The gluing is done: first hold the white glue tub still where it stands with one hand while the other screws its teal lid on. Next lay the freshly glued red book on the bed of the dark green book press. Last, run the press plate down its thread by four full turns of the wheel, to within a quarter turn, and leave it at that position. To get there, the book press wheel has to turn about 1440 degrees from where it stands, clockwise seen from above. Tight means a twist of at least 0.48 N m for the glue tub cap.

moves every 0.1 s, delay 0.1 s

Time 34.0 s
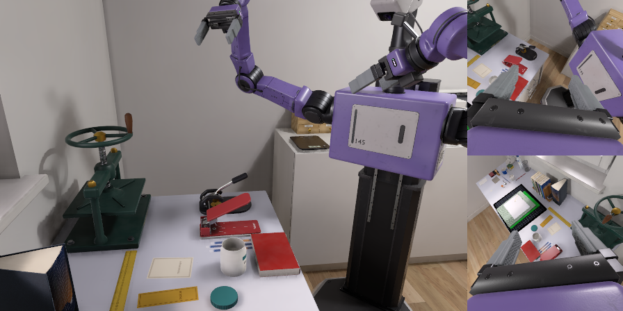C520 R483509511468562428411505545094e513547593 L578534458459555572587501549094e676542418

hold
R501506495 L495508500500497500500
R501517487502501499500 L488519500499493500500
R502532477503502498500 L478536500499488501500
R503545467505503497500 L469550499499483502500
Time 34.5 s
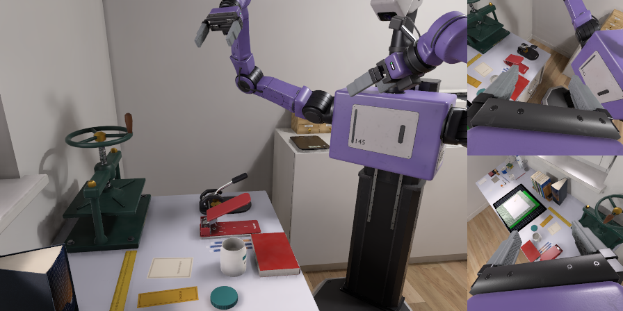C520 R483512510467562429411505545094e513548593 L576537458456556571585501552094e676543417

R504553460505503497500 L462560499499479502500
R504557457505503497500 L459564499499477503500
R504558456505503497500 L459565499500476503500
R504559457505503497500 L459566500500476504500
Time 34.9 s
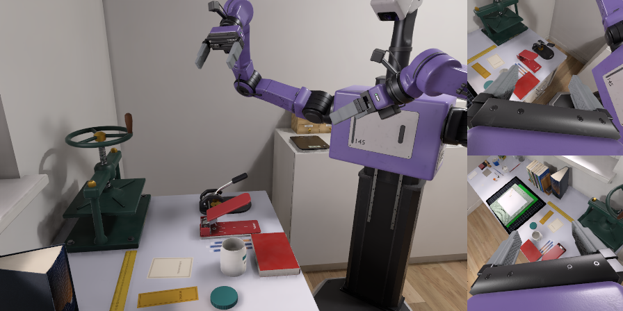C520 R484528498467567434413505549094e512551592 L565555458441555559572504569094e677547416

R505559457506503496500 L459566499501476504500
R505560456506503496500 L459566499501476505500
R505554460505503497500 L463560499501479505500
R504547466504503498500 L469551500501482505500e478485504
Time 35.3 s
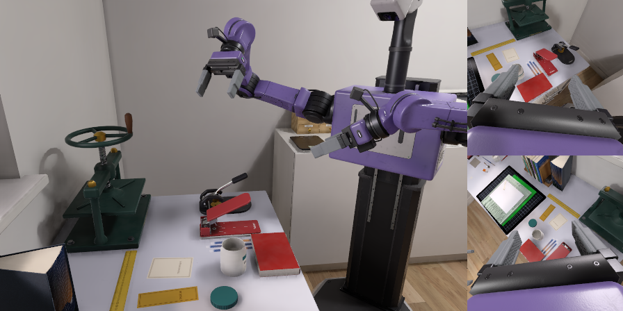C520 R485546484468573439415506552094e510552588 L552576458426553542552505585094e675550415

R503538472503502498500 L474542501501485504500e476473509
R503533476503502498500 L477536500501487504500e473467513
R503530478 L481533500501488503500e474481509
R502528480502502499500 L483531500501490503500e479508499
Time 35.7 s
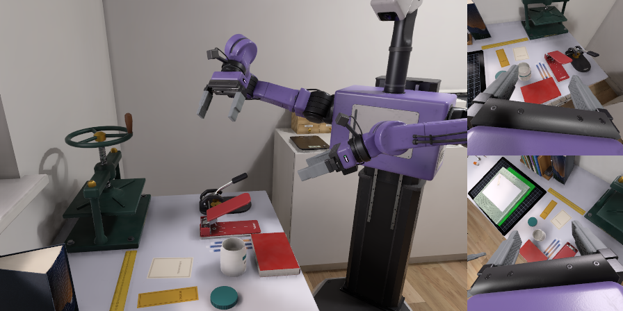C520 R486559475468576443416506555094e508552583 L543590458418549530537506593094e667545417

R502526480502502499500 L484529500501491503500e482534491
R502524481502502499500 L483527499501491503500
R503526480503502499500 L481528498501489504500
R503536474504502498500 L475538498501485505500
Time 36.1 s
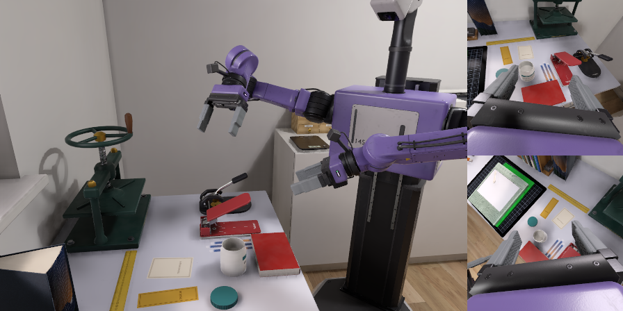C520 R486568468468578446418505557094e507552577 L537600458414546521527506596094e660554415

R503546466504503498500e494505467 L469550498502482507500
R503554460505503497500 L465559497503479509500
R504558456505504497500 L466564495503478510500
R504558456505504497500 L470567495503477511500
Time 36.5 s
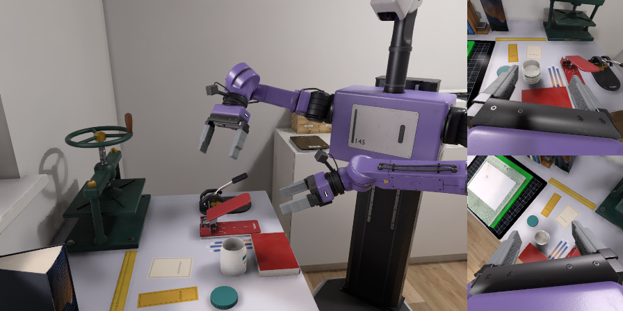C520 R487581458468581450419505559094e505553570 L529614458409541507510505599094e653573415

R505558457505504498500 L476568495503478511500
R505558457505504498500 L482562496503481510500
R505558457505504498500 L488552496502485508500
R505559456506504498500 L494535497501490505500
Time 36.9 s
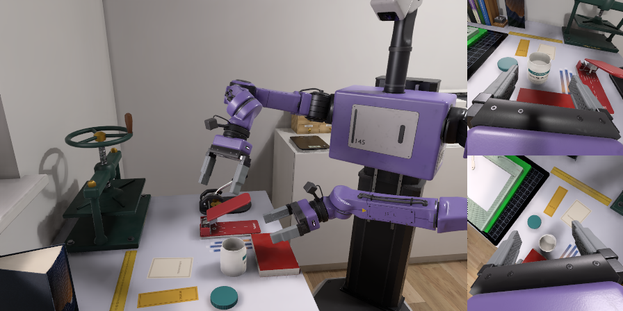C520 R488599445469585457422503563094e505555555 L521634456406531488488501599094e647601424

R505558456505504498500
R505558456505504498500
R505557458505504498500
R504551462504503498500
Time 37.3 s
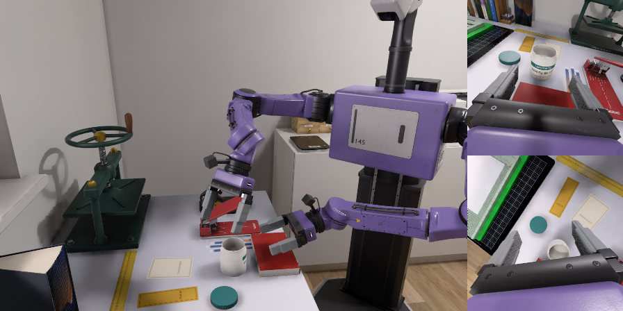C520 R489617431469588464425501566094e508561537 L520640456406528482481500598094e646610430

R504541469503502498500
R503526480502501499500
R501513490501501500500
hold
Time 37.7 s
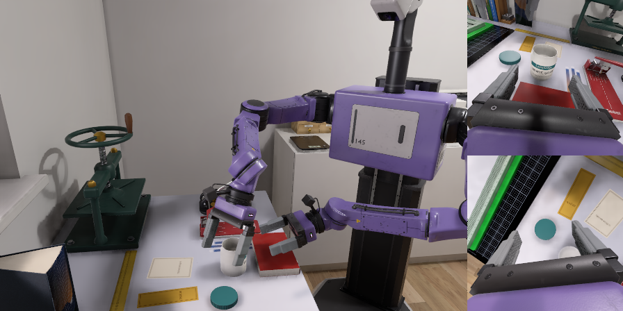C520 R490630422471590468427500568094e514568523 L520641455406528482481500598094e646610430

hold
hold
R501501500500500500492
R506509504
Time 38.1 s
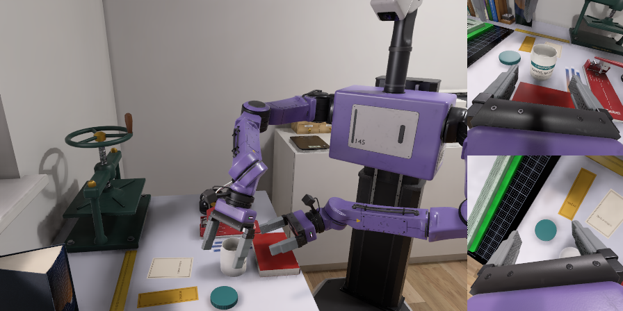C520 R490630422470590468427500569094e515568522 L520640456406528482481500598094e646610430

R512518509
R516526513
R516530513
R509533506
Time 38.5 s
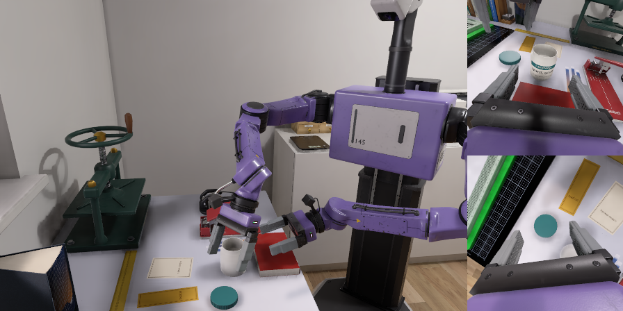C520 R494637425470590468427500568086e513570524 L520640456406528482481500598094e646610430

R500536497
R492538490
R489539487500499500497
R488539486
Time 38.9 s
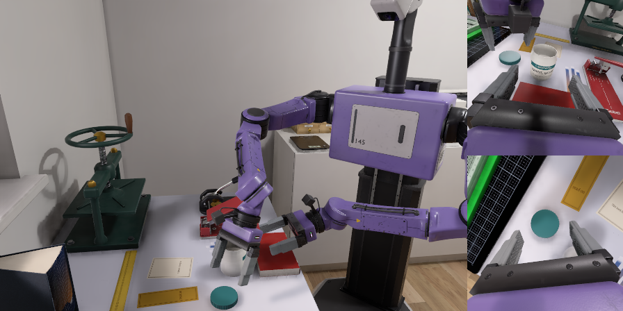C520 R493648423470590469427500568084e516576521 L520640455406528482481500598094e646610430

R488537487
R491527490
hold
hold
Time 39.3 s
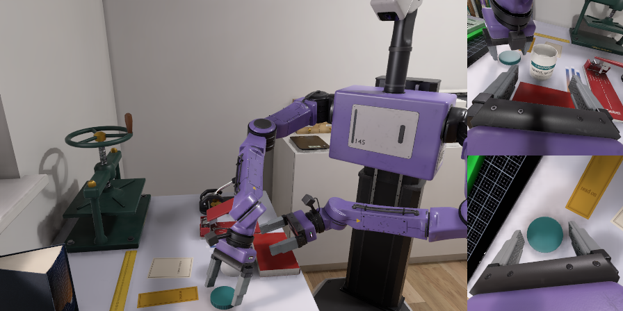C520 R490658420471590468427500568083e521583516 L520641455406528482481500598094e646610430

hold
hold
R500500500500500500460
R500500500500500500460
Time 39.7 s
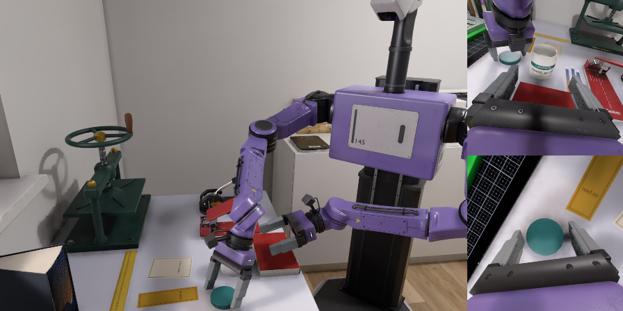C520 R490658420470590468427500568083e521583516 L520640456406528482481500598094e646610430

R500500500500500500460
R500500500500500500490
R500497500500500500490
R500483500500500500490
R500466500
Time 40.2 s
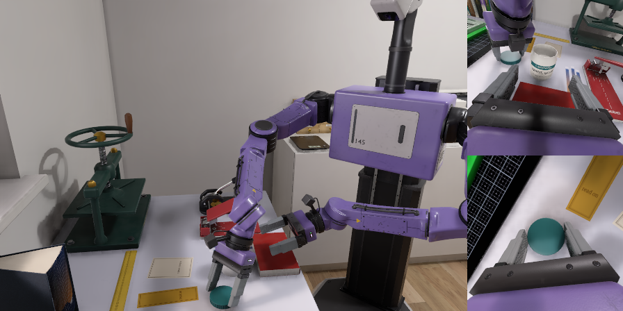C520 R490658420470590468427500568067e521583516 L520640456406528482481500598094e646610430

R500452500
R500447501 L498500500
R501449500500495500500 L489505497
R502454502501490499500e489481512 L478510494
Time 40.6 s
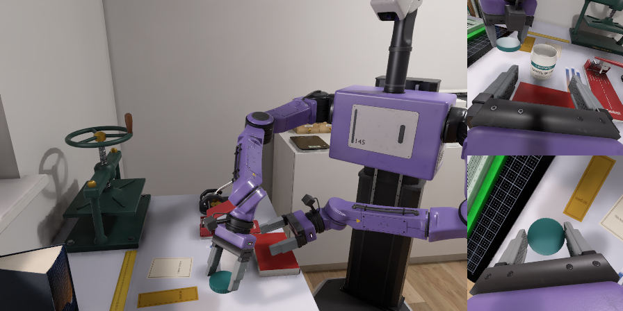C520 R490644419470590468427500568067e518577518 L519641455406528482481500598094e646610430

R504458510501483499500 L465516491
R506461522502478499500 L456519490500499500497
R508472537501474499500 L451518490
R511485550501472499500 L451516491500500500496e460500536
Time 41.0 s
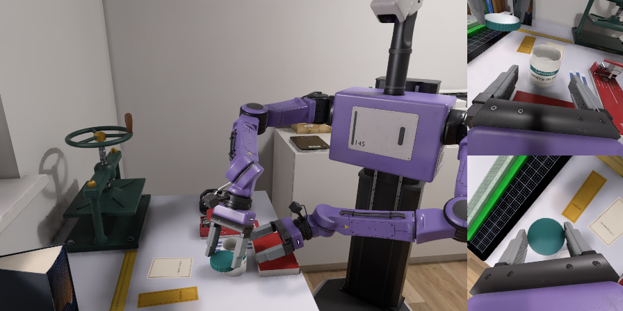C520 R491631423476590464416500554067e514570524 L509645453406528481481500598094e639611434

R513498559500472499500 L458513492e464498535
R513505560500473499500 L465511493e470497532
R512512552499475500500 L478508496e480498522
R510516541499479500500 Le489499512
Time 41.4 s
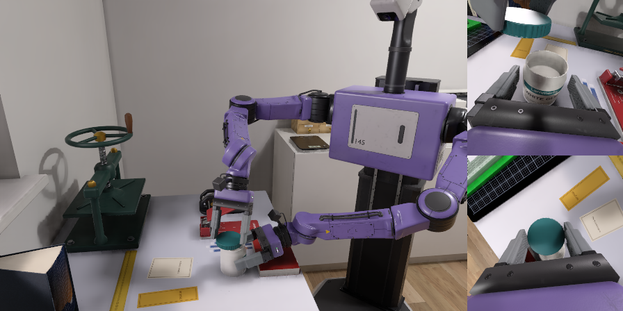C520 R495630440488590459404500527067e505567543 L495649450406528481481500598090e628611445

R507514525499486500500
R504510513
L500500499
L500500499500500500460
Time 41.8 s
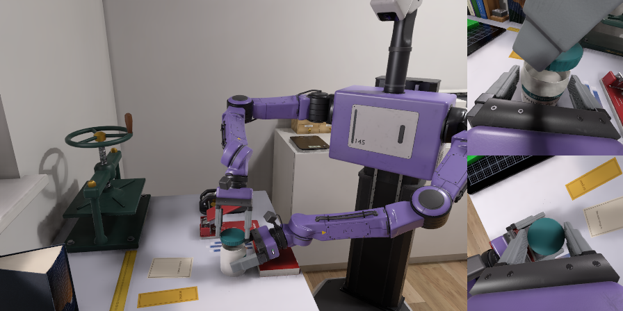C520 R497633448494590456401500513067e503569554 L494650450406528481481500598090e625611448

L500500500500500500460
L500500500500500500460
L500500500500500500490
L500500500500500500490
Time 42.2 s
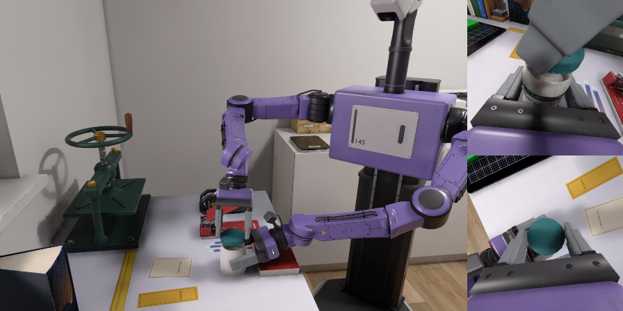C520 R497634448495590456401500512067e503570555 L494650450406528481481500598072e625611448

L500500500500500500490
hold
hold
hold
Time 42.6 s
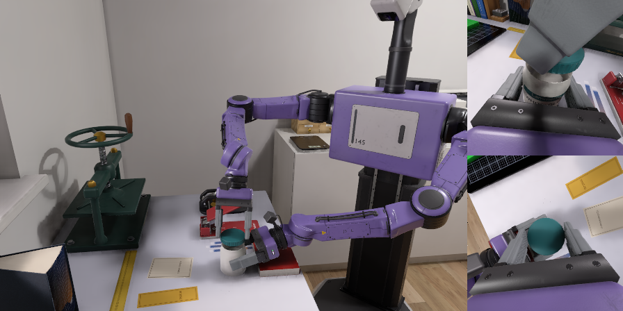C520 R497634448495590456401500512067e503570555 L494650450406528481481500598072e625611448

hold
R500501500500500499500
R499503501500500497500
R498504501499500495500
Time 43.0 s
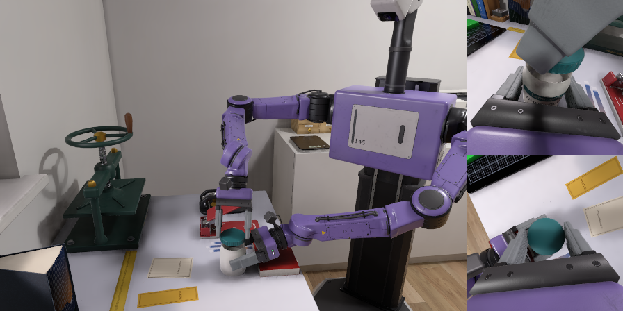C520 R497634448495590456401501512067e503570555 L494650450406528481481500598072e625611448

R497505501499500493500
R497506501499500492500
R498506501499500492500
R499507500
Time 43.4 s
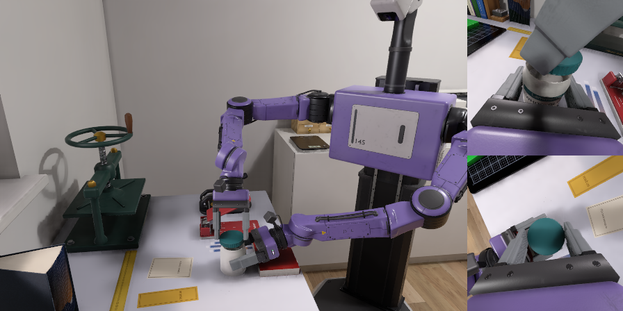C520 R496636449502589455401509512067e503572555 L494650450406528481481500598072e625611448

R501507500
R503505500
R504502500500500501500
R504501500501500504500
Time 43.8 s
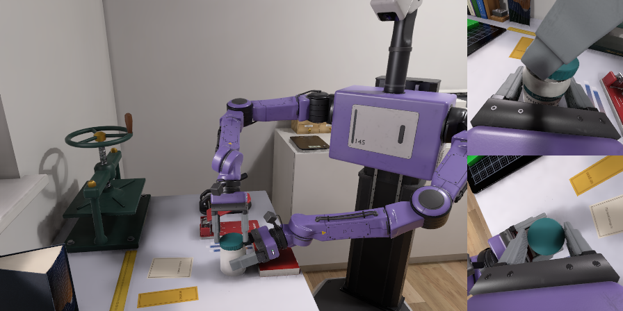C520 R496638449504589455401511512067e503572555 L494650450406528481481500598072e625611448

R503502500501500507500
R502503499501500509500
R501504500501500509500
R500505500
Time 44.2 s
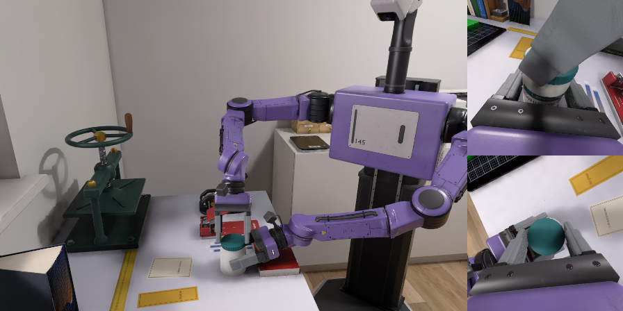C520 R497638448497590456401503512067e503572555 L494650450406528481481500598072e625611448

R499506500
hold
hold
hold
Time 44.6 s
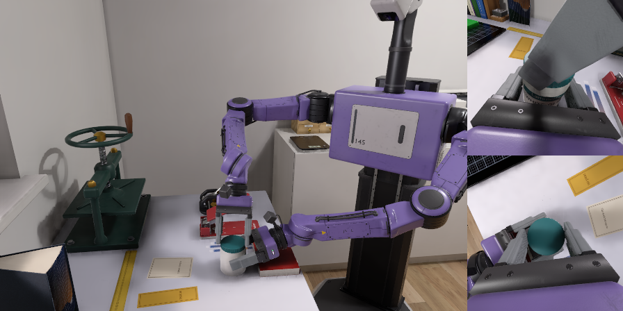C520 R497640448495590456401500512067e503572554 L493650450406528482481500598072e625611448

R500501500500500500519
hold
hold
hold
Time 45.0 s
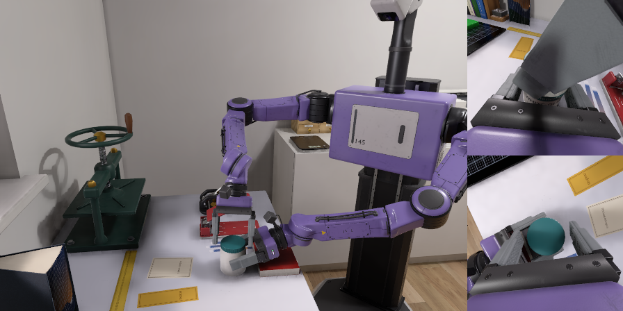C520 R497640449495590456401500512086e503572554 L493650450406528482481500598072e625611448

R500500500502500500500
R500501501510500499500
R500502502518500498500
R501502503524500498500e508490459
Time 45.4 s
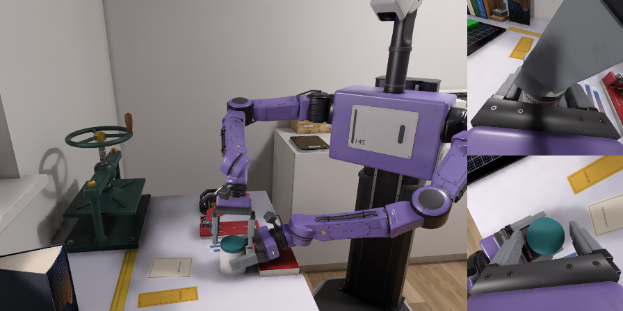C520 R497640449496593463401500512086e504571551 L493650450406528481481500598072e625611448

R501502504527500497500
R501501504528500497500
R501501504526496498500
R501500503519485499500
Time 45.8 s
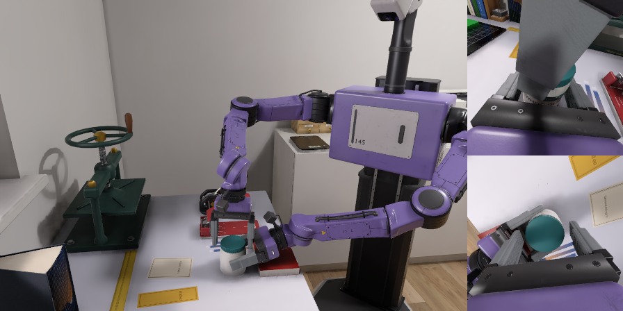C520 R497641450499599488401500512086e506568540 L494650450406528481481500598072e625611448

R501499502510470500500
R501499501504453501500
R500499500501441500500
R500500500500434500500
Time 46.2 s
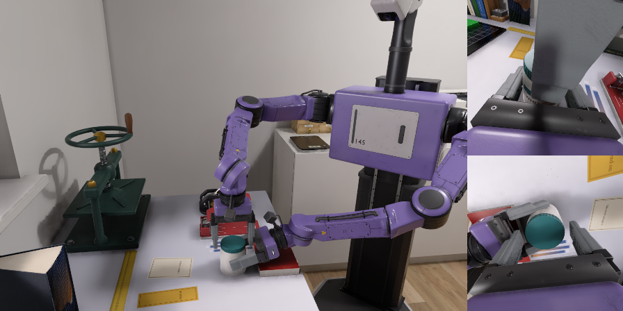C520 R497641451500600500404500472086e510566531 L494650450406528481481500598072e625611448

R500500500500431500500
R500500500500430500500
R500500500500432500500
R500501500500439500500
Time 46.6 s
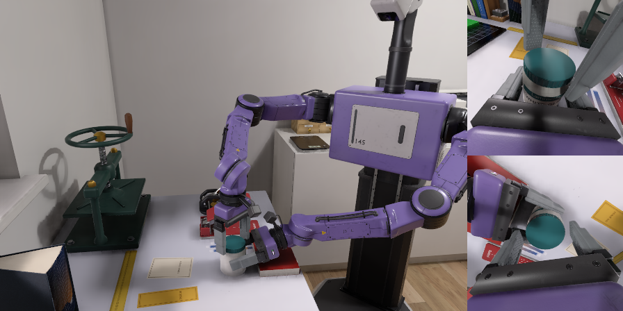C520 R497641451500600500441500419086e510565531 L494650450406528481481500598072e625611448

R500502500500451500500
R500502500500469500500
R500501500500484500460
R500500500500494500460
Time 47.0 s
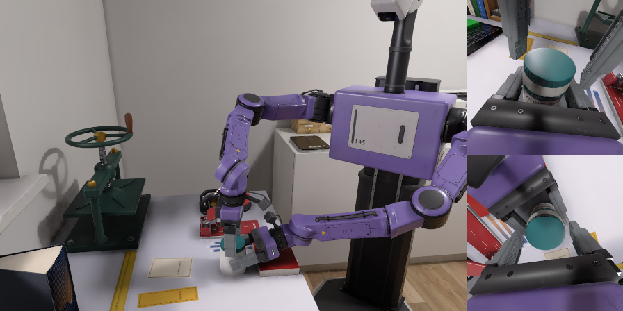C520 R497641450500600500489500401086e510564530 L494650450406528481481500598072e625611448

R500500500500498500460
R501500500500500500490
R501500500500507500490
R501501500500527500490
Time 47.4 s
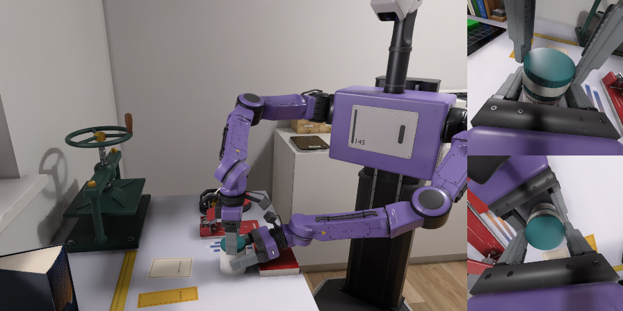C520 R497641450500600500490500400068e510564530 L494650450406528481481500598072e625611448

R500501500500549500500
R500501500500565500500 L500500500
R500501500500572500500
R500501500500575500500e498508503
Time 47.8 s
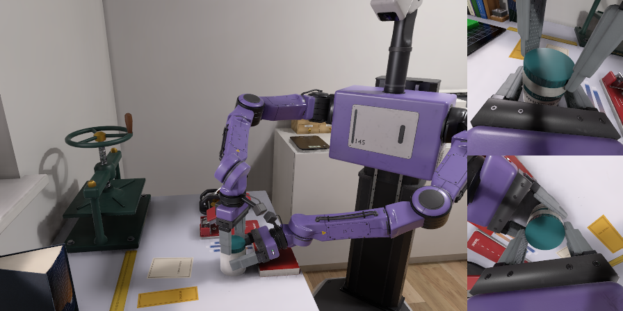C520 R497642451500600500445500417068e510564530 L494650450406528482481500598072e625611448

R500501500500576500500
R500501500500576500500
R500501500500576500500
R500501500500576500500
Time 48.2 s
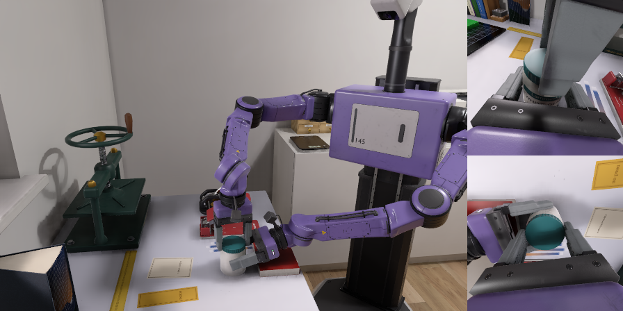C520 R497642451500600500402500482068e510567531 L494650450406528482481500598072e625611449

R500501500500576500500
R500501500500576500500
R500501500500575500500
R500501500500575500500
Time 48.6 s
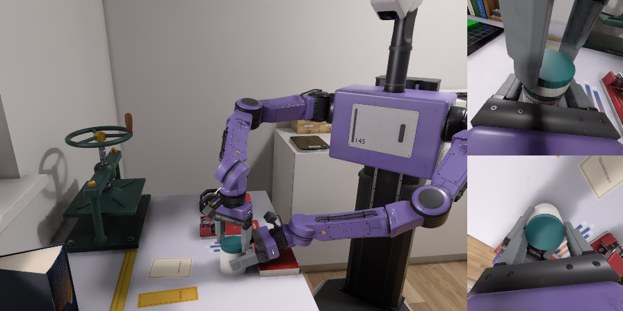C520 R497642451500600500420500559068e510568531 L494650450406528482481500598072e625611449

R500501500500576500500
R500501500500576500500
R500501500500576500500
R500501500500576500500
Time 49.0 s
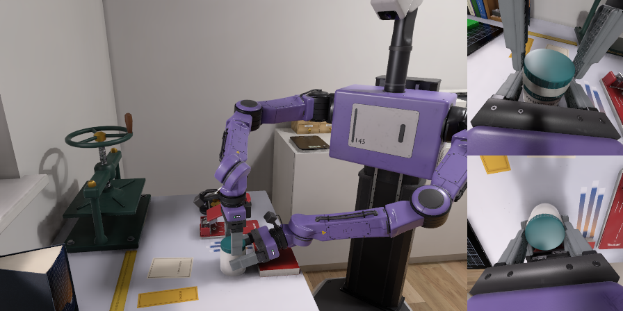C520 R497642450500600500487500599068e509569532 L494650450406528482481500598072e625611449

R500501500500576500500
R500502500500576500500
R500502500500574500500
R500501500500569500500
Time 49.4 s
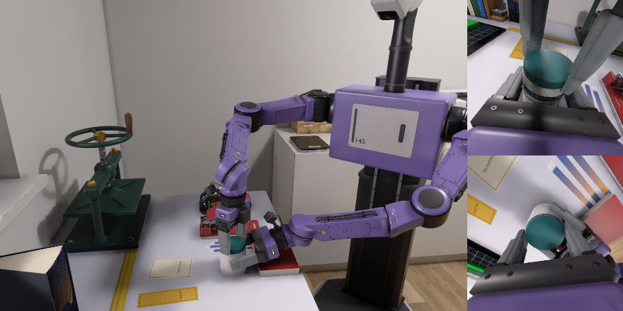C520 R497642450500600500563500577068e509571532 L494650450406528482481500598072e625611449

R500501500500561500500
R500501500500552500500
R500501500500544500500
R500501500500535500500
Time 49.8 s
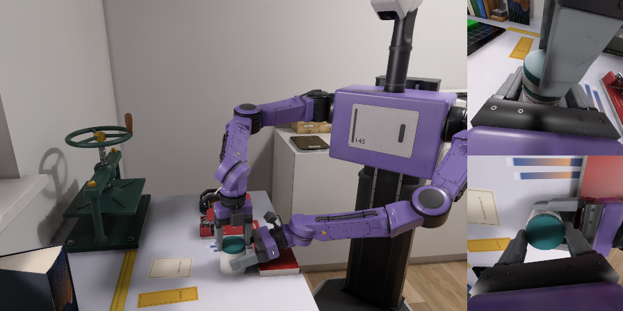C520 R497642451500600500598500518068e509573532 L494650450406528482482500598072e625611448

R501501500500528500500
L500500499500498500500
hold
L500500499
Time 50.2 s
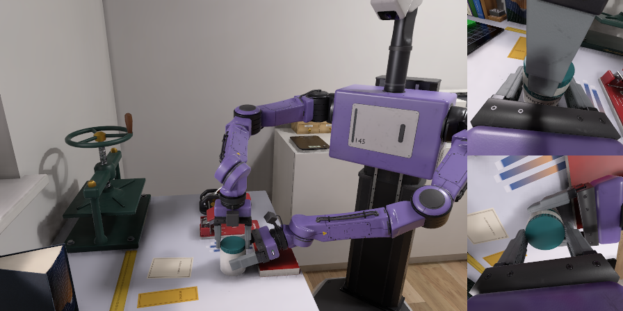C520 R497642451500600500600500497068e509574532 L494650450405528484483500599072e625611448

hold
hold
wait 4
R500501500500503500516 L500500499500497500522
hold
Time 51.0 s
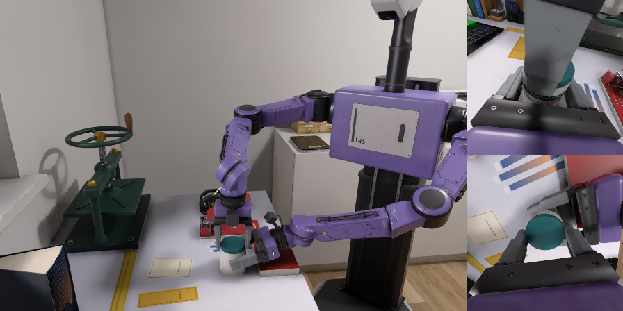C520 R497642451500600500600500496068e509574532 L494650450405528484483500599072e625611448

hold
hold
R500494500e499500501 L505498501
R500475500e498492503 L522493505
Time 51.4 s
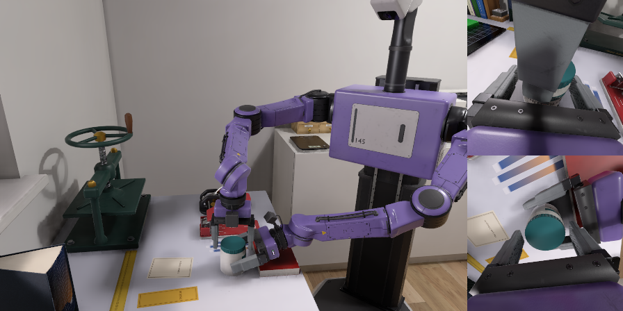C520 R497643451500600500600500494084e509574532 L494650450406528481481500598094e625611448

R500462500 L537488508500500499500
R501464499 L545482509500501496500
R502478501500497500496 L546478507500503492500
R505492505500487503500 L547474501500505487500
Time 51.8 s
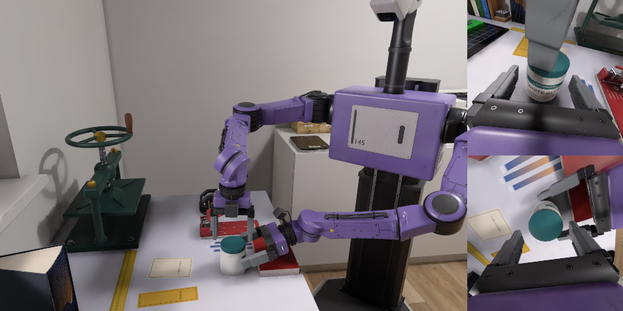C520 R497634450500600500600500493084e509571533 L502647451406528481480500598094e632611440

R507499511500474505495 L549471490501506483500
R511501517501459509500 L548470475501507481500
R514500522503448511494 L545471461501507480500
R516500524505442513500 L541472450501508479500
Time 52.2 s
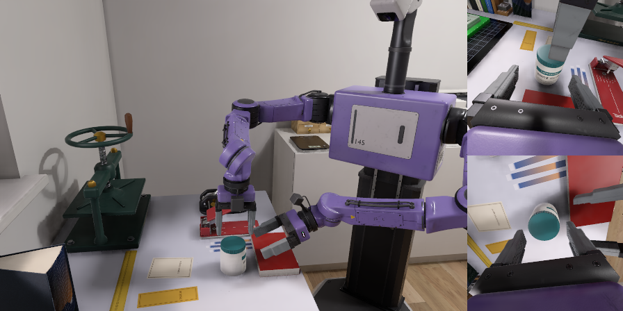C520 R499632453495600499599505515076e507569537 L516639449410542486486502599094e641597425

R517501525507440514500 L537473445501508479500
R517502525510440514500 L535472442501508480500
R517501525512440514500 L535471441501508481500e522429492
R517501526514441515500 L535469440502507481500e523445496
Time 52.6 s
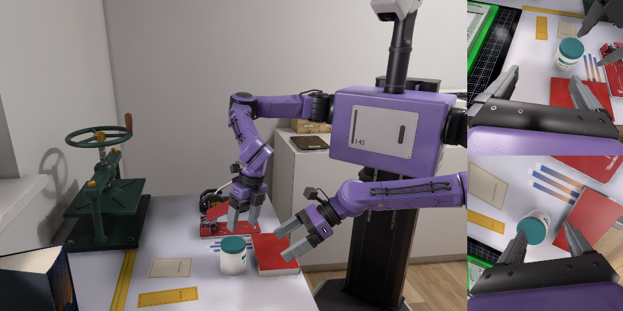C520 R505633461479598498563515576070e505563545 L530630432422562494496505600094e651568415

R517500525515443514500 L536469440502508481500
R515500522515450513500 L535469441502509481500
R511500517513460510500 L534471445503509482500
R507500511509475507500 L530473452503509485500
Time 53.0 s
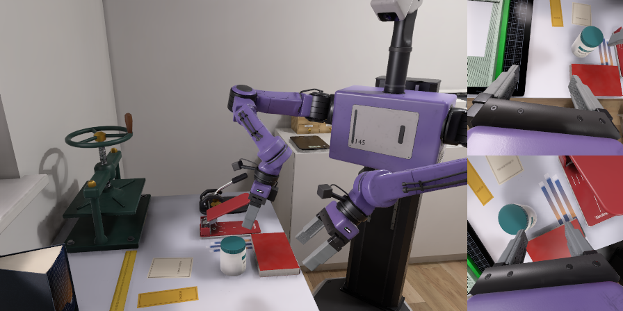C520 R509633468468595497513508599070e505559548 L539622415434575499503504600094e656559415

L524478462503507488500
L515485476502505492500
L508492487
hold
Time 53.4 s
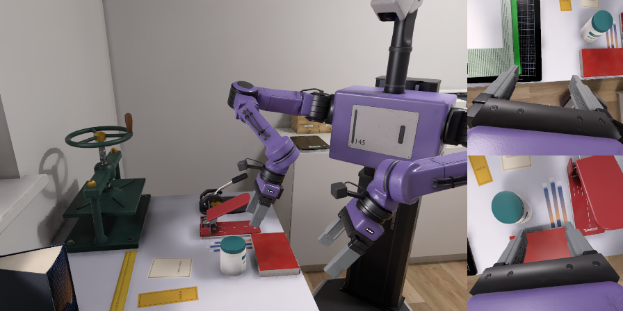C520 R511633471463593496491500600070e505556549 L547615402446584506512500599094e658557415

hold
hold
L500500500
R498506500
R492523499
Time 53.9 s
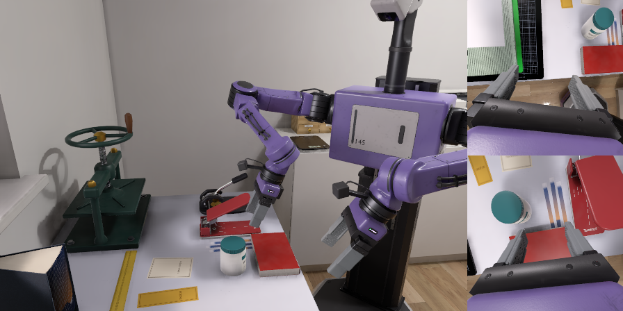C520 R511633471463593496491500600070e505556548 L548614401447585507513499599094e658556415

R486541499
R485552500
R488554500
R493551500500499500500
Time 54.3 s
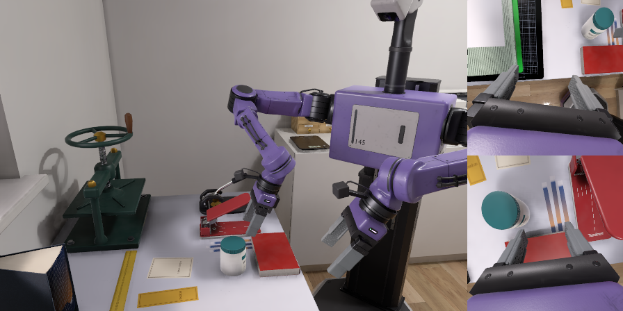C520 R508642470463593497491500600070e505561547 L548614401447585507513500599094e658556415

R500544501
R508530501
R517516502
R521506502
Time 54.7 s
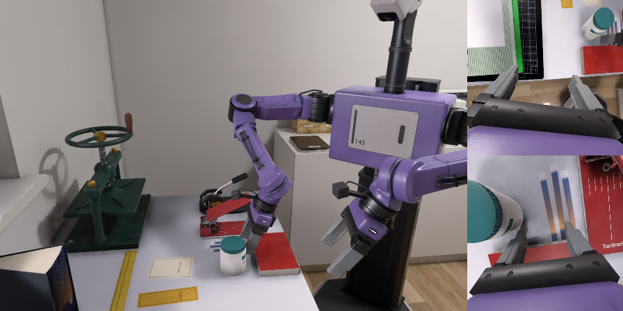C520 R507656471463593497491499600070e505568544 L548614401447585507513500599094e658556415

R524501502499499500500
R526501503500499500500
R523499502
R516497502
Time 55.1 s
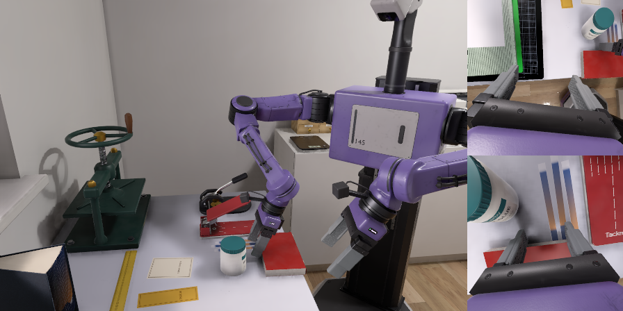C520 R513658471463593496490500599070e506568542 L548614401447585507513500599094e658556415

R508492501500499500497
R502481500
R501469500500500501490
R510458501
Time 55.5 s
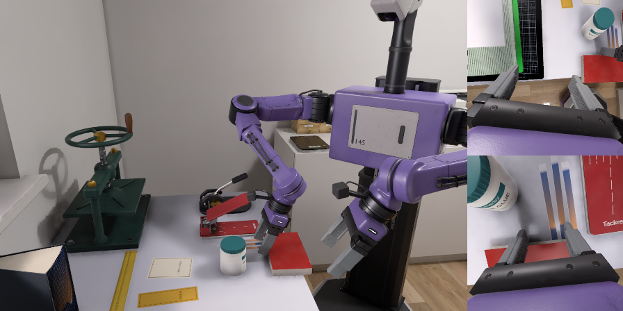C520 R517656471463593496489500599067e506567542 L548614401447585507513499599094e658556415

R524454503500500502500
R539456505
R548463506500500502500
R548470506
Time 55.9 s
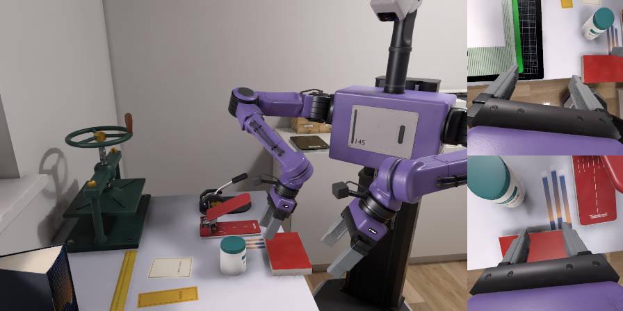C520 R523643472461592495489500599060e506560542 L548614401447585507513499599094e658556415

R541478505
R526486504501500501500
R514493502
hold
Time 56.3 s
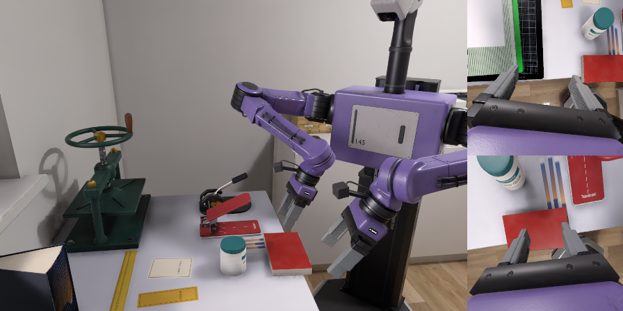C520 R537634473460591495489500599060e509555537 L548614401447585507513499599094e658556415

R501500500500500500500
R500500500
hold
Re498504502
R500501499500499500500
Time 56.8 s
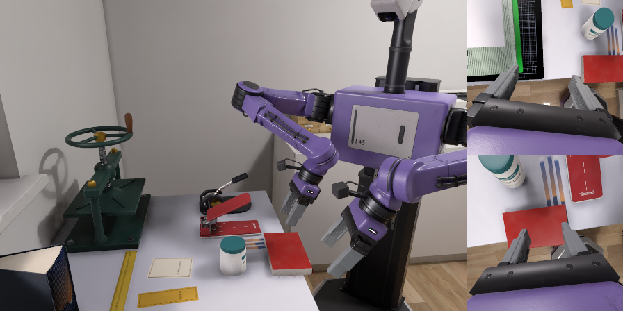C520 R537634474460591496489500599060e509555537 L548614401447585507513500599094e658556415

R501503495500496501500
R502506490499491502500e501511494
R504509483498486504500e499517494
R505512477498481505500e500525491
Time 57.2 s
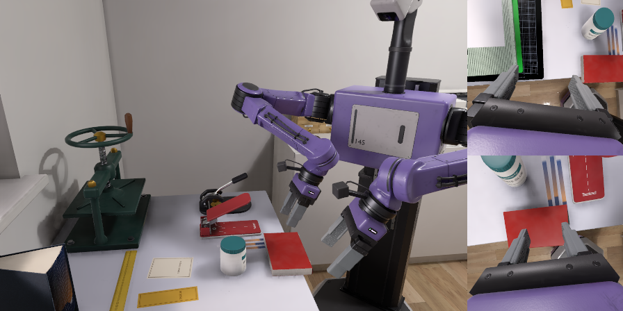C520 R538635472459591493484500599060e509558535 L548614401447585507513500599094e658556415

R507514472497477507500e502530488
R511516467497473509500e502536487
R515517463496469511500e504542488 Le499500500
R519517459494466513500e507550489
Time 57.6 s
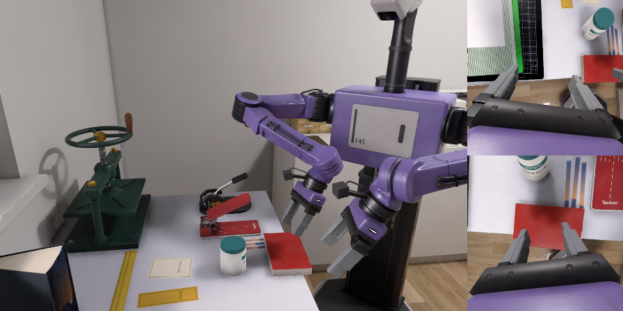C520 R539639465456588483464500593060e509565533 L548614401447585507513500599094e658556415

R523516457494465515500e509555491
R525515457493465518500e513560493
R528513459492465520500e517563496
R529510462492467523500e521567501
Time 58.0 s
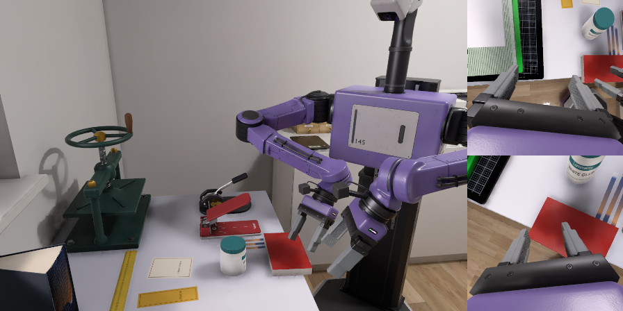C520 R546645450453578459430496572060e513585528 L548614401447585507513500599094e658556415

R529507466492470526500e526570505
R526504472492474529500e532571510
R522502479493478532500e537570516
R518500487495483534500e541568521
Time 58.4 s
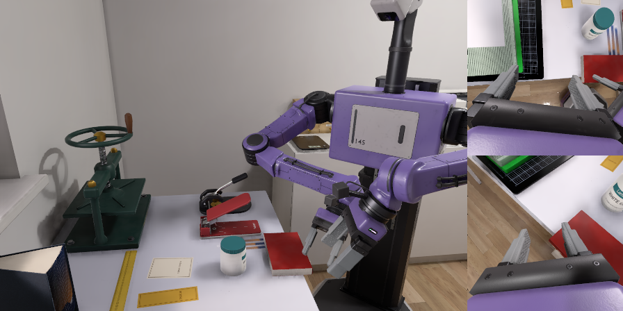C520 R554647440451564441415482550060e519601529 L548614401447585507513500599094e658556415

R513499496498488536500e545564526
R508499505501493537500e549560530
R505500514504498538500e551554534
R501501522508502538500e553548537
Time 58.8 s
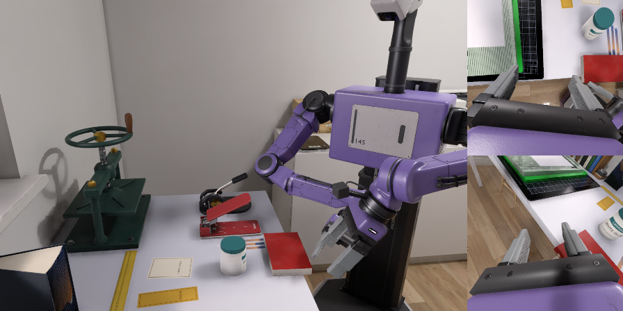C520 R558647437442543431420452537060e532621536 L548614401447585507513499599094e658556415

R499502529511505538500e553541538
R498502534514507536500e553534539
R499503537516508535500e551527539
R500503539518509533500e549521537
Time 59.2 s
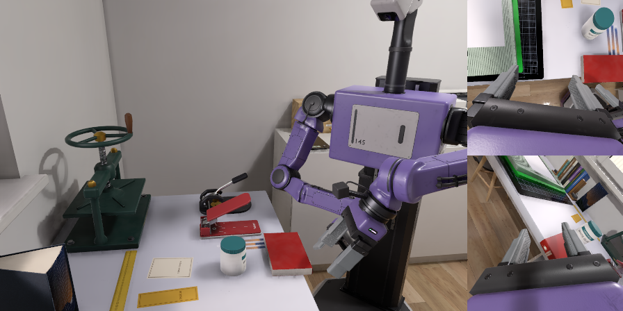C520 R559647444427525436446422532060e548635547 L548614401447585507513499599094e658556415

R501503539519510530500e545515534
R502503537518510527500e541511531
R503502534517509523500e536507527
R504503529516508520500e531505524
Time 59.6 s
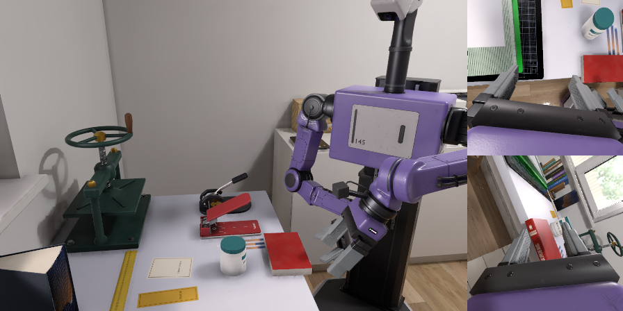C520 R559648456416511447477404518060e562640557 L548614401447585507513499599094e658556415

R504502524513506516500e525503519
R503501518510505512500
R502501512507503508500
hold
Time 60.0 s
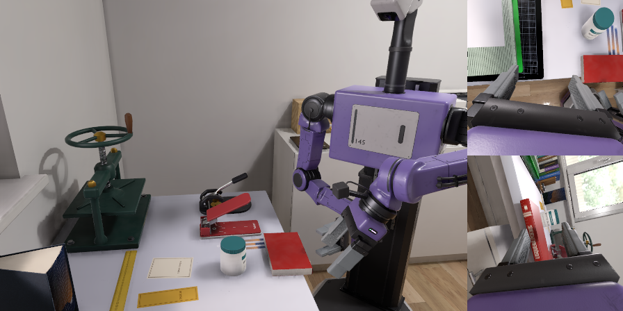C520 R560649464411502454496400503060e571642564 L548614401447585507513499599094e658556415

hold
hold
hold
R497504500500506500500
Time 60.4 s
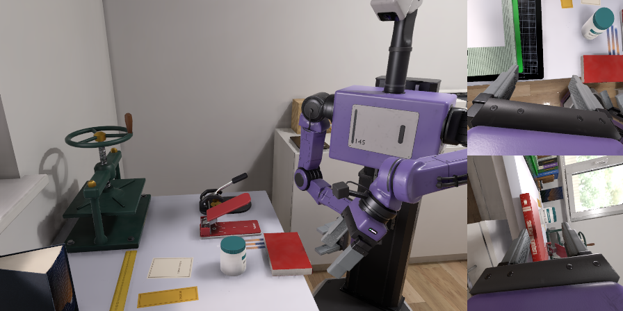C520 R560649466410500455500400500060e572642565 L548614401447585507513500599094e658556415

R493508500500512500497
R488514500499520500500
R486517500499524500500
R489515501500520499500e521497471
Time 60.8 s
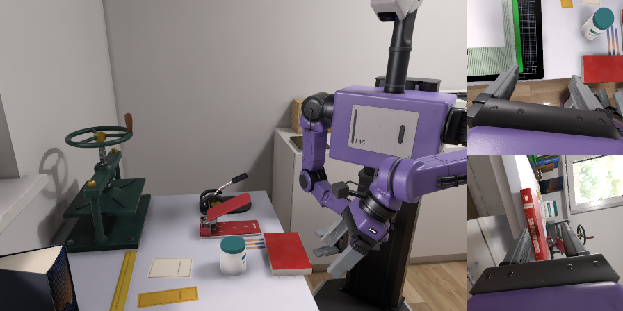C520 R558652466405500468500400500057e576642562 L548614401447585507513500599094e658556415

R494509501500512499500e505498479
R497505501500506499500e492499485
R492507501500509500500e496498482
R486510500500513500495
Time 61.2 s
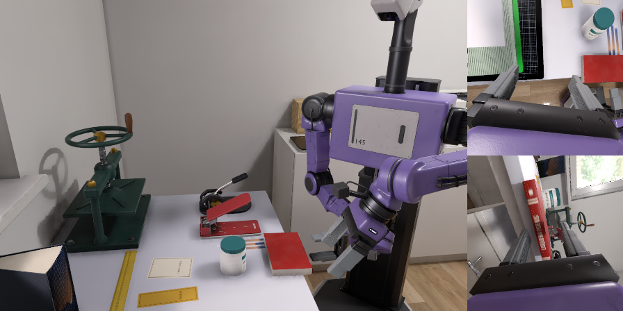C520 R556655466402500482500400500057e580641554 L548614401447585507513500599094e658556415

R479509499500513500500
R475507498500509499497
R475503499
R477501500500502499494
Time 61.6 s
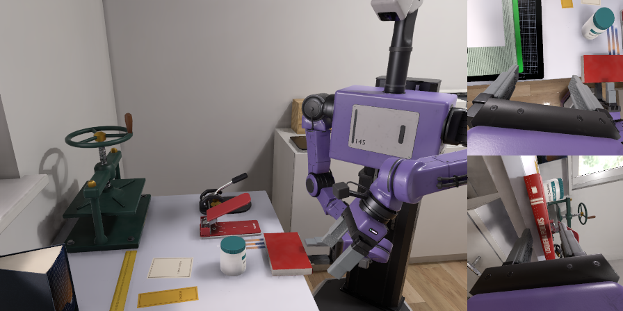C520 R548658466400500494500400500050e579640547 L548614400447585507513500599094e658556415

R485500500
R492499499500500500460
R498500499500500500460
R500500500500500500479
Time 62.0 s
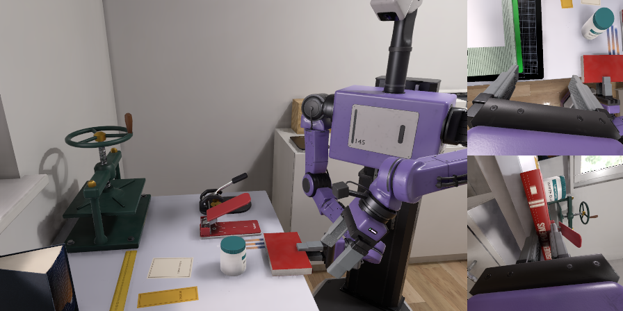C520 R545658466400500495500400500021e576640547 L548614401447585507513500599094e658556415

hold
R500497500
R502486501
R503474501
R504464501
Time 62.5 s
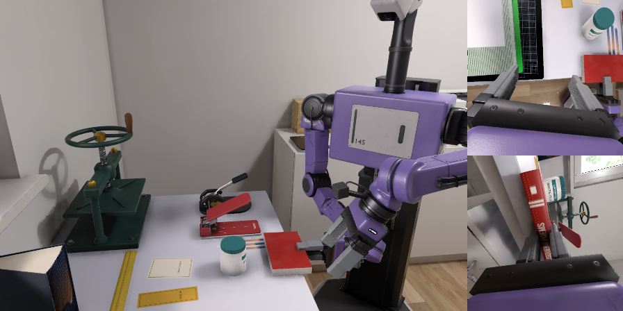C520 R545655466400501495499400500021e577641548 L548615400447585507513499599094e658556415

R503457501
R496445500500500499500
R487433499500499497500
R476428499500499495500
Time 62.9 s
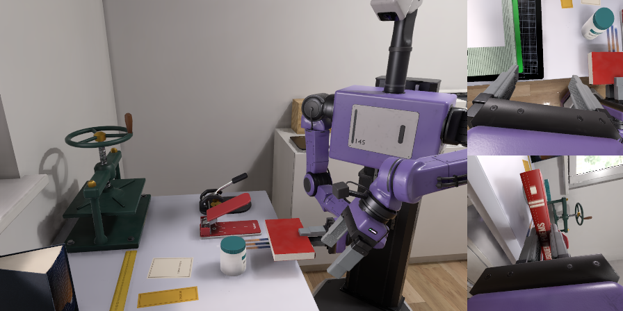C520 R545643466400502495498400500021e578641550 L548614401447585507513499599094e658556415

R466433501500499494500e493499497
R452446504501499494500
R439460506501499494500
R427473509501499494500e451497503
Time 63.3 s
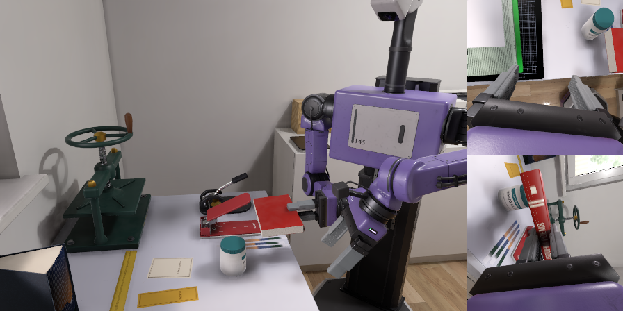C520 R534623466401510494490400499021e576641549 L548614401447585507513499599094e658556415

R419482510500499494500e425489506
R415487511500499493500e403477510
R413489512500499493500e390461515
R414490515500499493500e390446522
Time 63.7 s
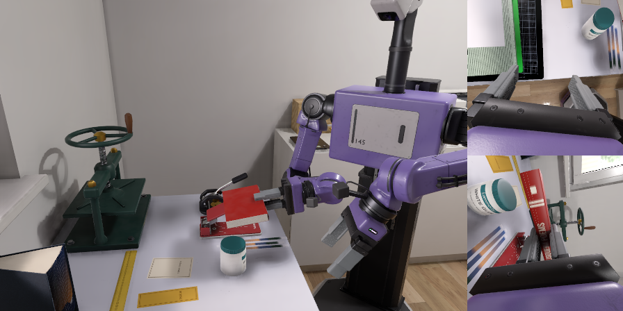C520 R510618469402517492483402499021e557638551 L548614401447585507513500599094e658556415

R416492520501499493500e400435531
R420495528501500493500e415429540
R424498536501500493500e433427548
R429502545501500494500e449427556
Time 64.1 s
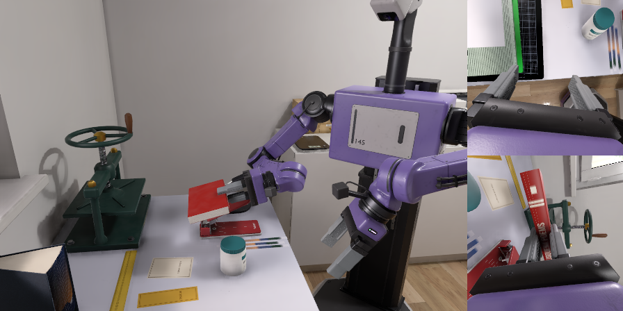C520 R484616475404525491475403498021e525621559 L548615401447585507513500599094e658556415

R433505553500500494500e464427561
R437508560500500494500e477428564
R440511565500500494500e489431563
R445514566500500494500e499439558
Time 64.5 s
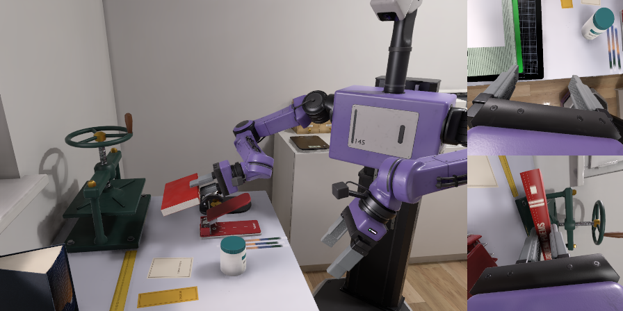C520 R463617490406531490469405497021e511599577 L548614401447585507513499599094e658556415

R450518563500500495500
R459527555500500496500
R468537545500501497500
R478548535
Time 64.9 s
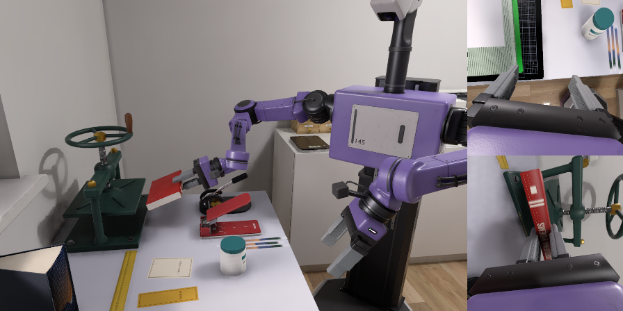C520 R448623509407536490464407497021e511582594 L548614401447585507513500599094e658556415

R486551526
R492538517501500500500
R497521509
hold
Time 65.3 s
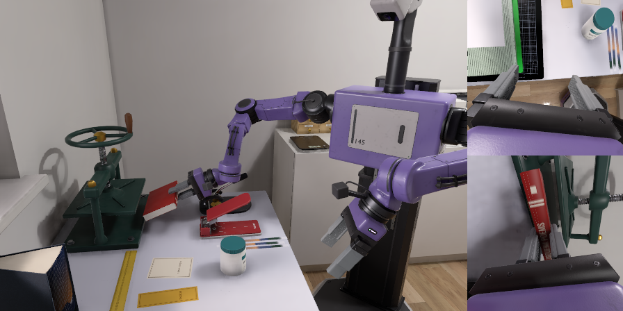C520 R443638517408538491462407497021e513581596 L548615401447585507513500599094e658556415

R501501501
hold
hold
hold
hold
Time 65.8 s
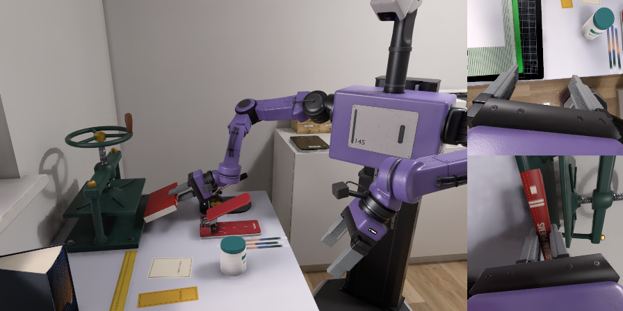C520 R443639518408538491462408496021e513581596 L548615401447585507513500599094e658556415

Re498495498
hold
Re496490496
hold
Re496490496
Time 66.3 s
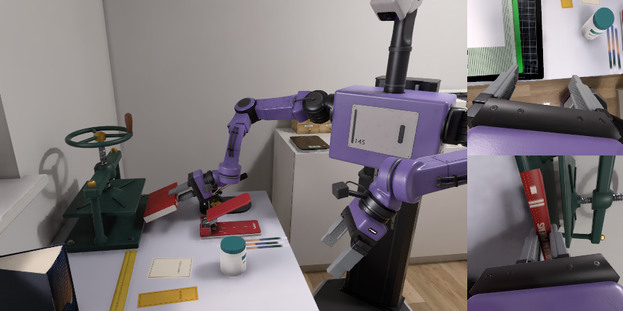C520 R443639518408538491462408496021e512580596 L548614401447585507513500599094e658556415

hold
Re496490496
hold
Re496490496
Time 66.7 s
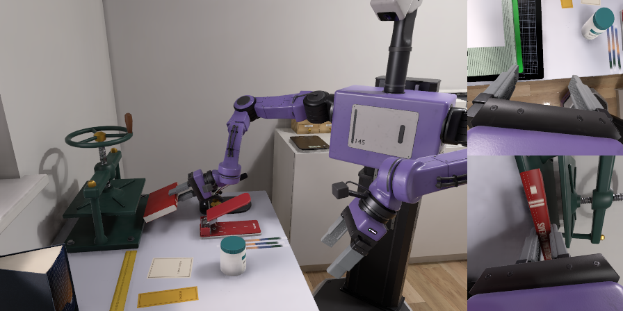C520 R443639518408538491462408496021e511577595 L548615401447585507513500599094e658556415

hold
Re496490495
Re496489494
Re495487493
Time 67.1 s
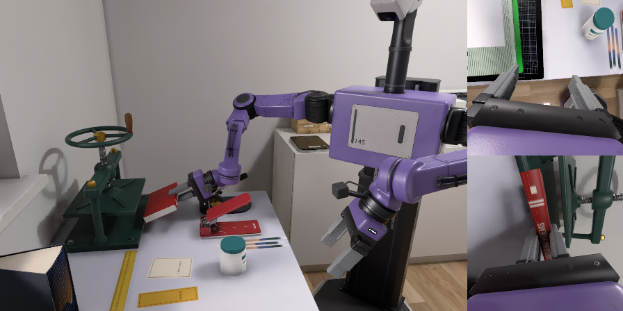C520 R443639518408538491462408496021e510575593 L548614401447585507513500599094e658556415

Re495487492
Re495485491 Le500501500
Re495484489 Le500502500
hold
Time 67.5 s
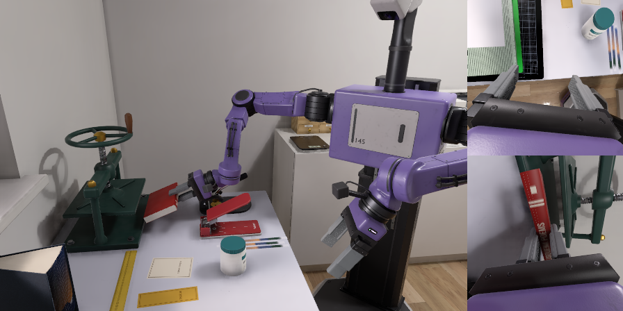C520 R443639518408538491462408496021e509571591 L548614401447585507513500599094e658556415

hold
Re499495496
hold
hold
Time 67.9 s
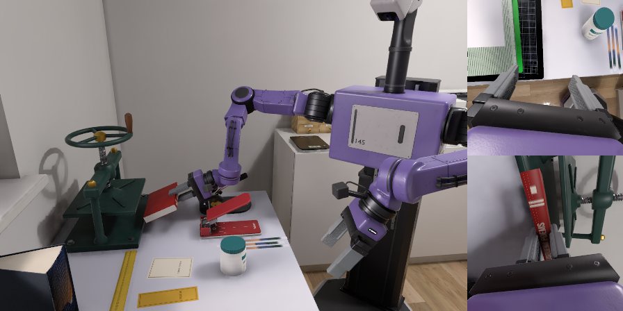C520 R443639518408538491462408496021e508568589 L548615401447585507513500599094e658556415

hold
R500499500
R499499500
R491501498499500502500
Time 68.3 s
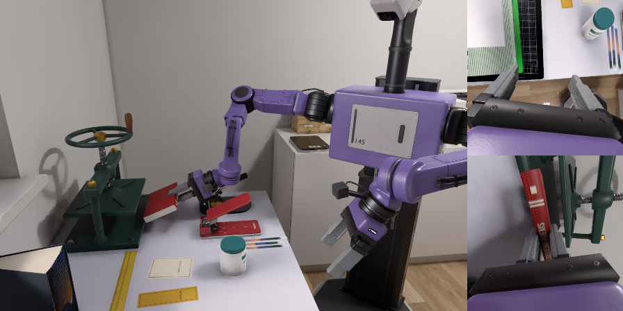C520 R443639518408538491462408496021e508567588 L548614401447585507513500599094e658556415

R481505496499500503500
R466509494499500505500
R456512492499500506500
R453514491500500507500
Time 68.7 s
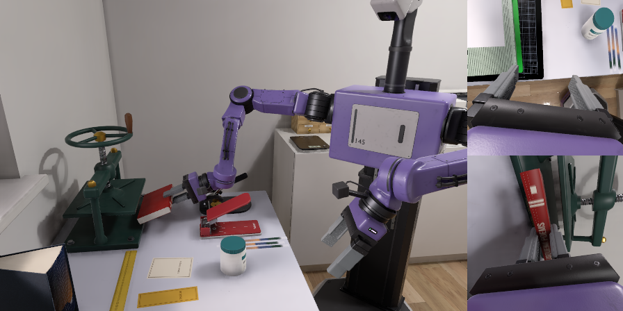C520 R435641517407534491466406497021e506567582 L548614401447585507513500599094e658556415

R455514492499500507500
R464513494499500507500
R473511496499499506500
R484507497
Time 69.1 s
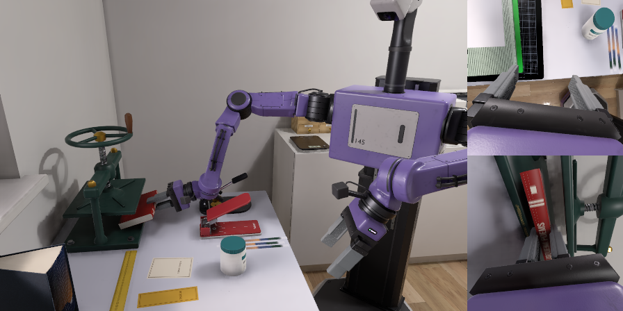C520 R423645515405528491472404498021e504569572 L548615401447585507512500599094e658556415

R492503499500500502519
R497502499500500502500
R498504500500500503535
R498506500499500504500
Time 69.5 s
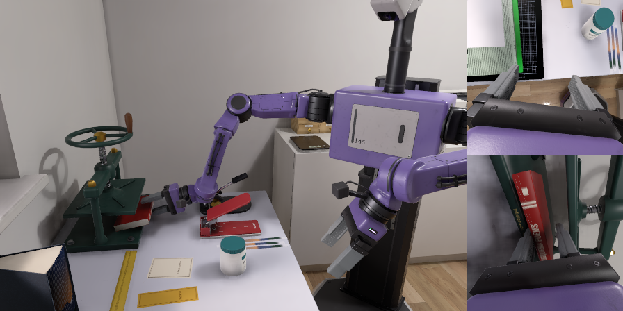C520 R420647514404525490475403498055e503571568 L548614401447585507513500599094e658556415

R498506500499500505509
R498505500499500505500
R499504500
R502502500
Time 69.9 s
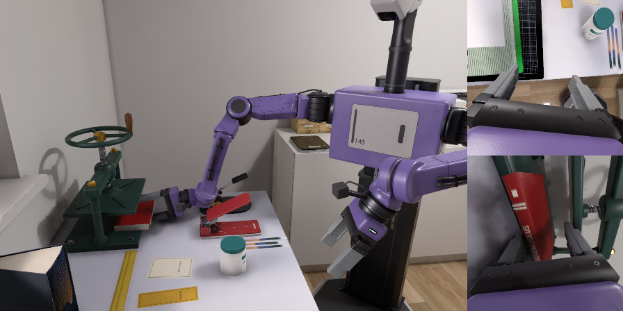C520 R419649514403521490480402498068e503573565 L548614401447585507513500599094e658556415

R506502501500500500500
R513501502501500496500
R519500503501500493500
R522500503501500491500
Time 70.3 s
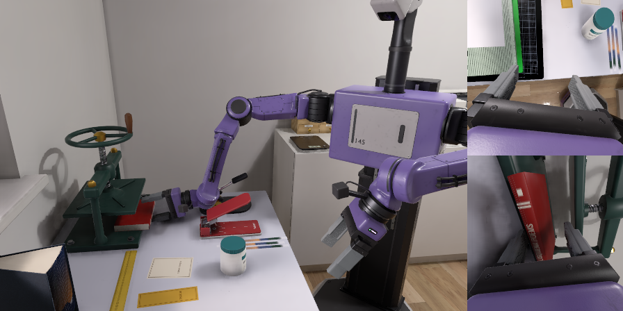C520 R421649514403521490479402498068e503574565 L548615401447585507513500599094e658556415

R521500502501500492500
R515500501
hold
hold
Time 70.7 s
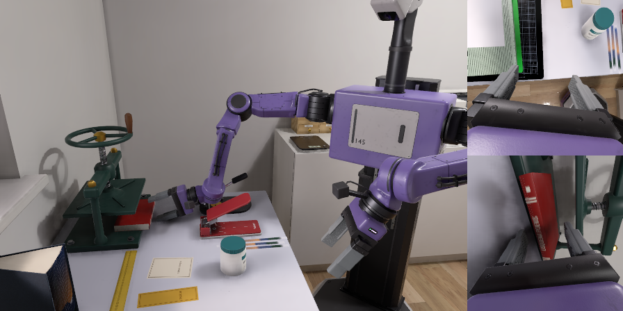C520 R427649515405529490471404497068e503570570 L548614401447585507513500599094e658556415

hold
hold
R500501500500500499470
R501501500500500498460
R502502500500500497460
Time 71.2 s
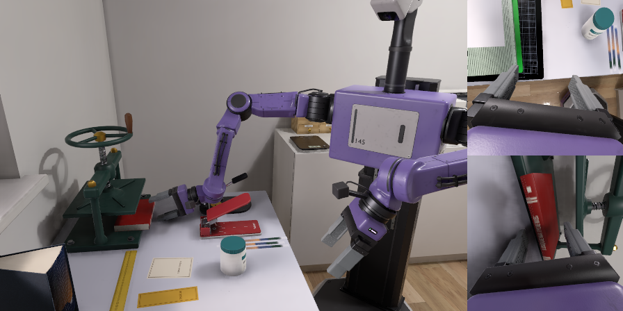C520 R427649515405530490471404497053e503570571 L548614401447585507513500599094e658556415

R501502500500500497484
R493502500
R483501499
R471501497
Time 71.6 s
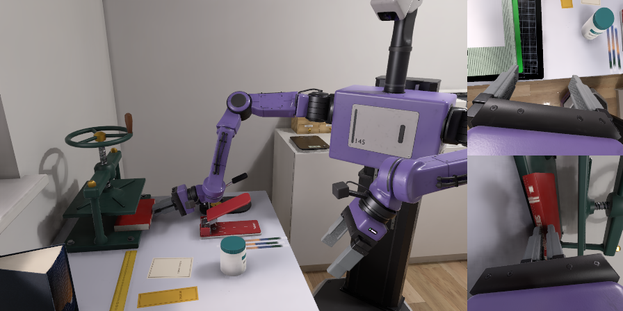C520 R427650515406532490468405497012e503570571 L548614401447585507513500599094e658556415

R461500496
R456500494
R454499495
R459499495
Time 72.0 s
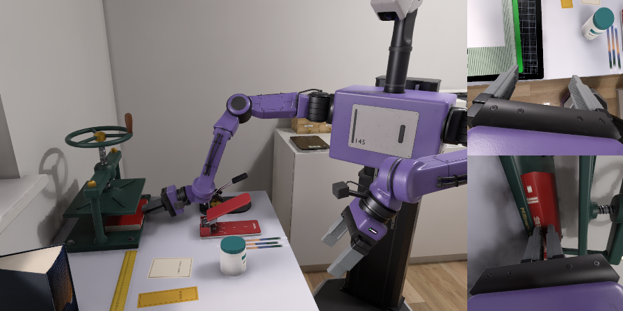C520 R417650514406533490468405497012e503572566 L548614401447585507513500599094e658556415

R465499496
R478499497
hold
R496499499
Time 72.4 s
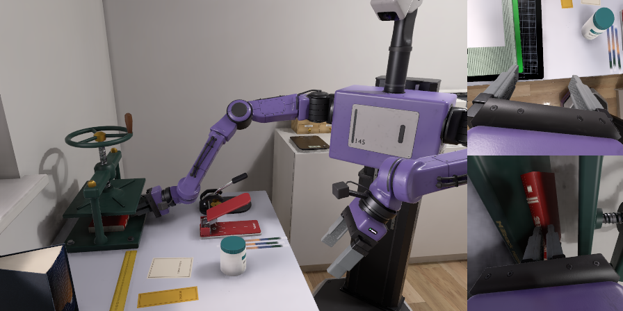C520 R405650513406533490468405497012e503576559 L548614401447585507513500599094e658556415

hold
hold
hold
R517499502
R535498504
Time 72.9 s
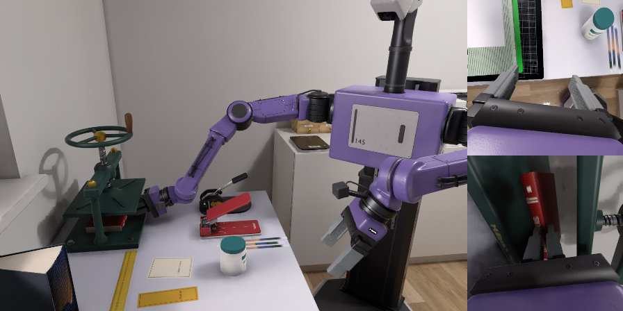C520 R404650513406533490468405497012e503576559 L548614401447585507513500599094e658556415

R551497506
R556495506499500500507
R552488506493502499500e502486537
R545478505486504498519e505490543
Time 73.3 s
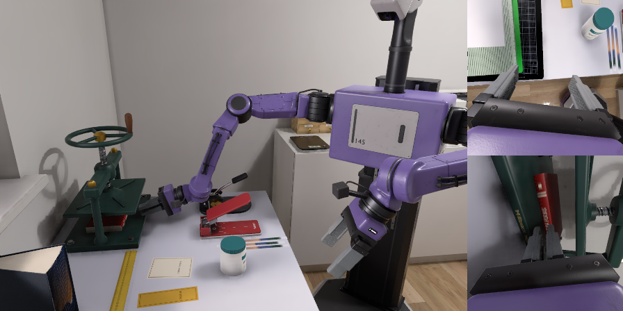C520 R421649514406533490467406498019e503570569 L548614401447585507513499599094e658556415

R533459504477506496500
R523440504470508495511
R512426504465509494500
R506420503463510494512
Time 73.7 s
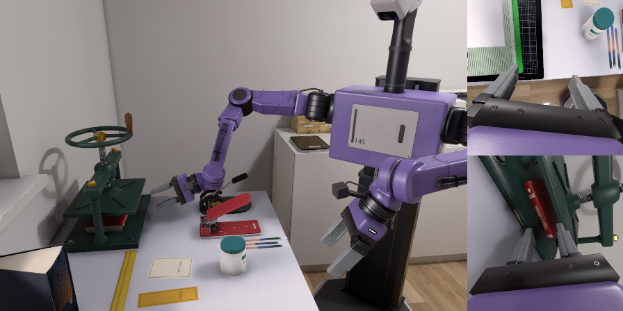C520 R429637516407534488464409521042e505568581 L548614401447585507513499599094e658556415

R501418503462510493500
R499417502462510493500
R498417503462510492500
R498416503463511492500
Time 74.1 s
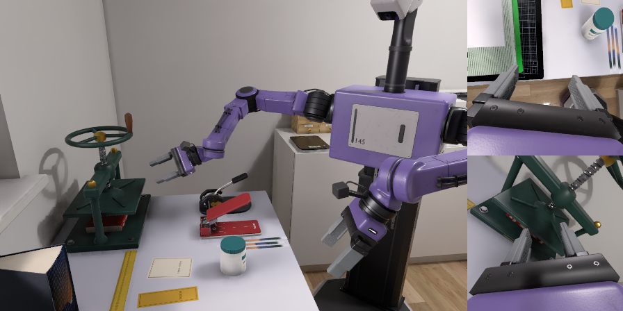C520 R430612516408535484462428559054e512569598 L548614401447585507513499599094e658556415

R498417503463511492500
R498417503463511491500
R494419502463511491500
R488423501464510491500
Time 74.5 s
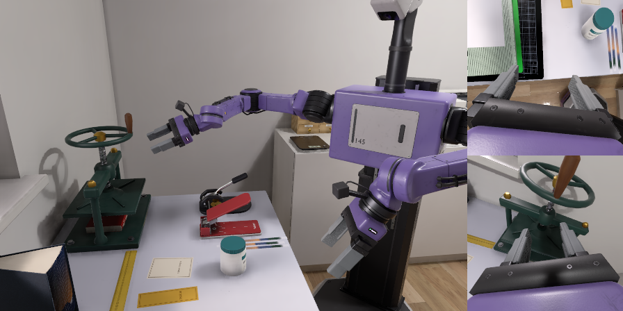C520 R429586517409537480466461586054e516570603 L548614401447585507513499599094e658556415

R477438500468510491500
R470456498474508493500
R474475497483505495500
hold
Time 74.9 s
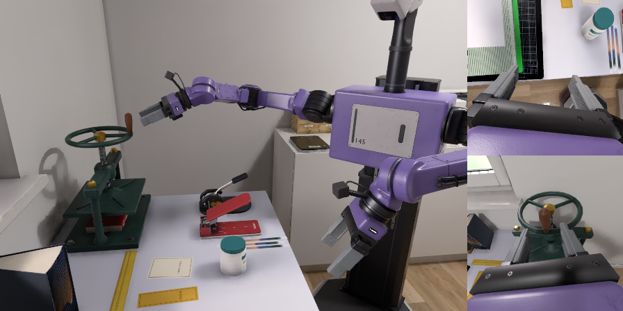C520 R422568517410538477473495596054e514566601 L548614401447585507513500599094e658556415

hold
hold
hold
R500500500
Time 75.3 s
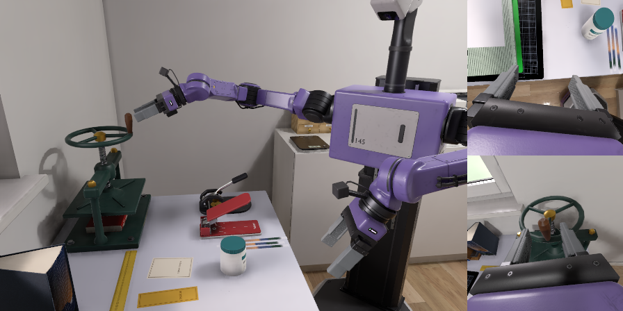C520 R420566517410537476474500597054e513564599 L548614401447585507513500599094e658556415

R498501500
R491504498
R483508496
R476511494
R474512494
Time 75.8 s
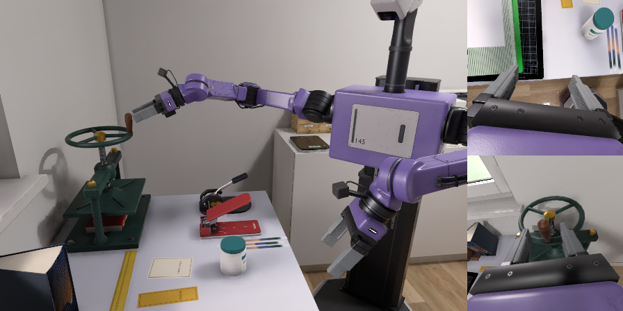C520 R417567516410537476474500597054e512562597 L548614401447585507513500599094e658556415

R480509495
hold
hold
hold
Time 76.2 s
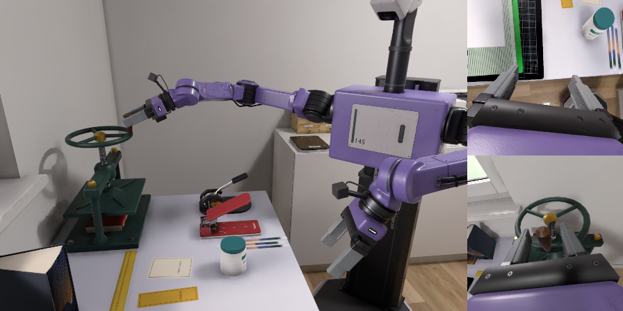C520 R411570515410538476475500597054e511561594 L548615401447585507513500599094e658556415

hold
R500500500500500500467
hold
hold
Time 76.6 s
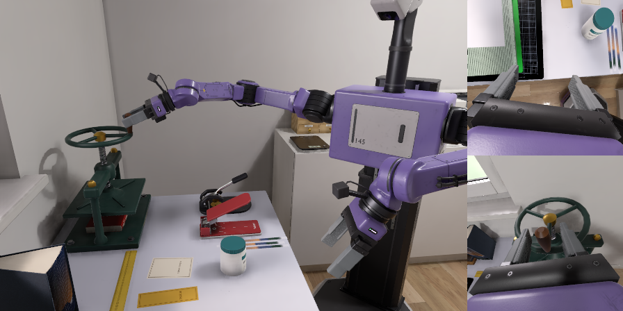C520 R411570515410537476474500597048e511561594 L548614401447585507513500599094e658556415

hold
R500500501
R500500493500501500496
R500500481
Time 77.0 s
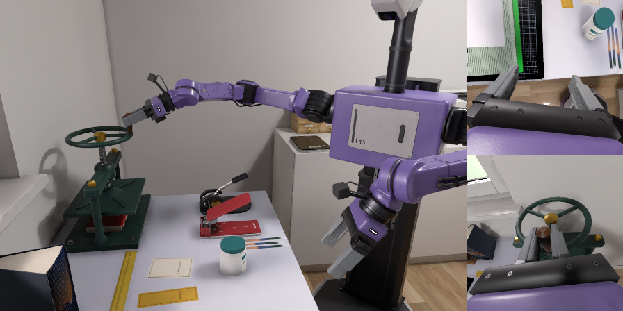C520 R411570514410537476474500597024e511561594 L548615400447585507512499599094e658556415

R497501466
R492501453
R483501448500499500507
R474501450500499500505
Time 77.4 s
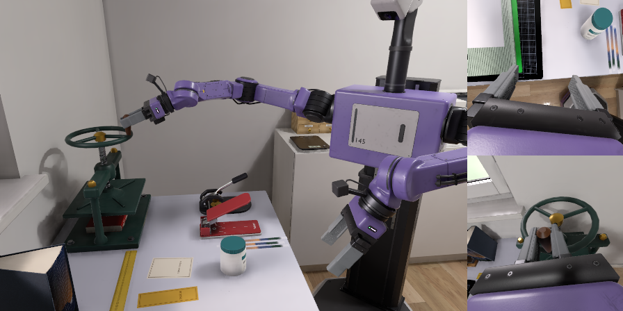C520 R410570508410537477476500597024e509557587 L548614401447585507513500599094e658556415

R465502456
R459502466500499500507 L498500501
R456502476500499500505
R455502484500500500507
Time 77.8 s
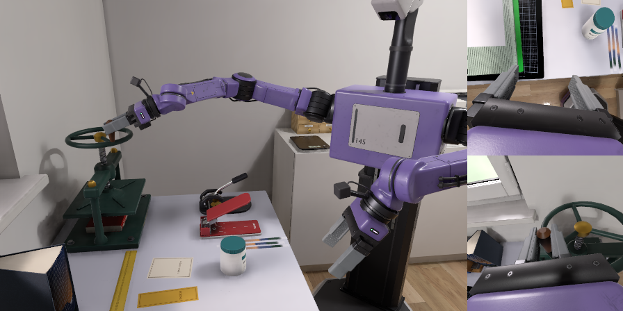C520 R401570493410538477475500597024e505552569 L548614400447585507512500599094e658556415

R461502491500500500505
R469502497500500501524 L499500501
R480502501500500501500
hold
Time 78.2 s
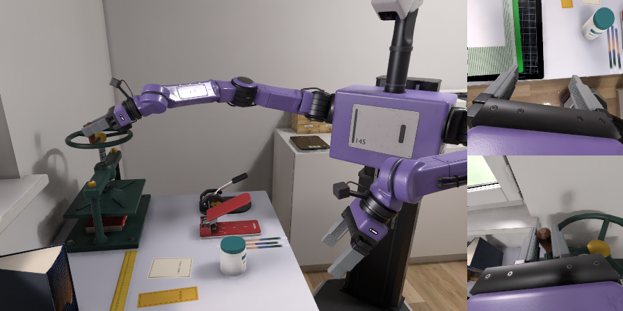C520 R389571488411538477475500597039e505554552 L548614400447585507512500599094e658556415

R496499500
hold
R499499500 L501500500
hold
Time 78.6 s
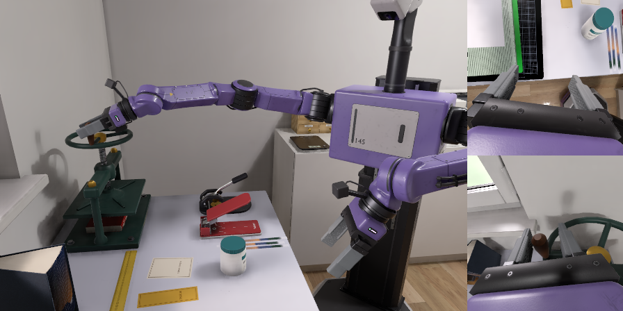C520 R386571489410537476475500597048e505555548 L548614401447585507513500599094e658556415

L499500500
hold
R501499500
hold
hold
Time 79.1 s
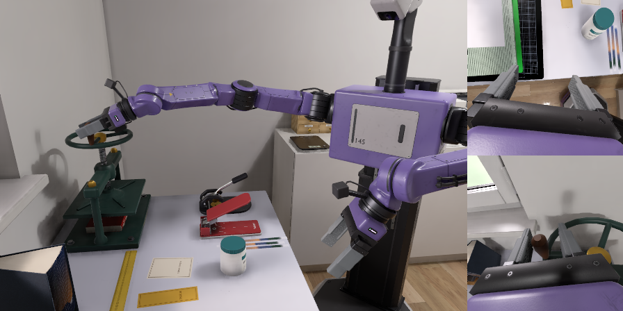C520 R386571489410537476474500597048e505556548 L548614401447585507512500599094e658556415

R515493504
R530487508
R537485522501501496500
R527494543503501488500
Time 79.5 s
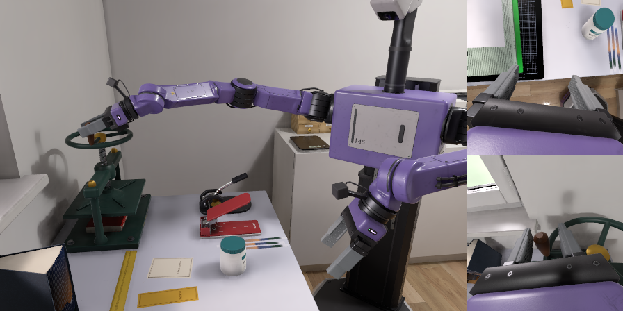C520 R389569489410537476474500597048e505553554 L548615400447585507513499599094e658556415

R513504562505501480468
R501512574507500474500
R498515577507499473460
R497516575507499473484 L500500500
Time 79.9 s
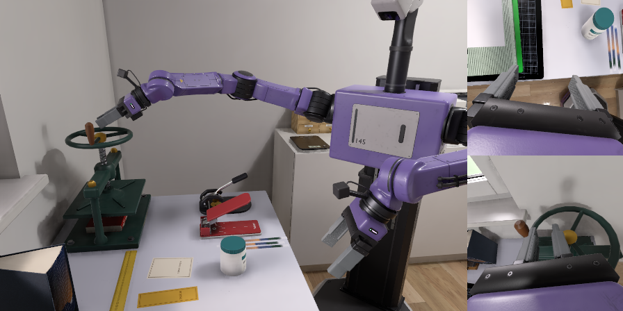C520 R396569504417551479476500597016e506550569 L548614401447585507513499599094e658556415

R496521562506499477500
R492532540504499484500
R495538516502500491500
R507532497
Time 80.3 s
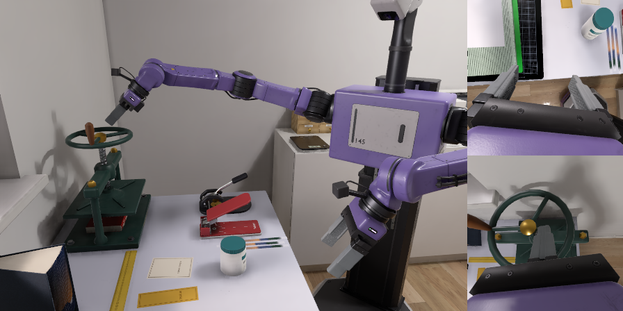C520 R394575525433572482475500597000e506550570 L548614401447585507513500599094e658556415

R519520483
R527508473e502502516
R526502465 L501499501
R522502456500499501500
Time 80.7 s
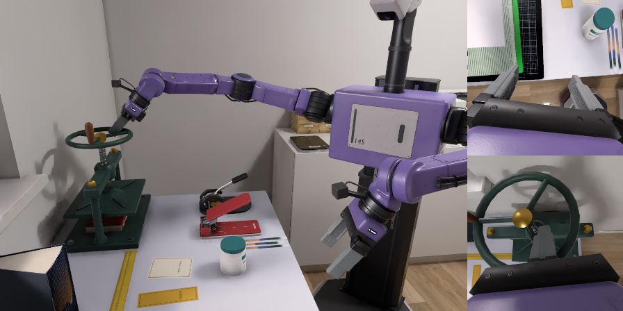C520 R397583523435574483475500597000e506552573 L548615401448585507513500599094e658556415

R511501452499499504500
R500501449498499508500
R490501448496498512500
R478501453496498514500
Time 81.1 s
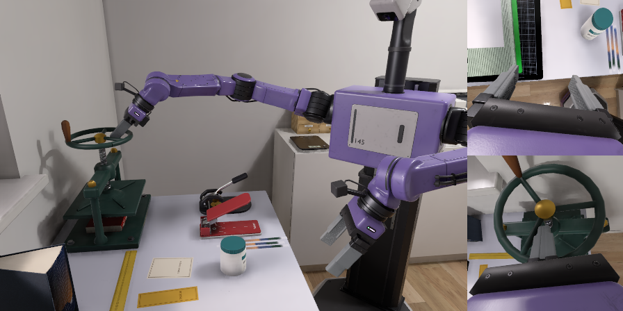C520 R401584512432572484476500597000e505552570 L548614402447585507513500599094e658556415

R467502463496499516500
R457503478495500518500
R459504490495500517500
R469504495
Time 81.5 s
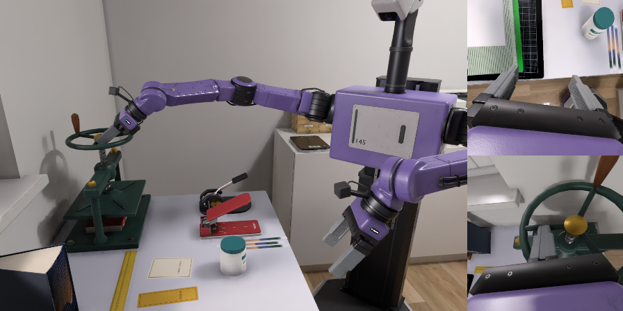C520 R391583499421557480475500597000e504556555 L549614401447585507512500599094e658556415

R487494499
R506475505500500503500
R513462519499500503500
R510461540499500505500
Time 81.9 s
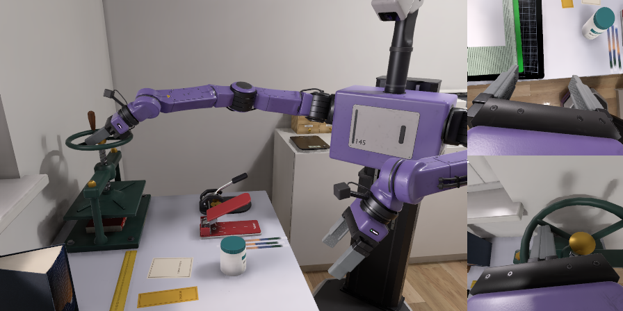C520 R387582497417551479475500597000e504557553 L548615400447585507512499599094e658556415

R502470559498500507536
R493481569498500508500 L502499500
R488487573498500508540
R486489575498500508519
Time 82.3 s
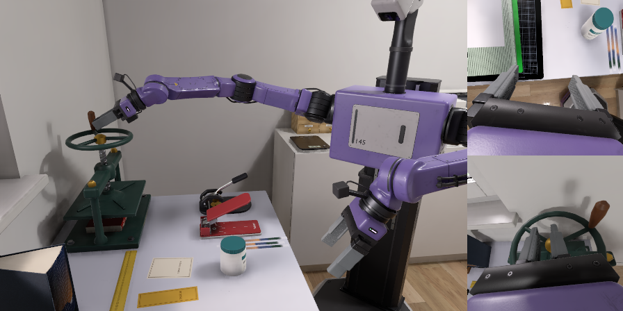C520 R389571512414546478475500597035e505553572 L548614401447585507513499599094e658556415

R485491564498500507500
R482497541
R476505516
R467512499
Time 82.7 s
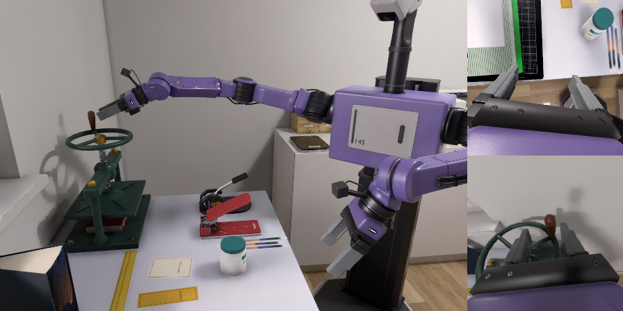C520 R385568533411539477475500597054e507557584 L548614401447585507513500599094e658556415

R468513492
R478509493
hold
R497501499
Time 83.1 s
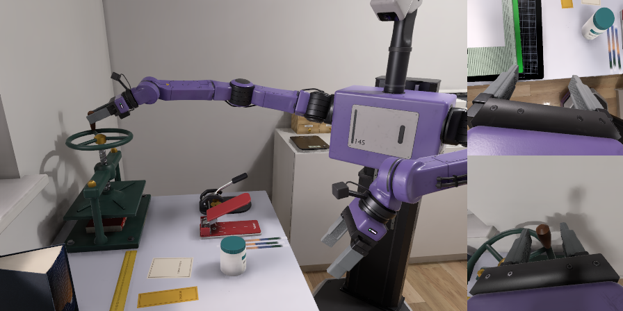C520 R375572532411538477475500597054e504557571 L548615400447585507512499599094e658556415

hold
hold
hold
R500500500500500500467
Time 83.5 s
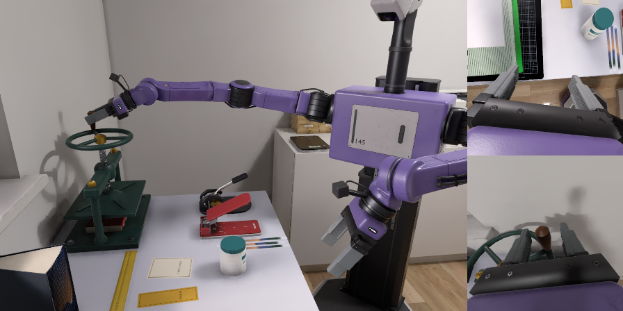C520 R375572532410538477475500597054e504558569 L548614401447585507513500599094e658556415

hold
hold
R500499501500500500496
hold
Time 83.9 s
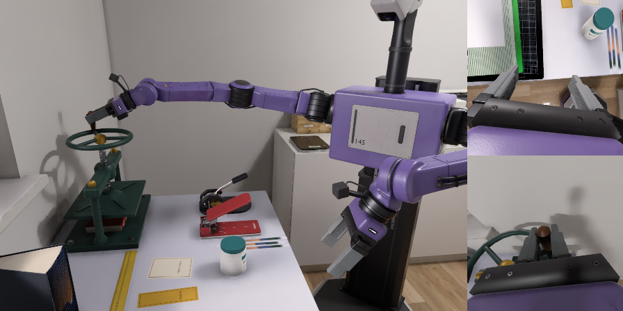C520 R375572532410538477475500597024e504558569 L548614401447585507512499599094e658556415

hold
R502499502
R507499504
R516499507
R529499512500499500500
R542499512
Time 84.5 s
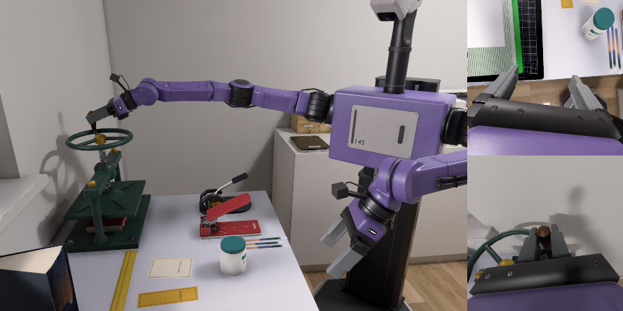C520 R376572532410538477476500597024e505557572 L548615400448585507513499599094e658556415

R553499508
R559499500
R560499488
R557500476
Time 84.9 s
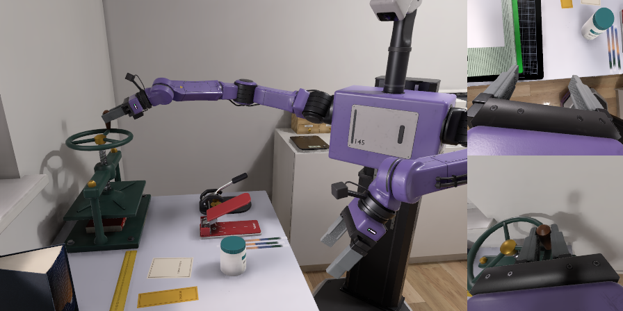C520 R391572536410538478476500597024e511562595 L548614401448585507513499599094e658556415

R551501465
R544501454
R535502444
R524502436500498500500
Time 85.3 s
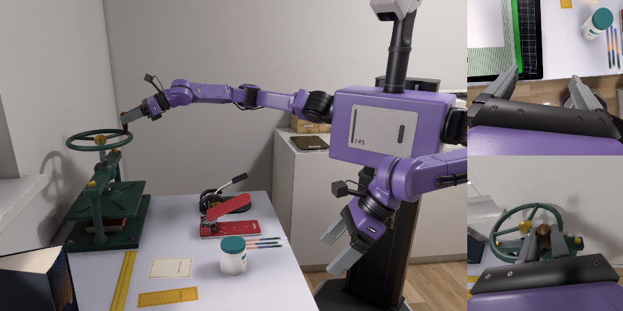C520 R407573527410538477475501597024e513564598 L548614401447585507513500599094e658556415

R513502433
R500502432e484475453
R488502436e484476444
R477502442
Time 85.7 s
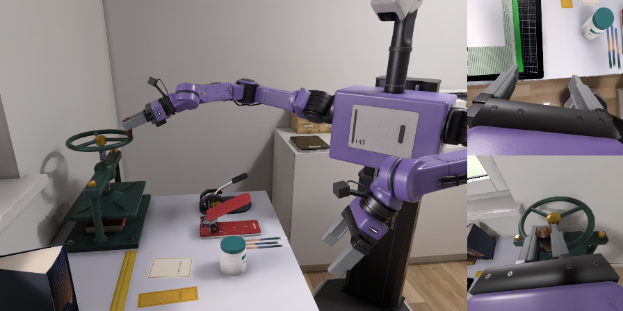C520 R411573510410538478476500597024e509558590 L548614401447585507512500599094e658556415

R467502449500499500507
R458502457500499500506 L499501500
R451502467
R452502478
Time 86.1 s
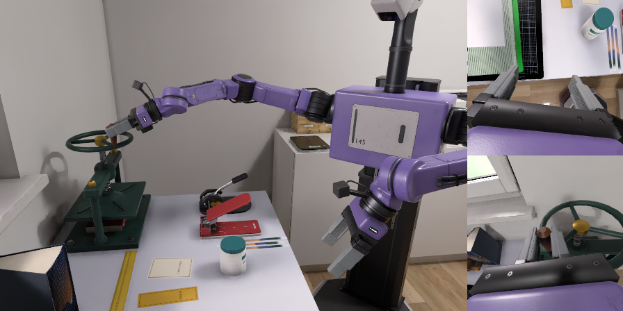C520 R400573492411539477475500597024e505553565 L548614401447585507512500599094e658556415

R459502488500500501500
R471502495500500501524
R482501498500500501500
hold
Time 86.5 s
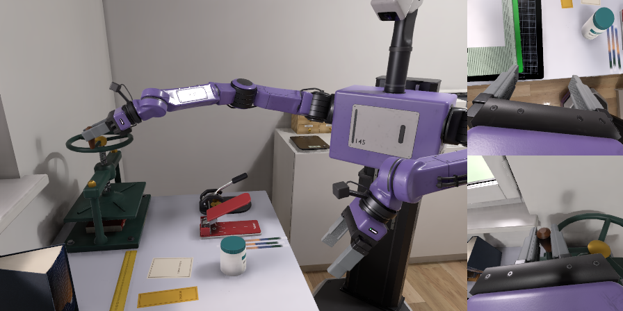C520 R389574488411538477475500597032e505555552 L548614401447585507512500599094e658556415

R496499500
hold
hold
hold
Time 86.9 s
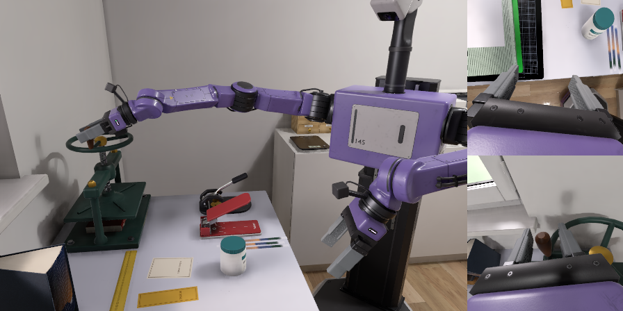C520 R387574488410538477475500597048e505557548 L548614401447585507513500599094e658556415

hold
hold
hold
R515493504
R530487508
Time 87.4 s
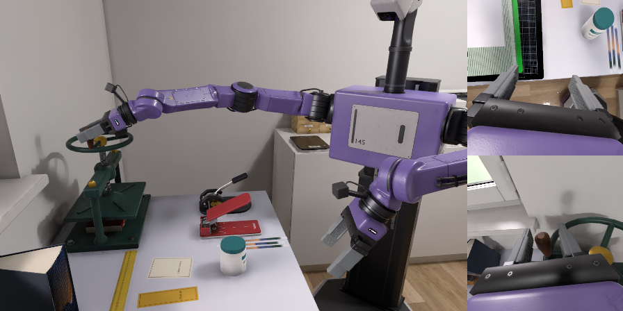C520 R387574488410538477475500597048e505556549 L548614401447585507513500599094e658556415

R537486522501500496500
R528494543503500489500
R513503561505500481469
R502511573506500476500
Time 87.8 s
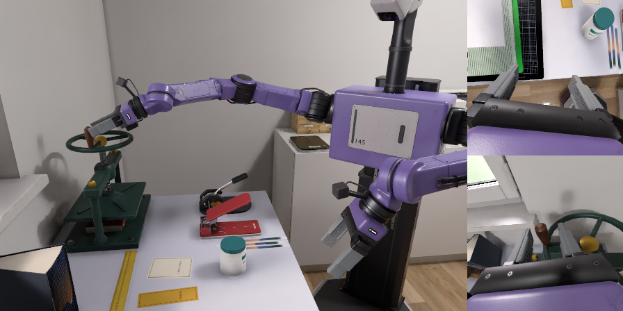C520 R395570493411540477475500597048e505552563 L548614401447585507513499599094e658556415

R498515576507500473460
R498515575507499473483
R497520565506499476500
R493531544504499483500
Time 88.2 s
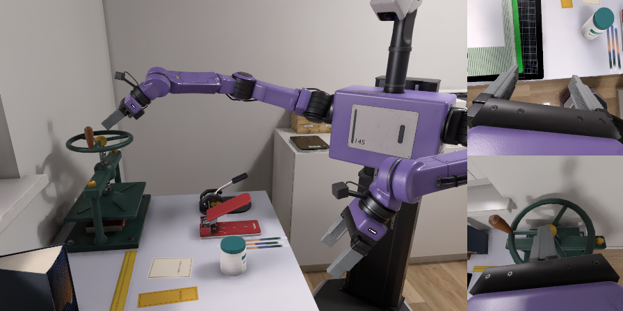C520 R395574516425563481476500597000e506551572 L548615401447585507513499599094e658556415

R494537520
R504533499
R516522484
R525510474
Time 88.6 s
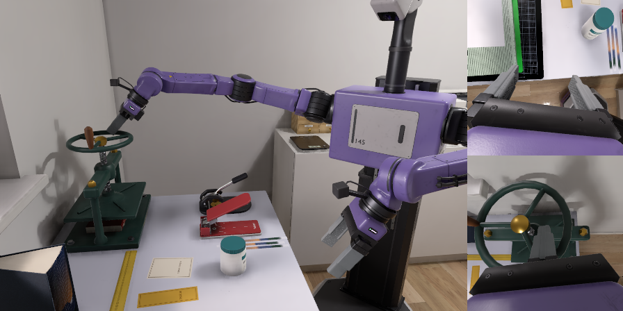C520 R394584526435574483474500597000e505553571 L548615401447585507513500599094e658556415

R526503466
R522502458499500501500
R512501453499500504500
R502501449498499508500
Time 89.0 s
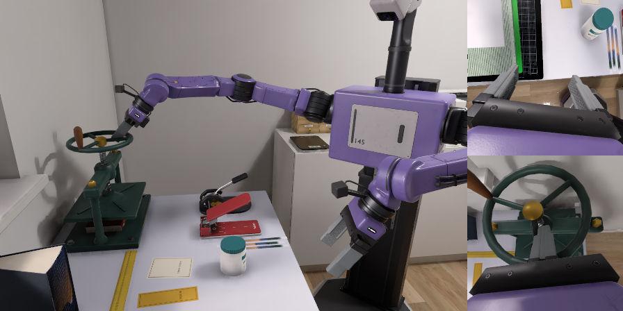C520 R400587518434574484476500597000e506553574 L548614401447585507513500599094e658556415

R492500447497498511500
R480501451496498513500
R469502462496499514500
R459503476495499516500
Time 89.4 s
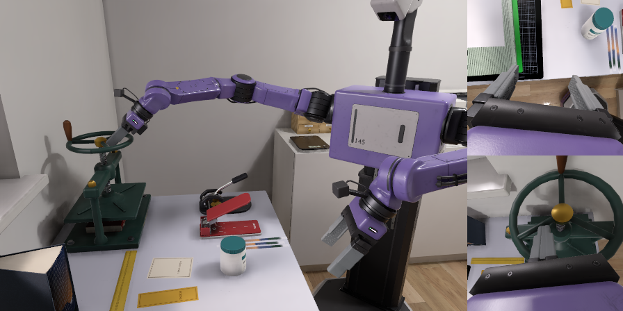C520 R399586504428567482475500597000e505553565 L548614401447585507512500599094e658556415

R460503488496500515500
R470503495497500511500
R488493499
R507473504
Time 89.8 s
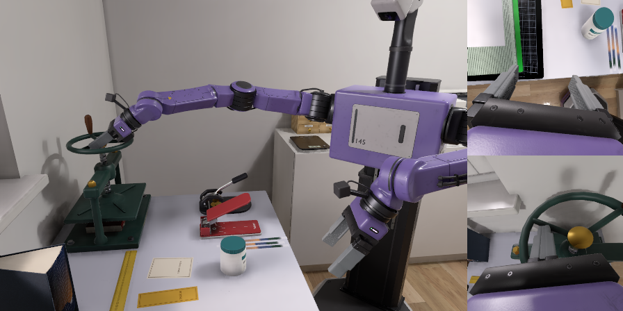C520 R388587497419554479475501597000e504558553 L548614401447585507512500599094e658556415

R513460519499500504500
R509461539498500505500
R499471559498500507536
R490482568498500508500
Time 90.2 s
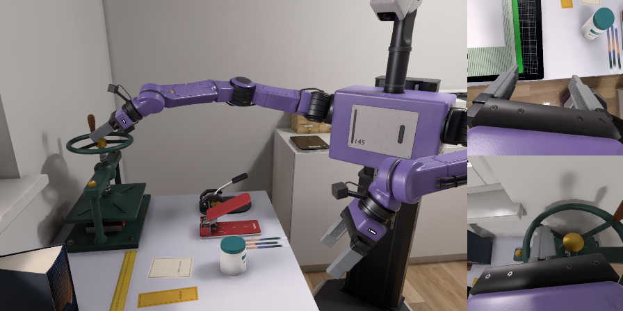C520 R390578502417551479475500597000e505553562 L548615401447585507513499599094e658556415

R485487573498499509540
R484488574497499510518
R483491564497500509500
R480497541498500506500
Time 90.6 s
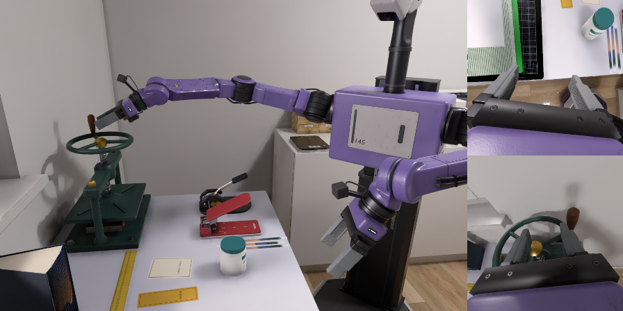C520 R387573523412543477475500597054e506555580 L548615401447585507513499599094e658556415

R474505516
R467511498
R468513492
R478509493
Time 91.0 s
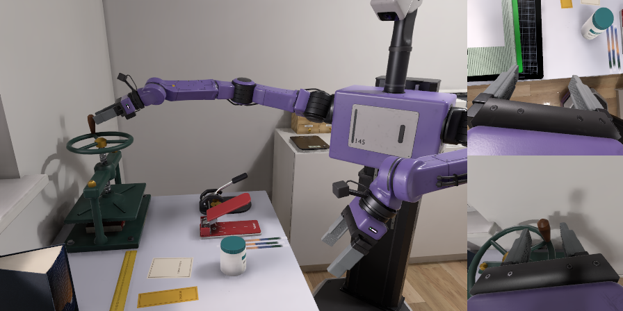C520 R379573533411538476475500597054e506557579 L548614401447585507512500599094e658556415

hold
hold
hold
hold
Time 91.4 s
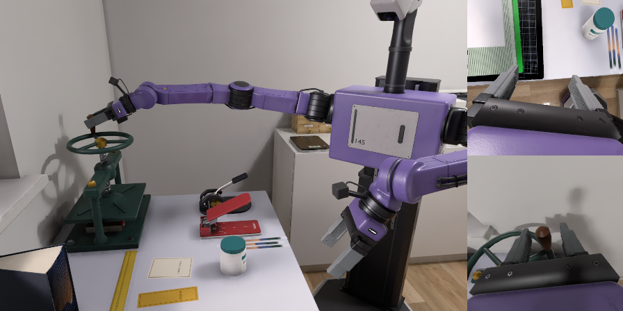C520 R374575532410538476475500597054e504559568 L548614401447585507513500599094e658556415

hold
hold
R500500500500500500467
hold
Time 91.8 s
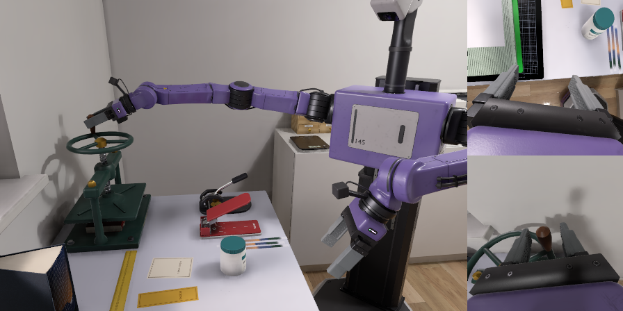C520 R374575532410538477475500597054e504559568 L548615401447585507513500599094e658556415

hold
hold
R501500501
R505499503500500500496
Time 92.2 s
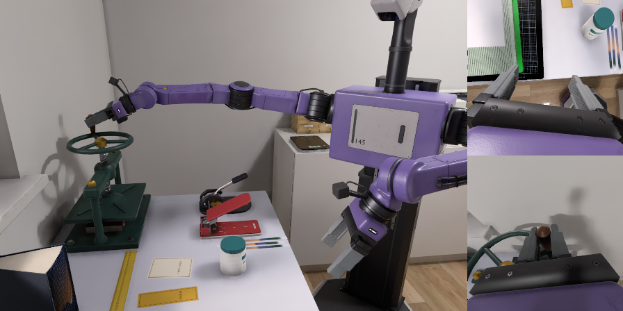C520 R374575531410538476475500597024e504559568 L548614401447585507513500599094e658556415

R511500505
R522500509
R533500512
R545500511
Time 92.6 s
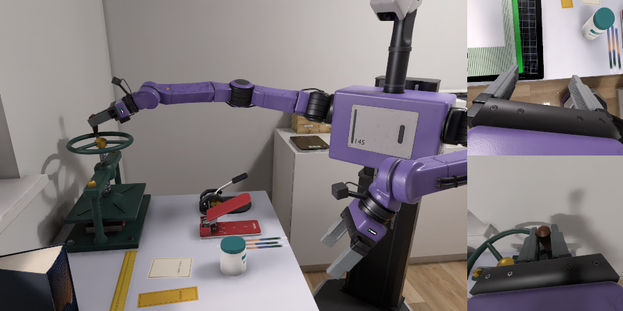C520 R377575533410538477475500597024e505558574 L548615401448585507513499599094e658556415

R555499506500499500507
R560499496500499500505
R560500485
R556501472
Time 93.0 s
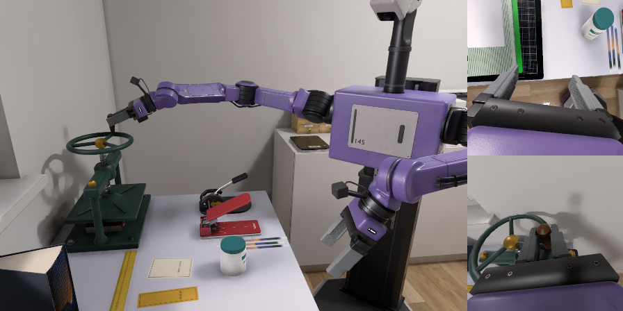C520 R393575535410538477476500597024e510561593 L548614401447585507513499599094e658556415

R550501461
R541502449 L501500499
R531502439
R518502431
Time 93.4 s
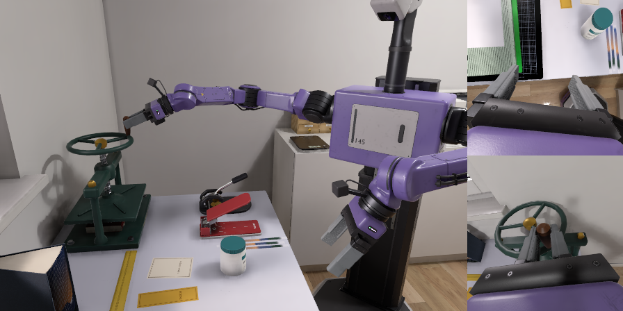C520 R408576526410538479477500597024e513566600 L548614401447585507513500599094e658556415

R507502429e483475457
R493502430500498500507
R483502437500500500505
R472502444
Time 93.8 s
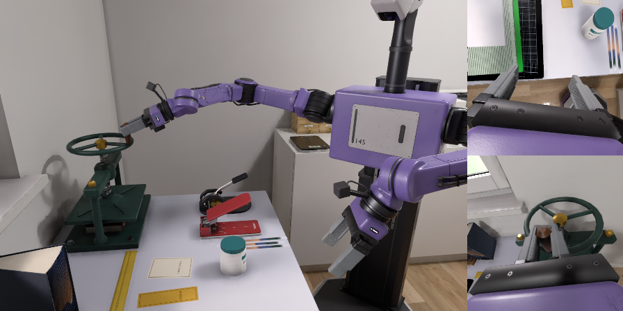C520 R410576505410538477475500597024e509558588 L548614400447585507512500599094e658556415

R463502451
R454502461500498500507 L500500500
R448502470500499500505 L499501499
R453502482
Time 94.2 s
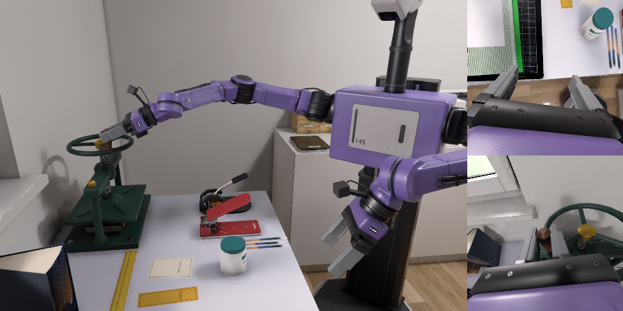C520 R399576491410538477475500597024e505554568 L548614401447585507512500599094e658556415

R463502491499499501524
R476502497
hold
R494499500
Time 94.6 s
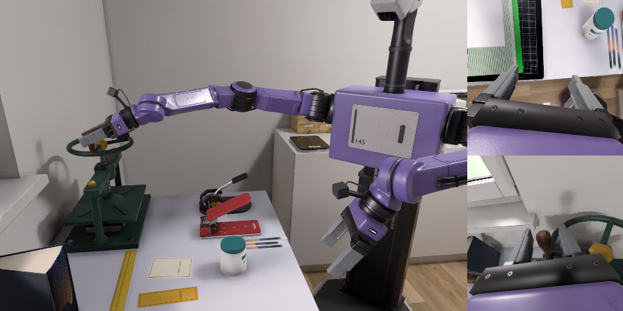C520 R387577488411538477475500597048e505557550 L548615401447585507513500599094e658556415

hold
hold
hold
hold
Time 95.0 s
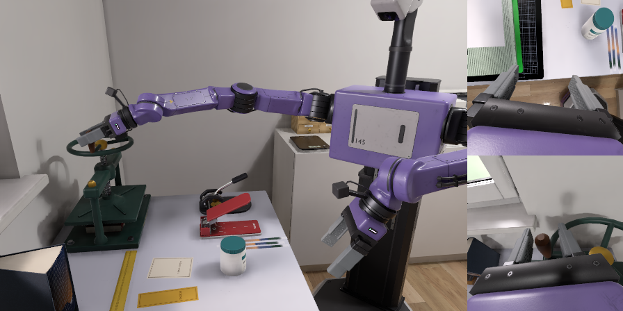C520 R386577488410537476475500597048e505558548 L548614401447585507513500599094e658556415

hold
R500500500
hold
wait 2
R515493504
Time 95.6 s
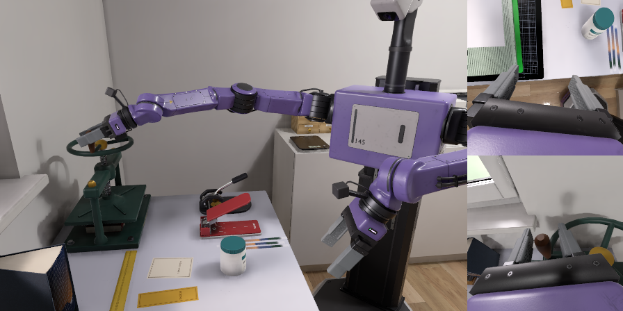C520 R386577488410537476475500597048e505558548 L548614401447585507513500599094e658556415

R531487508
R537485522501500496500
R527494543503501489500
R513503562505501481469
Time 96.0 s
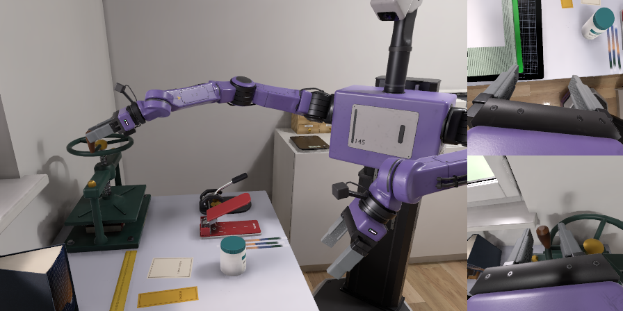C520 R394574491411539476475500597048e505553559 L548614401447585507513499599094e658556415

R502511573507500475500
R498515577507499473460
R498515576507499473482
R497520565506499477500
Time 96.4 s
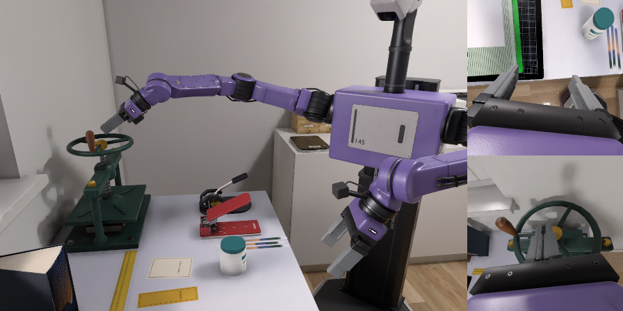C520 R395577513423560480475500597000e506552571 L548614401447585507513499599094e658556415

R492531544504500483500
R494538520
R505533499
R517521485
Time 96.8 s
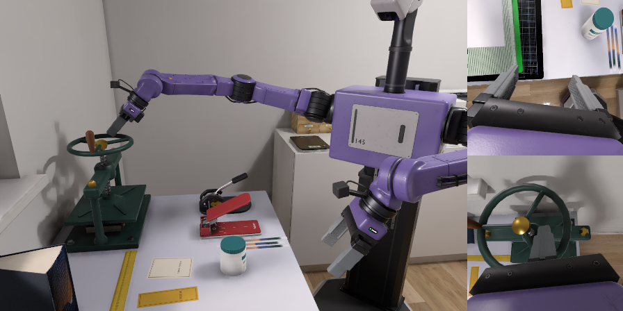C520 R394586526435574483475500597000e505553571 L548614401447585507513500599094e658556415

R526509474
R526503466
R522502458500499501500
R513501453499499504500
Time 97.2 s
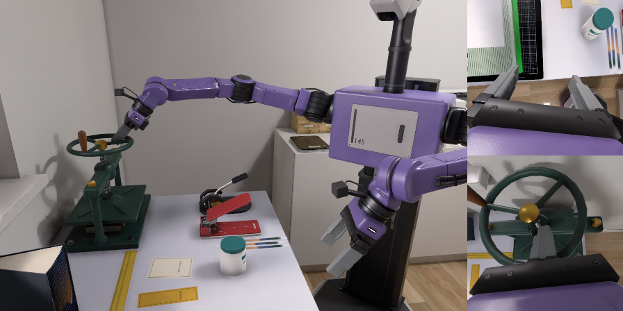C520 R400589519435574483476500597000e506554575 L548614401447585507513500599094e658556415

R503501450498499508500
R492501448497498511500
R480501451496498513500
R469503461496498514500
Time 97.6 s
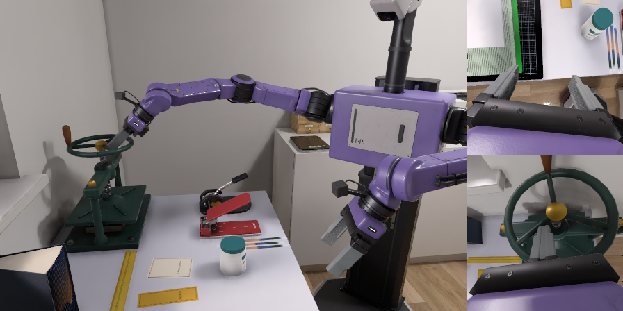C520 R400589506429568483476500597000e505553569 L548614401447585507513500599094e658556415

R459504474495499516500
R460504487495500515500
R470504494497499511500
R488494499
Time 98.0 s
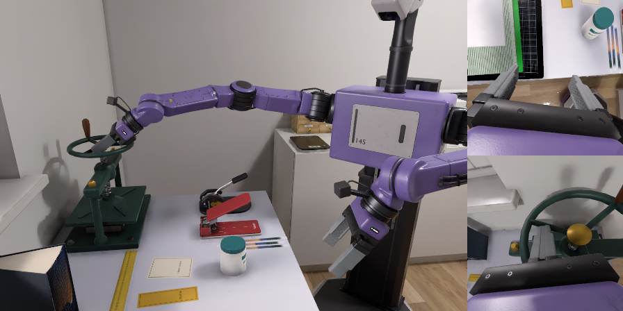C520 R389590498419555479475500597000e504557555 L549614401447585507512500599094e658556415

R507473505
R513460518499500503500
R509460539498500505500
R499471558498500507536
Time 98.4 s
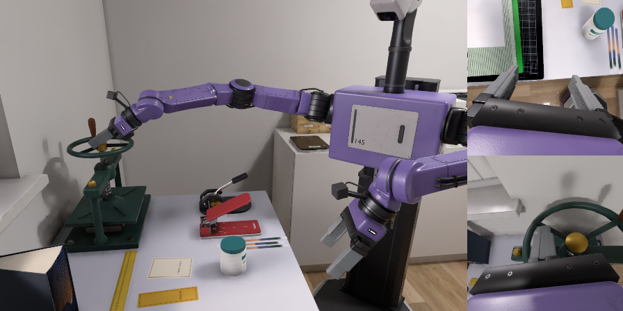C520 R389583500417552479475500597000e504556558 L548615401447585507513499599094e658556415

R490482568497500509500
R485487573497500509540
R484489575497500509523
R483491564498500508500
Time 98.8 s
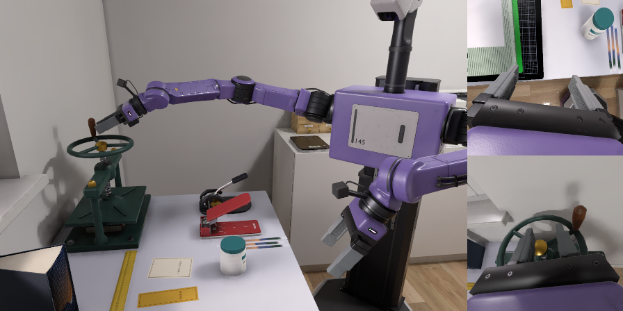C520 R387576521413544477475500597053e506555576 L548614401447585507513499599094e658556415

R480497541
R474505516
R467512499
R468513492500500501500
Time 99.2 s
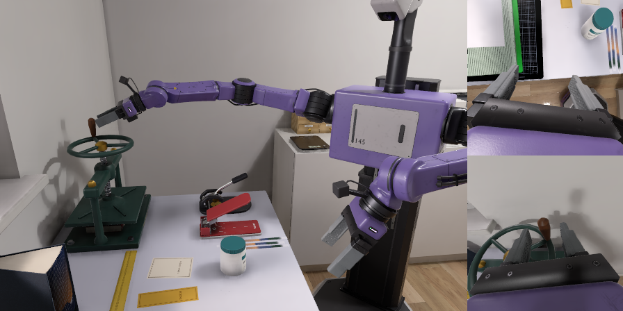C520 R381575534411538477475500597054e507558582 L548614401447585507513500599094e658556415

R478509493
hold
hold
hold
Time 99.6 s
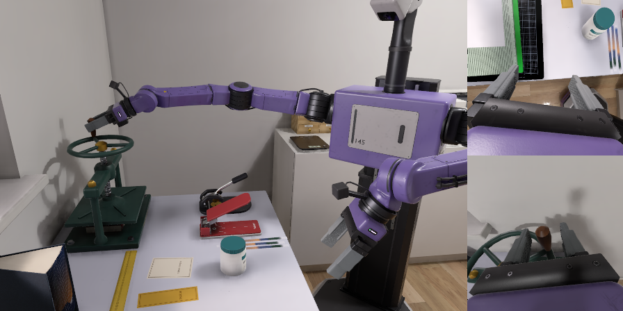C520 R374578532410538477475500597054e504560569 L548614401447585507513500599094e658556415

hold
hold
hold
R500500500500500500467
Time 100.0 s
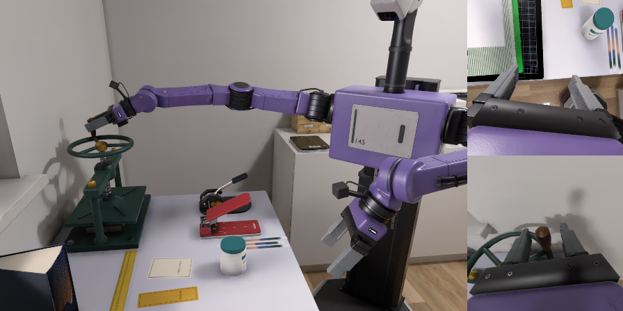C520 R374578532410538477475500597054e504560568 L548614401447585507513500599094e658556415

hold
hold
hold
R501500501500500500496
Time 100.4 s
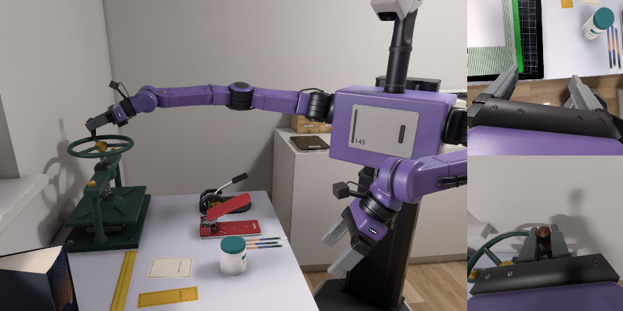C520 R374578531410538477475500597024e504560568 L548615400447585507512499599094e658556415

R505500503
R512500506
R522499510
R533499513
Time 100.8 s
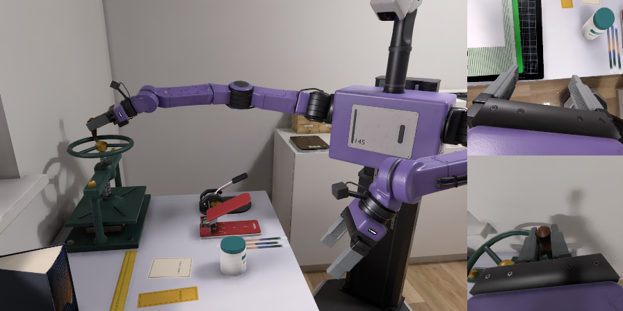C520 R376578533410538477475499597024e505558574 L548615400447585507513499599094e658556415

R544499512
R554498508500500500507
R559499497499499500505
R561499486
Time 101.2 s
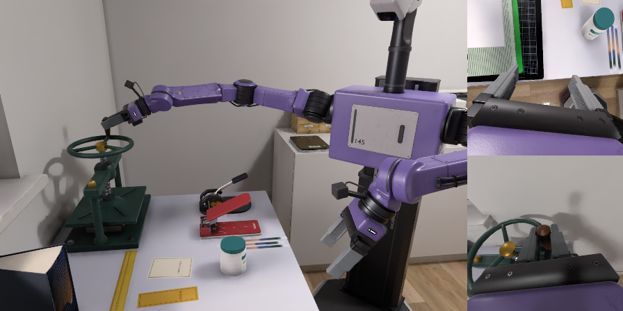C520 R388578536410538478476499597024e509560589 L548615401448585507513499599094e658556415

R557500473
R551501461
R542501449
R532502440
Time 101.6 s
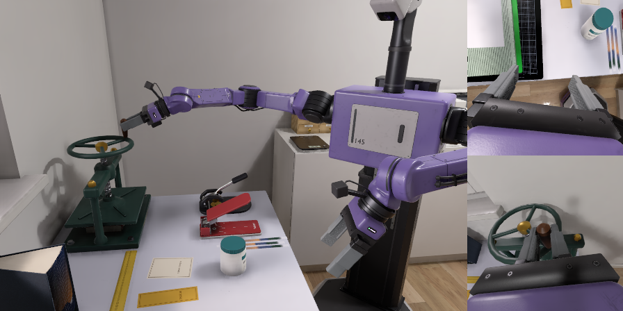C520 R407579528410537479477500597024e513566600 L548614401447585507513500599094e658556415

R520502432e485479468
R507502428e482476456
R493502429e481473444
R483502435e483476438
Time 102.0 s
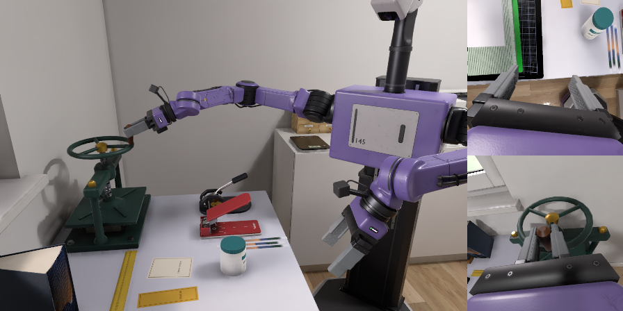C520 R411579511410538478476500597024e510561593 L548614401447585507512500599094e658556415

R471502443500498500507 L498500501
R462502452500499500505 L499500501
R453502462
R448502472500499500507
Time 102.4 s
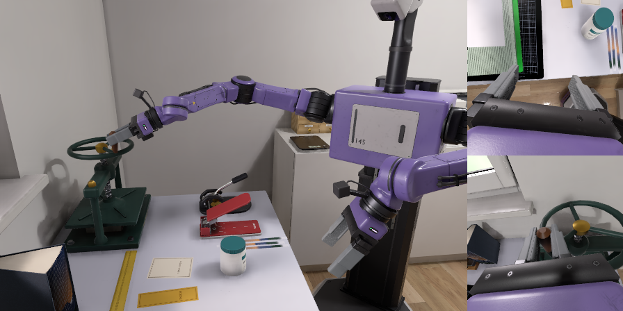C520 R402579493411538477475500597024e505555573 L548614401447585507512500599094e658556415

R453502483500499501505
R463501493500500501524
R476501498500500501500
R486501500
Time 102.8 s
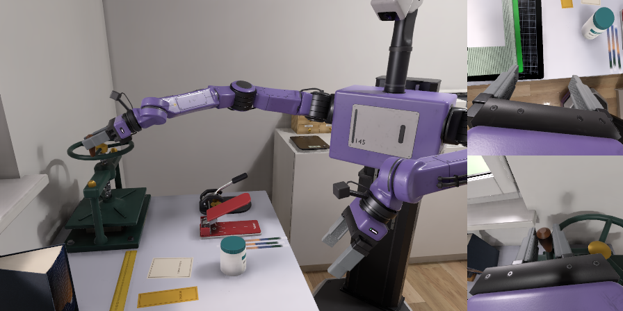C520 R387580488411538477475500597048e505558550 L548614401447585507513500599094e658556415

hold
hold
hold
L500500500
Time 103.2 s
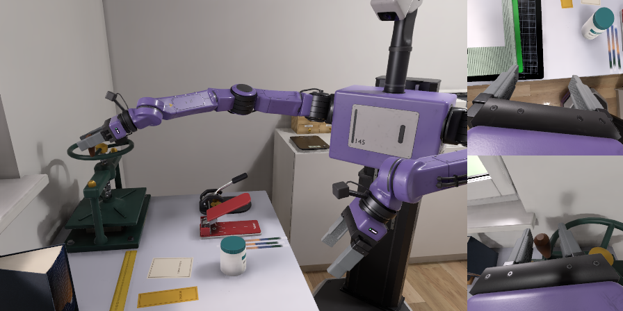C520 R386580488410538477475500597048e505559548 L548614401447585507513500599094e658556415

R499500500
hold
hold
hold
R515493504
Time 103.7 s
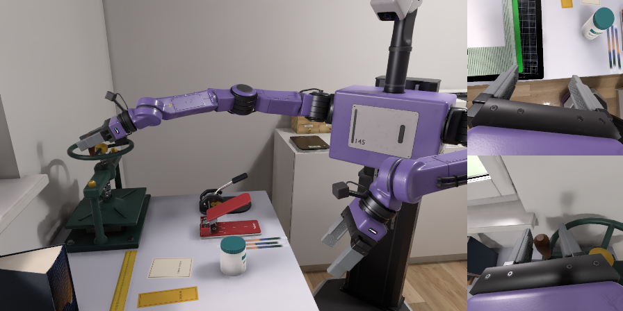C520 R386580488410538476475500597048e505559547 L548614401447585507513500599094e658556415

R530487509
R537485522501500497500
R529494543503500489500
R515503561505500481469
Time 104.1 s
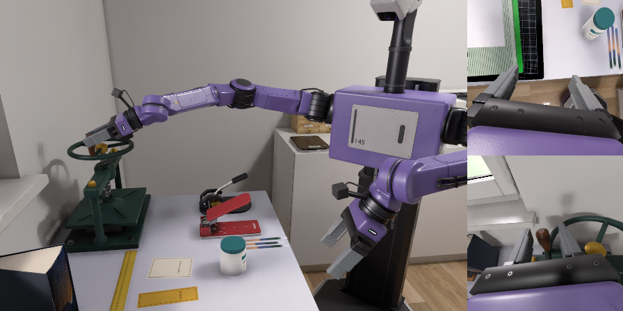C520 R392577490410538477475500597048e504554558 L548615400447585507513499599094e658556415

R504512572506500475500
R500515575507500473460
R500516575507499473483
R498520564506499477500
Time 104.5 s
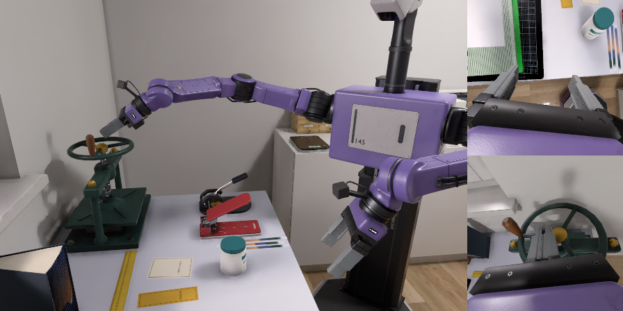C520 R395579510420557480476500597001e505552572 L548615401447585507513499599094e658556415

R493531544504499483500
R494537520 L500500500
R504533500
R517521484
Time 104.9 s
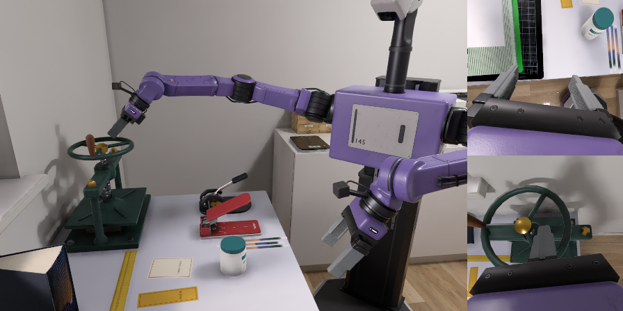C520 R394587526434573483475500597000e505554573 L548614401447585507513500599094e658556415

R525510474
R526503466
R522502458499500501500
R513501454499500504500
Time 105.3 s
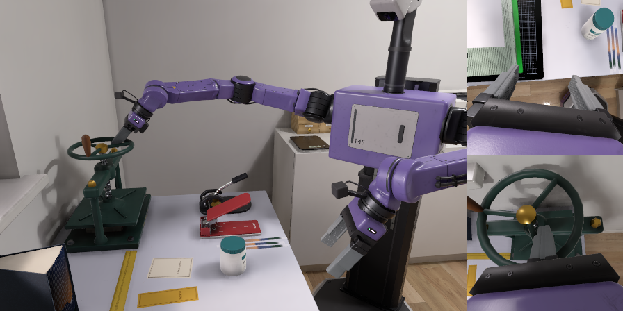C520 R399592521435574483475500597000e506555575 L548614401447585507513500599094e658556415

R502501450498499508500
R492501448497498511500
R480501452496498513500
R469502461496499514500
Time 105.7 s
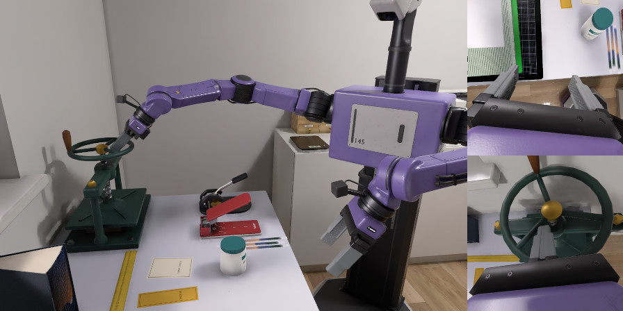C520 R401593508430569483476500597000e505554569 L548614401447585507513500599094e658556415

R459503475496499515500
R460504487496499514500
R471504494
R488494499
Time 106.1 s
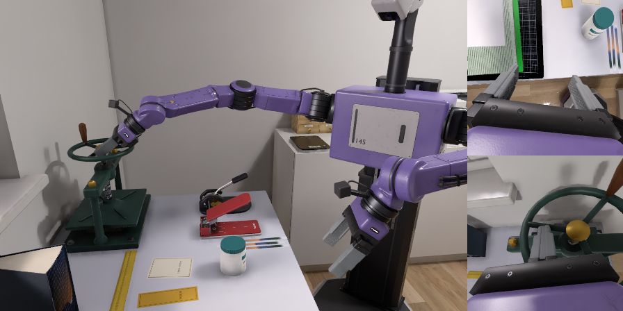C520 R391592498420557480475500597000e504558555 L549614401447585507512500599094e658556415

R508472504
R514459518499500503500
R509460539498500505500
R498471558498500508536
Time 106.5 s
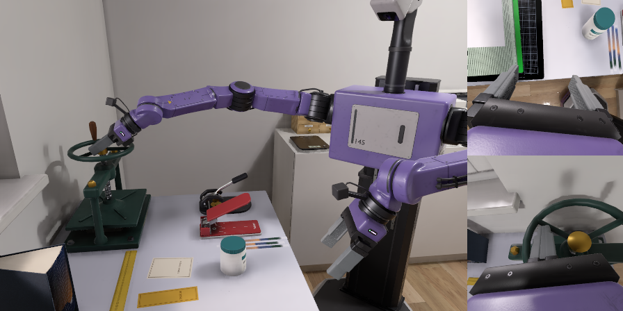C520 R389587499418553479475500597000e504556558 L548615400447585507513499599094e658556415

R488482568498500509500
R483488573497500510540
R483489574497500510518
R483491564497500509500
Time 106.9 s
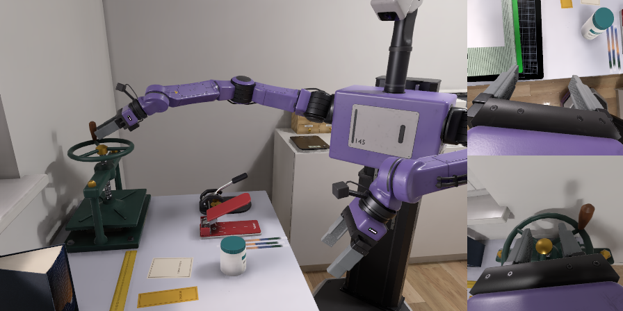C520 R388579518414545478475500597050e505555576 L548614401447585507513499599094e658556415

R480497541
R474505516
R467512499
R468513492
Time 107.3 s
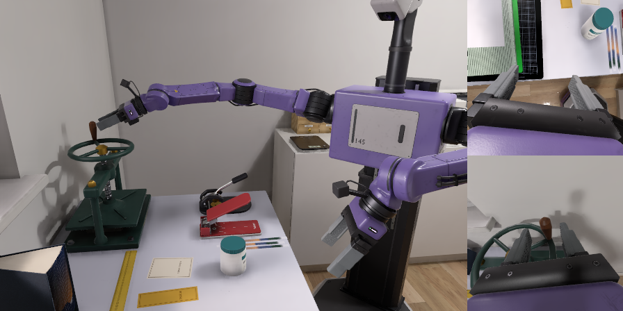C520 R381578534411538476475501597054e506558579 L548614401447585507513500599094e658556415

R478509493
R489504496
hold
hold
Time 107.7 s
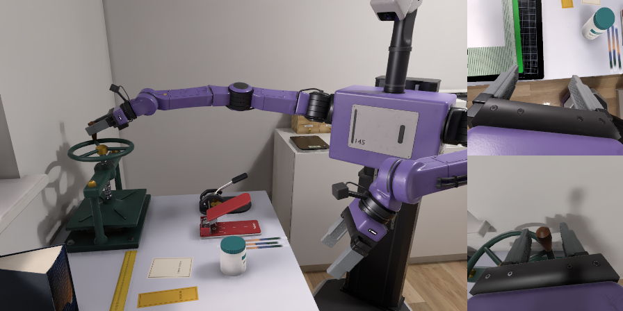C520 R374581532411538477475501597054e504561568 L548615401447585507513500599094e658556415

hold
hold
R500500499500500500467
hold
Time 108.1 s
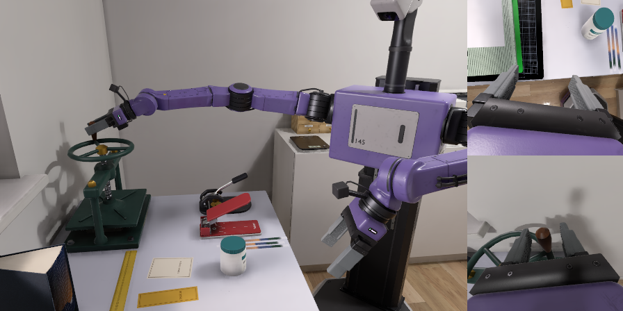C520 R374581532410538477475500597054e504561568 L548615401447585507513500599094e658556415

hold
R500500501
R502500502
R508500503501500501495
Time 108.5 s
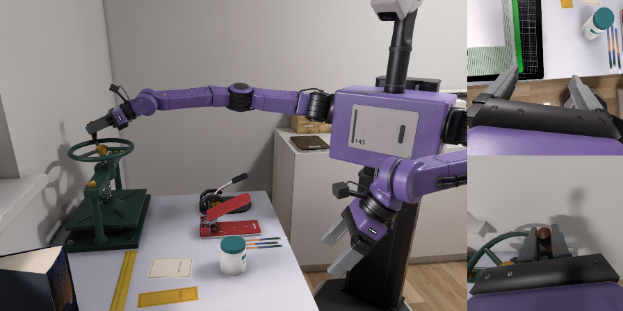C520 R374581531410538477475500597024e504561568 L548614401447585507513500599094e658556415

R515501506
R524500509
R534500510
R544500509
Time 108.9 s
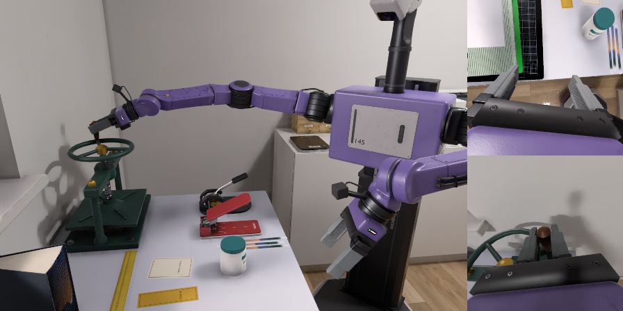C520 R376581533410537478476499597024e505559575 L548615401447585507513499599094e658556415

R550500504
R555500495
R556501485499498500500
R553501474
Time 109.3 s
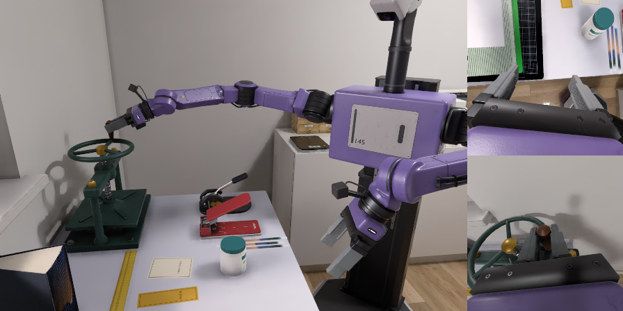C520 R390581536410537479476499597024e510562593 L548615401447585507513499599094e658556415

R548502463
R540502452500498499507
R531503447 L500501499
R519502446 L500501498
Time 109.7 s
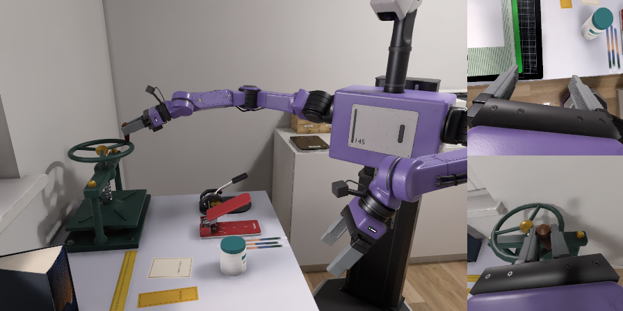C520 R407582526410537478476500597024e513566599 L548614401447585507513500599094e658556415

R510502456500498500524e490487479
R504502471
hold
R500500496 L499499501
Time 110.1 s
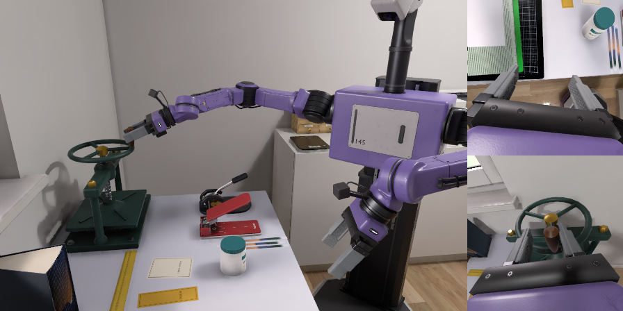C520 R411582513410537476474499597048e510562594 L548615400447585507512499599094e658556415

hold
R500500499
hold
hold
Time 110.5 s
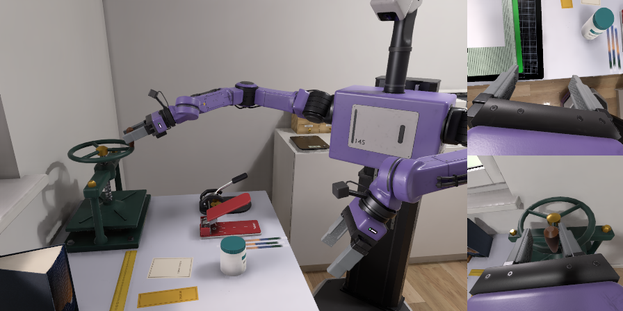C520 R411582512410537476474500597048e510562593 L548614401447585507513500599094e658556415

R518493505500500500515
R536485510500500500531 L501500500
R552478514
R559474516500500500515 L501499501
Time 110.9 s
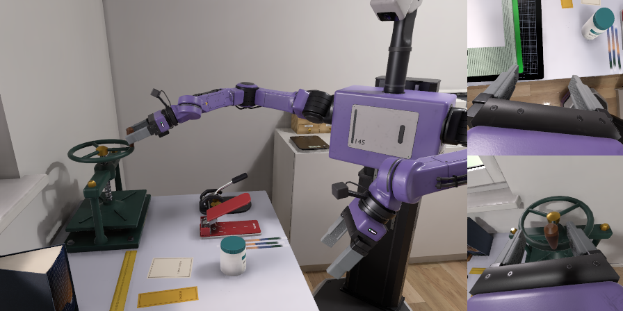C520 R414581513410537476474500597079e511564596 L548615400447585507513499599094e658556415

R560474517
R557476516
R542482512
hold
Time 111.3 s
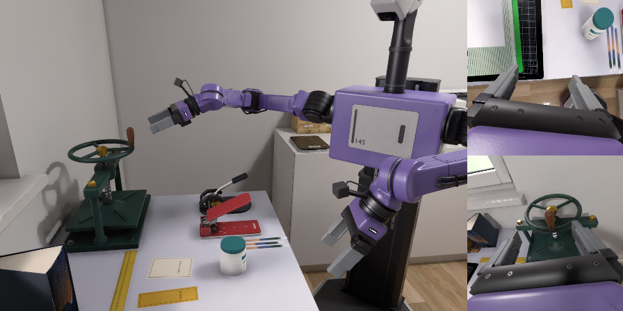C520 R433573518410537476474500597094e517572605 L548614401447585507513499599094e658556415

R510496503
hold
hold
hold
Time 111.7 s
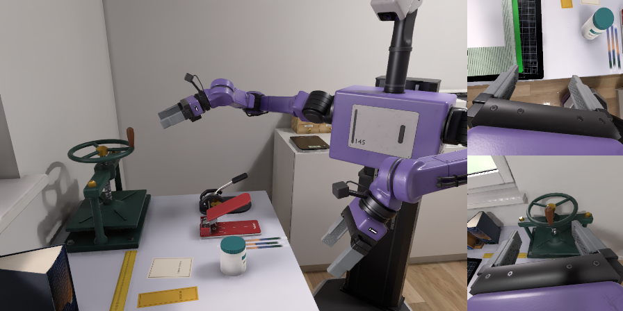C520 R439571520410537476474500597094e519574607 L548614401447585507513500599094e658556415

hold
hold
hold
hold
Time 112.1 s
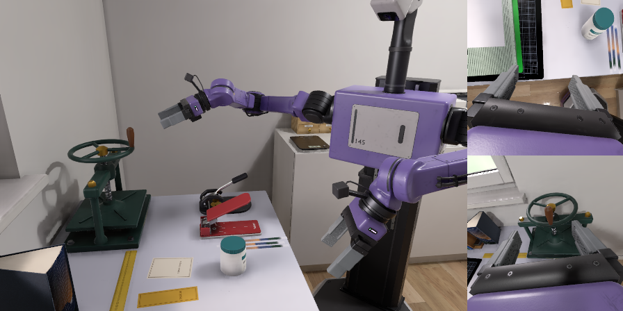C520 R439571520410537476474500597094e519574607 L548614401447585507513500599094e658556415

hold
hold
hold
hold
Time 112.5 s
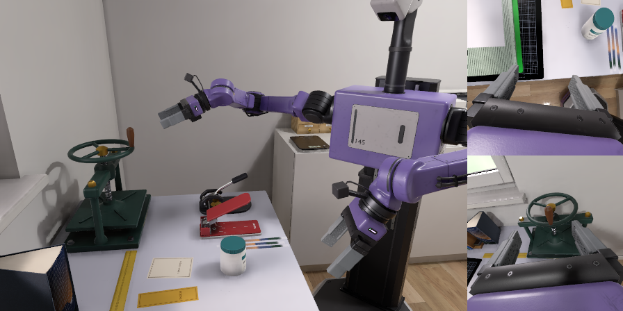C520 R439571520410537476474500597094e519574607 L548614401447585507513500599094e658556415

done
